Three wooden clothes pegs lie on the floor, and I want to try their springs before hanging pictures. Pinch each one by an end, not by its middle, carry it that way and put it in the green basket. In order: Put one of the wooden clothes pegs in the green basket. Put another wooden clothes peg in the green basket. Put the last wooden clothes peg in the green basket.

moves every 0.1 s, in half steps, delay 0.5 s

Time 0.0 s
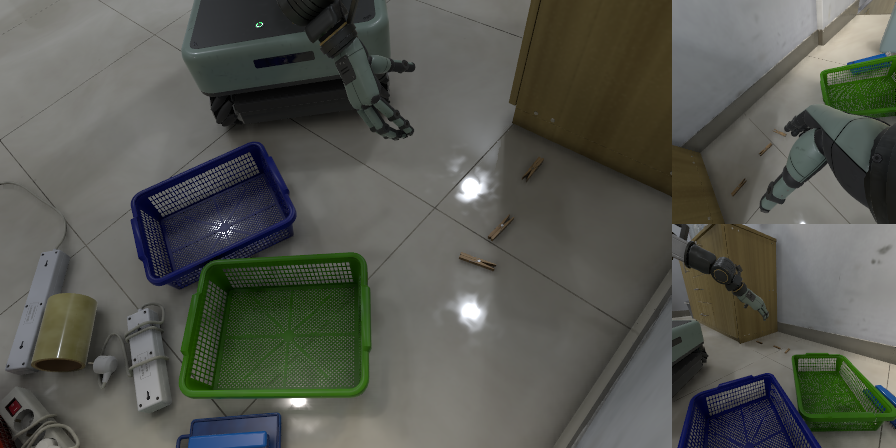C557 R508635394574566514486537408096t515488623i521606624m504606625r487607622e465584435

hold
R500502500
R500512500e500514500
R500528500e499528499
R500544500e500546500
R500558500e501556499
R500566500e501566499
R500562500e500562500
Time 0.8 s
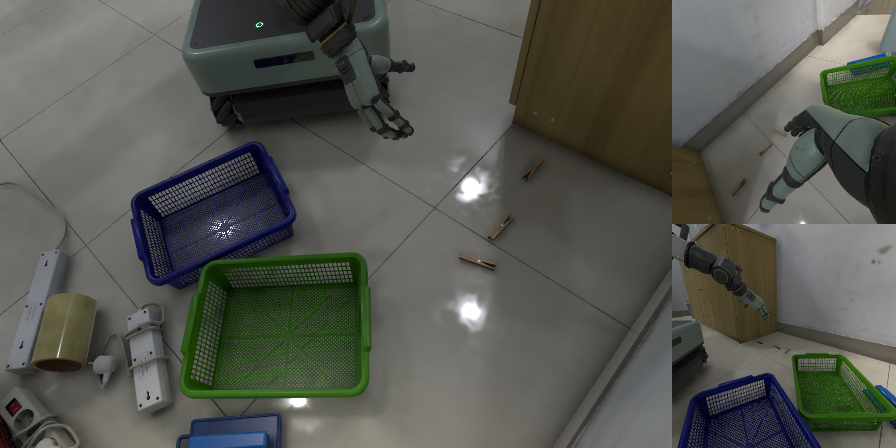C557 R508635394574566514486537408096t515488623i521606624m504606625r487607622e465584435

R499556499e500558500
R499554499e500556500
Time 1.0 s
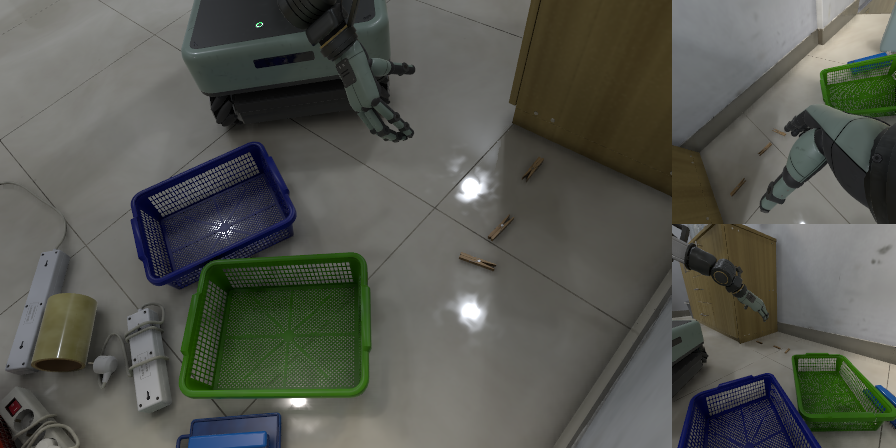C557 R508638394574566515486537408096t515488623i521606624m504606625r487607622e466588435

R499556499e500558500
R500558500e500558500
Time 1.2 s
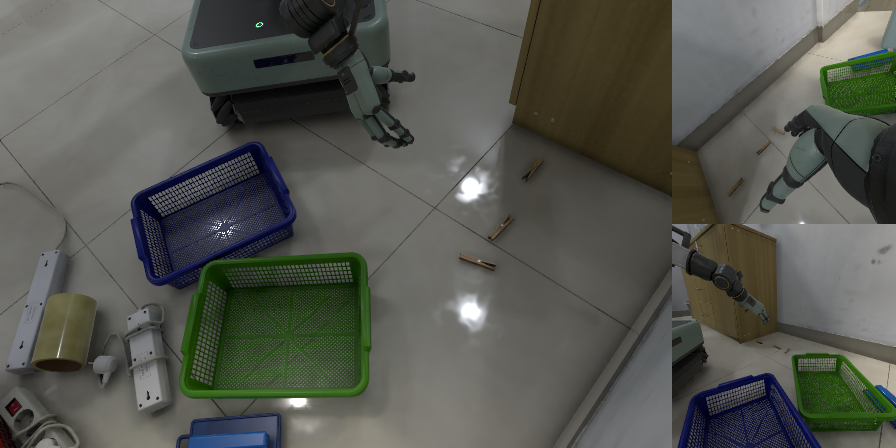C557 R508644394574566514486536408096t515488623i521606624m504606625r487607622e466594435

R500550500e500552500
R500552500e500552500
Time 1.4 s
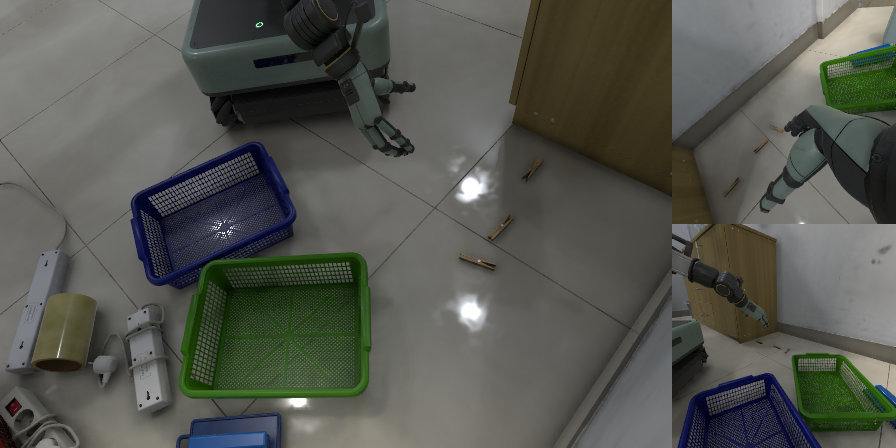C557 R508649394574566514486537408096t515488623i521606624m504606625r487607622e466599435

R500546500e501548501
R500546500e501548501
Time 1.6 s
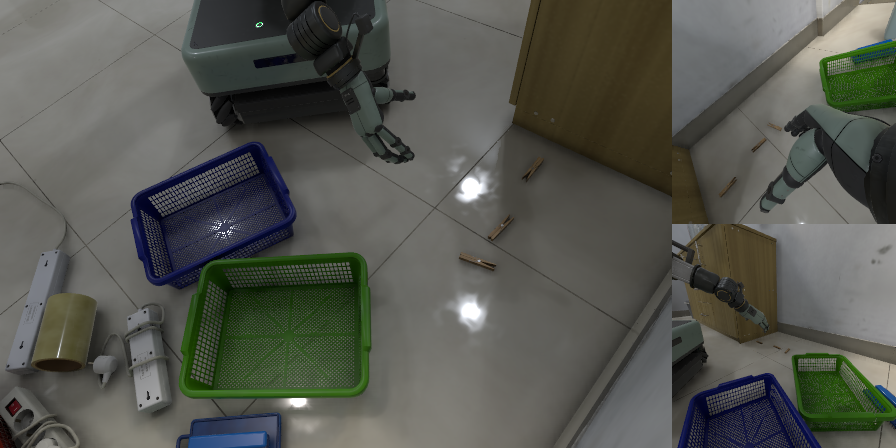C557 R508653394574566514486536408096t515488623i521606624m504606625r487607622e466601435

R500538500e499542501
R500528500e499532501
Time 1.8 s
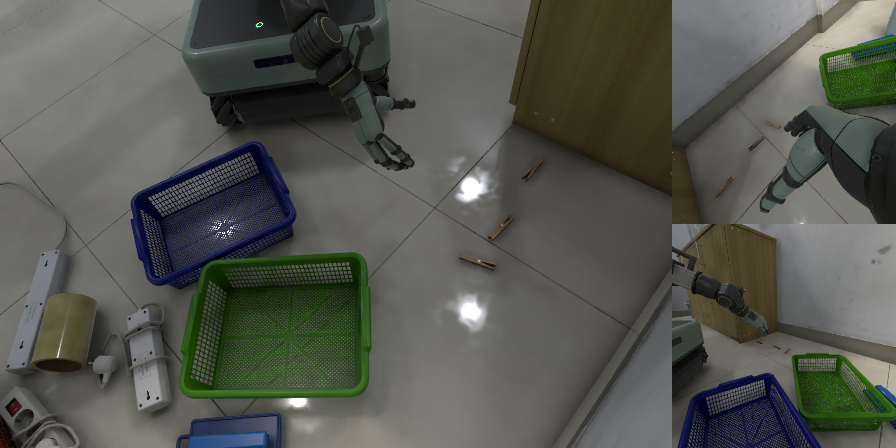C557 R508659394574566514486537408096t515488623i521606624m504606625r487607622e466608435

hold
hold
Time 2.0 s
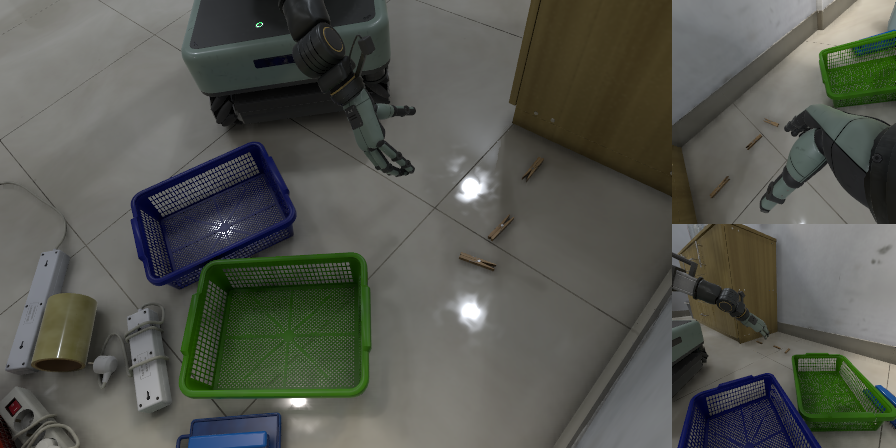C557 R508663394574566514486537408096t515488623i521606624m504606625r487607622e466613435

hold
hold
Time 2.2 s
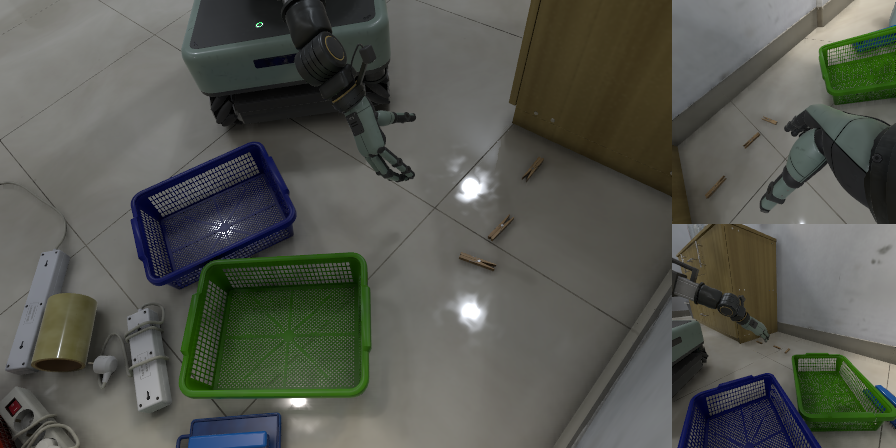C557 R508666394574566514486536408096t515488623i521606624m504606625r487607622e466615435

Ri499500500m500496500
Ri497500500m500476497r500484501
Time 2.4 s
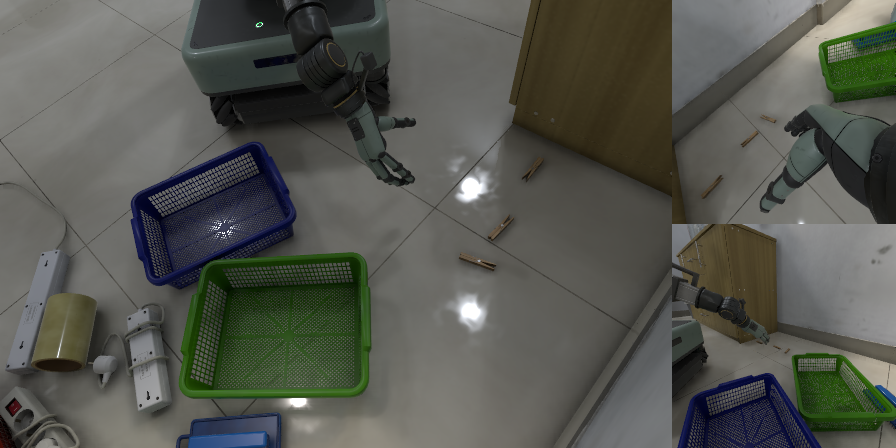C557 R508669394574566514486536408096t515488623i521606624m504606625r487607622e466618435

Ri496500500m501449480r500456492
Ri495500500m502445456r502438465
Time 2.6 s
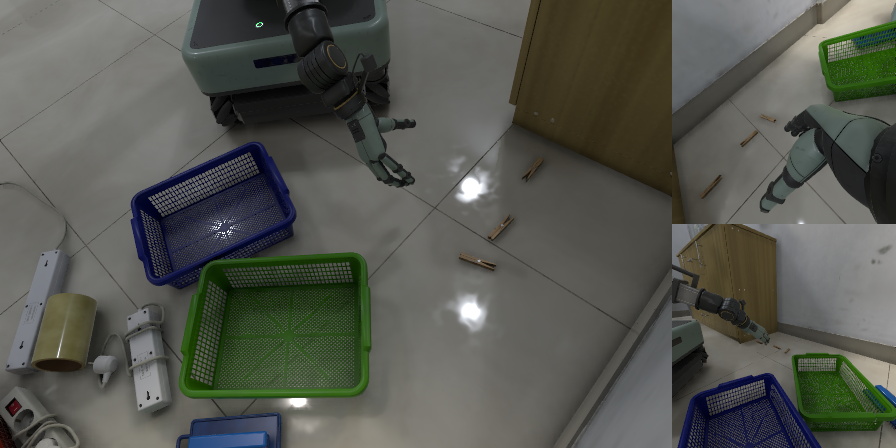C557 R508670394574566514486536408096t515488623i521606624m504606625r487607622e466618435

Rm502465456r503452448
Rm501488473r503478457
Rm501497492r501496479
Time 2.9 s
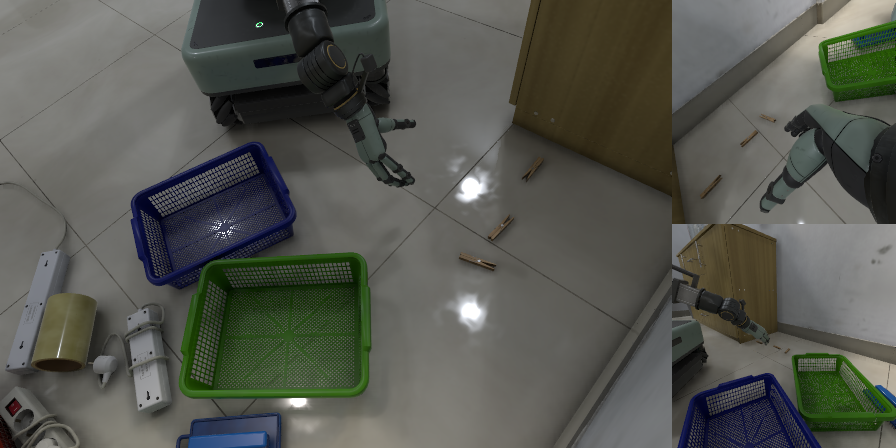C557 R508670394574566514486536408096t515488623i521606624m504604625r487606622e466618435

Rm500499495r500499493
Rr500501496
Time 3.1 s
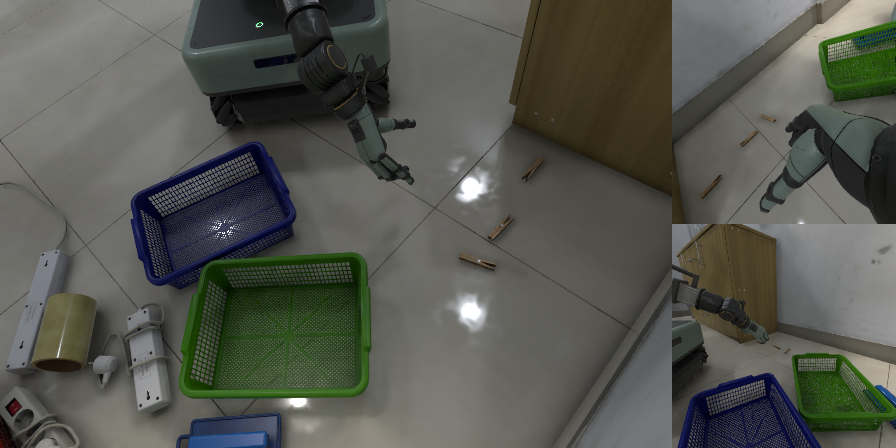C557 R508670394574566514486536408078t515488623i517605624m505556605r488561612e466618435

Rr500501497
hold
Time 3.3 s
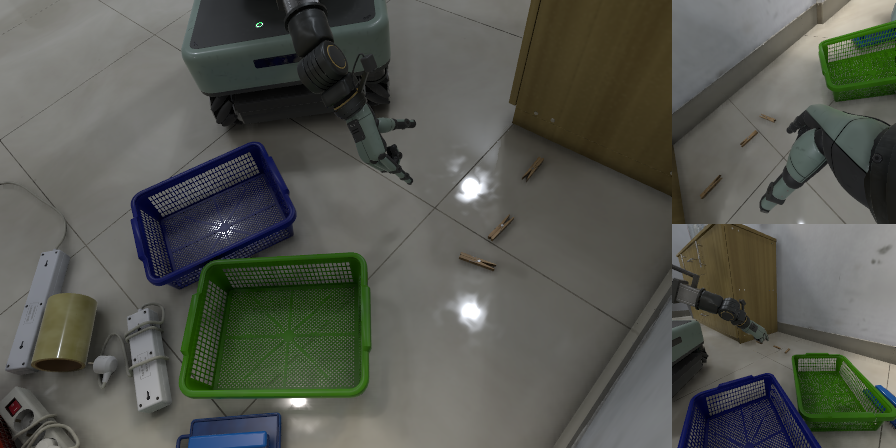C557 R508670394574566514486536408072t515488623i515605624m506545582r490541580e466618435

hold
hold
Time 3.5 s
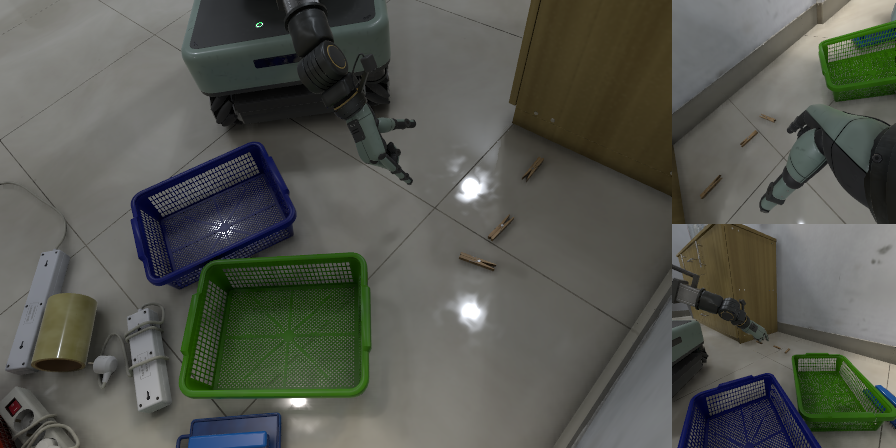C557 R508670394574566514486536408072t515488623i515605624m506544578r490539570e466618435

hold
hold
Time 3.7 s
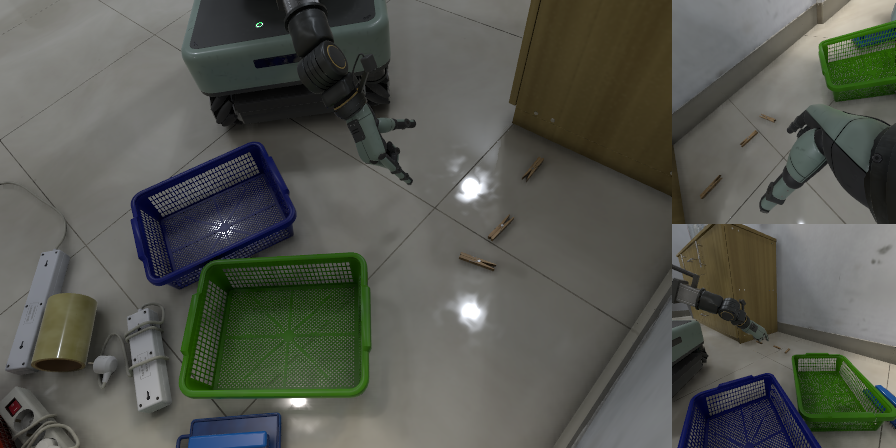C557 R508670394574566514486536408072t515488623i515605624m506544575r490540567e466618435

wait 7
R520508483489496503500t500501501i500494502
R539516466477494506500t500504501i500490502
R559524449465490510500t500508501i500488501
R569528442460488514500t500510501i500488497
R572532439458486517500t500512501i500490492
R572532439456484522500i500490488
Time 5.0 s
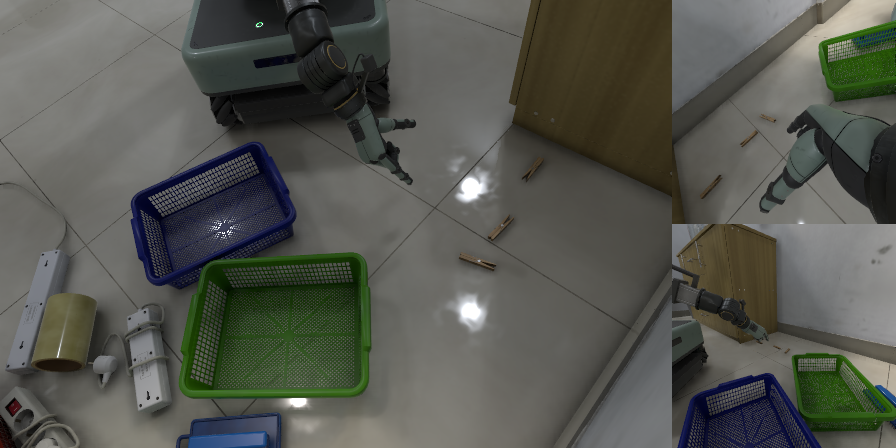C557 R508670393574566514486535407071t515488623i515604624m506544574r490540566e466619435

R569532442458480526500t500505498i501491485
R565530446459478530500t500506493i501491489
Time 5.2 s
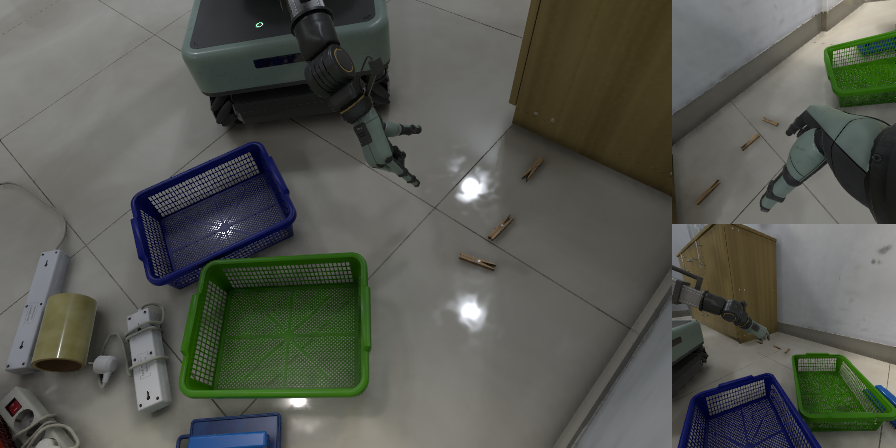C557 R511671390572568511487529405066t515490624i515597626m506544574r490540566e468620434

R558530450463474534500t500509487i501491495
R552530453466472537500t500511483i501490499
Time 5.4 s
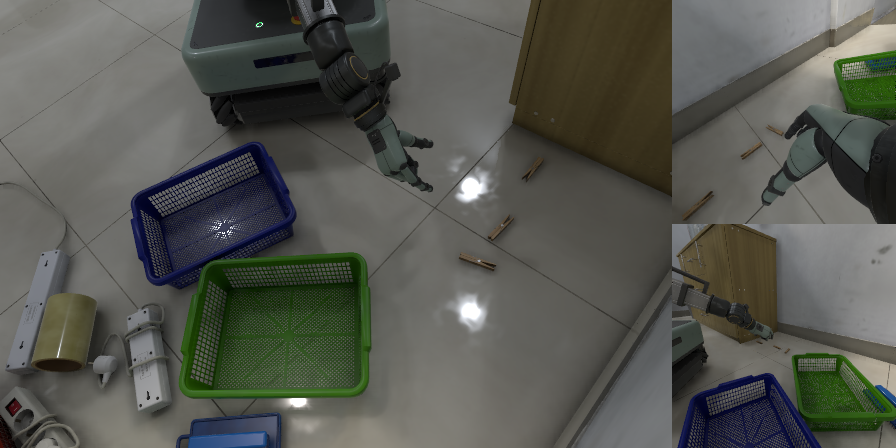C557 R517674385569573505490517402054t515497626i515589624m506544574r490540566e473623432

R545530457469470540500t501510487i501495500
R539528463471470541500t501509494i501496500
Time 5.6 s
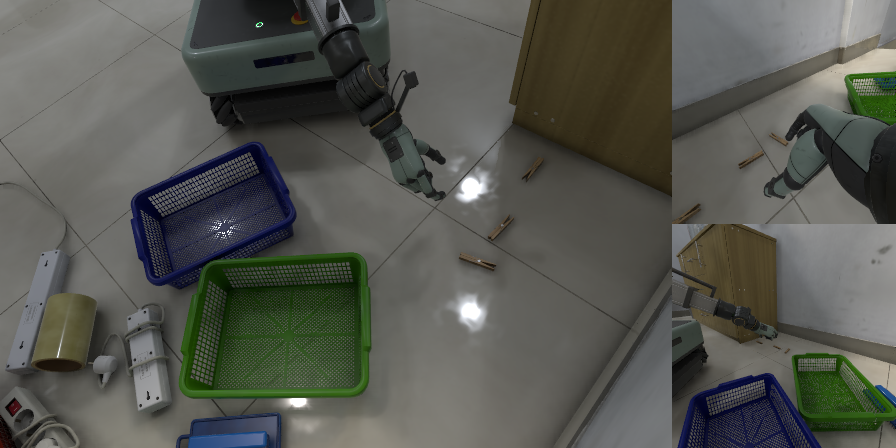C557 R523677379563577499494504400045t515503625i515582616m506544574r490540566e479627429

R535528467475470543500t501510498
R534530471478468545500t500504499i501493498m500500499r500500499
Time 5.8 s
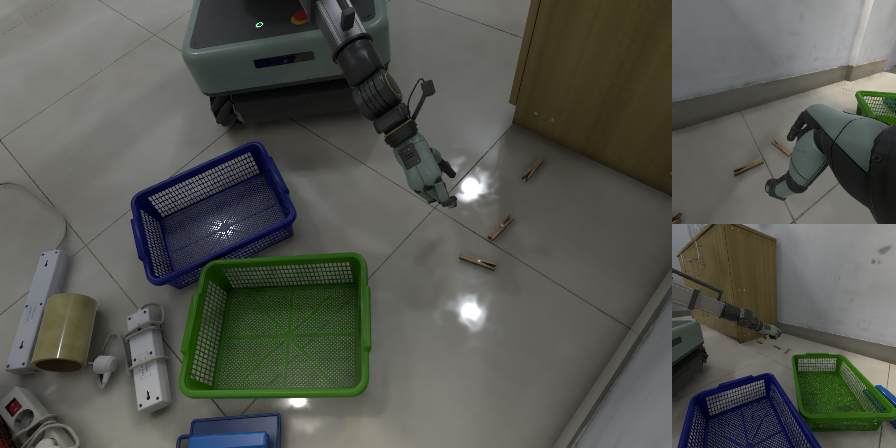C557 R529681373554584493503489401036t516509619i516575608m506544574r490540566e488632424

R531532474482468547500t500498500i500499500m501500500r499500500
R530532476486468548500t500499500m501500500r499500500
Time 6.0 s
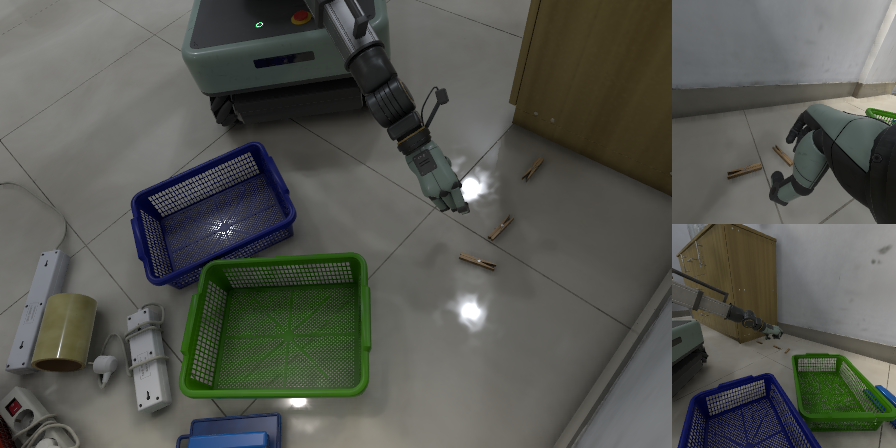C557 R533684369545589489514481403026t516516608i517570608m506544574r490540566e493635421

R528534480489470551500t500503500i499503501m500500501r500500501
R525536483493472552500t501509498i501493497m499500499r501500499
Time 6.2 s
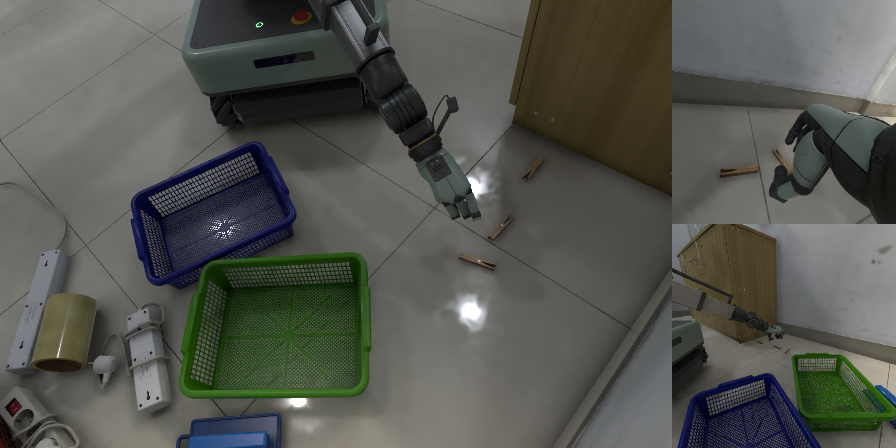C557 R535686367537592486522476405022t516520607i517569608m506544574r490540566e495635419

R521536487495474551500t500501500i499501500m499500500r501500500
R517534491496478550500t501501500i500501500
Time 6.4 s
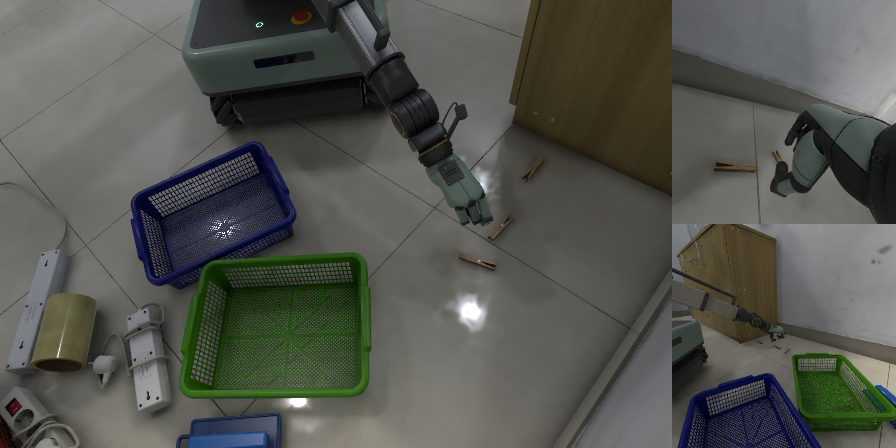C557 R537689364525595483534475410016t517523606i518565607m506544574r490540566e499637416

R514532494499482544500t500498501i499504502
R511526497499486535500
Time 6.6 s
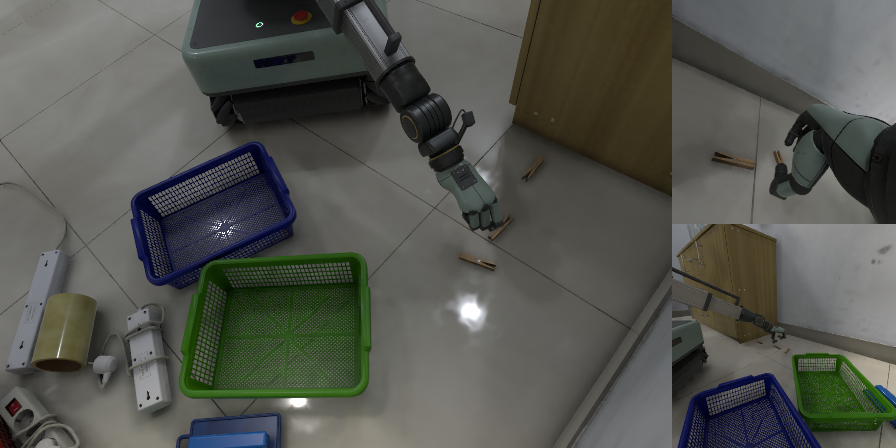C557 R540693362510598480549478416018t517523607i517567608m507544574r489540566e507638412

R507516499500492523500i500501500
hold
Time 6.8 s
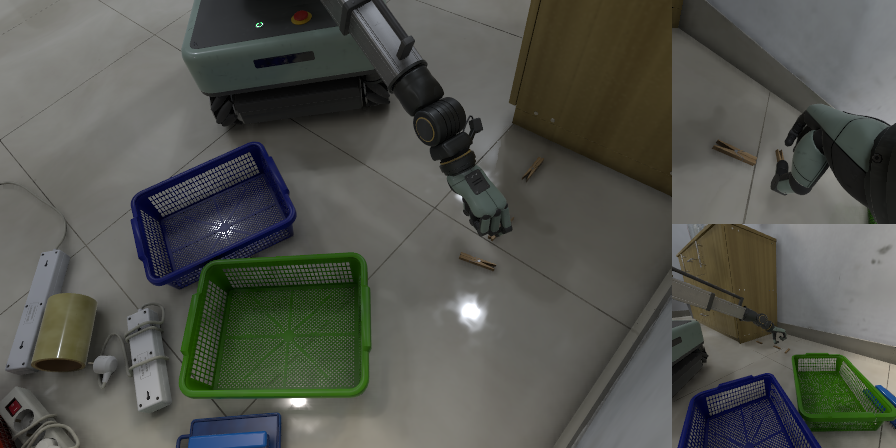C557 R541695361499598479557483419012t517527606i518564606m506544574r490540566e509639411

hold
hold
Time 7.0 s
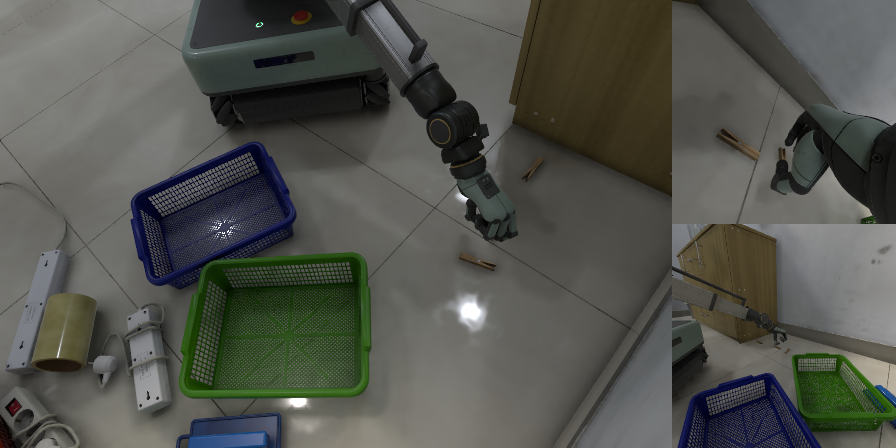C557 R542699360484596478565493424014t517526606i517567607m506544574r490540566e517641408

R511514514500498500500
R521530527
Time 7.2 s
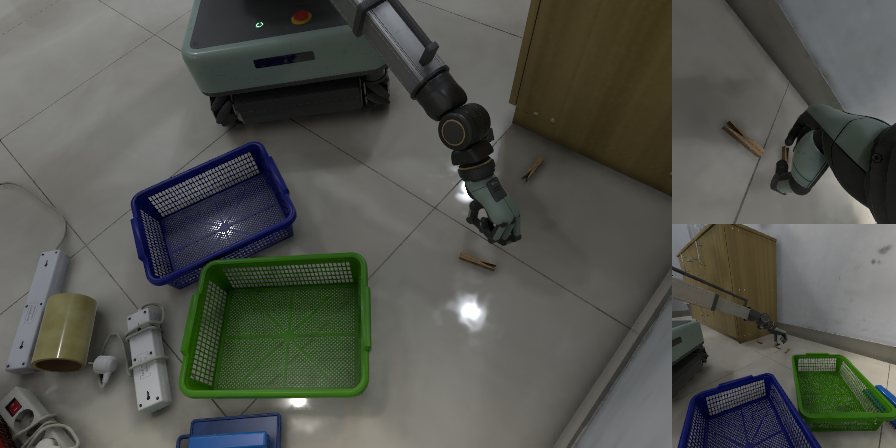C557 R543701359476594477567499426015t517526606i517568608m506544574r490540566e520642408

R523544528500496500500
R516546518
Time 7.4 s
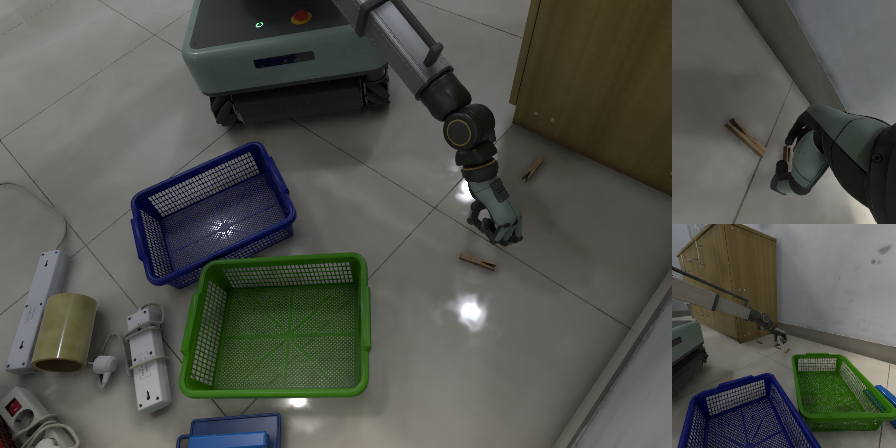C557 R543701360475594477568500426015t517525606i517568608m506544574r490540566e521642408

R507540510
R503530503
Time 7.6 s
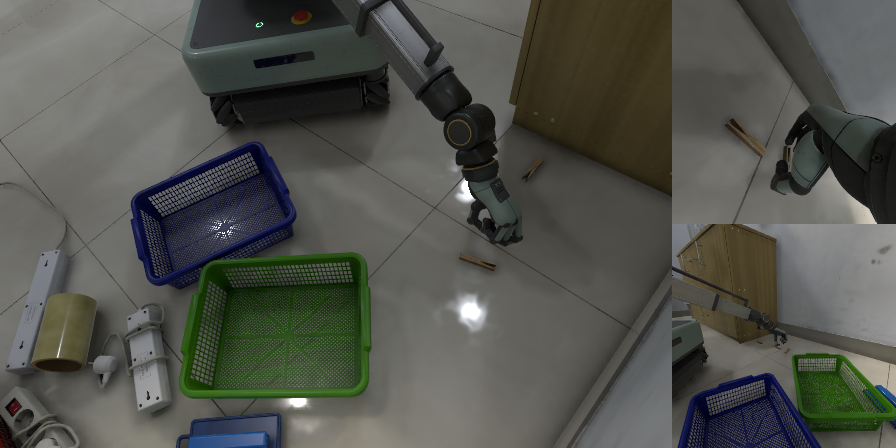C557 R543701360475594477568500426015t517525606i517568607m506544574r490540566e521642408

R500518500
R500508500
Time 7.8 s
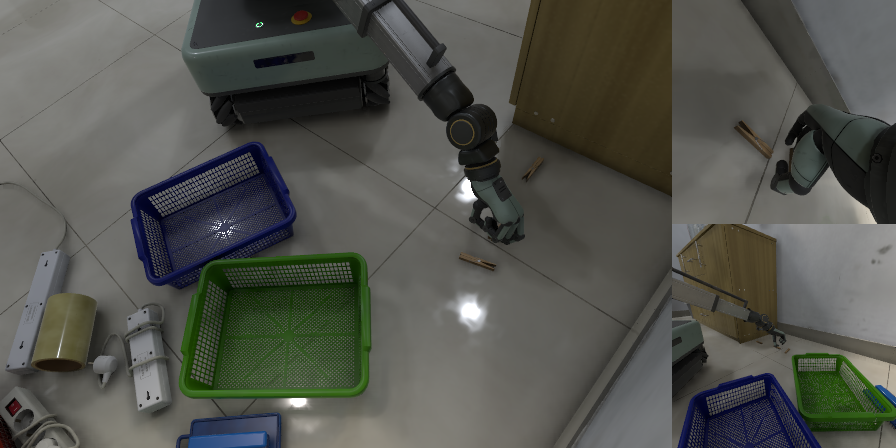C557 R545705363475594476569500427015t517525606i517568607m506544574r490540566e523645410

hold
Ri500501502
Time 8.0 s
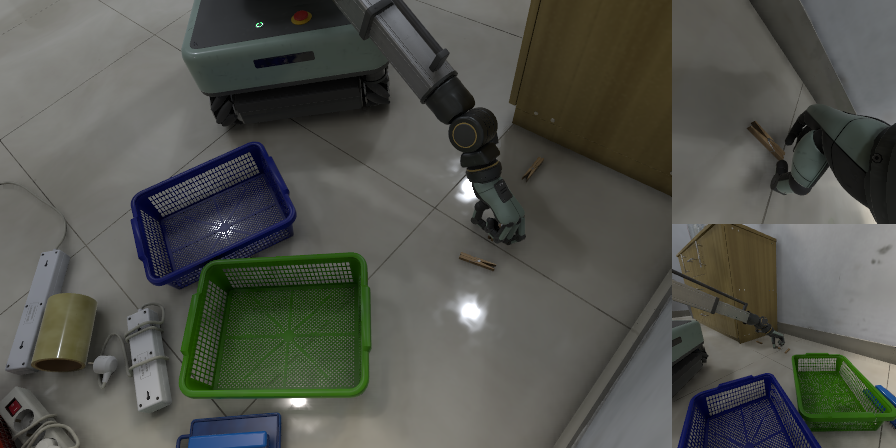C557 R546708363475594476569500428015t517525606i517568607m506544574r490540566e524647411

Rt501500501
hold
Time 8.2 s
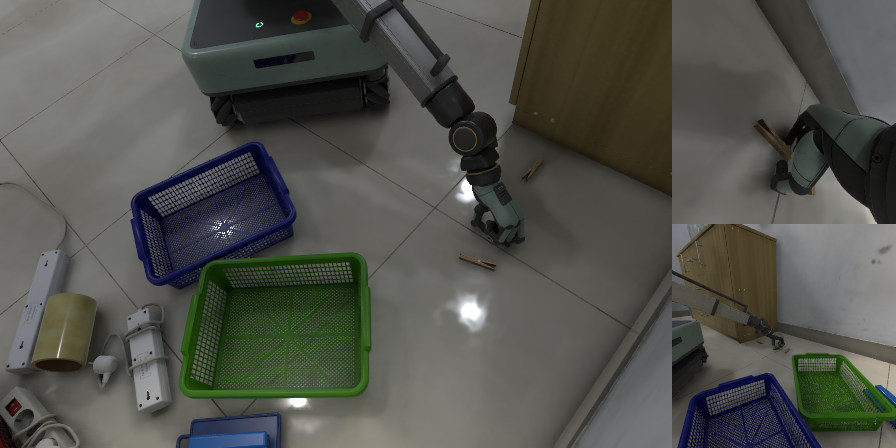C557 R546710364475594476569500428015t517525606i517568607m506544574r490540566e524650411

R500506500t501503500i500498501
R500504500t501505500i501496501
R500502500
Ri500496501
Rt500502500i500496501
Ri500496501
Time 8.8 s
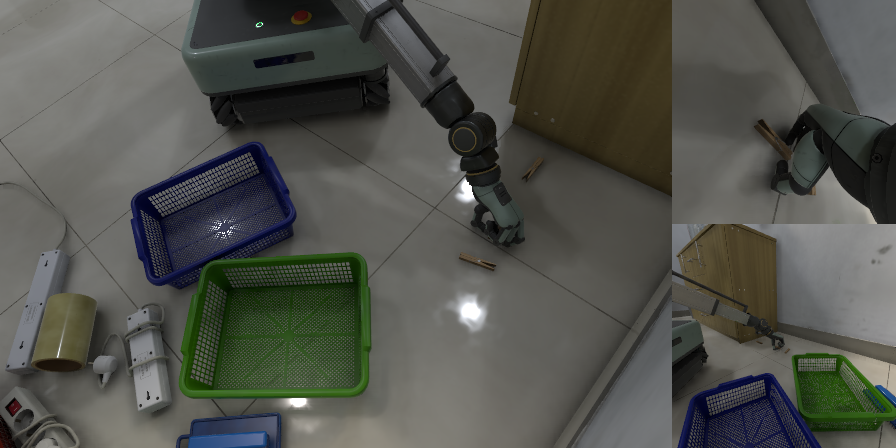C557 R546710364476594476569500428015t517526606i517568607m506544574r490540566e524650411

Rt500502500i501495500
Rt500502500
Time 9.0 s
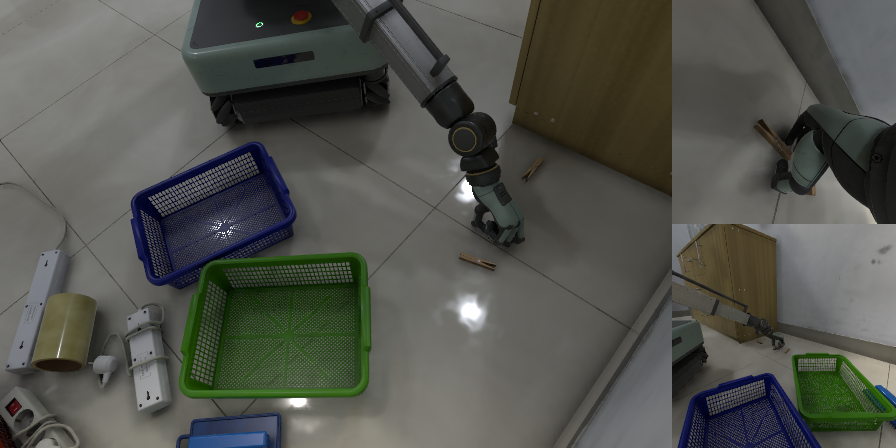C557 R547710364476594476569500428013t517528606i517567607m506544574r490540566e524650411

Rt500503500i500495500
Ri500496501
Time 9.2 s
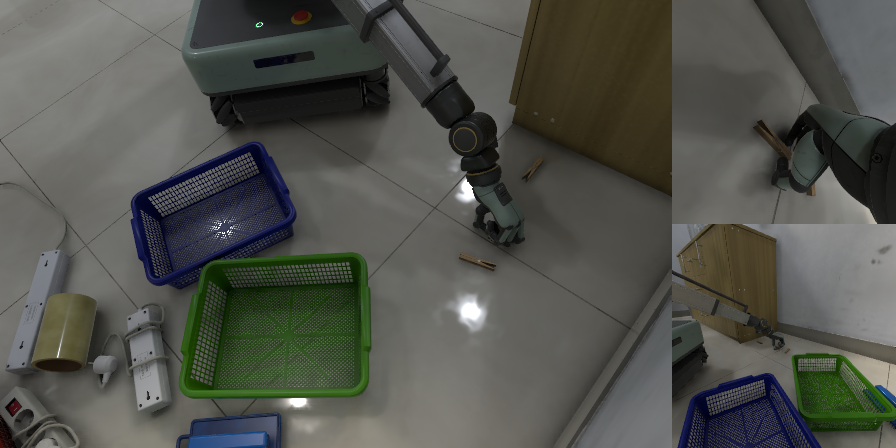C557 R547710364476594476569500428009t518530606i518565607m506544574r490540566e524650411

Rt500503500i500496501
Ri500496501
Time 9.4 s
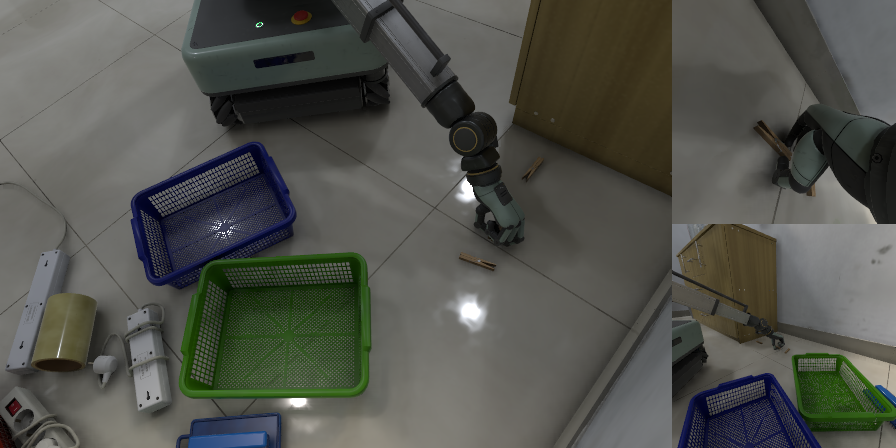C557 R547710364476594476569500428007t517532606i518563607m506543574r490540566e524650411

R497500500t500499499i500499499
R496494501t501503498i501496498m500500498r500500498
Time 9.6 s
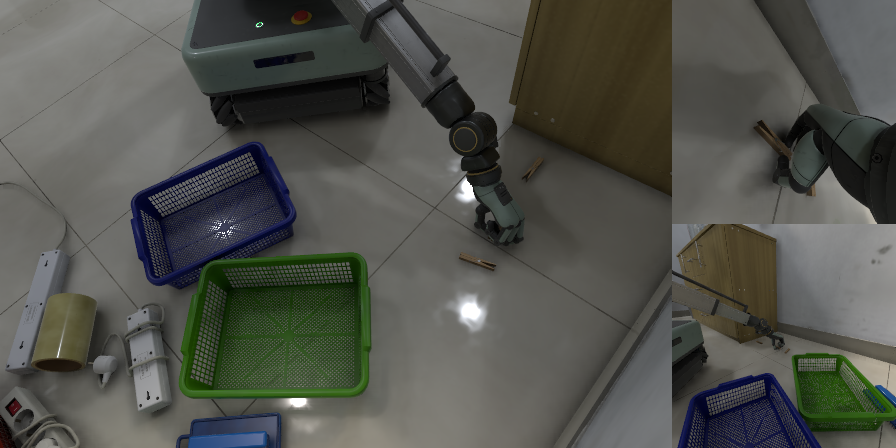C557 R547710364476594476569500428004t517533606i518561607m506543574r490540566e524650411

R497480500t501507496i501493496m500500497r500500497
R500462500t501506497i501494497m500500497
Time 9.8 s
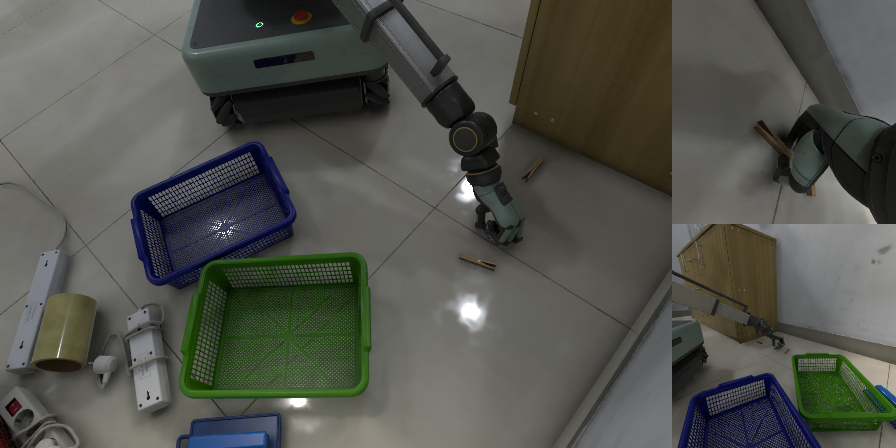C557 R547710364476594476569500428002t517534606i518560607m506543574r490540566e524650411

R500450500t500504499i500496499m500500497r500500497
R500444500t500503499m500500497r500500497
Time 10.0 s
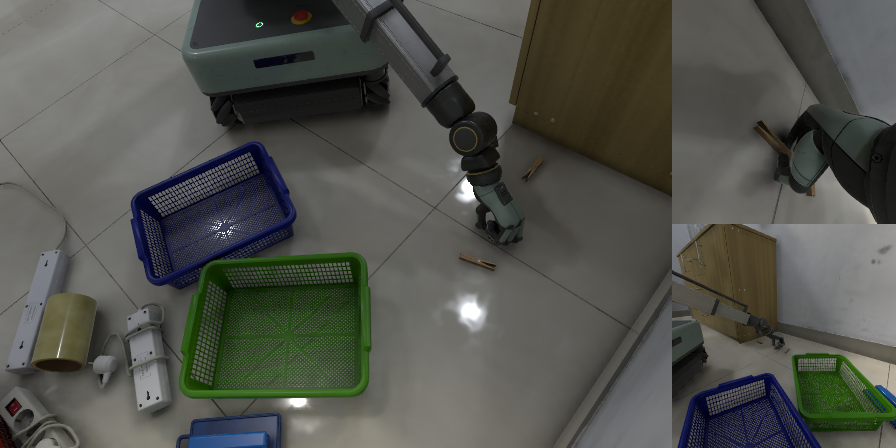C557 R547710364476594476569500428002t517535607i518559608m506543574r490540566e524650411

R500452500m500500497
R500470500m500500497r500500497
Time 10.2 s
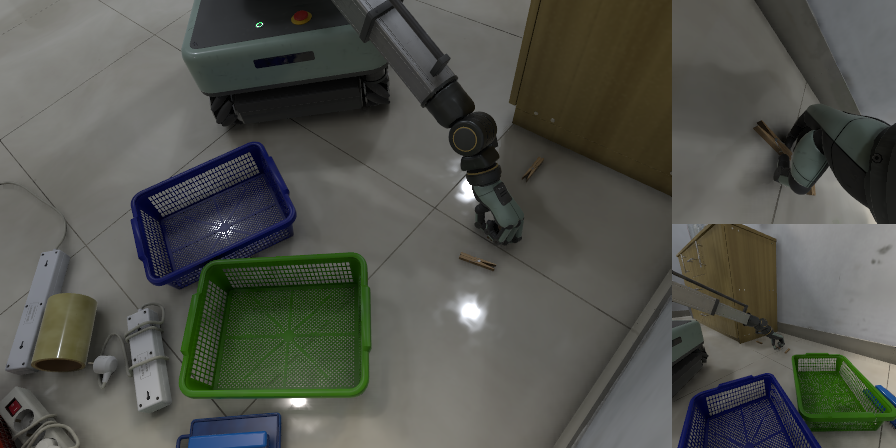C557 R546710364475594476569500428002t518535606i518559607m506543573r490540565e524650411

Rm500500497
hold
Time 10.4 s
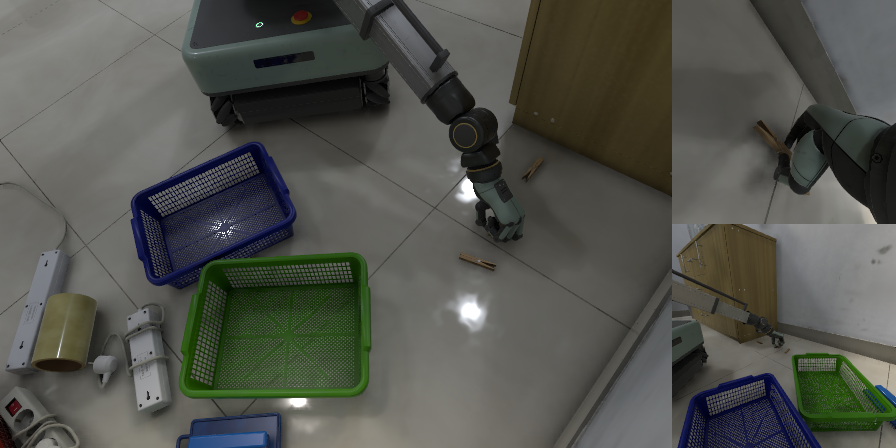C557 R546706364475594476569500428001t518535606i518559607m506544570r490540563e524646411

Rm500501498r499501498
hold
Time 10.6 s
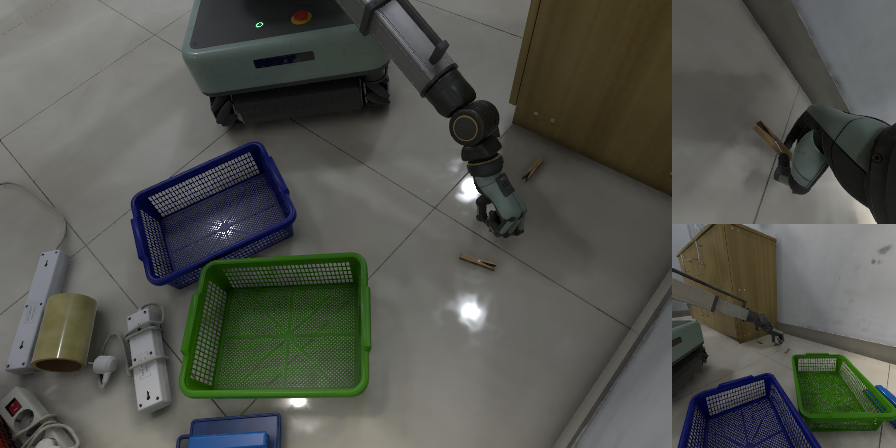C557 R546702364475594476569500428001t518535606i518558608m506544569r490540561e524644411

R496496499499498499500
R476482490490498493500m500500499r500502499
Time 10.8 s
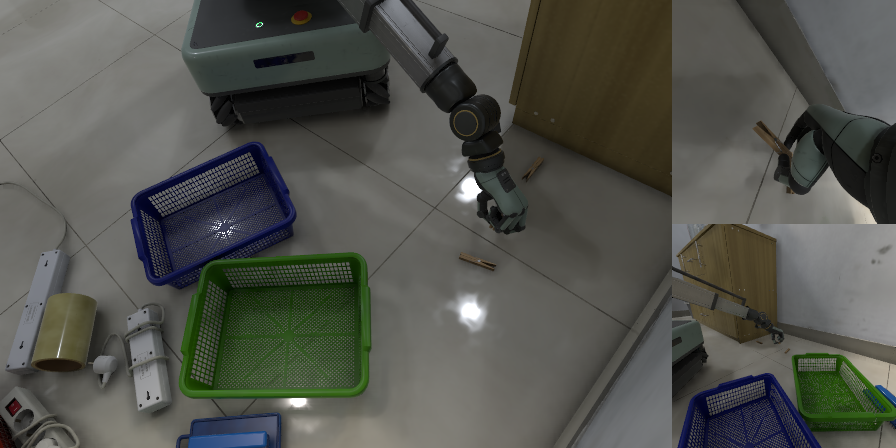C557 R546700364475594476569500428001t517535606i518558608m506544567r490540559e523640411

R452466481480498483500
R426448469470496473500
R408438462464494468500
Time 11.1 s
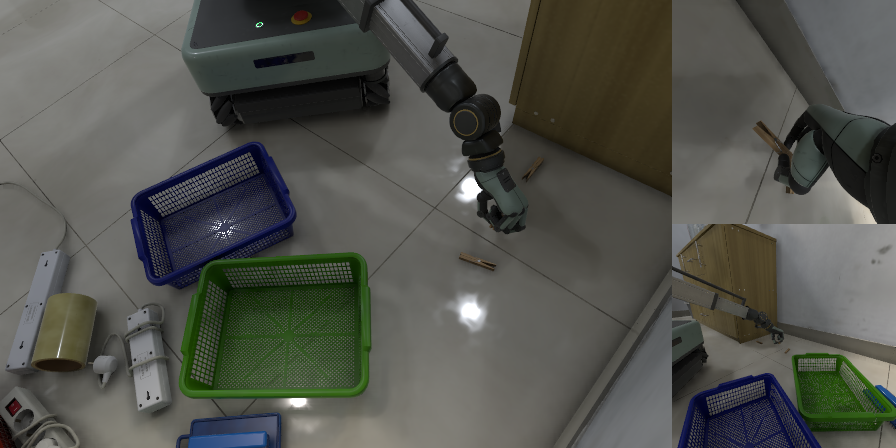C557 R546700364475594476569500428002t517535606i518558608m506544565r490541557e523640411

R396434457459494465500i501496498
R392432455457494464500t501504498m500501499
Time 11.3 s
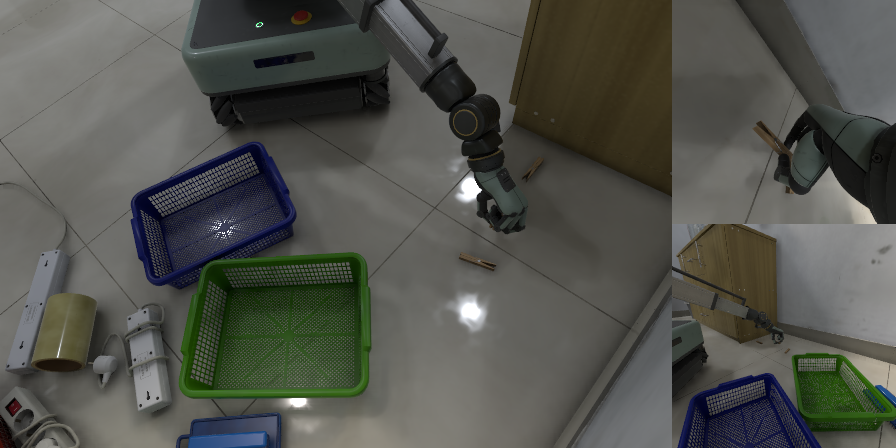C557 R546699364476594476570499428002t517535606i518558608m506545565r490541557e523640411

R389432453457496466500t501505497i501494497
R385434448459496468500t501506497
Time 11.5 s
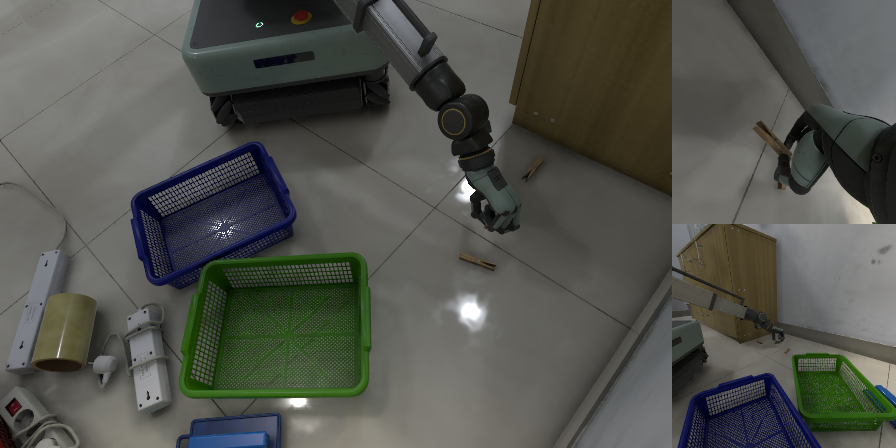C557 R542696361481593470570491429002t517535606i518558608m506544564r490543556e519640412

R382434443459498473500t500507497i501493496r500500499
R381440441462496479500t501508496i502492495
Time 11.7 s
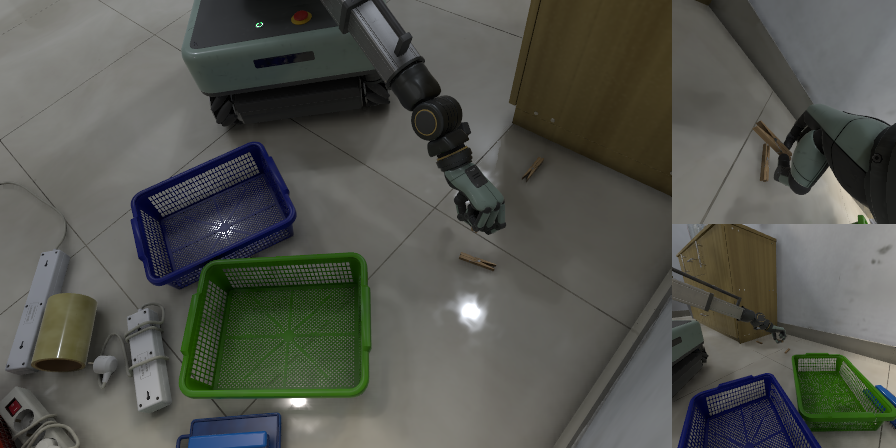C557 R534691358490591459570477432002t517535606i518558608m506544564r490543556e508639414

R381446439469492486500
R381454436475486495500t501509496i502491496
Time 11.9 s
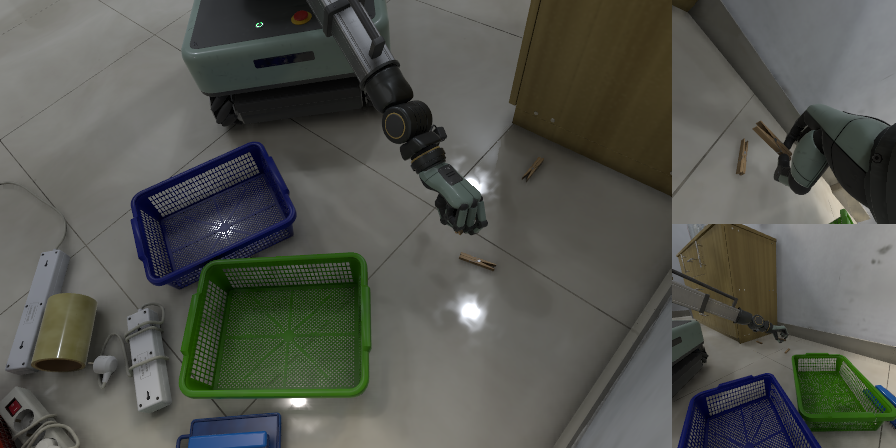C557 R523684353503584446566458438002t518535606i519558608m506545563r490543556e491640415

R386466436484482504500
R389480439496480513500
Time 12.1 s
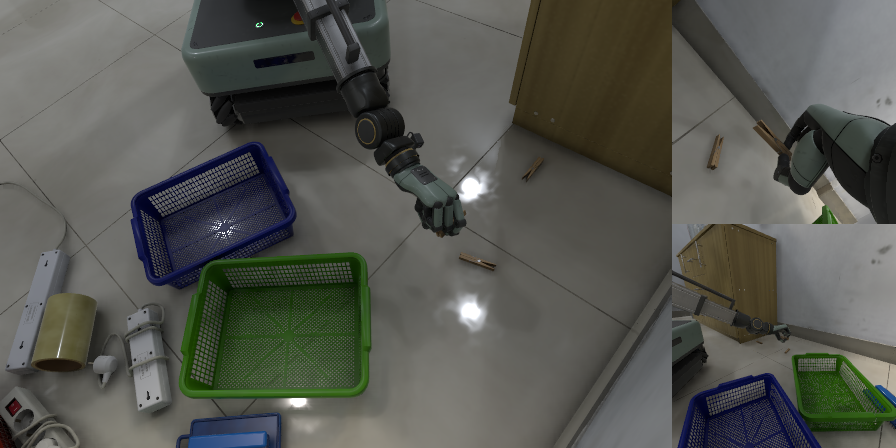C557 R516679349509578438564448443002t518535606i518558607m506545563r490543556e486640415

R392494441504478521500
R391506443510478527500
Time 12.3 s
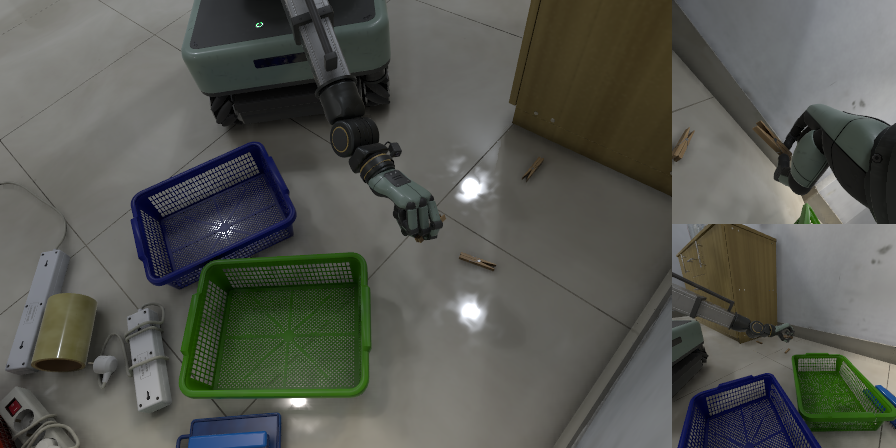C557 R506673344514570430561438450002t518535606i519558607m506545563r490543556e476641413

R391520446513476532500
R391530446516474535500
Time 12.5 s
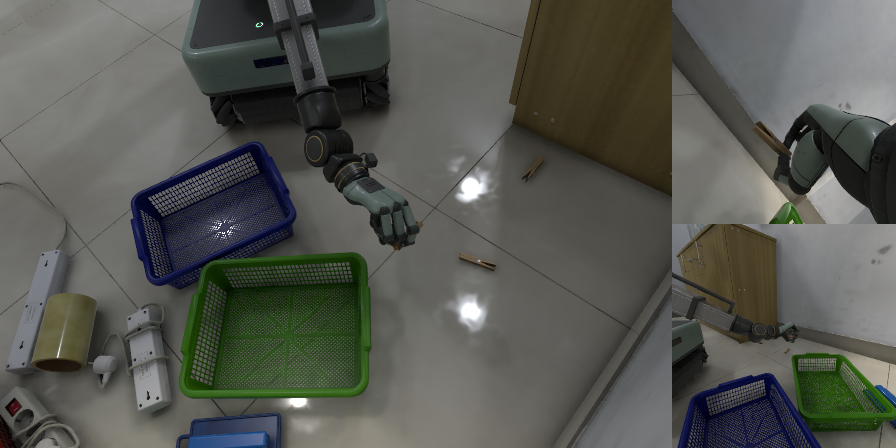C557 R494669337519564426563434459002t518535606i519558608m506545563r490543556e461641406

R391542448517470537500
R389550453520468539500
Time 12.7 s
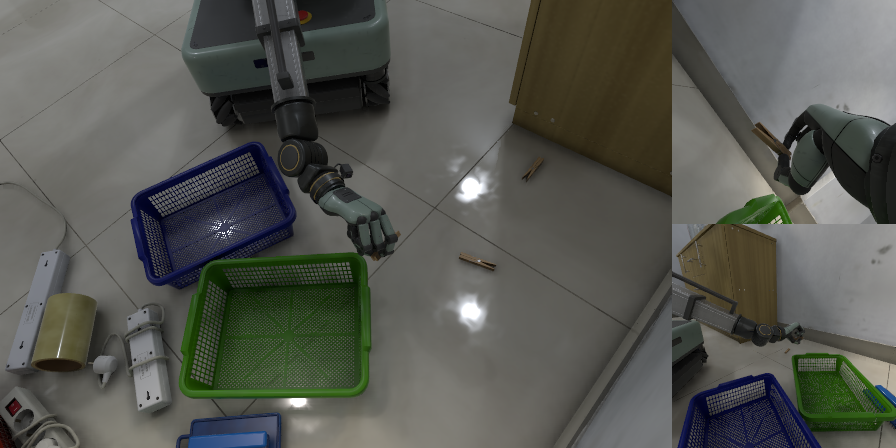C557 R487668333520565426567436462002t518535606i519558608m506545563r490543556e456640403

R394560460520464542500
R397566465522462544500
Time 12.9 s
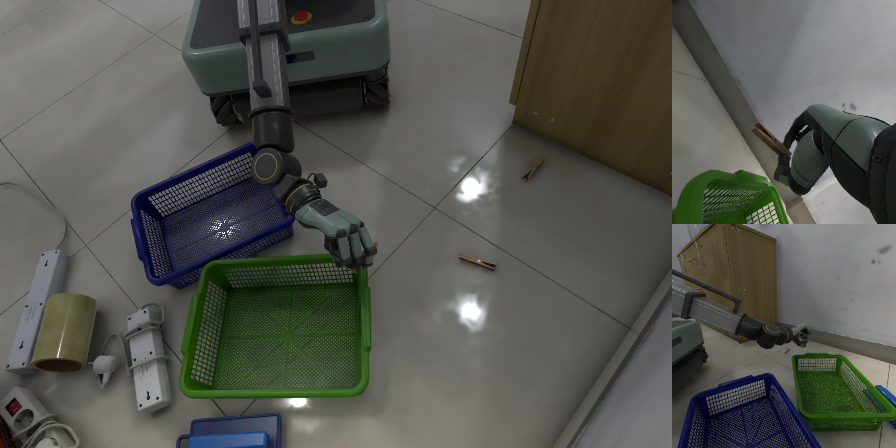C557 R475669327519569431577445467002t518535606i519558608m506545563r490543556e442637392

R401576472522462547500
R407580478522462547500
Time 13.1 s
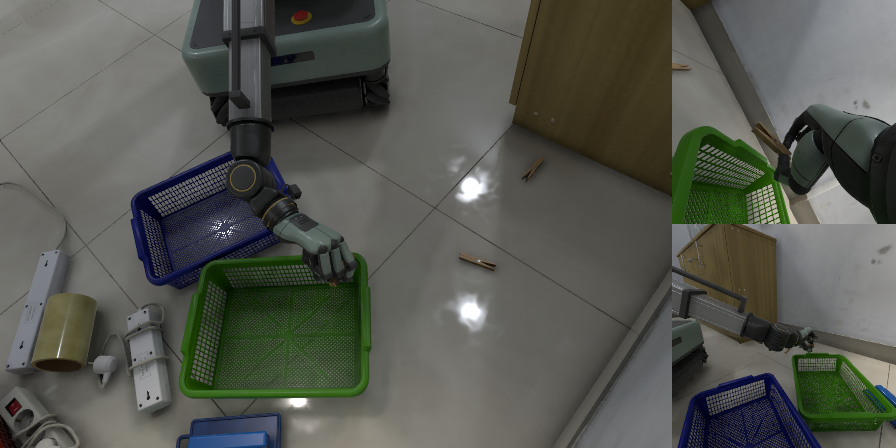C557 R468671324518573434583453470002t518535606i519558608m506545563r490543555e438636388

R416584485519462547500
R429584489517462545500
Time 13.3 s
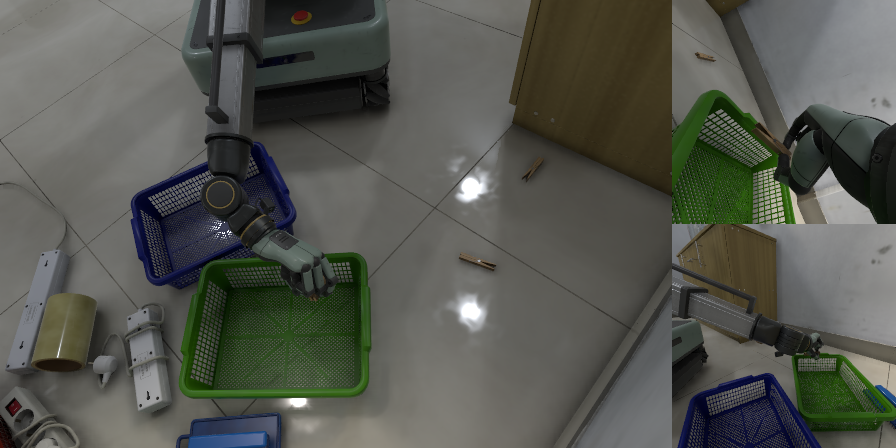C557 R459676320515579440590464476002t518535606i519558608m506545563r490543555e429635380

R448580493514466540500
R462570496513470535500
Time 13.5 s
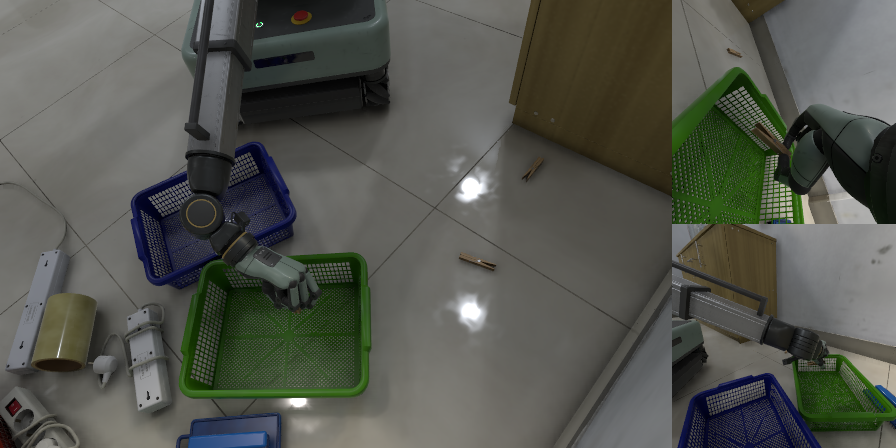C557 R448684317510585448597481487002t518535606i519558608m506545563r490543555e419636367

R476556499512476528500
R486542497509482523500
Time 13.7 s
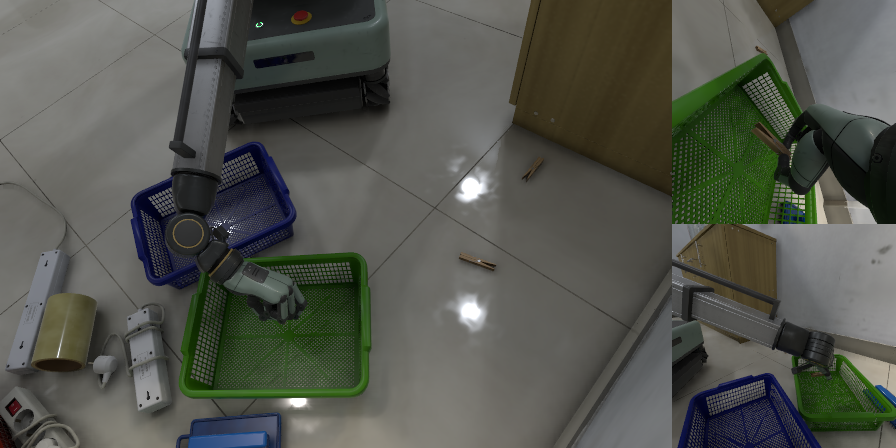C557 R440692316503588454600495498002t518535606i519558608m506545563r490543555e415638360

R493526499
R497512500503494506500t501506498i500494496
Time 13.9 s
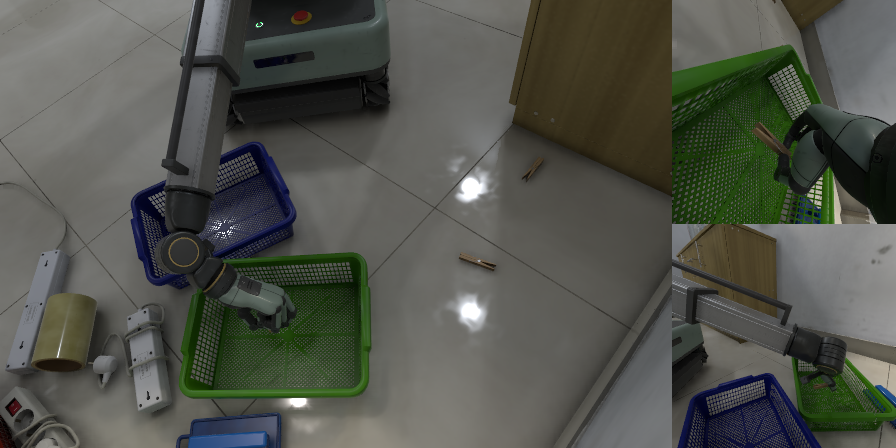C557 R435699316497591458599507509002t518535606i519558608m506545563r490543555e413641354

R500502500501498501500t501504499i500496497
hold
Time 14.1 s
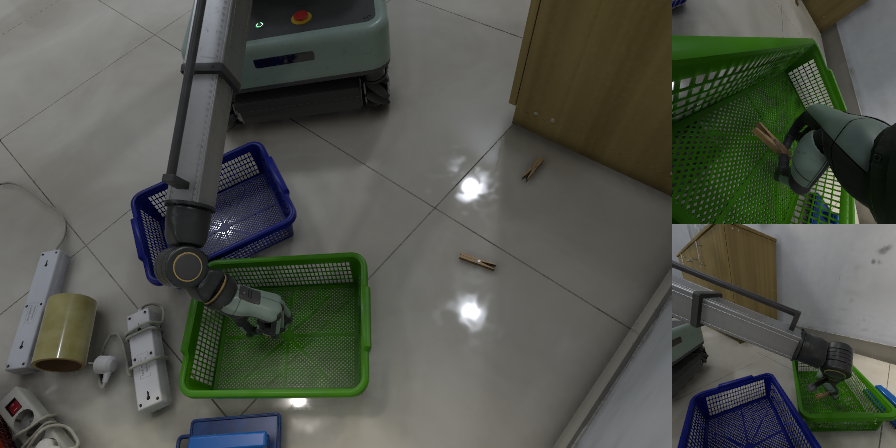C557 R432704316492591460597516517002t518535606i519558608m506545563r490543555e414644351

Rr500500501
hold
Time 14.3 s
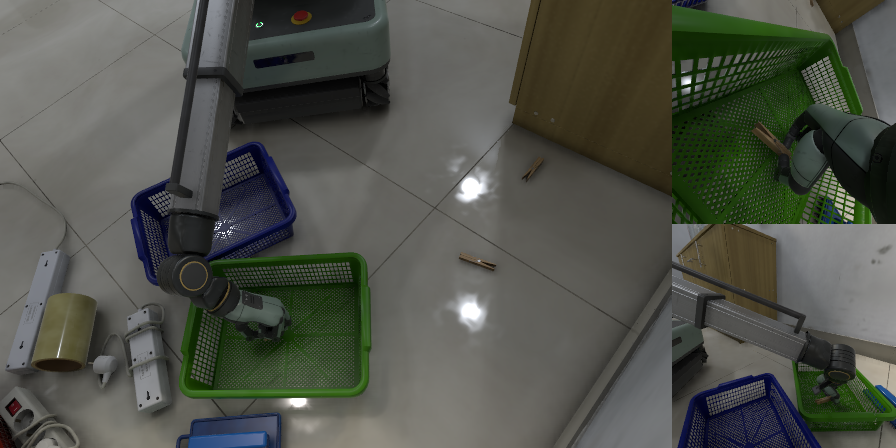C557 R431707316490592462596520521002t518535606i519558608m506545563r490543555e414645349

Rt500502499i500498499
R500502500t499500500i500499500r500500499
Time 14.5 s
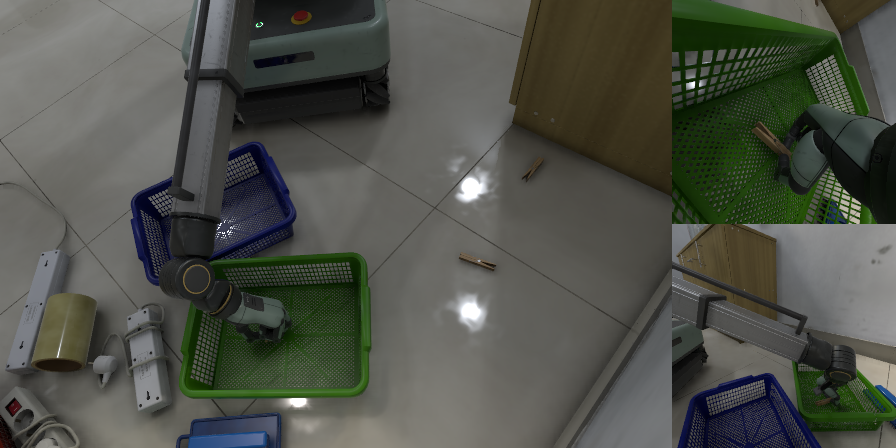C557 R431708316489592462595521522002t518534606i519558608m506545563r490543555e415646348

Rt500499500i500501500r500500499
Rt500499500
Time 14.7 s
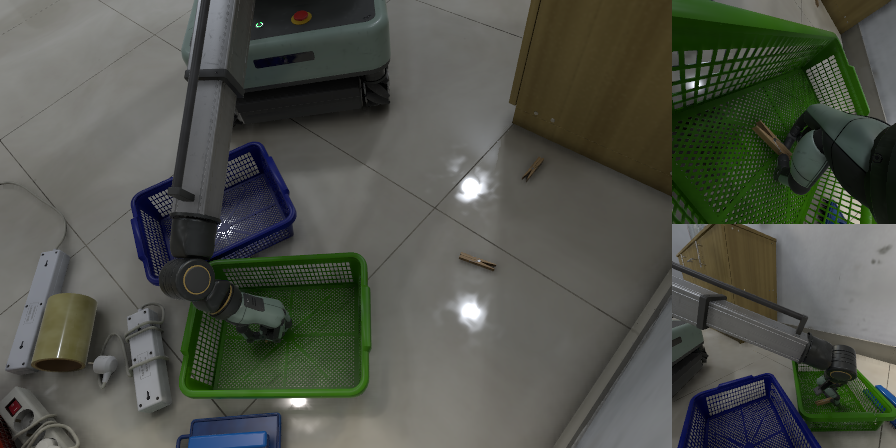C557 R431708316489592462595521522002t518534607i519558608m506545563r490543556e415645348

Rt501499500i500501500
Rt500498500i500501500
R500496500t500494500i499506499m500500501r500500501
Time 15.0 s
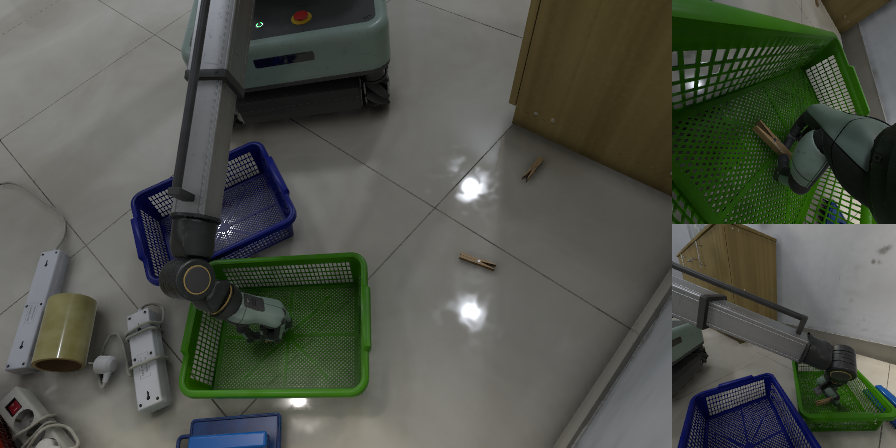C557 R431708316489592462595521522002t518534607i518558608m506545563r490543556e415646348

R499490501t499492501i499509500m500499505r500498505
R504474504497496497500t499495501i499507500m500500506r500497506
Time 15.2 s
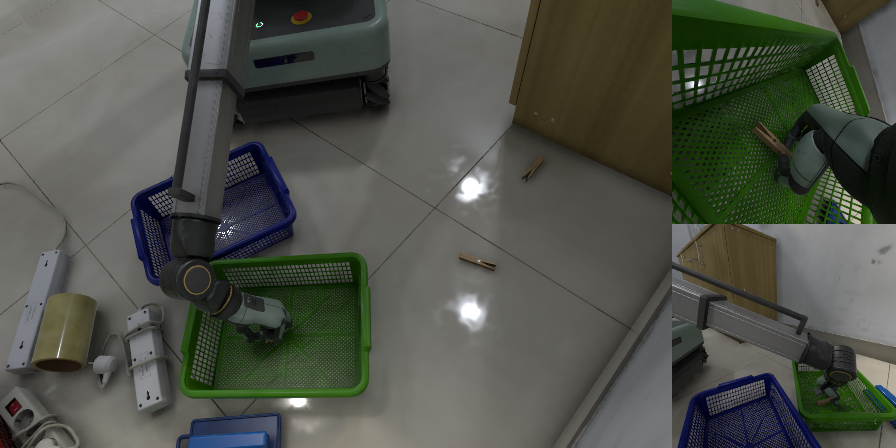C557 R431708316489592462595521522003t518534607i518558608m506545563r490543556e415646348

R514450511494486492500t499498499m500500506r500497507
R531426520490476485500t500500499m500500505r500499505
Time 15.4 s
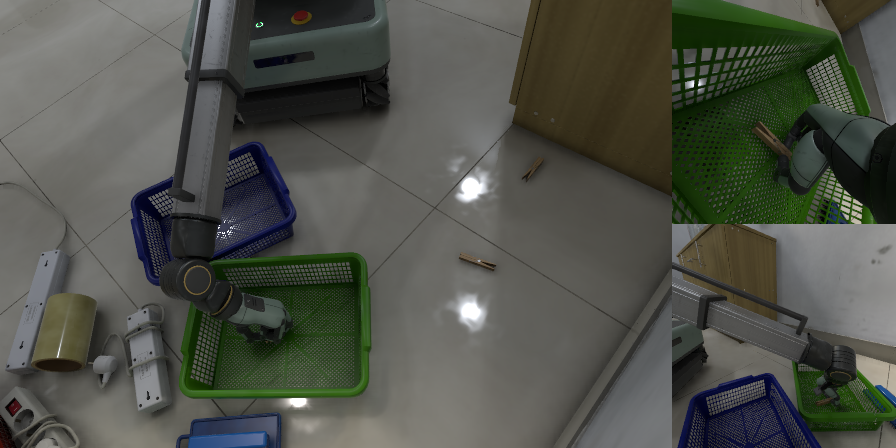C557 R431708316489592462595521522004t518533607i519559608m506545563r490543555e415646348

R551406531490468479500m500499504r500500504
R571402542489466477500m500499504
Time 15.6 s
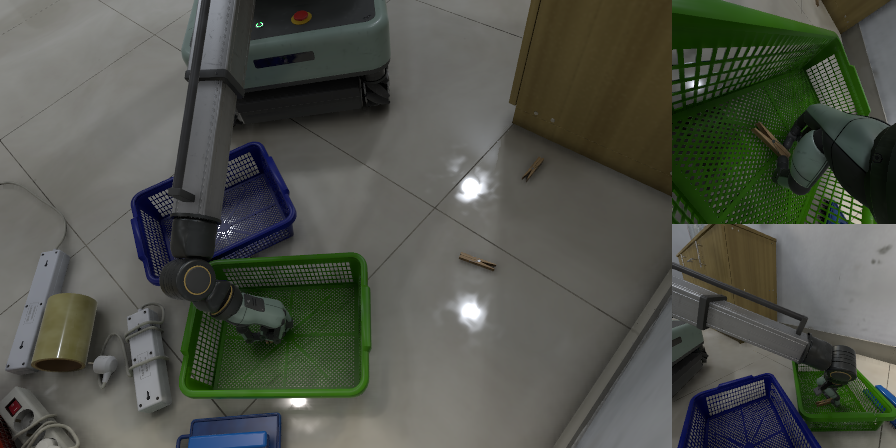C557 R431708316489592462595521522007t518531607i518561608m506545563r490543556e415646348

R587404549489464477500
R598416554489464477500r500500501
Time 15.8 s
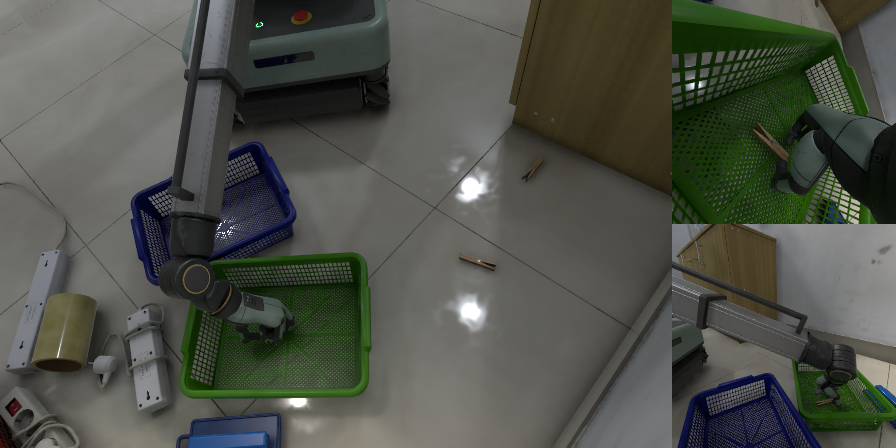C557 R431706316490592461595520523016t517526608i517568608m506545568r490541561e415643349

R606428557490462479500
R612440563491464480500
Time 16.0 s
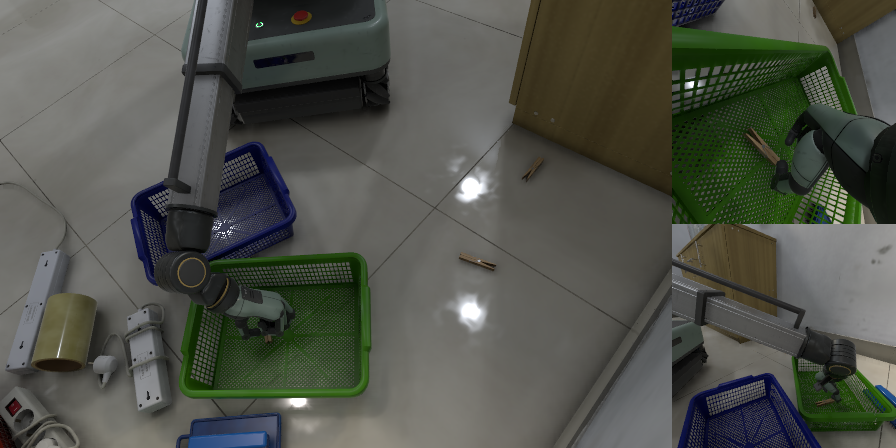C557 R433701317495591459594518528016t517526606i517568608m506545570r490540563e415640350

R616452567493464482500
R621464571493464484500
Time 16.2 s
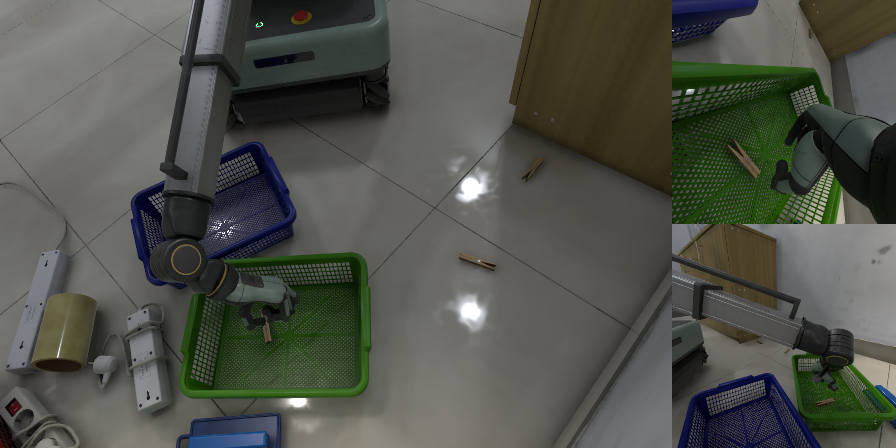C557 R441691321508589455591512539015t517526606i517568608m506544573r490540565e418632354

R622474573494466486500
R622484576496466487500
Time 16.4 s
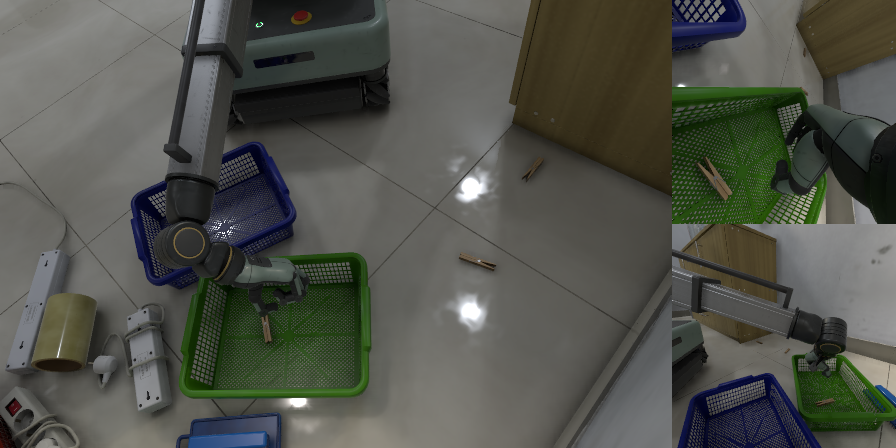C557 R448685324516587454588509546015t517526606i517568608m506544574r490540566e420629356

R621492577496466487500
R622498578496466490500
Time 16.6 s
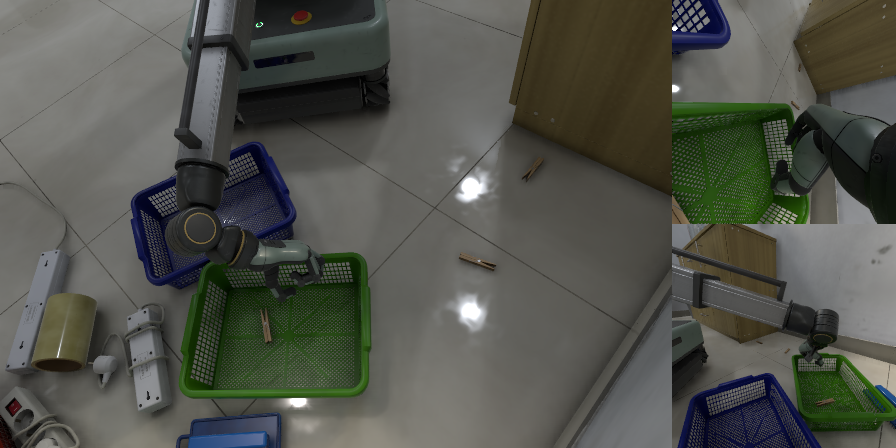C557 R460678331528584454582504557015t517526606i517568608m506544574r490540566e429625361

R622504578496466490500
R622510578497466492500
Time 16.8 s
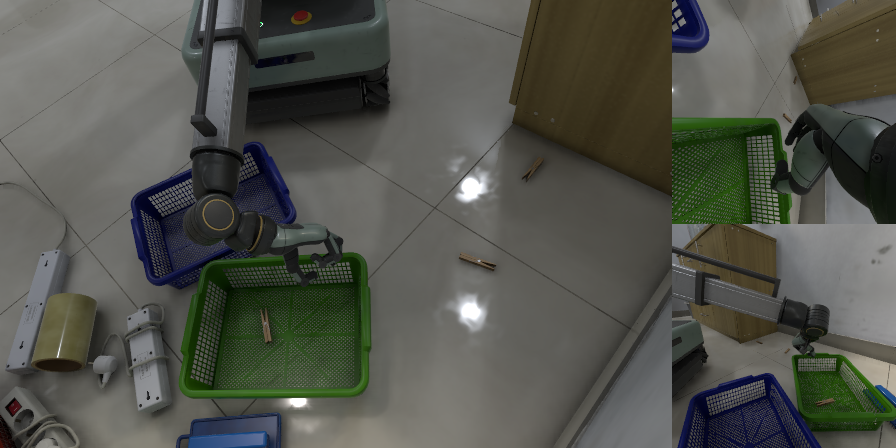C557 R471675337536582455575502566015t517526606i517568608m506544574r490540566e437624364

R619514578499466493500
R618518577499466493500
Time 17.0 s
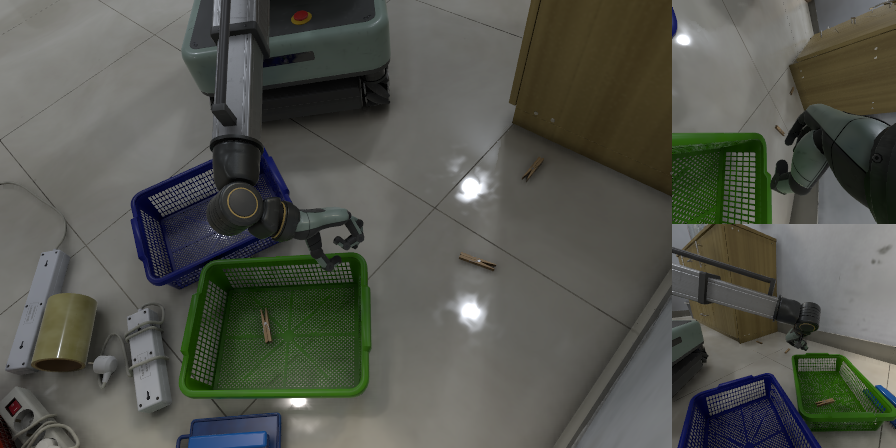C557 R479674342542580457571501571015t517526606i517568608m506544574r490540566e441624366

R619522578499464493500
R619524578499464493500
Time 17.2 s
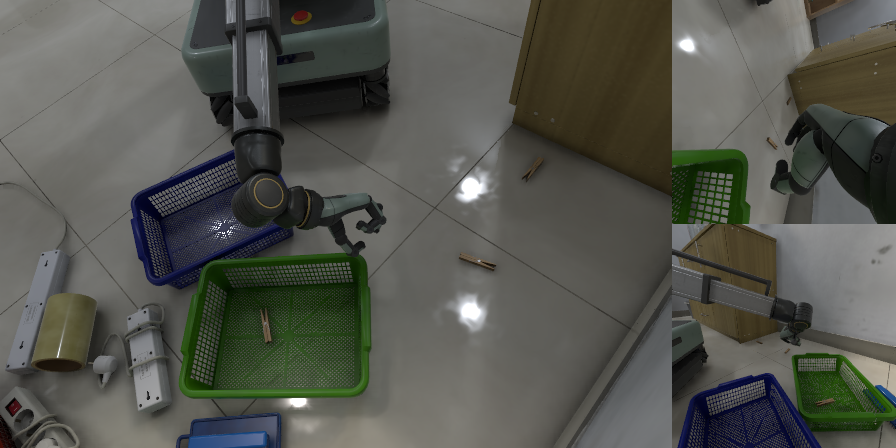C557 R493674350549578461561500579015t517526606i517568608m506544574r490540566e454625371

R619524578500466494500
R618526577500466494500
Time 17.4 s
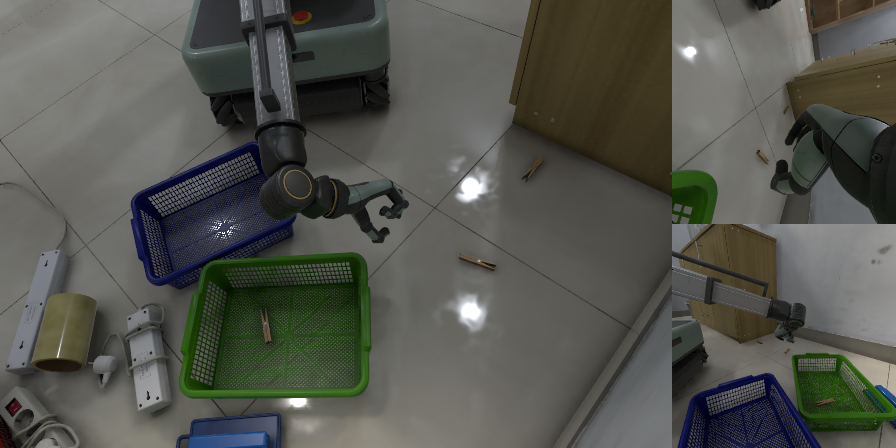C557 R501675355554577465555500584015t517526606i517568608m506544574r490540566e458626372

R618528577500466494500
R619528576499464496500
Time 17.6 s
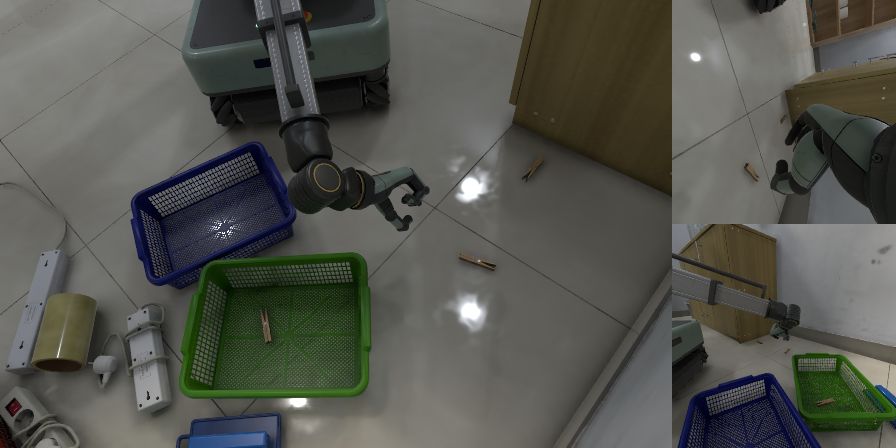C557 R514677364559575471544500590015t517526606i517568608m506544574r490540566e472629376

R619528576499464496500
R618530574500462497500
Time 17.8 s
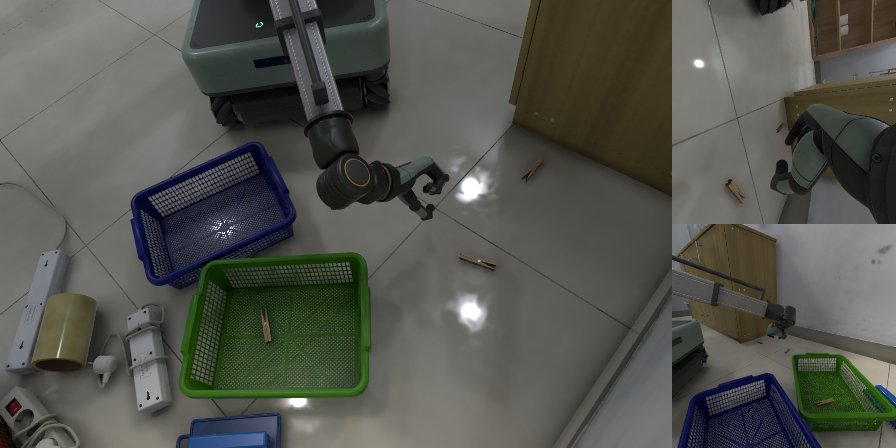C557 R522678369563574476536499593015t517526606i517568608m506544574r490540566e477630377

R618534574501460496500
R615536574501458496500
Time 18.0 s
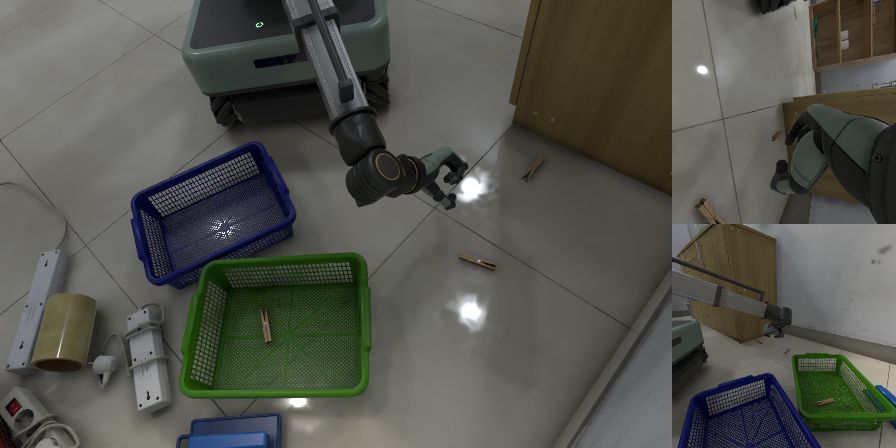C557 R532680376566573482527499596015t517526606i517568608m506544574r490540566e487632380

R614540573500458494500
R604542566500456494500
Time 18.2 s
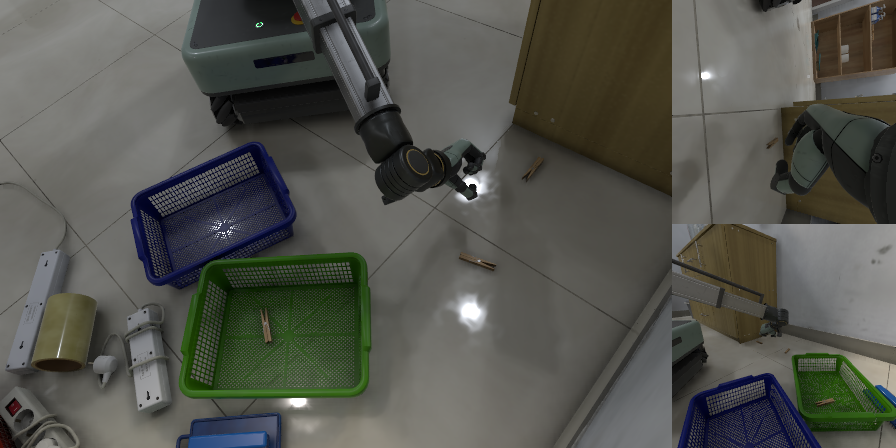C557 R542683383568572489517499599015t517526606i517568608m506544574r490540566e497635382

R592542557501456496500
R574540545501458496500
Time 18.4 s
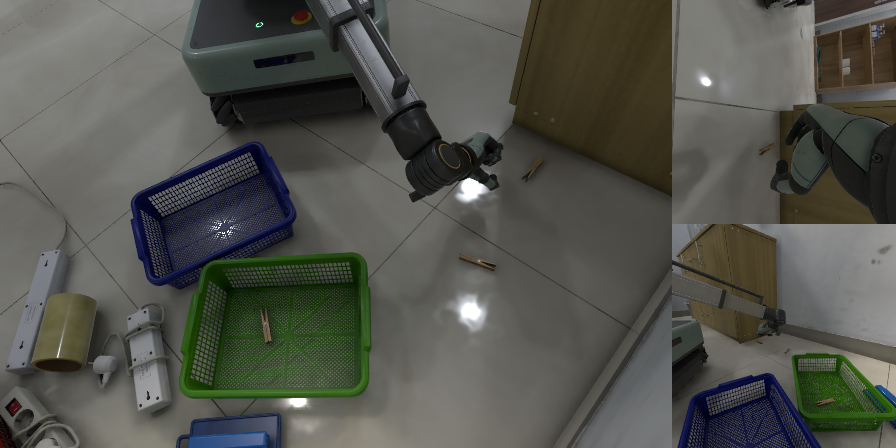C557 R553686389570572496506500600015t517526606i517568608m506544574r490540566e508638384

R555538532501462496500
R534528520500472497500
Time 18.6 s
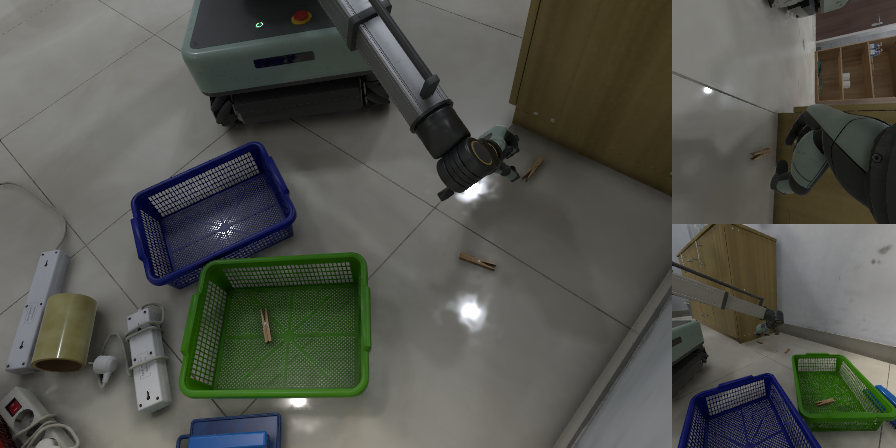C557 R563689396570571505494499600015t517526606i517568608m506544574r490540566e520641386

R517516508
R506504503500494500500
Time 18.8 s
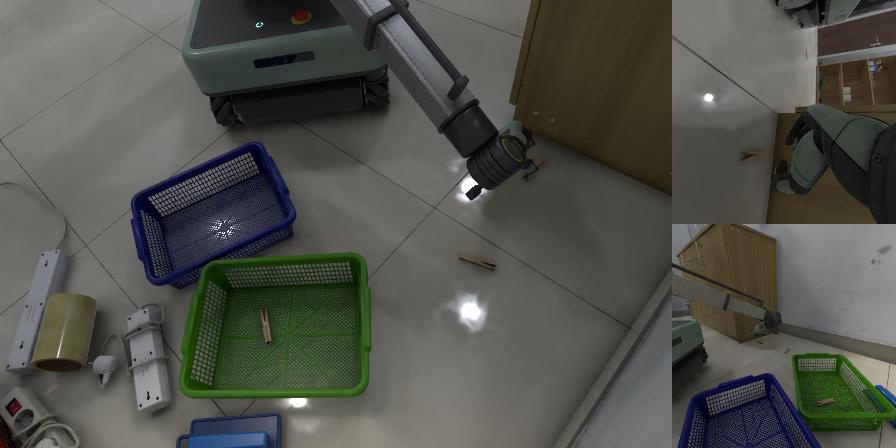C557 R572692402570570514481500598015t517526606i517568608m506544574r490540566e532645388

hold
hold
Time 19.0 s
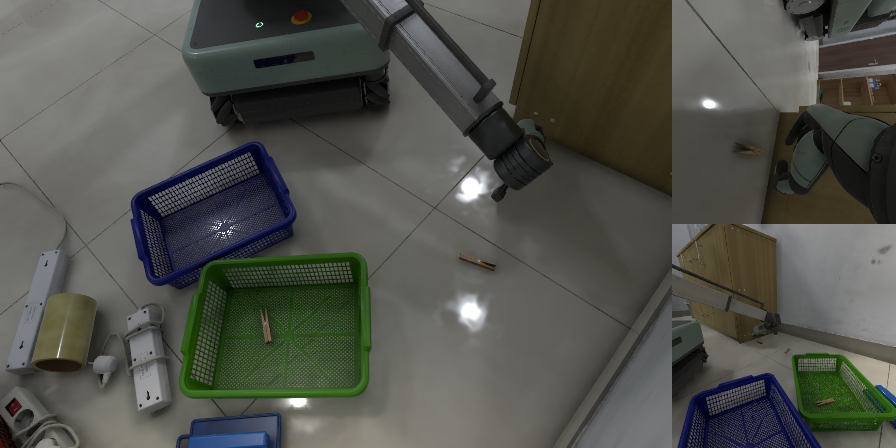C557 R579696407568569523468500595015t517526606i517568608m506544574r490540566e542649388

hold
R500498500
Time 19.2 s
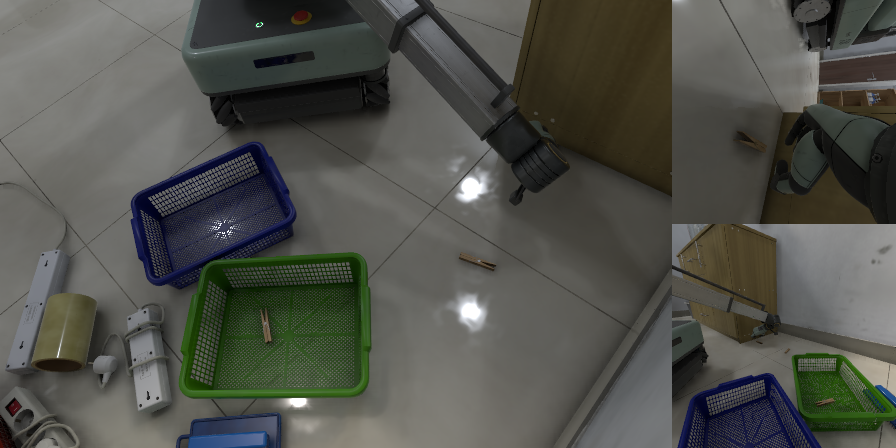C557 R583700409566568531458500591015t517526606i517568608m506544574r490540566e550652388

hold
R500496500
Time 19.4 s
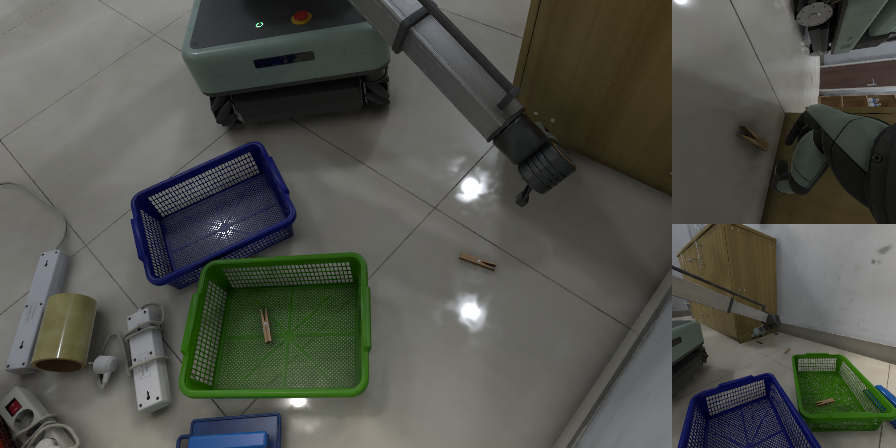C557 R584700410566569531457500590015t517526606i517568608m506544574r490540566e550653388

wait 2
R496516504501498499500
R493534507501496499500
R494546509500496500500
R499544504500496500500
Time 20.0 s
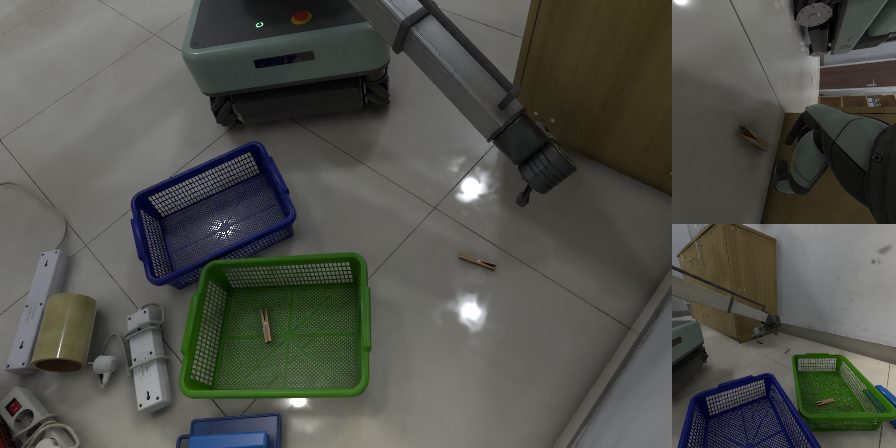C557 R584700410566569531457500590015t517526606i517568608m506544574r490540566e550652388

R501534504
R501524501
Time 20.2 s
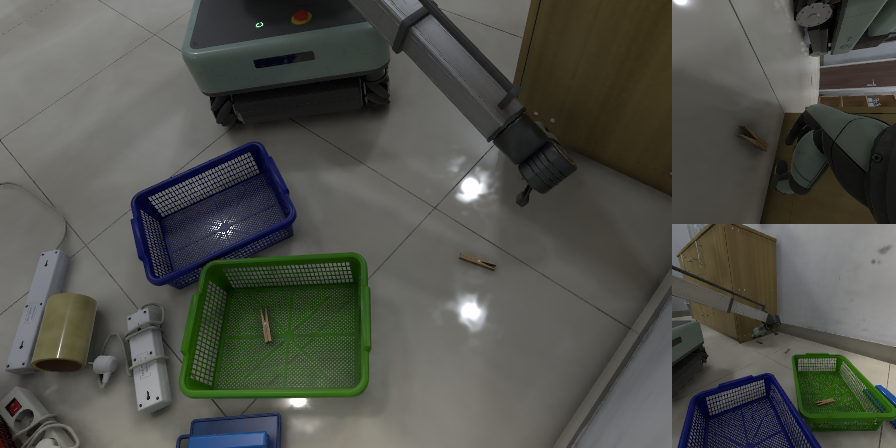C557 R584700410566568532457500590015t517526606i517568608m506544574r490540566e550653388

R501512501
hold
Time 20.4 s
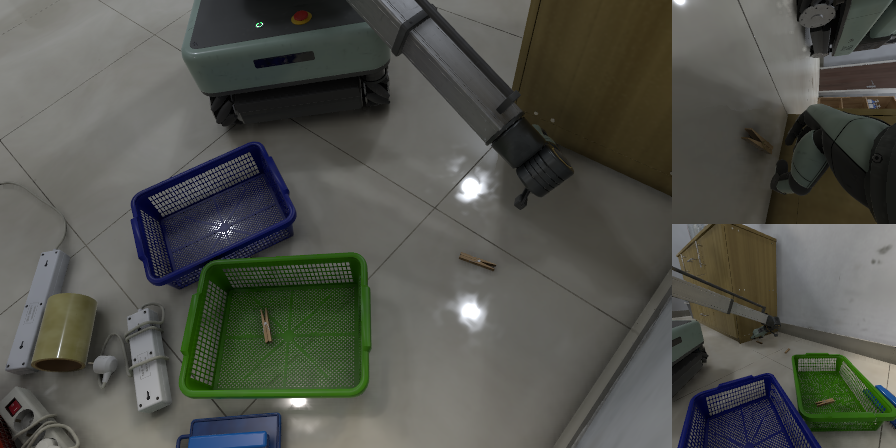C557 R583703411566568533456500590015t517526606i517568608m506544574r490540566e550655388

hold
Rt501503500i500497500
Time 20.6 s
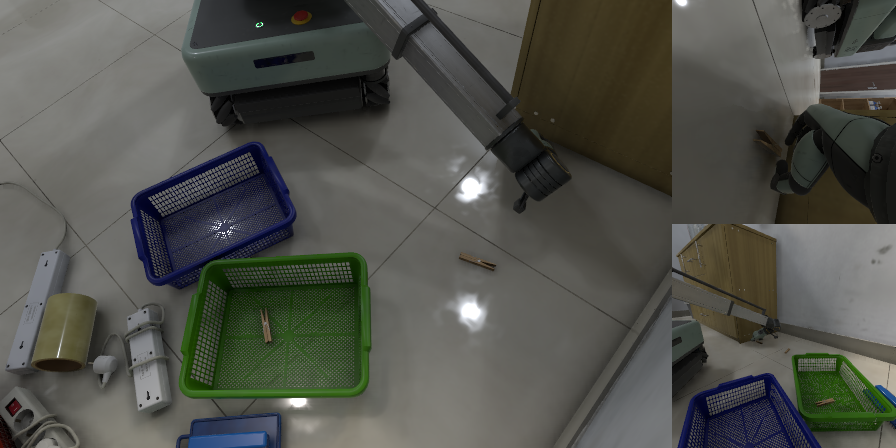C557 R583708411565568533455500589015t517526606i517568608m506544574r490540566e551660388

R500500500t501505500i501495500
hold
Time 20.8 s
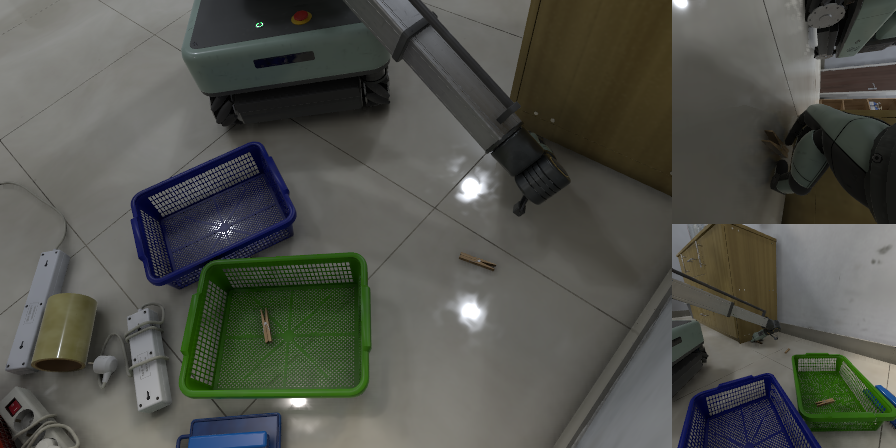C557 R583709411565568534454500589015t517526606i517568608m506544574r490540566e551661388

Ri501495500
R501500499i500495500
Ri500495500
Rt500502500i500495500
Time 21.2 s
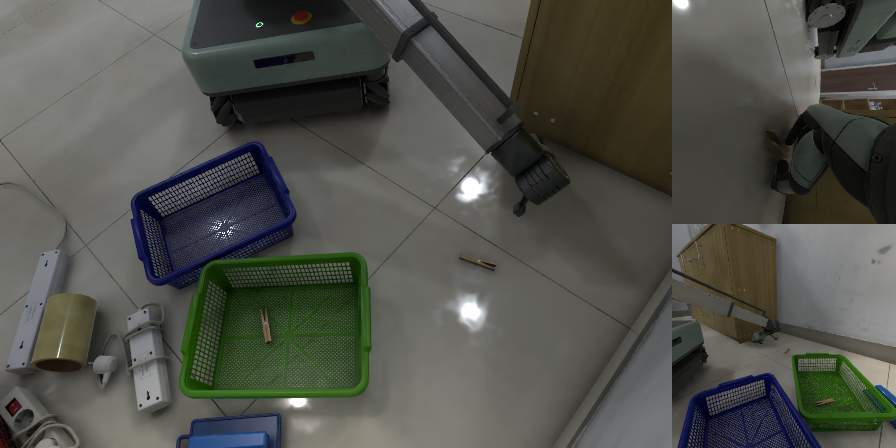C557 R583709411565568534454500589015t517526606i517568608m506544574r490540566e551661388

Ri501495500
Rt500503501i501494500
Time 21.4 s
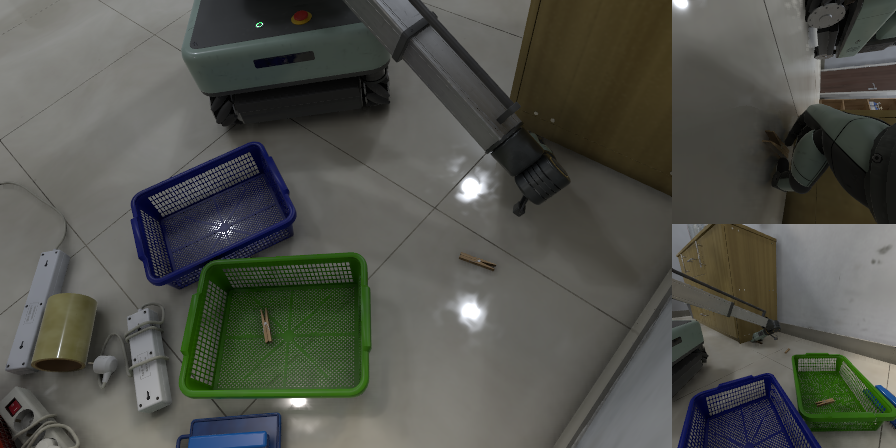C557 R583709411565568534454499589010t517530606i518566608m506544574r490540566e551661388

Rt500503500
Rt500503500i501494499
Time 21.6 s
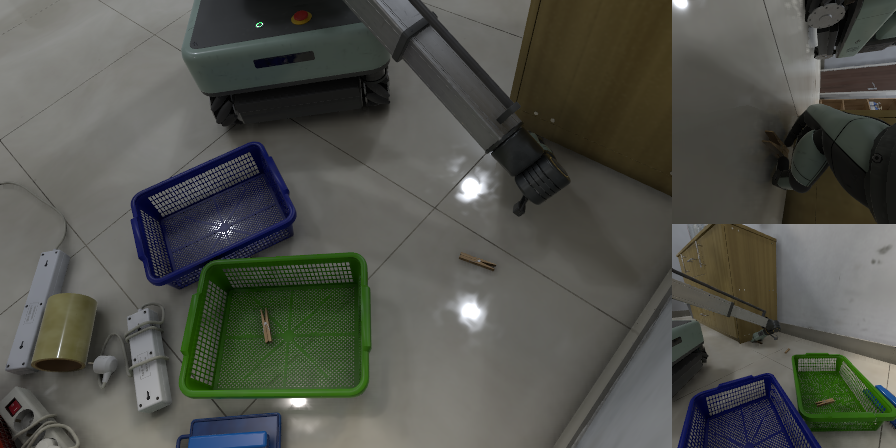C557 R583709411565568534454499589008t517531606i518564608m506544574r490540566e551661388

R501500499t500499499i500498499
R501494499t501501498i501495497m500500499r500500499
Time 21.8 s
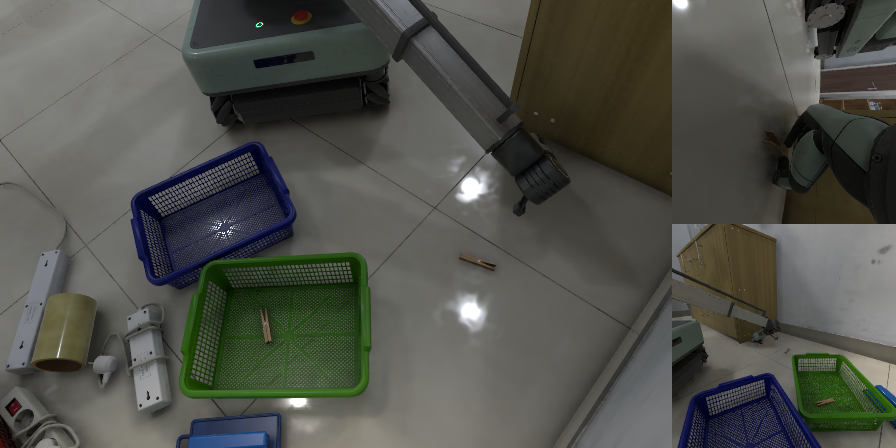C557 R583709411565568534454499589007t517531606i518563608m506544574r490540566e551661388

R501486499t501505497i502492496m500500497r500500497
R501468499t501507497
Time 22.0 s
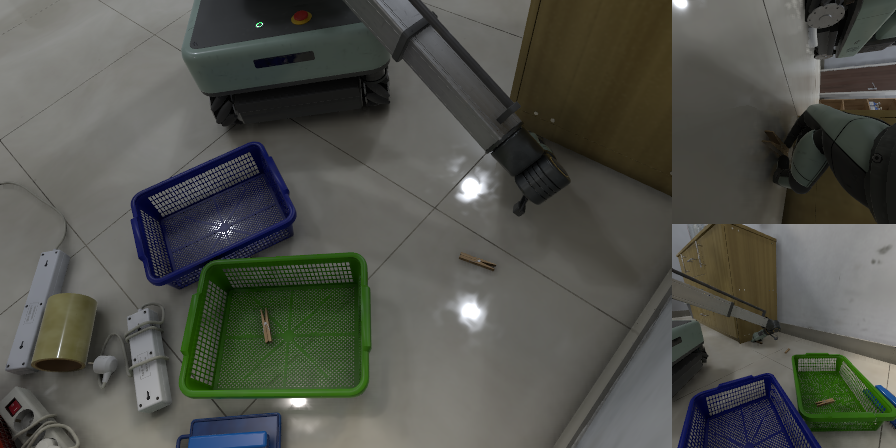C557 R583709411565568534454499589004t517533607i518561609m506544574r490540566e551661388

R500454500t500503499i500497498m500500497r500500497
R500446500t500502500i500498499m500500497r500500497
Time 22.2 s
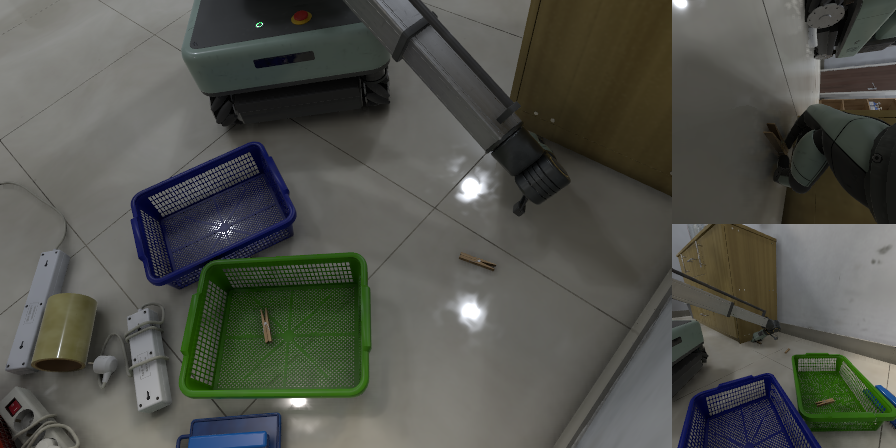C557 R583709411565568534454499589003t517534607i518560609m506544574r490540566e551661388

R500446500t500502499m500500497
R500460500t500503499i501496499m500500497r500500497
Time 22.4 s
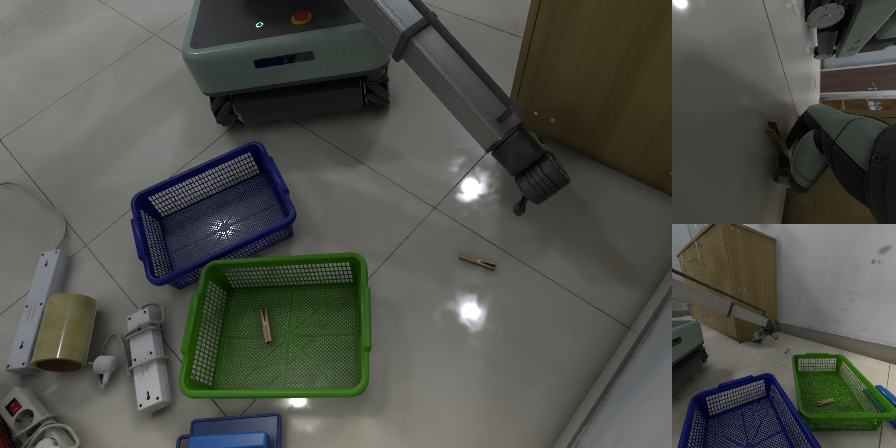C557 R583709411565568534454500589003t518533606i518558608m506544574r490540566e551661388

Rt500504499m500500497r500501497
hold
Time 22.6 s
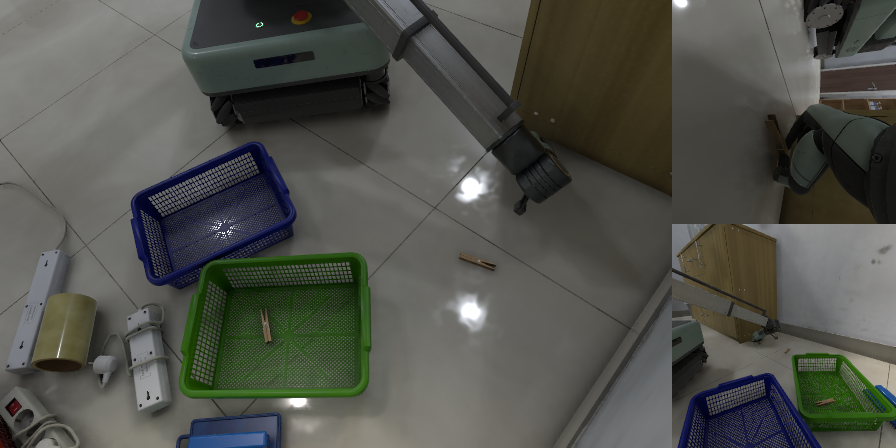C557 R583706411565568534454500589001t518534605i519558608m506544571r490540563e551657388

Ri500495498m500500497r500501498
hold
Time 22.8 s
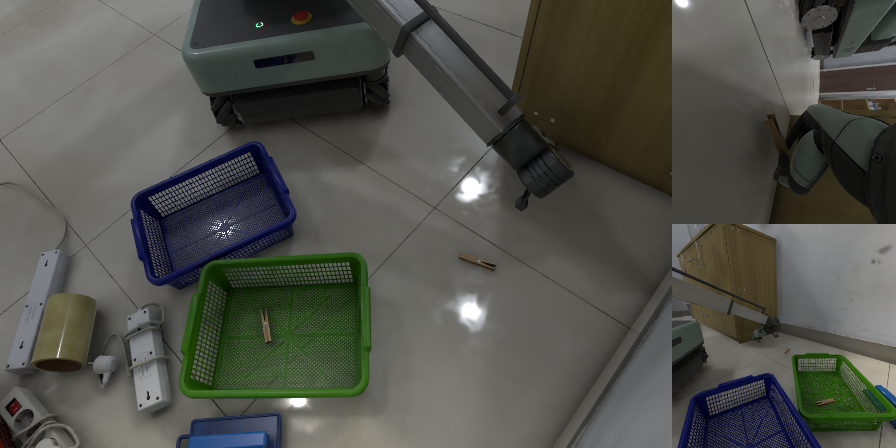C557 R583702411565568534454500589002t518534606i519558608m506544569r490540561e551653388

hold
R476488482500506500500m500501499r500501499
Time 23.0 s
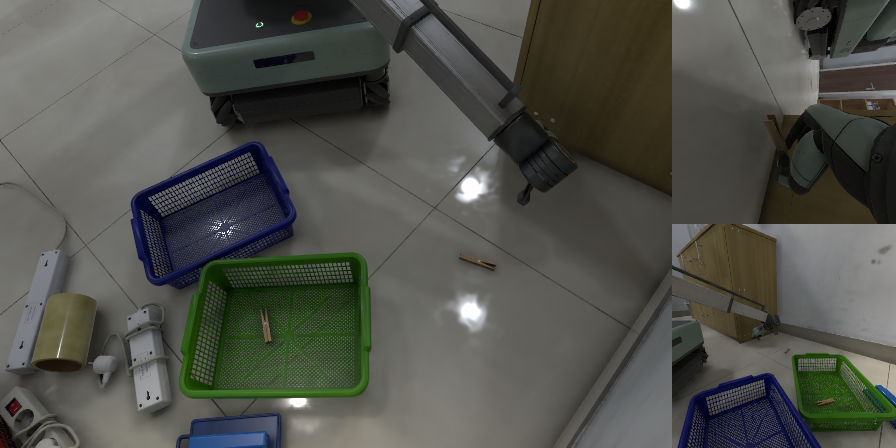C557 R583699411565568533454500589002t518534606i519558608m506544568r490540560e551652388

R449476461501514499500
R418464438503524500500
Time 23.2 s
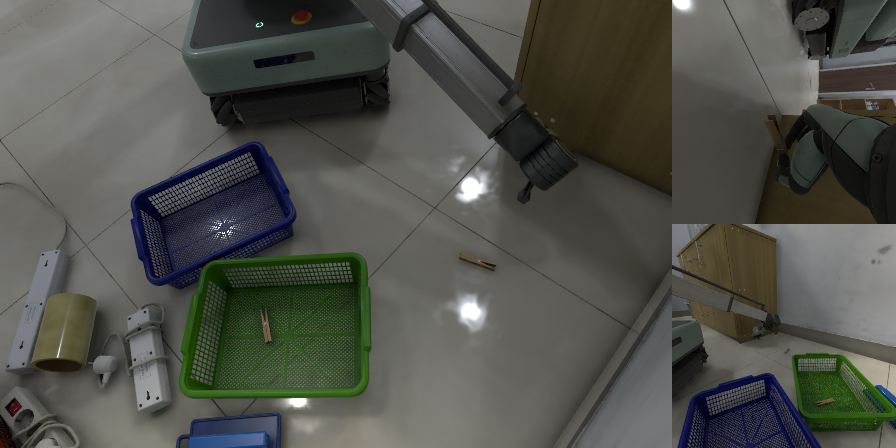C557 R583698411565568534454500589001t518535606i519558608m506544566r490541558e550651388

R400458424503530500500
R391456417503532500500
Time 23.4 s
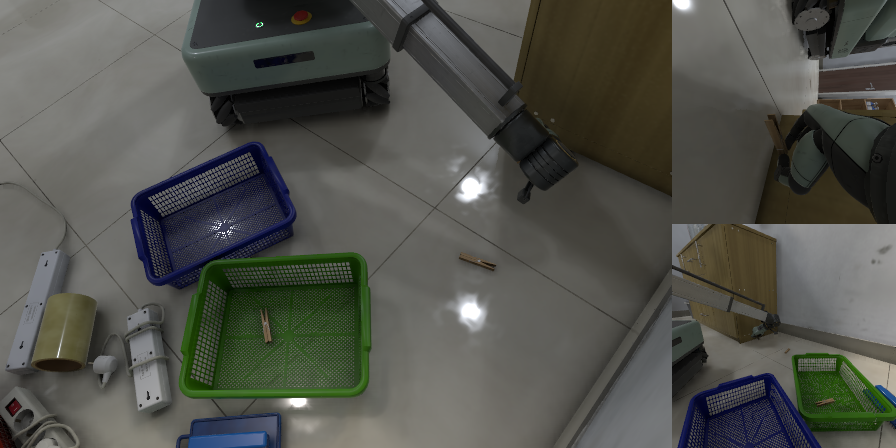C557 R583698411565568534454500589001t518534606i518558608m506544564r490541557e550651388

R386456413503534500500
R385458415504534501500i501495497
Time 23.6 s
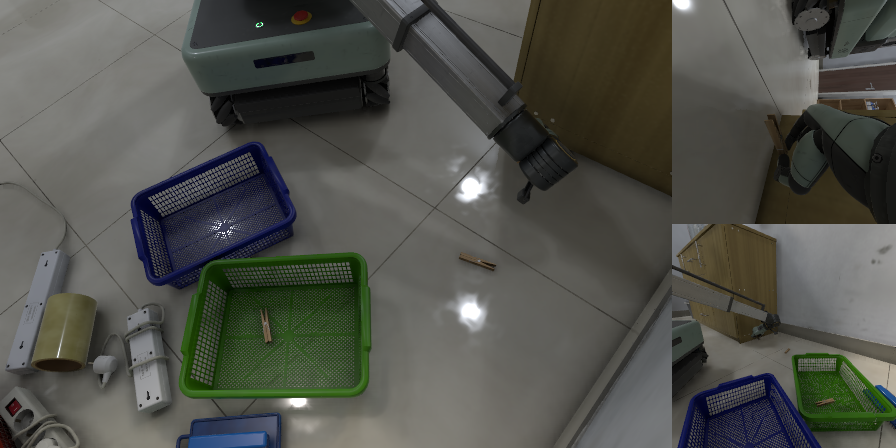C557 R581697410565568532456500590002t518534606i518558609m506544564r490542557e546650387

R383460413504534501500t500505498i501494497
R383462413506532500500t500504498i501495497r500501499
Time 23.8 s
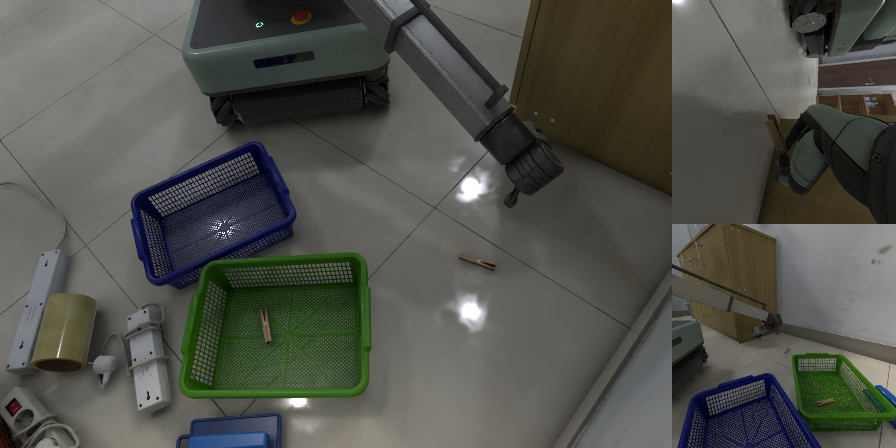C557 R574694404568568528463499593002t518534606i518558609m506545564r490542557e536647383

R385464412504532499500
R385464412503532500500m500500499
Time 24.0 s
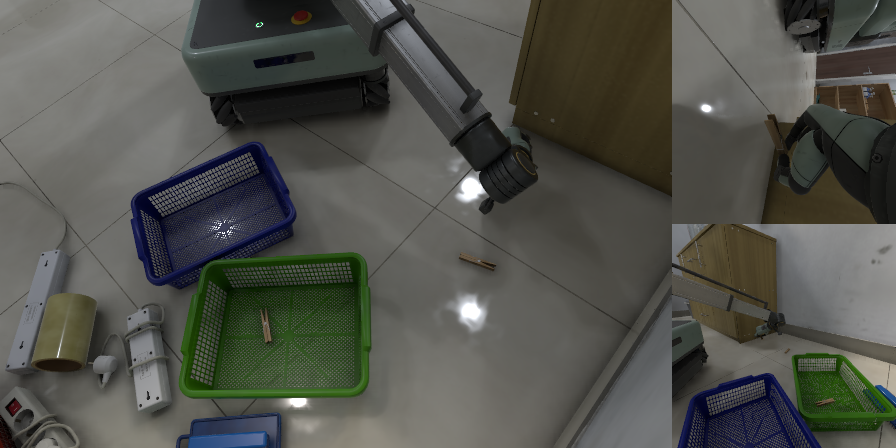C557 R567692398570568524469498595002t518534606i518558609m506545564r490542557e530646380

R383466413503534500500t501505498i501494497
R383466413504534501500t501504498i501495497
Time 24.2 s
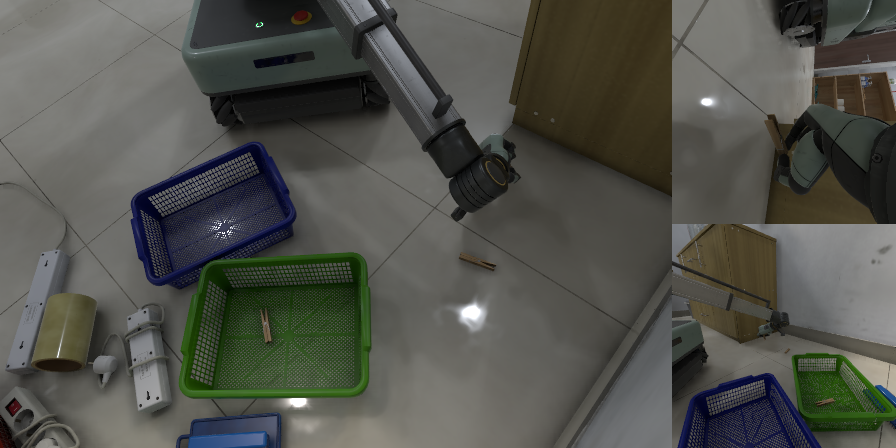C557 R555687389572568516482497598002t518534606i518558608m506545564r490542557e512641374

R382470415504534501500
R383470413504532501500t500505498i501494496
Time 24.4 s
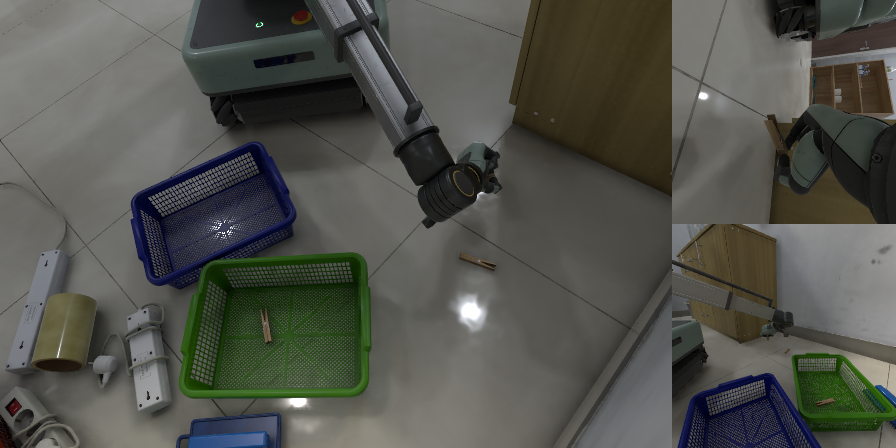C557 R545684381573567510491495600002t517534606i518558608m506545564r490543556e501639370

R382472412504532501500i501495497
R382474412503532503500t500504499
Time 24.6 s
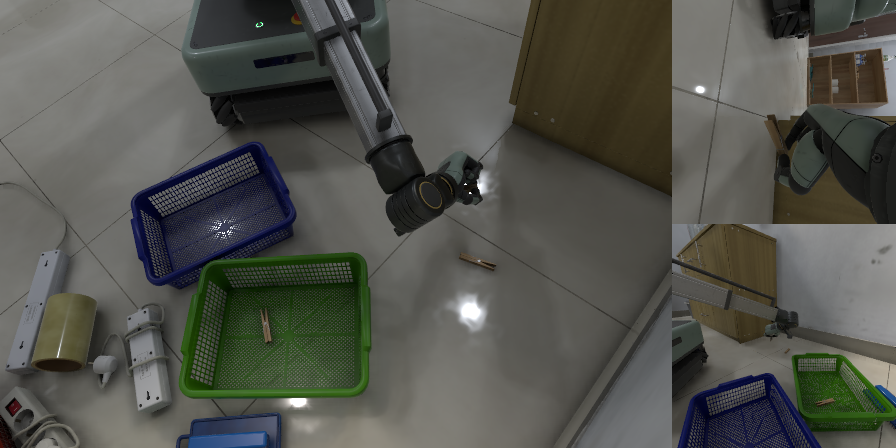C557 R535681374574567503501494600002t517534606i518558608m506545563r490543556e490637366

R381480413501534501500
R381484413501536501500
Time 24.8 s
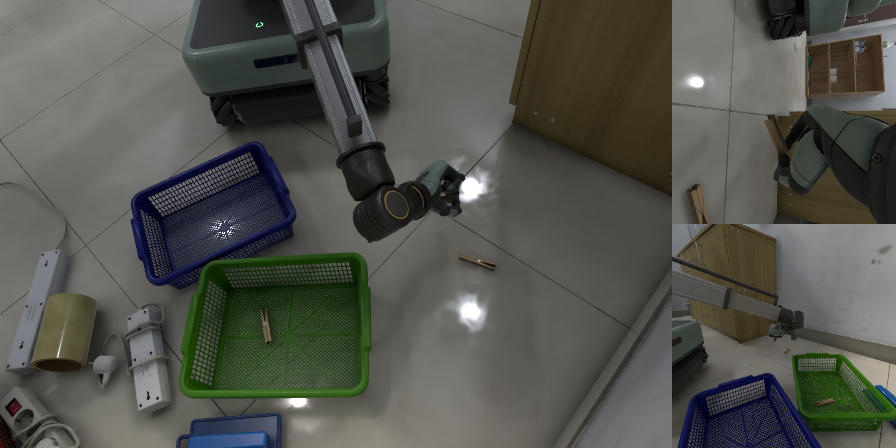C557 R525678366574567497511493599002t518534606i518557608m506545563r490543556e478635362

R379490412501536501500
R382498412501538504500
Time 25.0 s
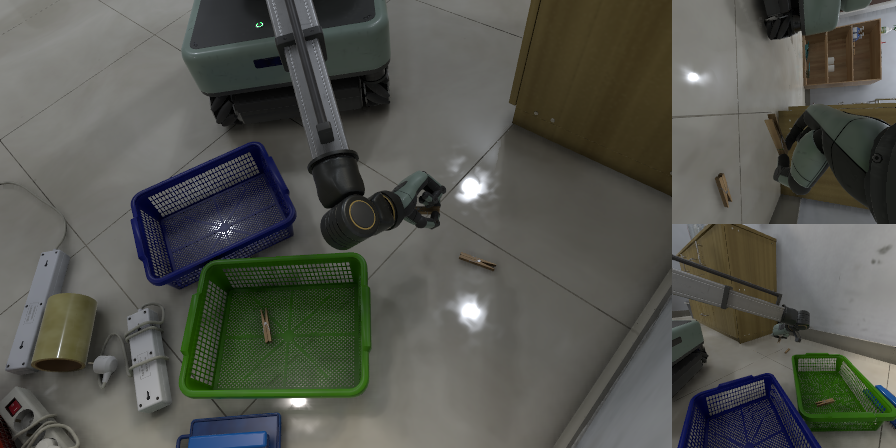C557 R517677360573568492518492598002t518534606i518557608m506545563r490543556e473634360

R383508410501538504500
R389522410499542504500
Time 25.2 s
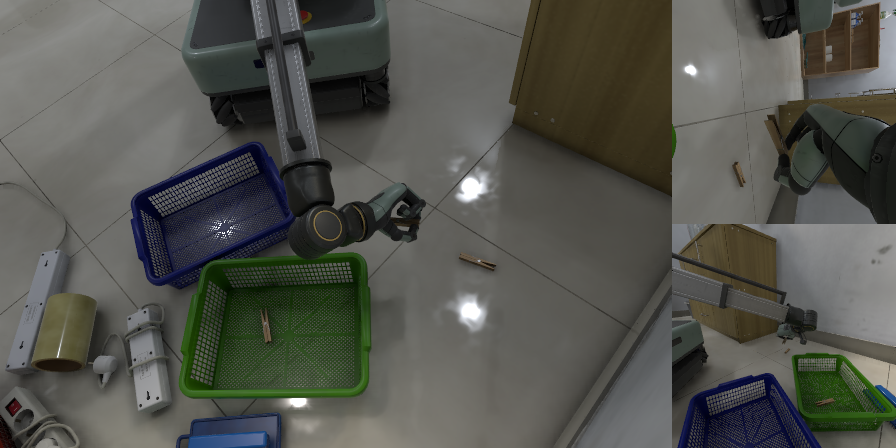C557 R504674351571568484530491595002t518534606i518557608m506545563r490543556e457631354

R396538412497544506500
R410560414496546507500
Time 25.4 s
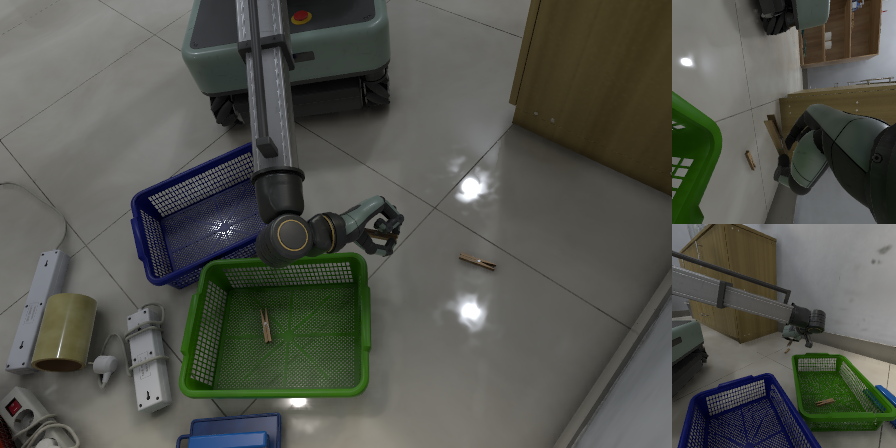C557 R494673343569569477540490591002t518534606i518557608m506545563r490543556e447631351

R426580418494548509500t500505498i501494497
R444598428493548507500t501506497i502493496
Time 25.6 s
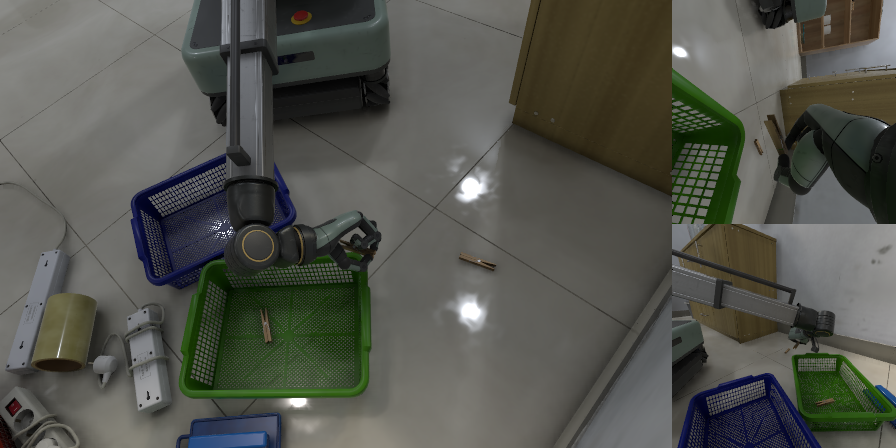C557 R484673335565569470550490586002t518534606i518557608m506545563r490543556e437631348

R463606441492544506500t501507497i502492496
R477602452492538506500t501508496i502491495
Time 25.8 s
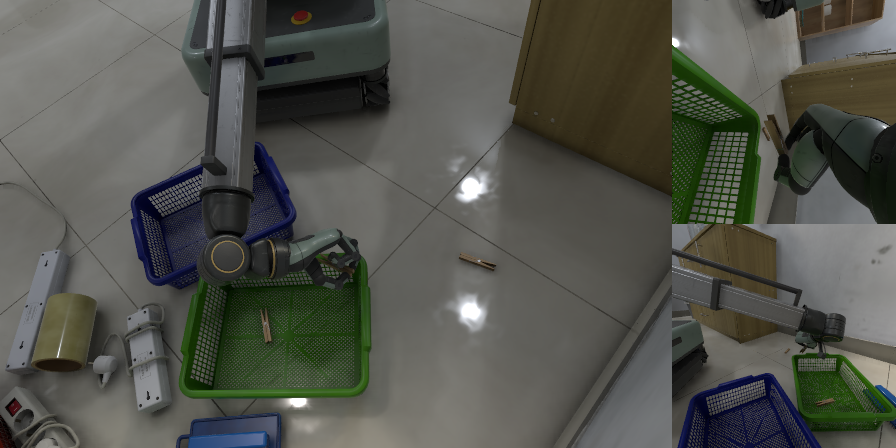C557 R476674329562570465557491581002t518534606i518557608m506545563r490543556e432631347

R487594465492532503500t501509496
R493576476493524501500
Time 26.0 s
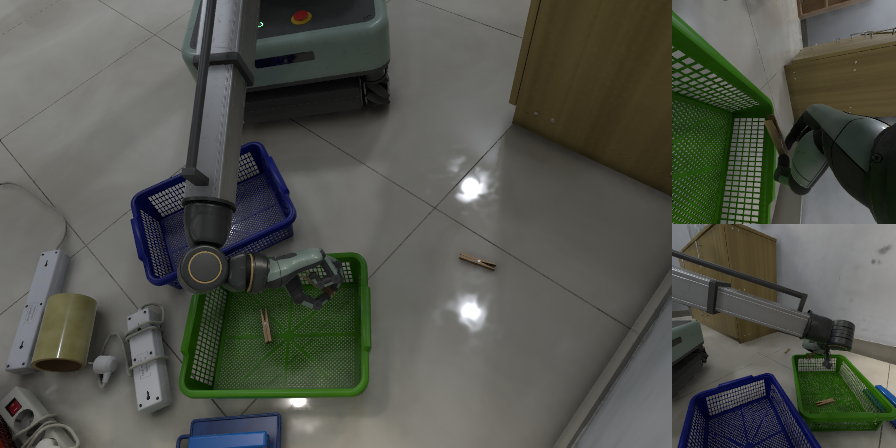C557 R468678321555571456568492573002t518534606i518557608m506545563r490543556e425635345

R497558486493518501500
R499534493i501491494
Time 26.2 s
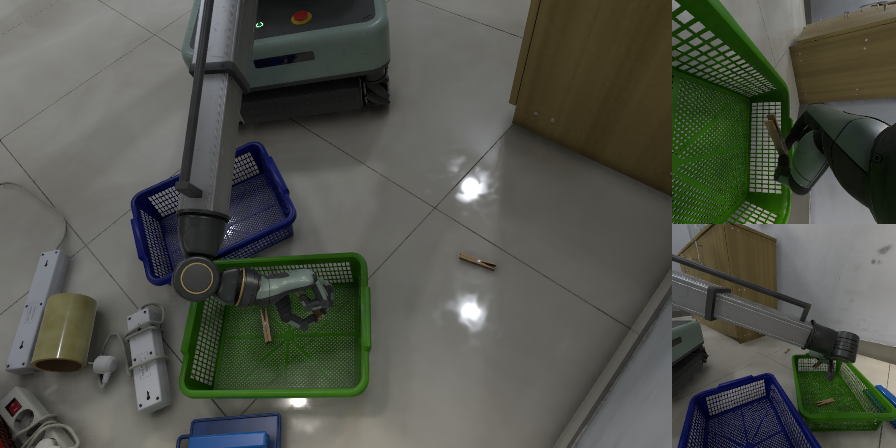C557 R462686314547571448578495563002t517534606i519557608m506545563r490543556e421641345

R500516497t500506498i500493496
Rt500504499i500495497
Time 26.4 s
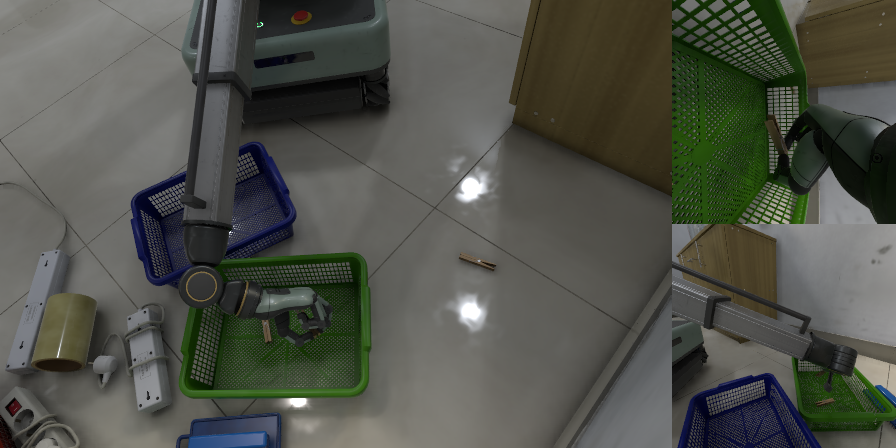C557 R459695309539570441585497553002t518534606i520557608m506545563r490543556e420649345

hold
hold
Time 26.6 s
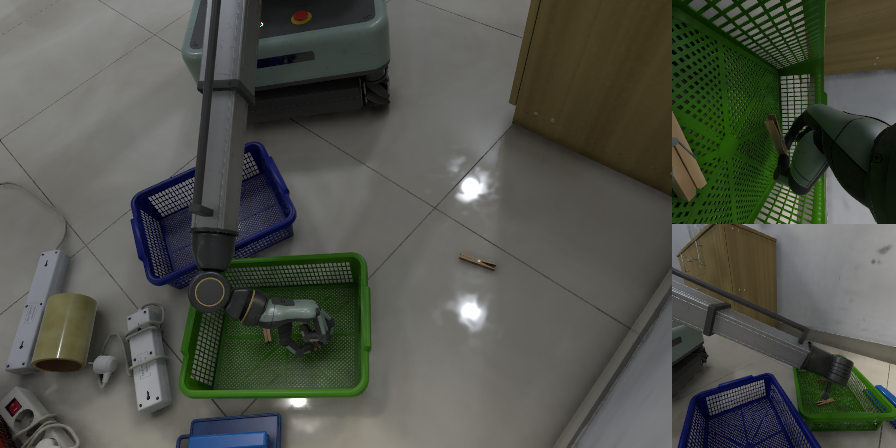C557 R458703307534569436589499546002t518534606i520557608m506545563r490543556e420655346

R500500500t500503499i500497498
R500502500t500501499i500499499
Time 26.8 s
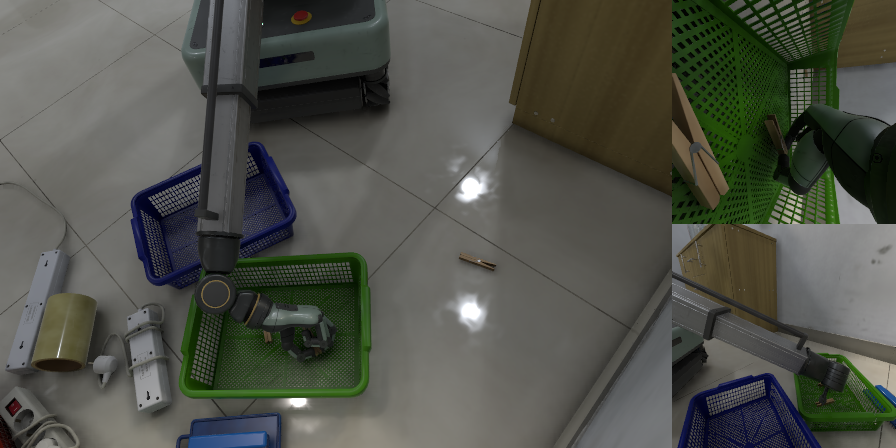C557 R458707306531568434590500543002t518534606i520557608m506545563r490543556e421659347

Rt500499500i500501500
hold
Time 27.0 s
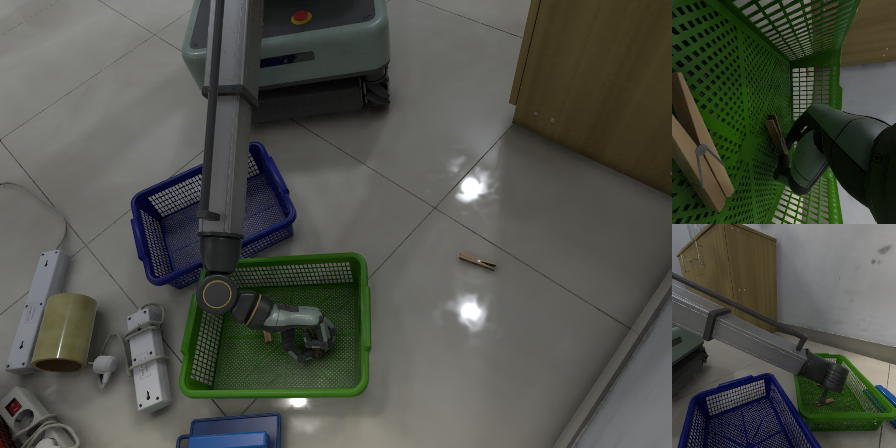C557 R457707305531568434591500542002t518534606i518557608m506545563r490543556e421659348

R500498500t500499500i500501500
R500496500t500498500
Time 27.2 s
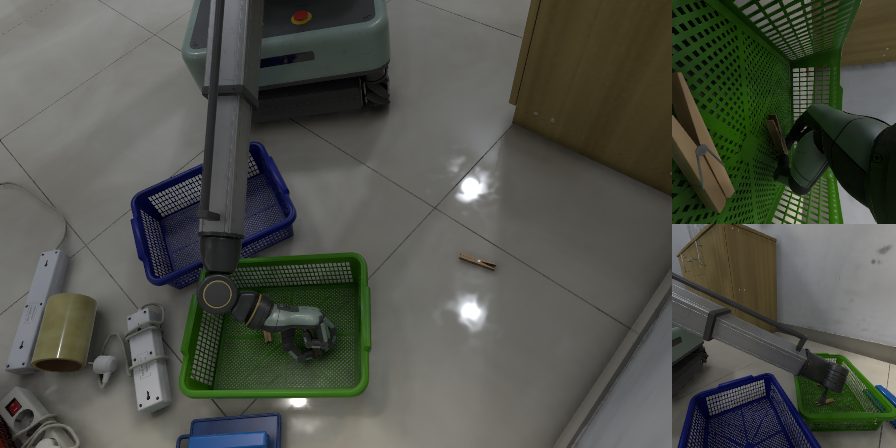C557 R458707306531568434591500542002t518534606i519557608m506545563r490543556e421660348

R500492500t500496501i500503500
R500484500t500493500i499507499m500499503r500499503
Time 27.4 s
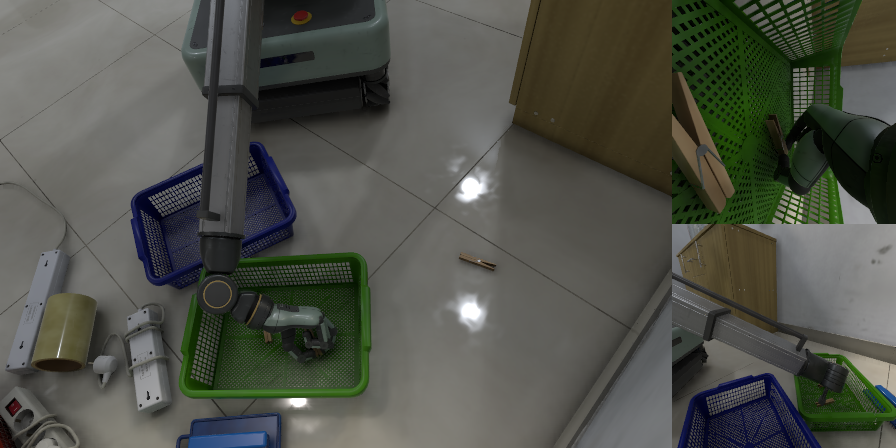C557 R458708306531568434591500542002t518534606i518558608m506545563r490543556e421660348

R501460507501496499500t500493501i499509499m500499507r500499505
R503430514501490499500t499496500m500499509r500499505
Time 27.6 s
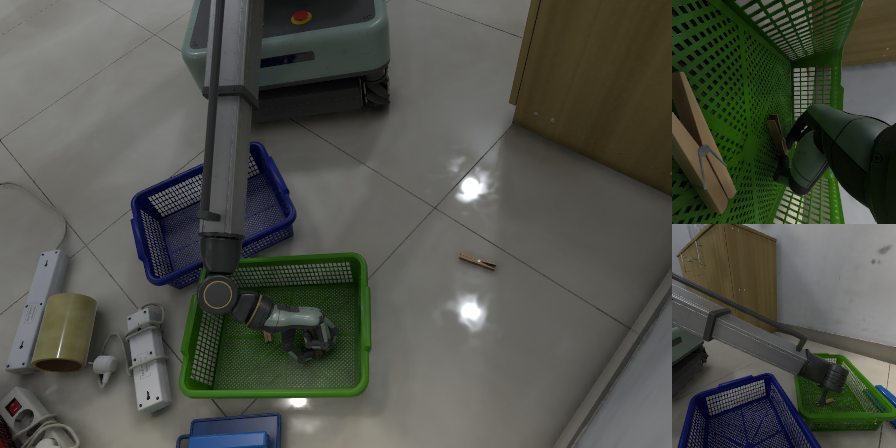C557 R458708305531568434591500542004t518533606i518559608m506545563r490543556e421660348

R507396524501484499500i500503500r500499505
R516378532501478499500t500501499m500500504r500499505
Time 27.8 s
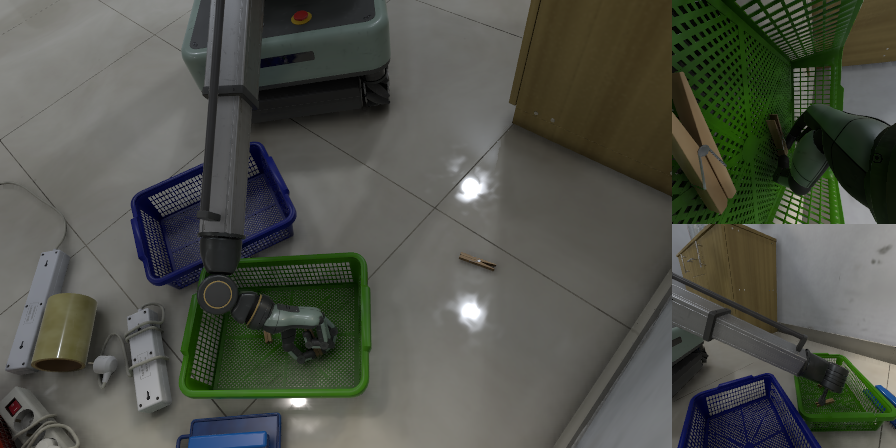C557 R458708306531568434591500542004t518533606i518559608m506545563r490543556e421660348

R536374541501476499500m500500503r500499504
R558384546500472497500r500499503
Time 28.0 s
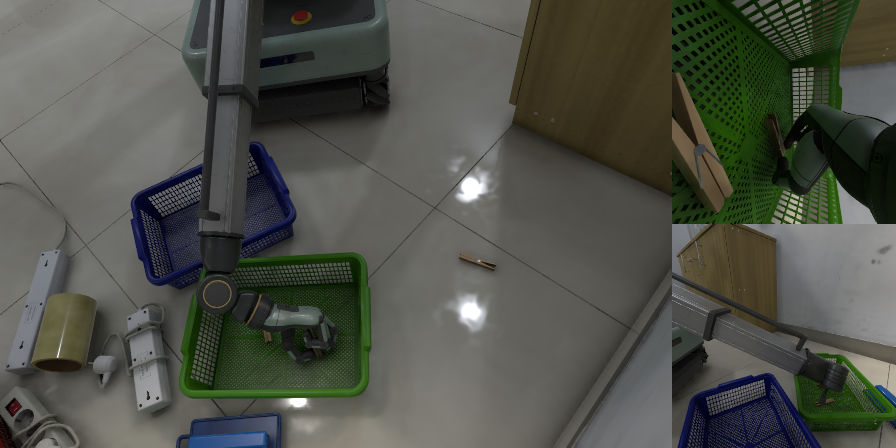C557 R458707306531568434591500542009t518529607i518562608m506544563r490543556e421659348

R587408552500472497500
R609434554499474499500
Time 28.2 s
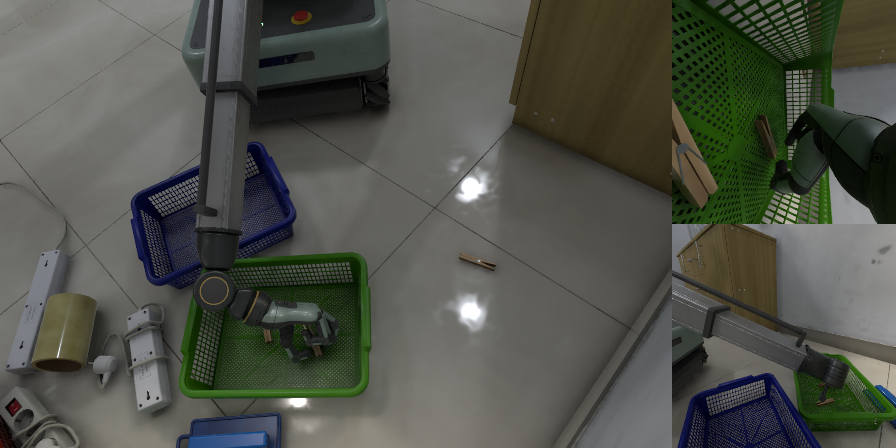C557 R458702307533568435590500544016t517525607i517568607m506543569r490542560e421655348

R626464554497476500500
R633486553496478501500
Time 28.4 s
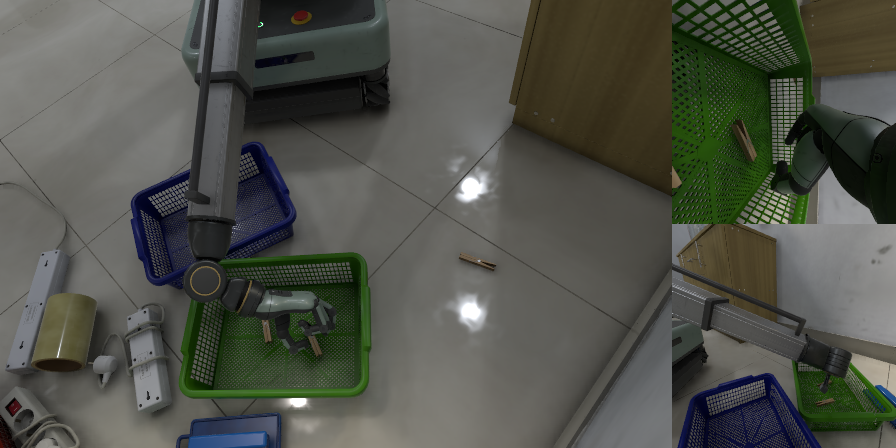C557 R460689310538568437586499551015t517525607i518568608m506543573r490541564e422641349

R636506550497478503500
R638520549496480504500
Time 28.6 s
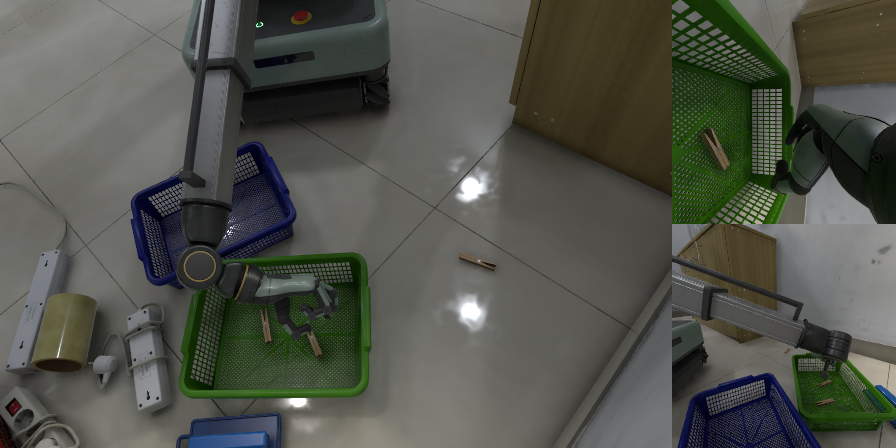C557 R465679314543568441582499558015t517526606i518568608m506543574r490541566e426633350

R636528547497482506500
R636534547497482506500
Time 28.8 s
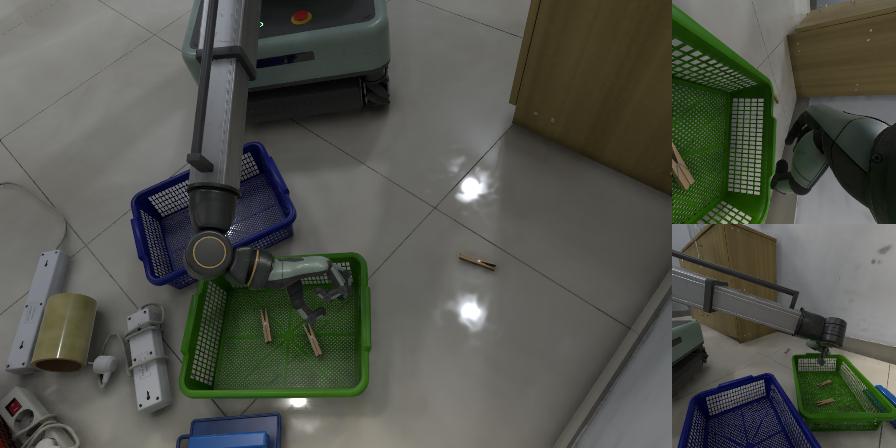C557 R472675318546568443578499562015t517526606i518568608m506543574r490540566e430631351

R635538546500482506500
R633542544500482506500
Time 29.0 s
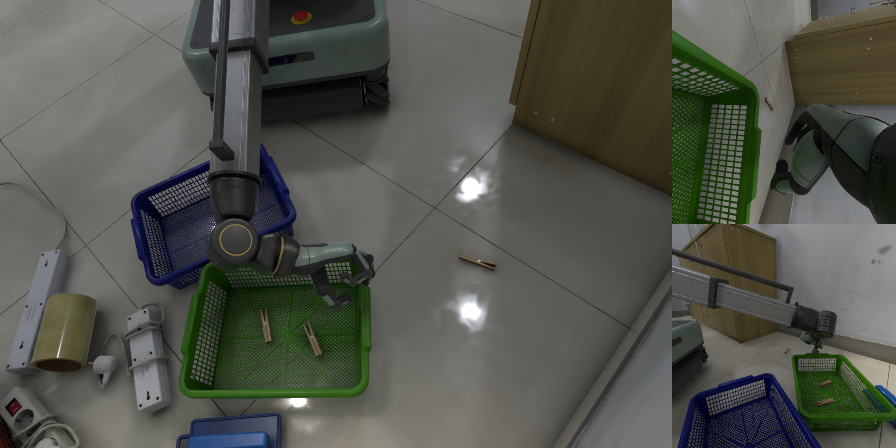C557 R487673323550568446573500569015t517526606i518568608m506543574r490540566e445629354

R630550544501482504500
R623556543501482501500
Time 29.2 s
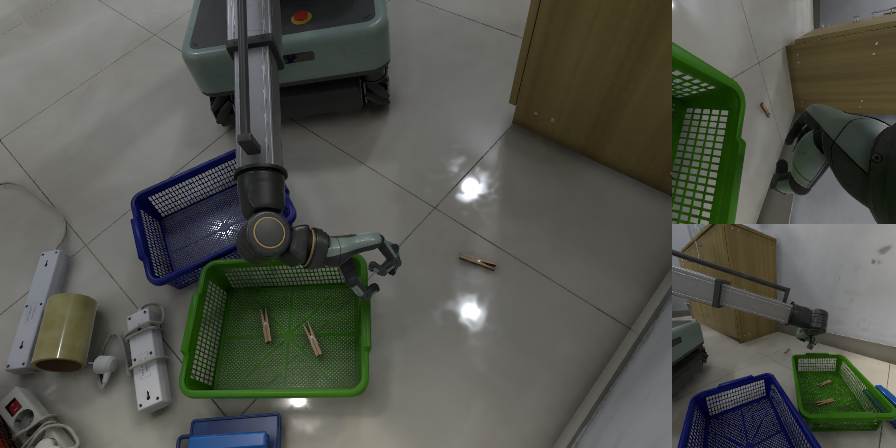C557 R496675326552568448570502572015t517526606i518568608m506543574r490540566e451630355

R609562537503482497500
R591564533503482494500
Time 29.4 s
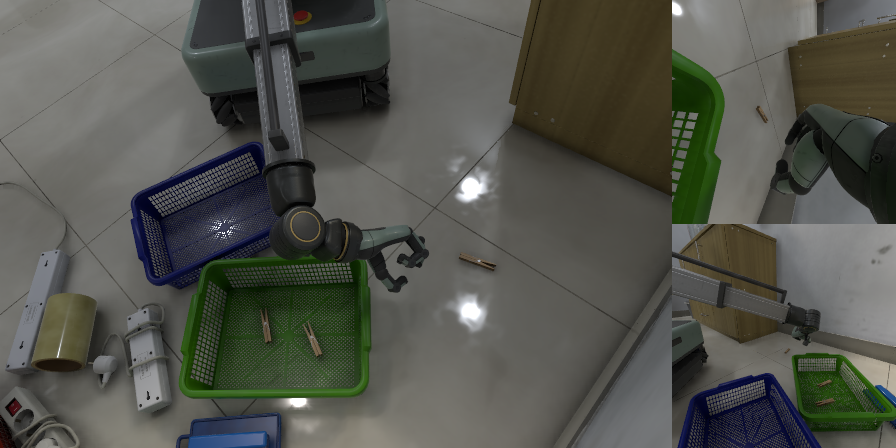C557 R507678330553568450566504575015t517526606i518568608m506543574r490540566e461632357

R567564526504482493500
R543558520506486491500
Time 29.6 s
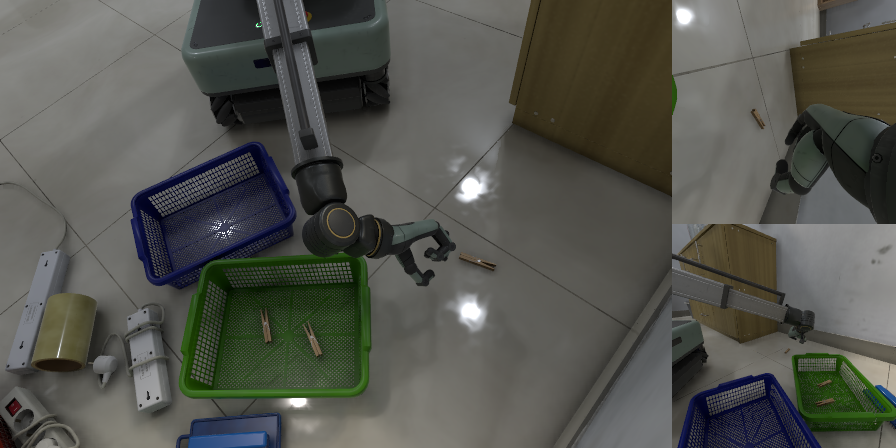C557 R519681334555569453562505579015t517526606i518568608m506543574r490540566e472634358

R524540513504490493500
hold
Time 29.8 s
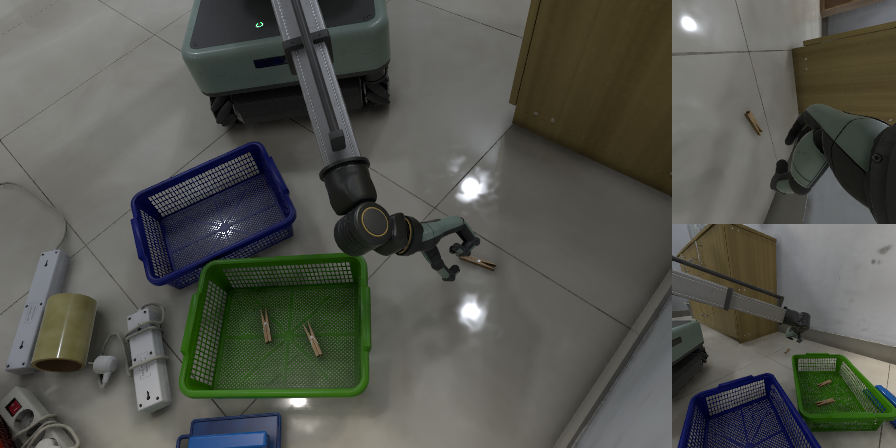C557 R530686338556570456557505582015t517526606i518568608m506543574r490540566e482638359

hold
hold
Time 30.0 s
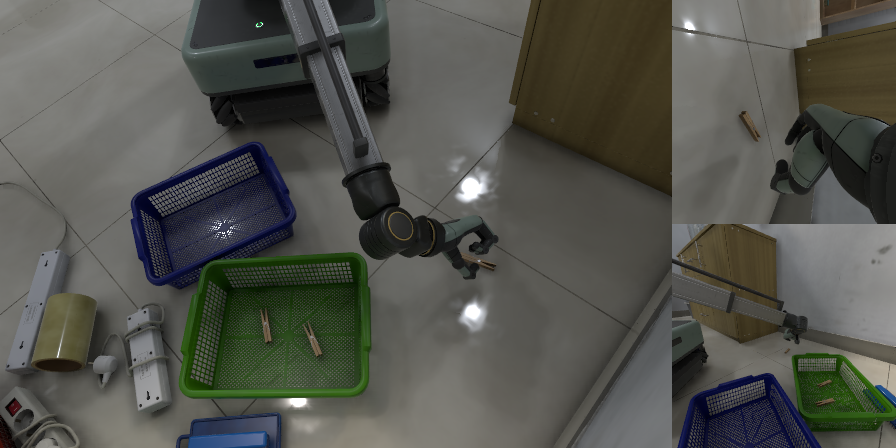C557 R540693342560570461552504585015t517526606i518568608m506543574r490540566e492646359

hold
R496516507500498500500
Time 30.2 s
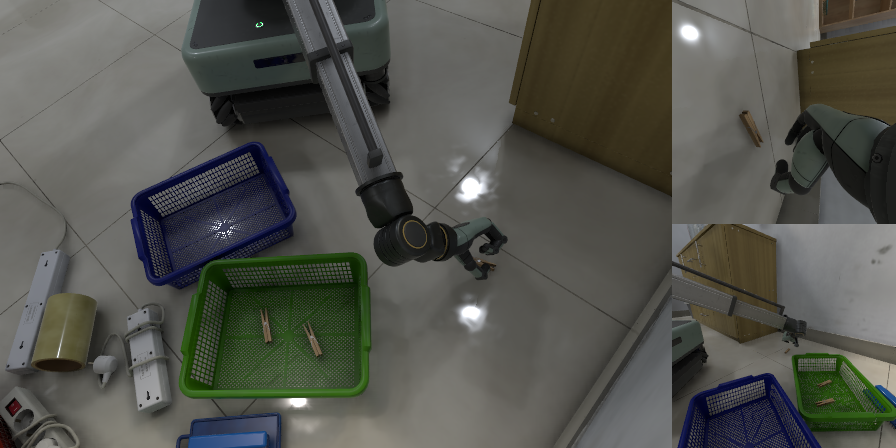C557 R544698343563569464548501588015t517526606i518568608m506543574r490540566e494652358

R496534513
R496546513500496500500
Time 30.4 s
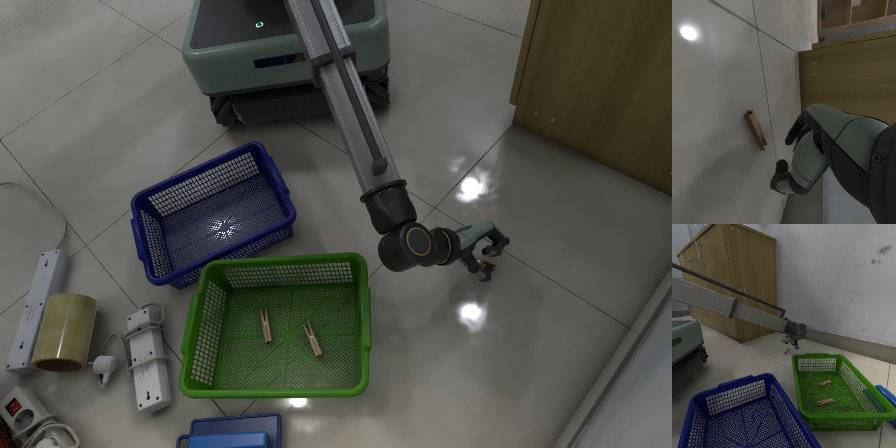C557 R545699344565568465547500588015t517526606i518568608m506543574r490540566e494652358

R499544507500496500500
R501534501
R503526500
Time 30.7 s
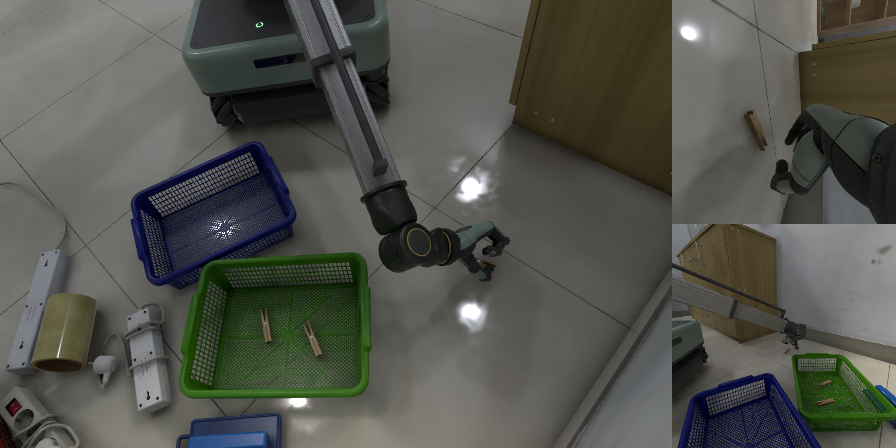C557 R545700344565568466547500588015t517526606i518568608m506543574r490540566e494653358

hold
hold
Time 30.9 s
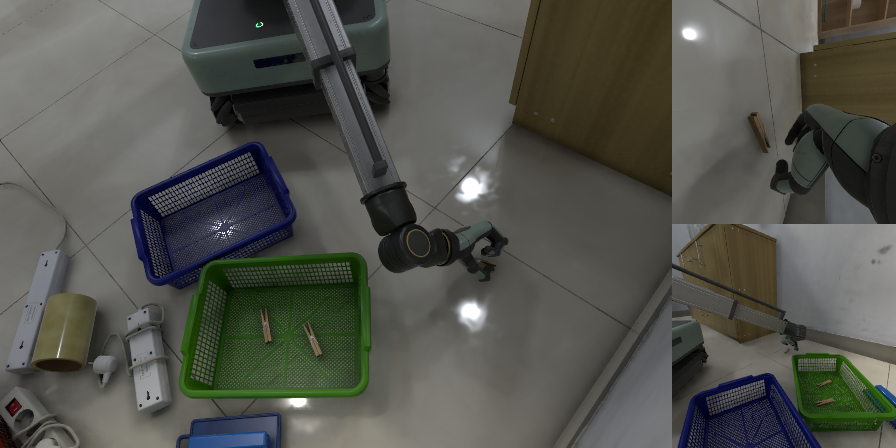C557 R544702345565568466546500589015t517526606i518568608m506543574r490540566e494655358

R500502500
Ri499500500
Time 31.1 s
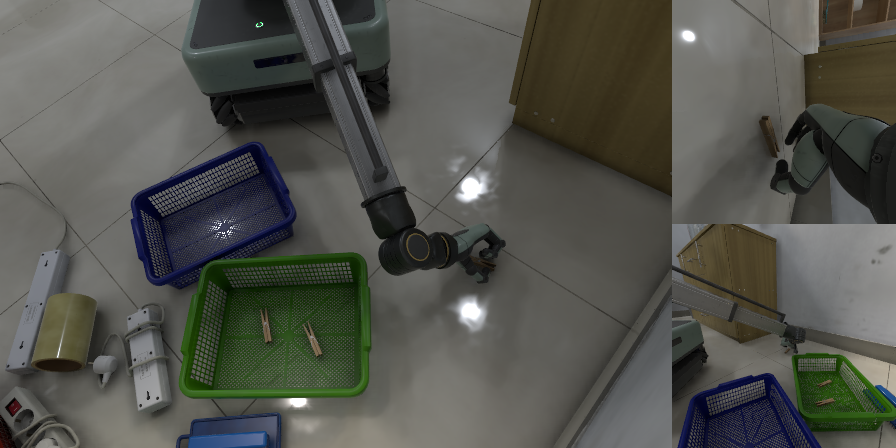C557 R544706346565568467545500589015t517526606i518568608m506543574r490540566e494658358

Rt500500501
hold
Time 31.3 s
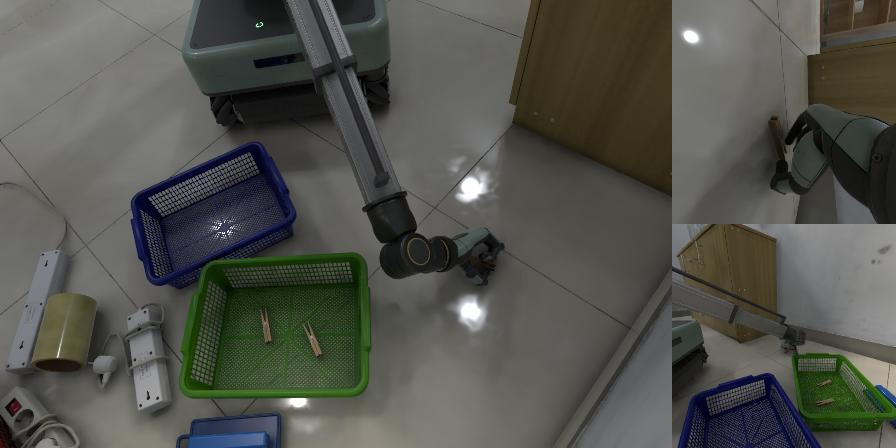C557 R544709346566568467545500590015t517526606i518568608m506543574r490540566e494661358

Rt501503501i500497501
R500500500t501504500i501495500
Rt501504500
Rt501503500i501495500
Ri501495500
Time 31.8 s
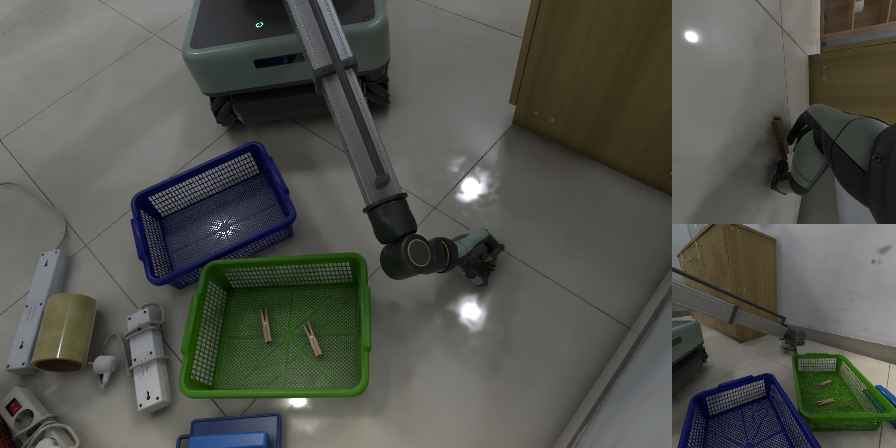C557 R544709346566568467545500590015t517526606i517568607m506543574r490540566e494661358

Rt500502500i500495500
Rt500502500i500495500
Rt500503500i500495500
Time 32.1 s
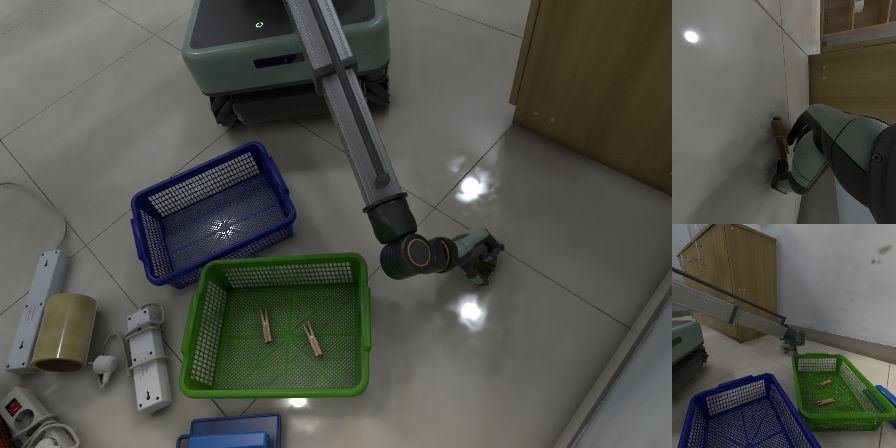C557 R544709346566568467545500590013t517528606i517567608m506543574r490540566e494661358

Ri501495500
Rt501503500i501494500
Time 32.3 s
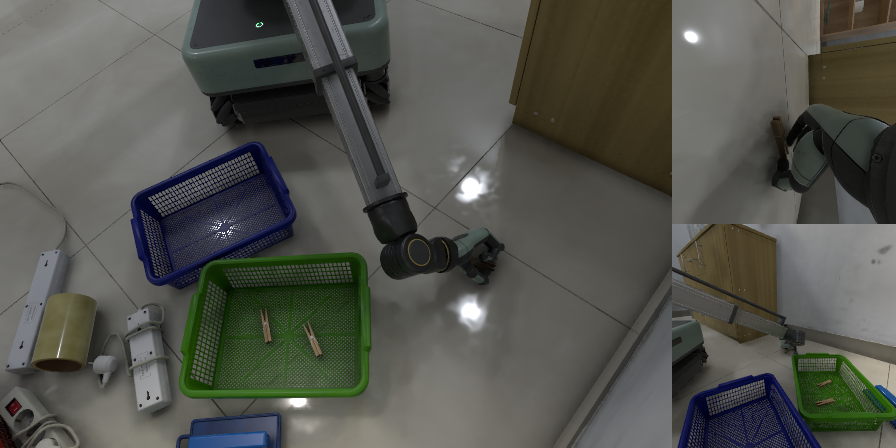C557 R545709346566568467545500590010t517530606i518565608m506543574r490540566e494661358

R500502497
Rt500503500i500494500
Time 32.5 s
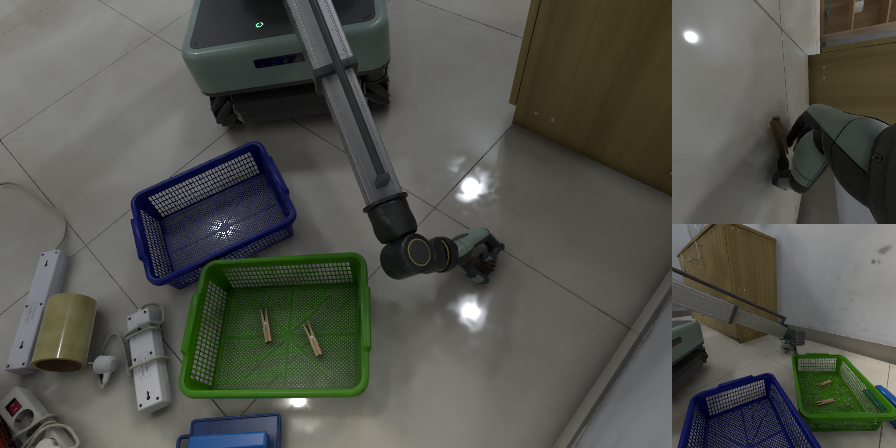C557 R545709346566568467545500590007t517531606i518563608m506543574r490540566e494661358

R500498497t500500499i500497498
R500492497t500504497i501494496m500500497r500500498
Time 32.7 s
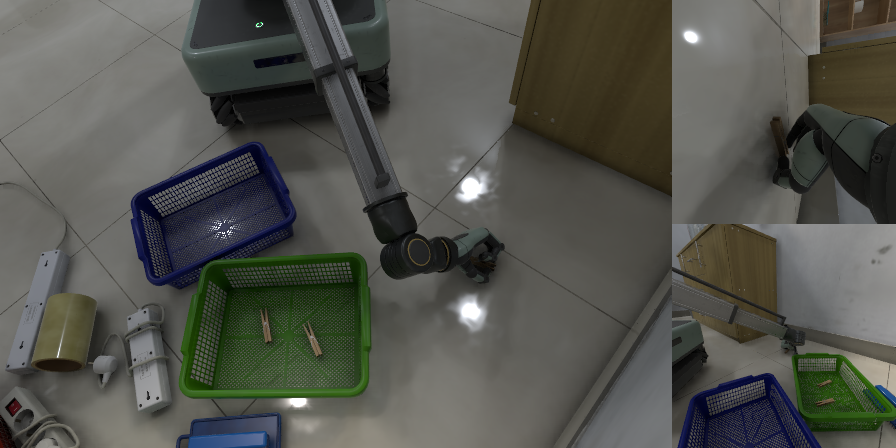C557 R545709346566568467545500590005t517532606i518562608m506543574r490540566e494661358

R500478497t501508495i502491494r500500497
R501462499t501507496i501493496m500500497
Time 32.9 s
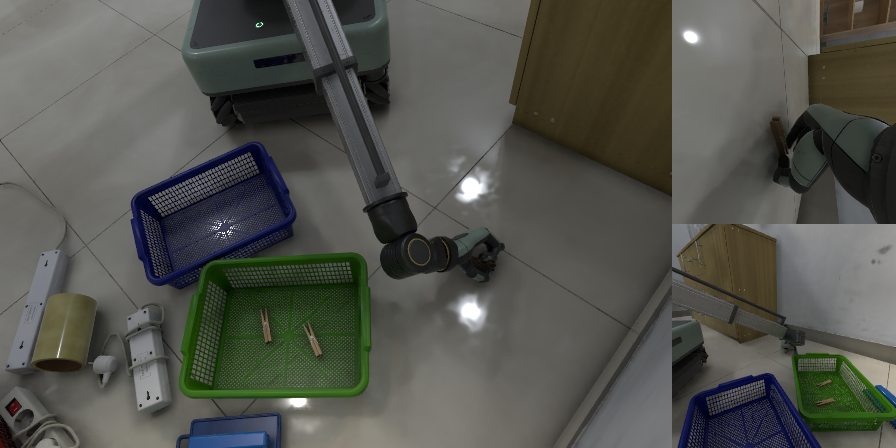C557 R545709346566568468545500590003t517534607i518560609m506543574r490540566e494661358

R500450500t501503498i501497498m500500497r500500497
R500446500t500502499i500498499m500500497r500500497
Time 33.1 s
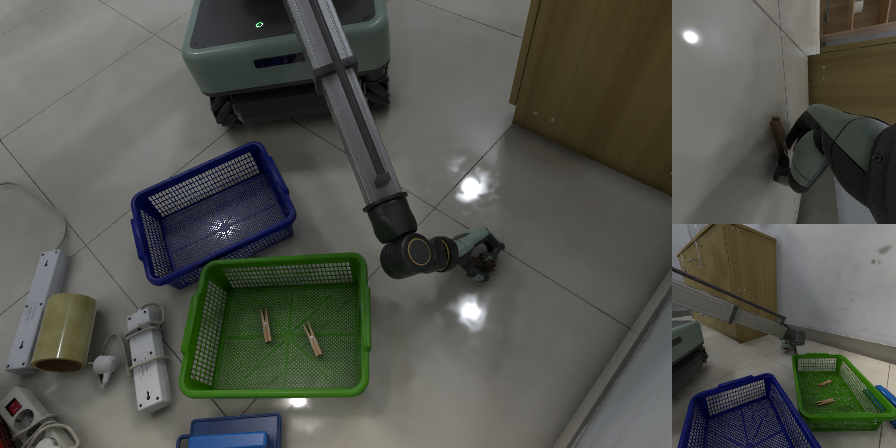C557 R545709346566568468545500590002t517534607i518559609m506543574r490540566e494661358

R500452500m500500497
Rt500502499m500500497r500501497
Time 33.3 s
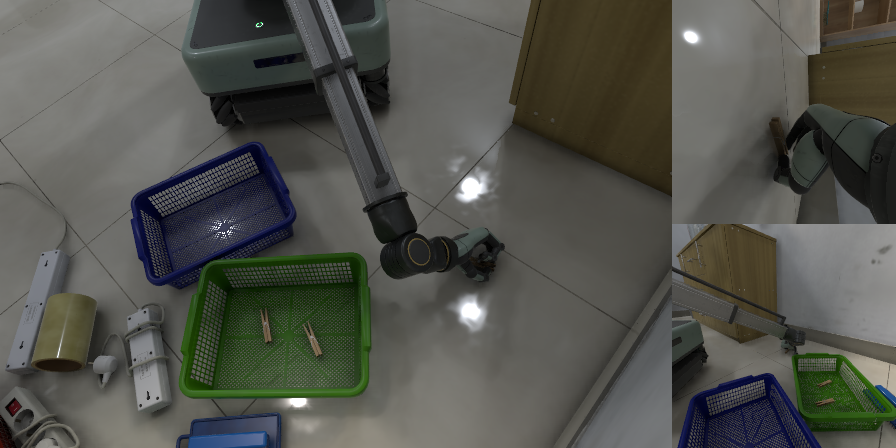C557 R545709346565568467545500589002t517534606i518558608m506543574r490540566e494661358

Rm500500497
hold
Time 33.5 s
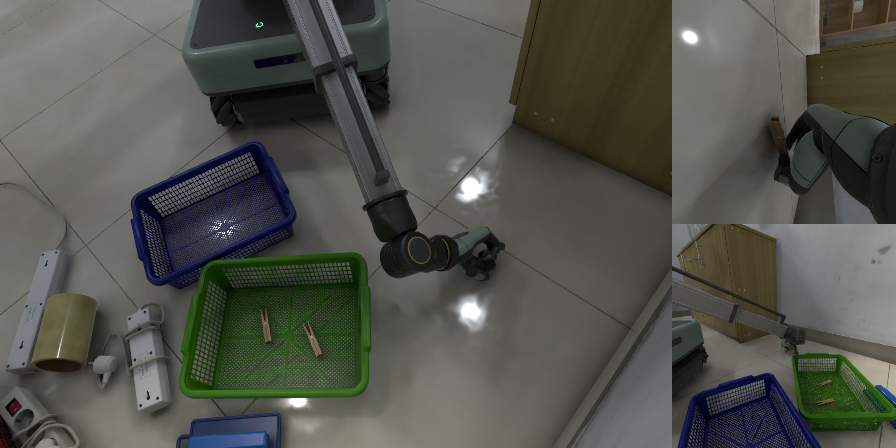C557 R545705346565568467545500589000t517535605i519557607m506543571r490540563e494656358

Rm500501498r500501498
hold
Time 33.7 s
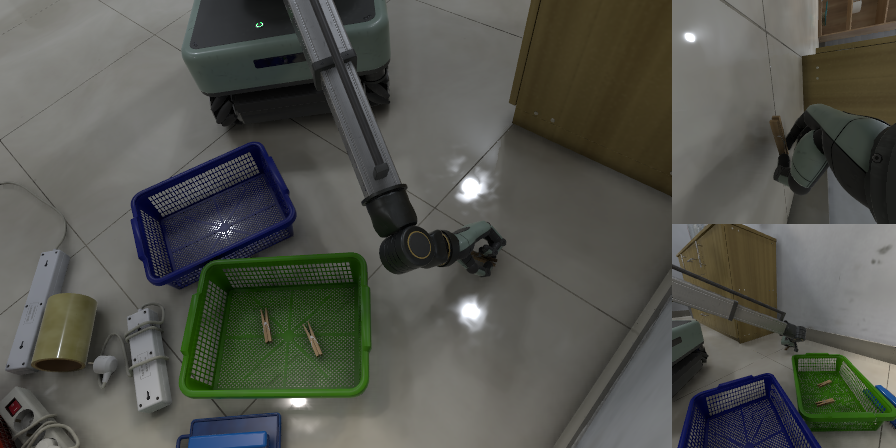C557 R545702346565568467545500590001t518534605i518558608m506543569r490540562e494654358

R496494499t500503499i501495498m500501498r500501498
R479476487499508507500
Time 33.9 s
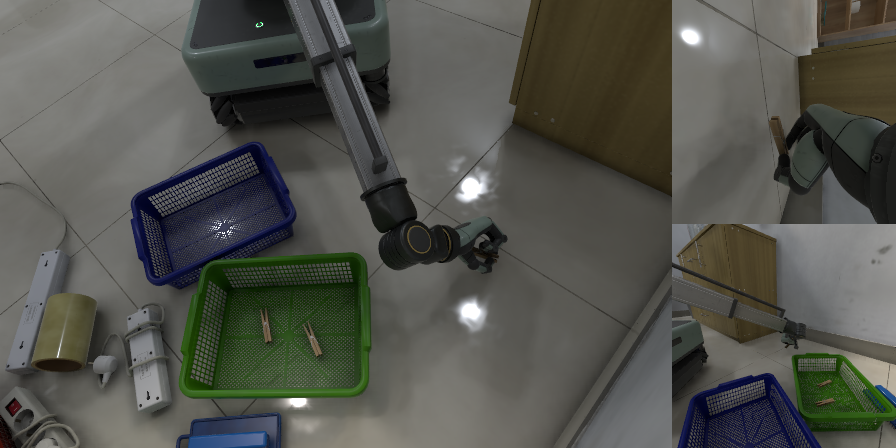C557 R545698346565568467545500589001t518535606i518558608m506543568r490541560e494651358

R455456475497516511500
R426436461494524514500
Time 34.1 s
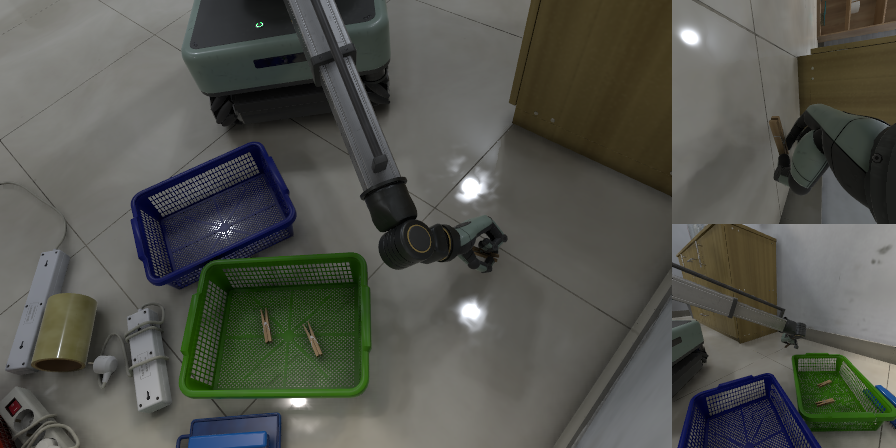C557 R545698346565568467545500590002t518534606i518558608m506544565r490542558e494651358

R405428451494530514500
R389428447496534510500
R379432443496536504500
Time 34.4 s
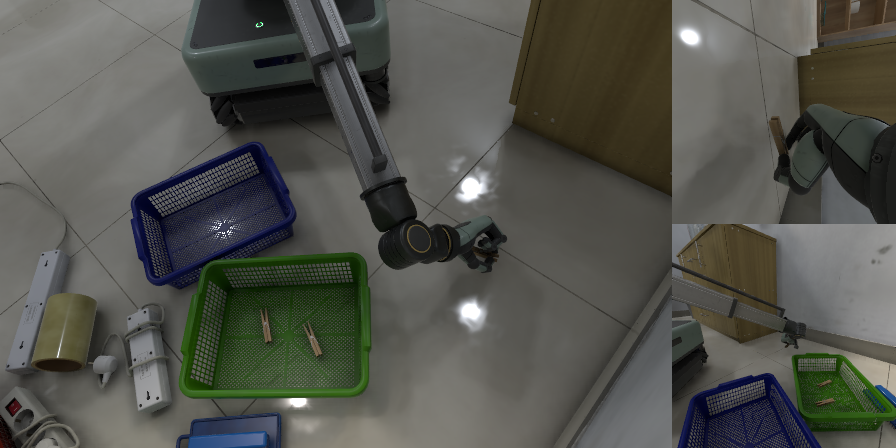C557 R544698346565568467545500589002t518534606i518558608m506545564r490542557e494651358

R372442444497534500500
R370448444499534496500t501504499
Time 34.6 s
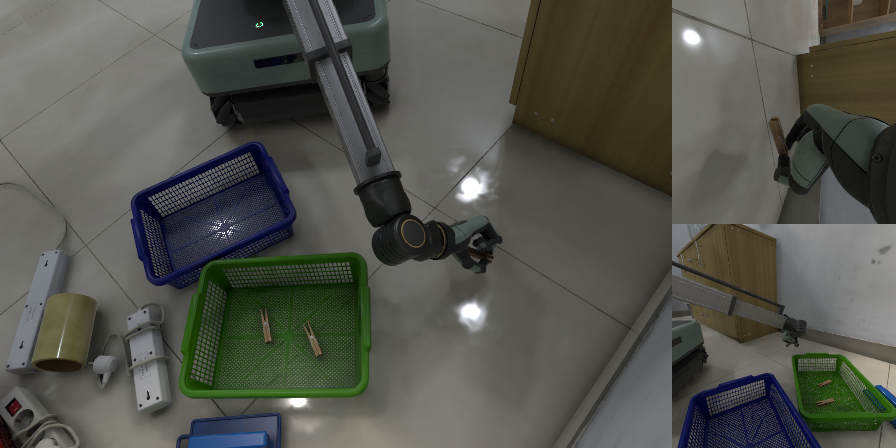C557 R538693342559571462551504586002t517534606i518558608m506545564r490543556e490644359

R368458446500534494500
R365464446501536493500
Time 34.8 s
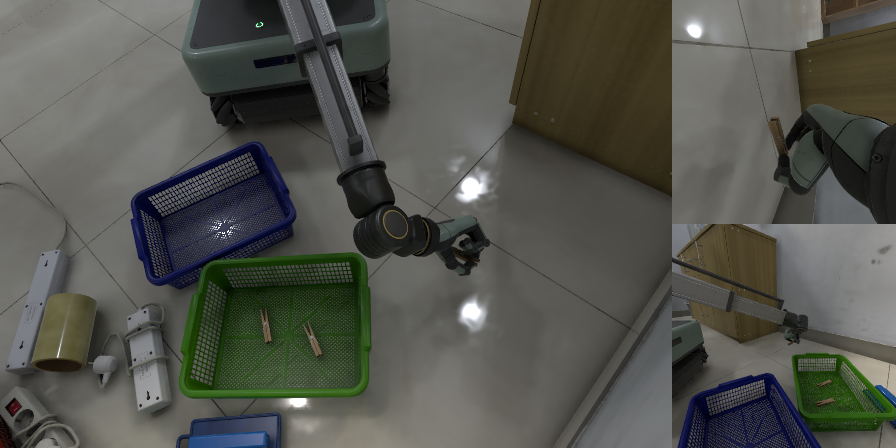C557 R529686337553572455559507581002t517534606i518558608m506545564r490543556e482637359

R364470444503536494500
R364476444503536494500
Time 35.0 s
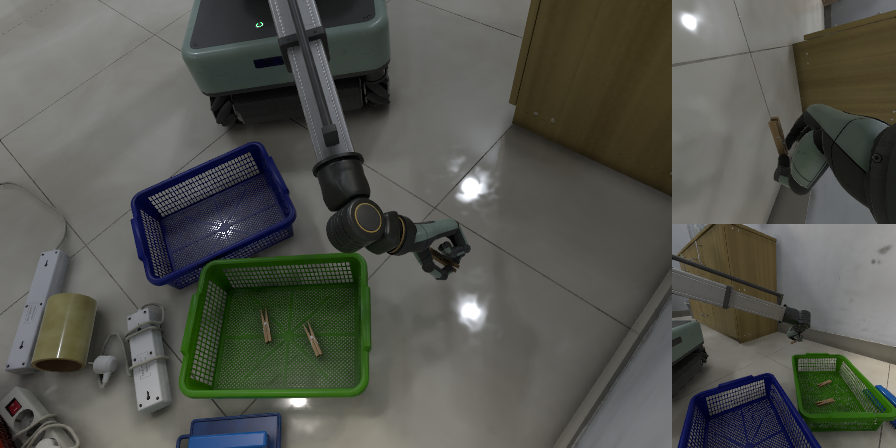C557 R518681332548572449567508574002t517534606i518558608m506545564r490543556e473632359

R362490443504536496500
R364506444506536497500
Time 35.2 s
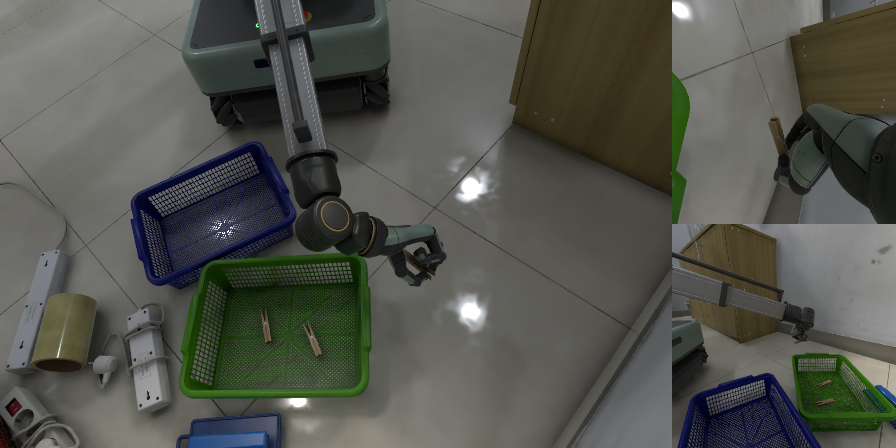C557 R506677328543571445574507567002t518534606i518558608m506545564r490543556e463629359

R368528443504536499500
R374546443506536500500
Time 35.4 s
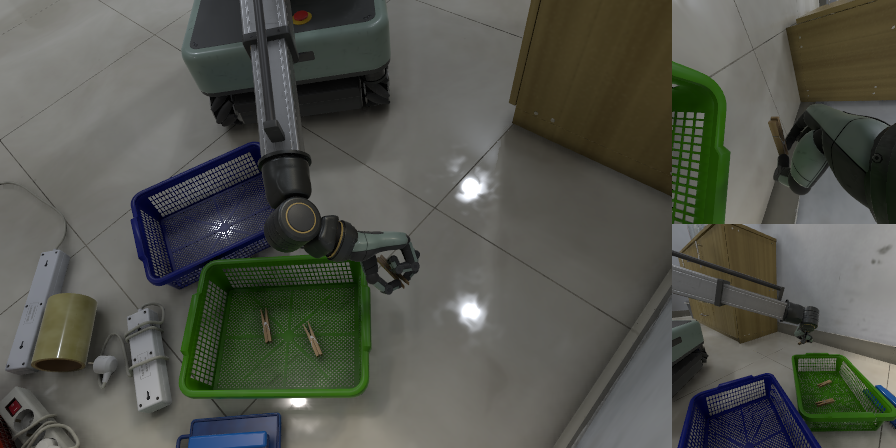C557 R497675324540571442579505561002t518534606i518558608m506545564r490543556e458629359

R382566443507538501500t500504498
R391580446507538501500
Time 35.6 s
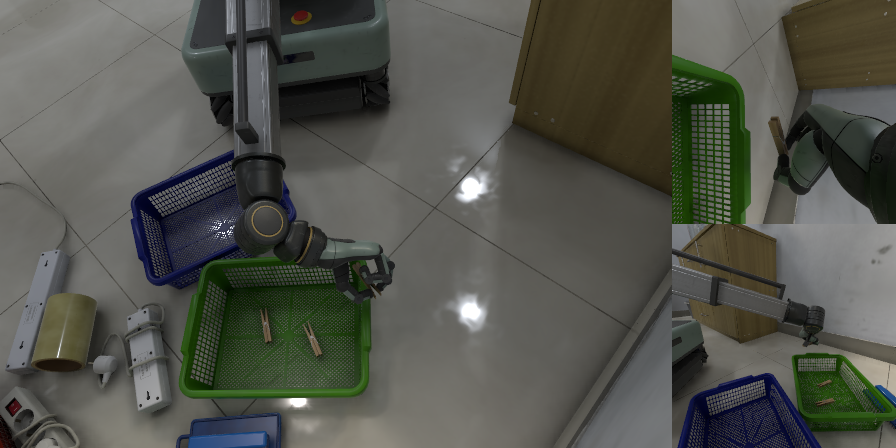C557 R482673318534571438587503550002t518534606i518558608m506545564r490543556e443627357

R403594450506536503500t500505498
R418598455506532503500t500506498i501494497
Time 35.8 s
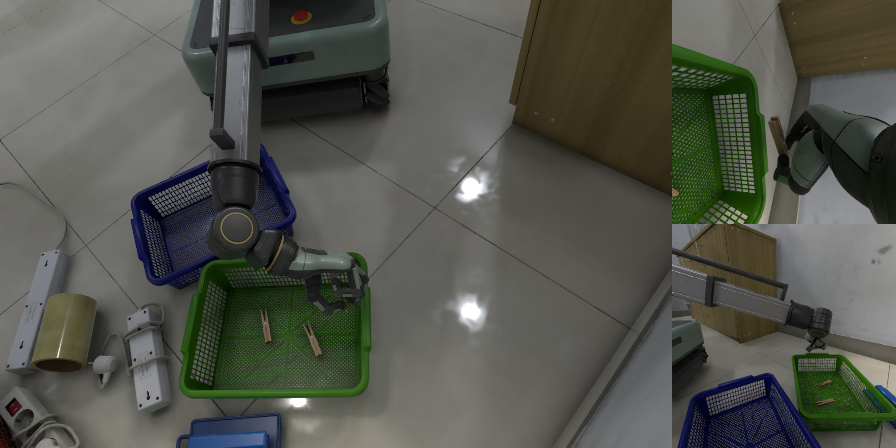C557 R473674314529572437590501543002t518534606i518558608m506545564r490543556e438627356

R435594464507528501500t500507497i501493496
R452586472507524501500i502492496r500501499
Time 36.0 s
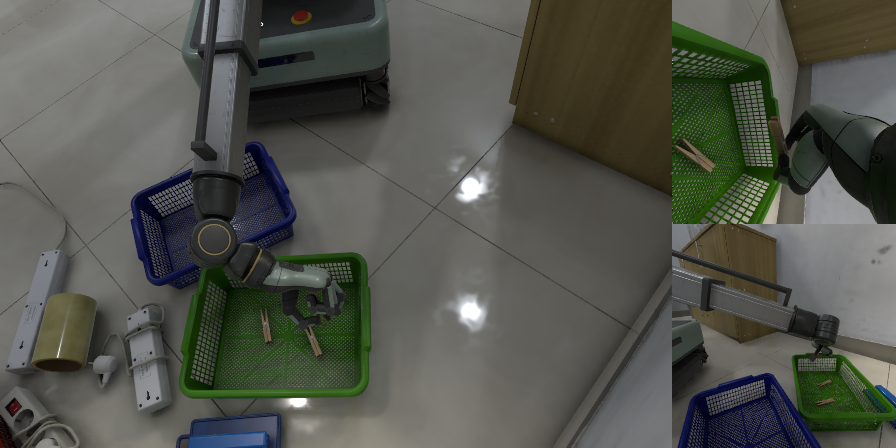C557 R462679309523573435594500533002t518534606i518558608m506545564r490543556e430630355

R466570480506518500500t501508496i502491495m500501499
R477556486503512500500t501505498i501494497
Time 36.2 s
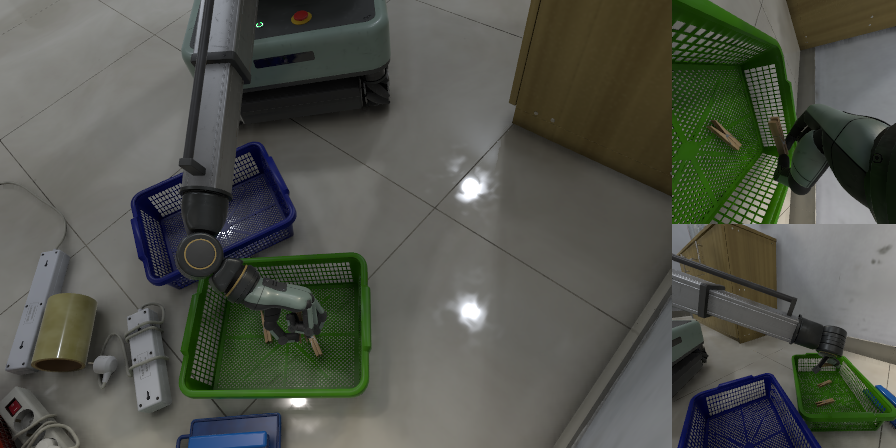C557 R451688304513575435598500520002t518534606i518558608m506545564r490543556e421639352

R489532492503508500500t501503499i500496498
R497516497
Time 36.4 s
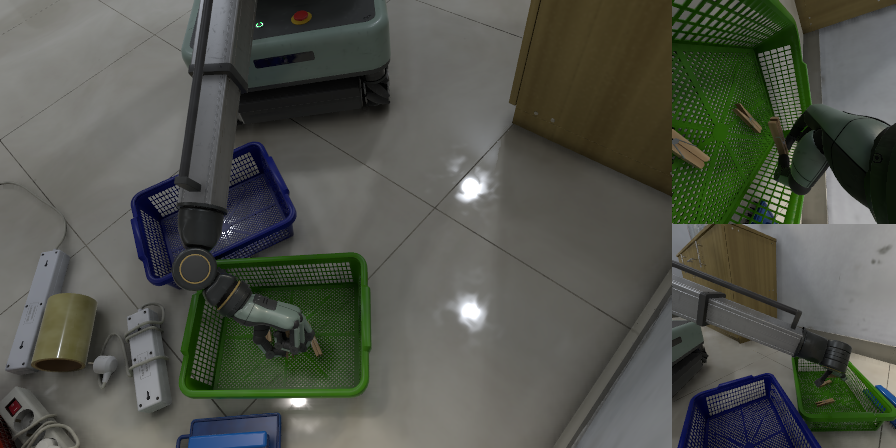C557 R445695301509576435599500513002t517534606i518558608m506545564r490543556e418643351

Rm500499501r500499501
hold
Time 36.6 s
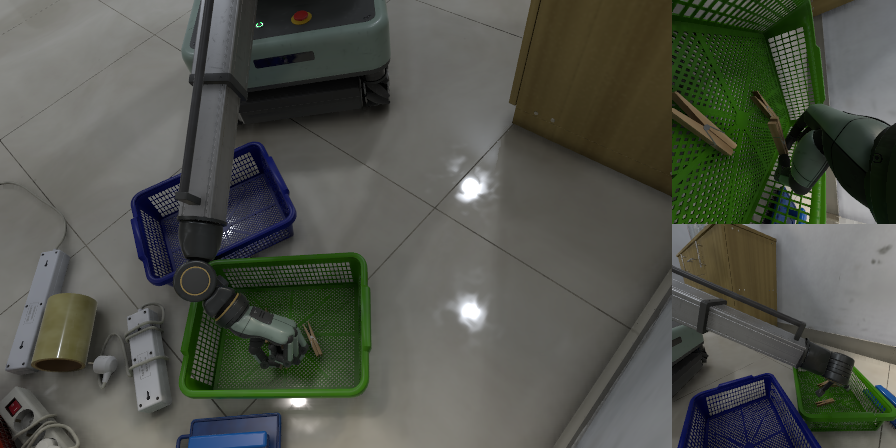C557 R441702299504577436600500506001t517535606i519557608m506545563r490543556e416650349

hold
R500500500t500502499i500498499
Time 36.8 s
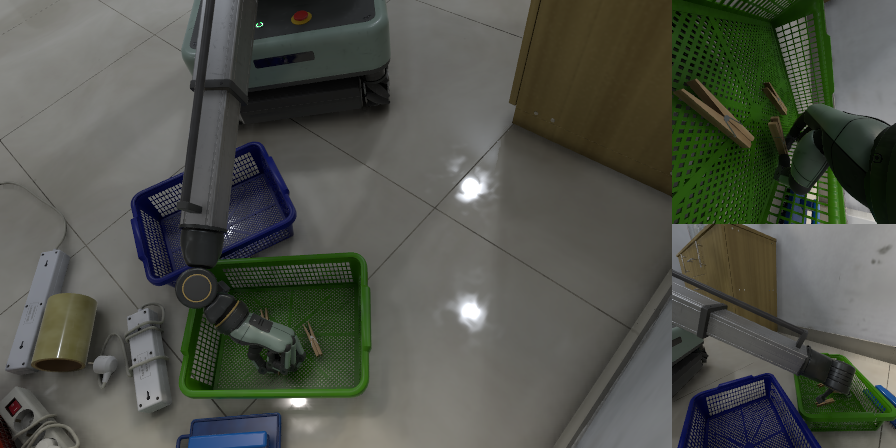C557 R439707297502578437600500503002t517535606i519557608m506546563r490543556e414656348

Rt500501500i500499500m500501499r500501499
Rt500499500i500501500
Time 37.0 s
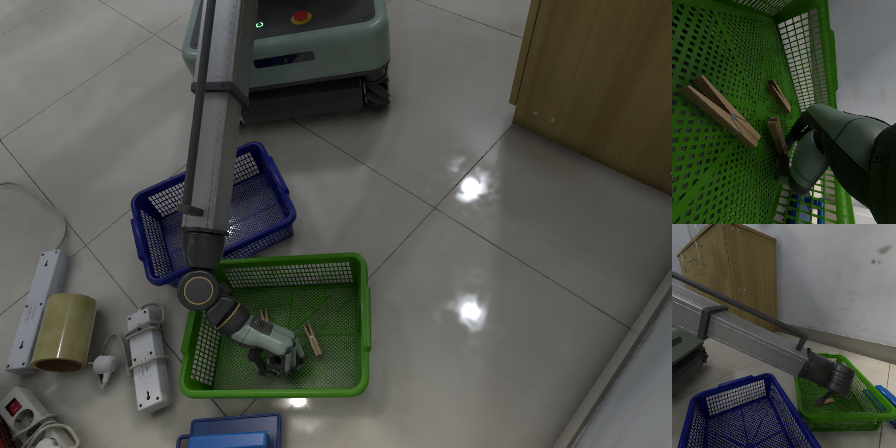C557 R439708297501578437600500502002t518534606i518557608m506546563r490543556e414656348

R500500500t500499500
Rt500499500i500501500
R500498500t500498500i500501500
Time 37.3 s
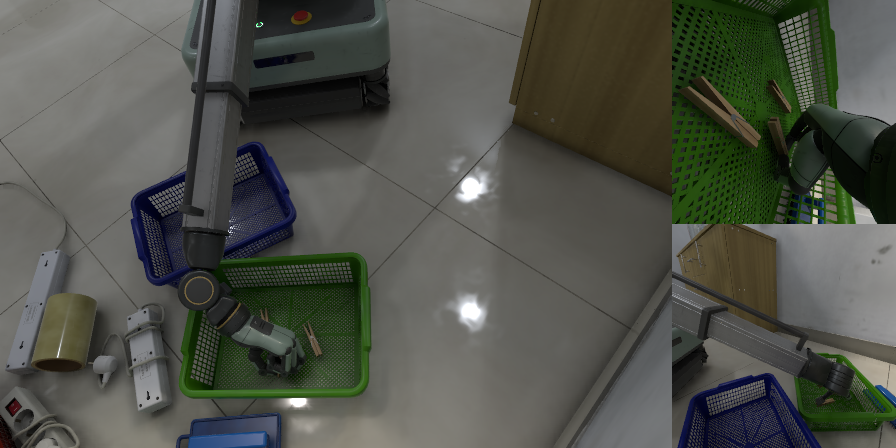C557 R439708297501578437600500502002t518534606i518557608m506545564r490543556e415656348

R500494500t500494500i499506500m500500501r500499501
R500484500t500492501i499509499m500499505r500498505
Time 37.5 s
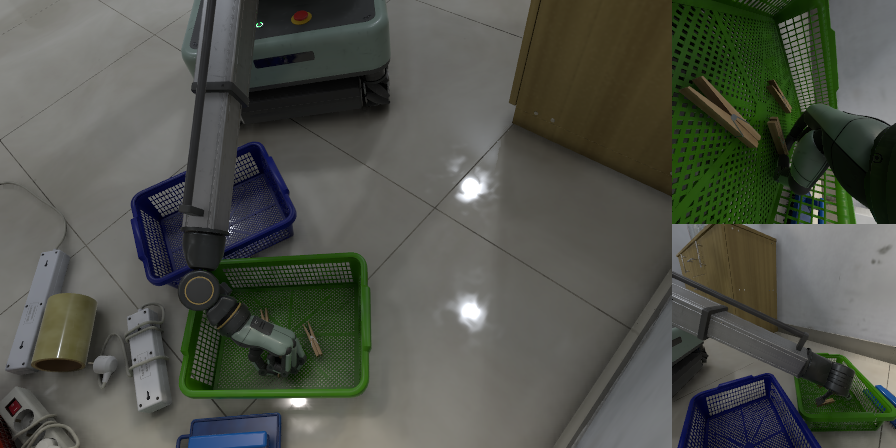C557 R439708297501578437600500502002t518534606i518558609m506545563r490543556e415656348

R500462506500498506500t499490501i499511499m500498507r500497506
R502436513499496513500t499490501i499511499m500498507r500498507
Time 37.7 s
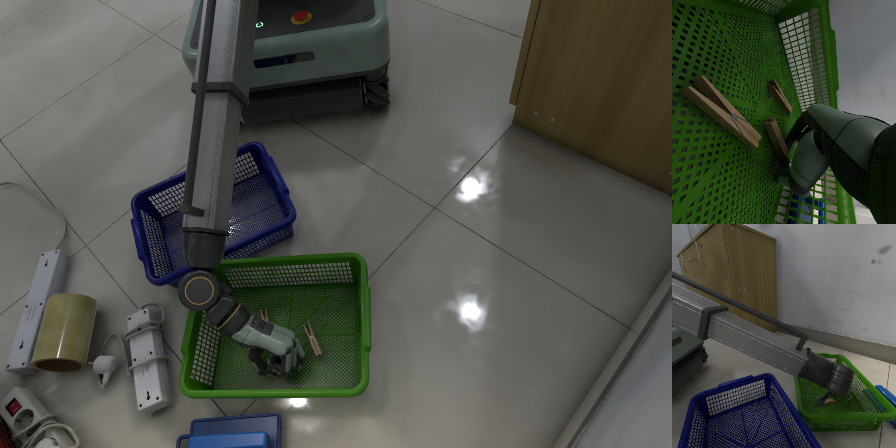C557 R439708297501578437600500502004t518533607i518559609m506546563r490544556e415656348

R504410524497496517500t498490501i498511500m500500506r500499505
R504392532493496516500t497490506i498511505m500500505r500500504
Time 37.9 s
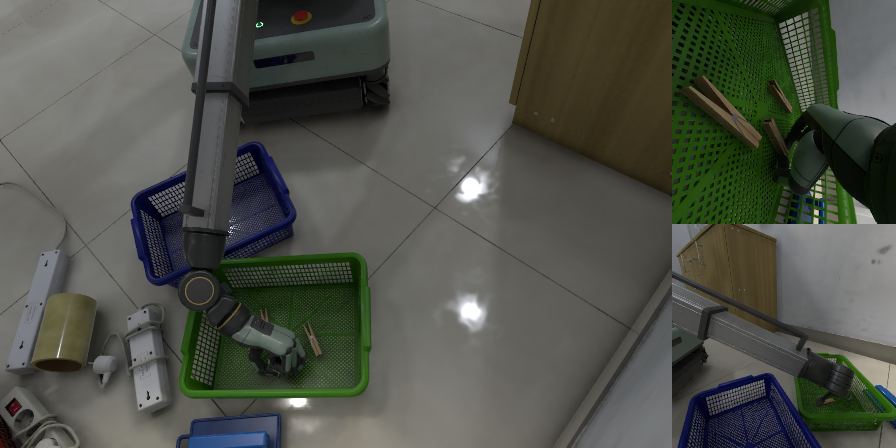C557 R439708297501578437600500502005t518532607i518559609m506546563r490544556e415656348

R503382540490498507500t498489510i499510509
R500380545489500500500t500490513i500508512
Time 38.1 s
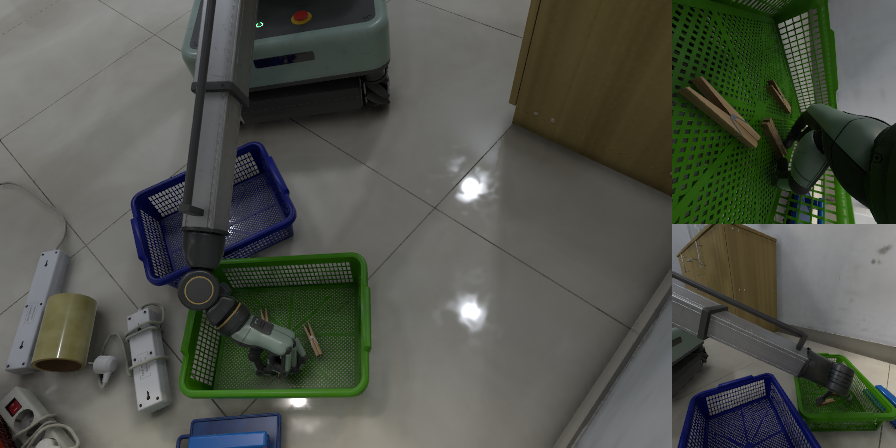C557 R439707297501578437600500502012t518527607i518564608m506545564r490542557e415655348

R499390547494502492500t500494508r500500501
R496398544501504487500t499498503i500503505
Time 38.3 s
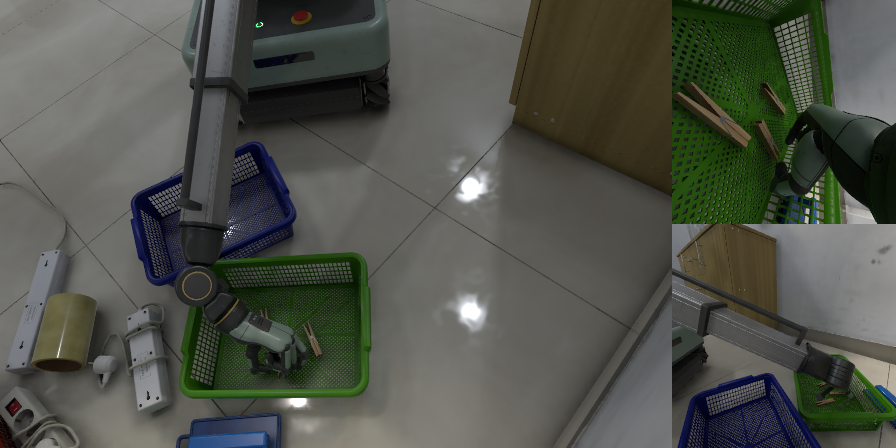C557 R439701299499578437600504503023t517520608i517573608m506543570r490540563e417647350

R496416535508504486500
R496430530511502489500t501500500
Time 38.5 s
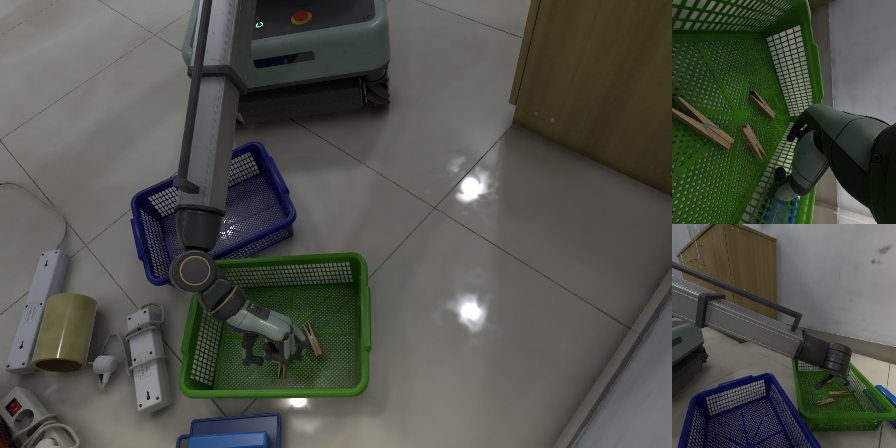C557 R439692301496576435600509504033t515513611i515580611m506544573r490540565e418637355

R499456518t501500500
R499478510504500496500
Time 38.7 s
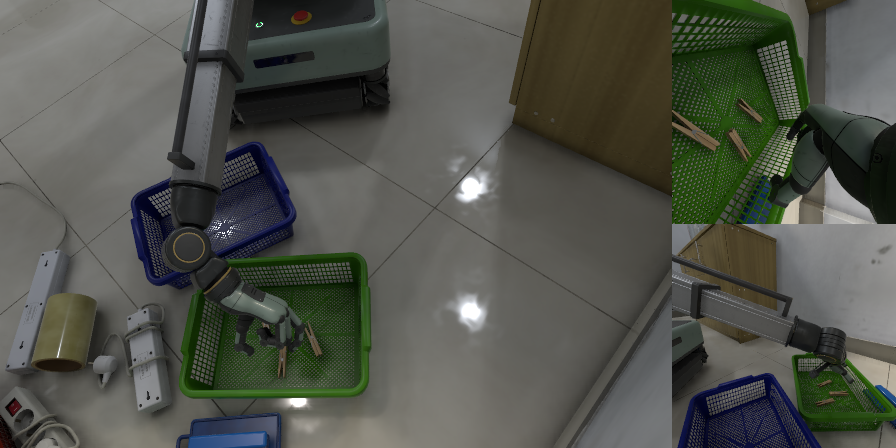C557 R440684304496575434600509504041t515508618i515585617m506544574r490540565e418633357

R500494503
hold
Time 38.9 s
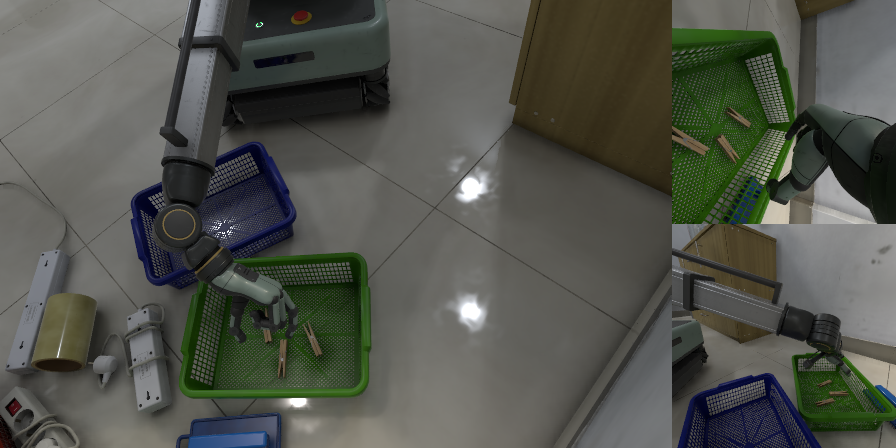C557 R440675308498574433600506503045t515506621i515587621m506544574r490540566e417626362

hold
hold
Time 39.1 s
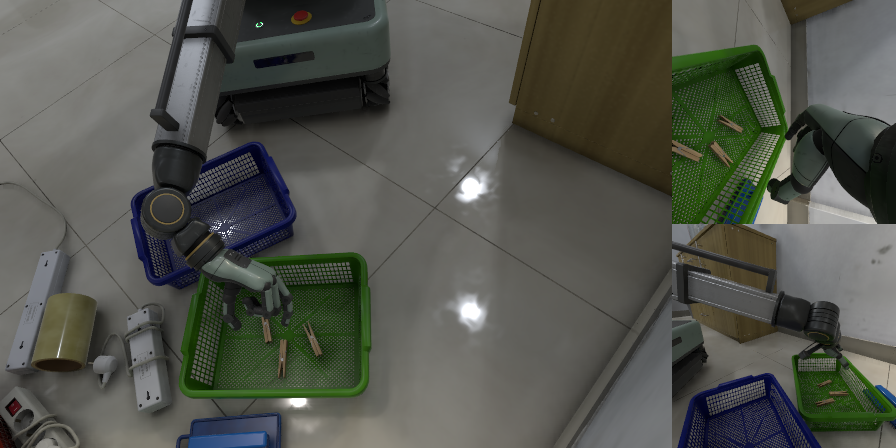C557 R439667312500577436600501502045t515506621i515588622m506544574r490540566e415619365

hold
hold
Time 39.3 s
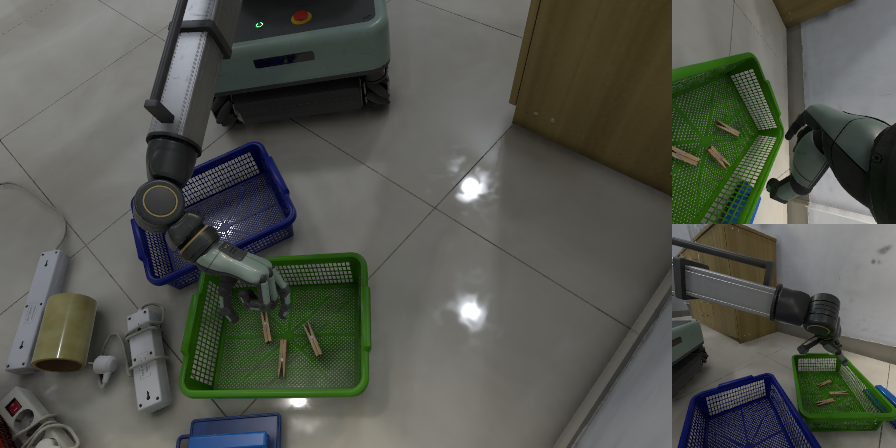C557 R439666312501578437600500502045t515506621i515588622m506544574r490540566e415618365

hold
hold
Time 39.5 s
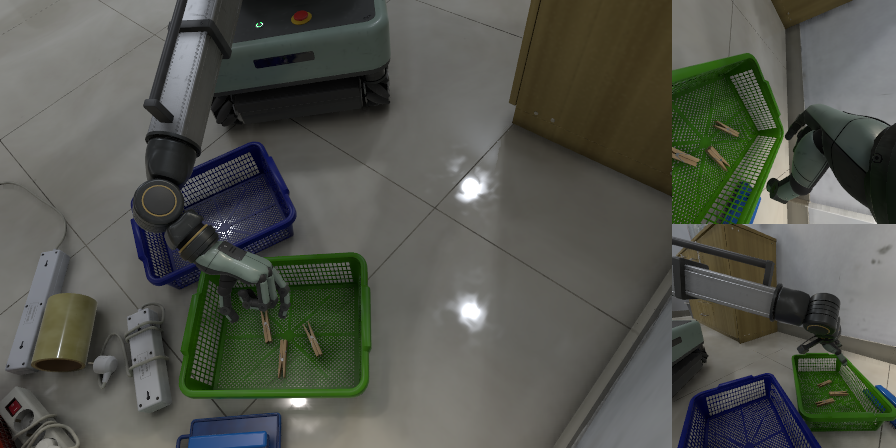C557 R439666312501578437600500502045t515506621i515588622m506544574r490540566e415618365

hold
hold
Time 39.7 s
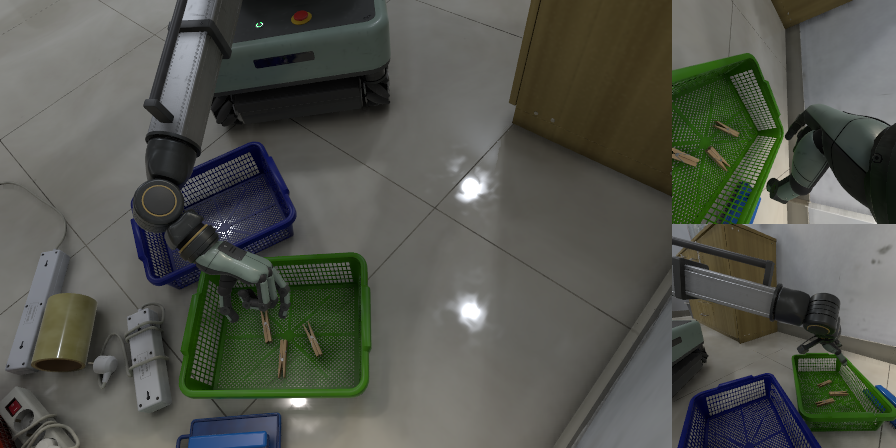C557 R439666312501578437600500502045t515506621i515588622m506544574r490540566e415618365

hold
hold
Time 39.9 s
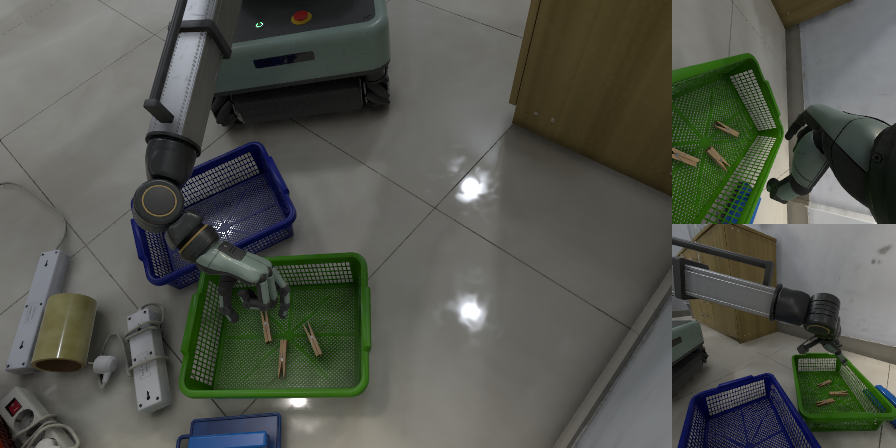C557 R439666312501578437600500502045t515506621i515588622m506544574r490540566e415618365

hold
hold
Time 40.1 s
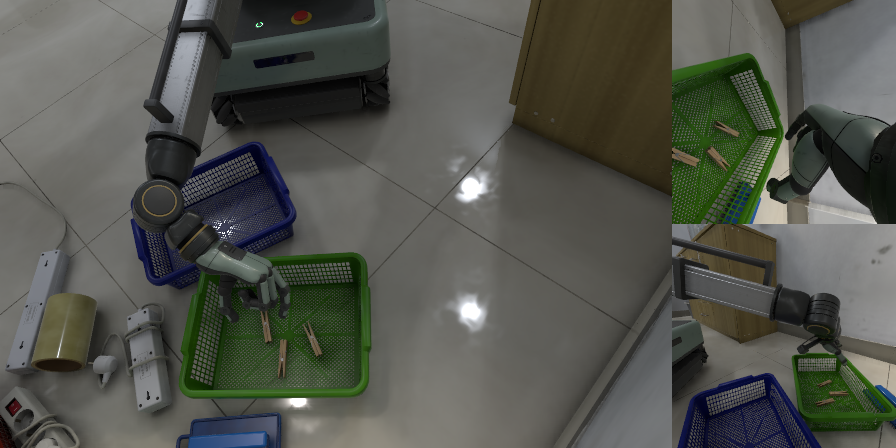C557 R439666312501578437600500502045t515506621i515588622m506544574r490540566e415618365

done
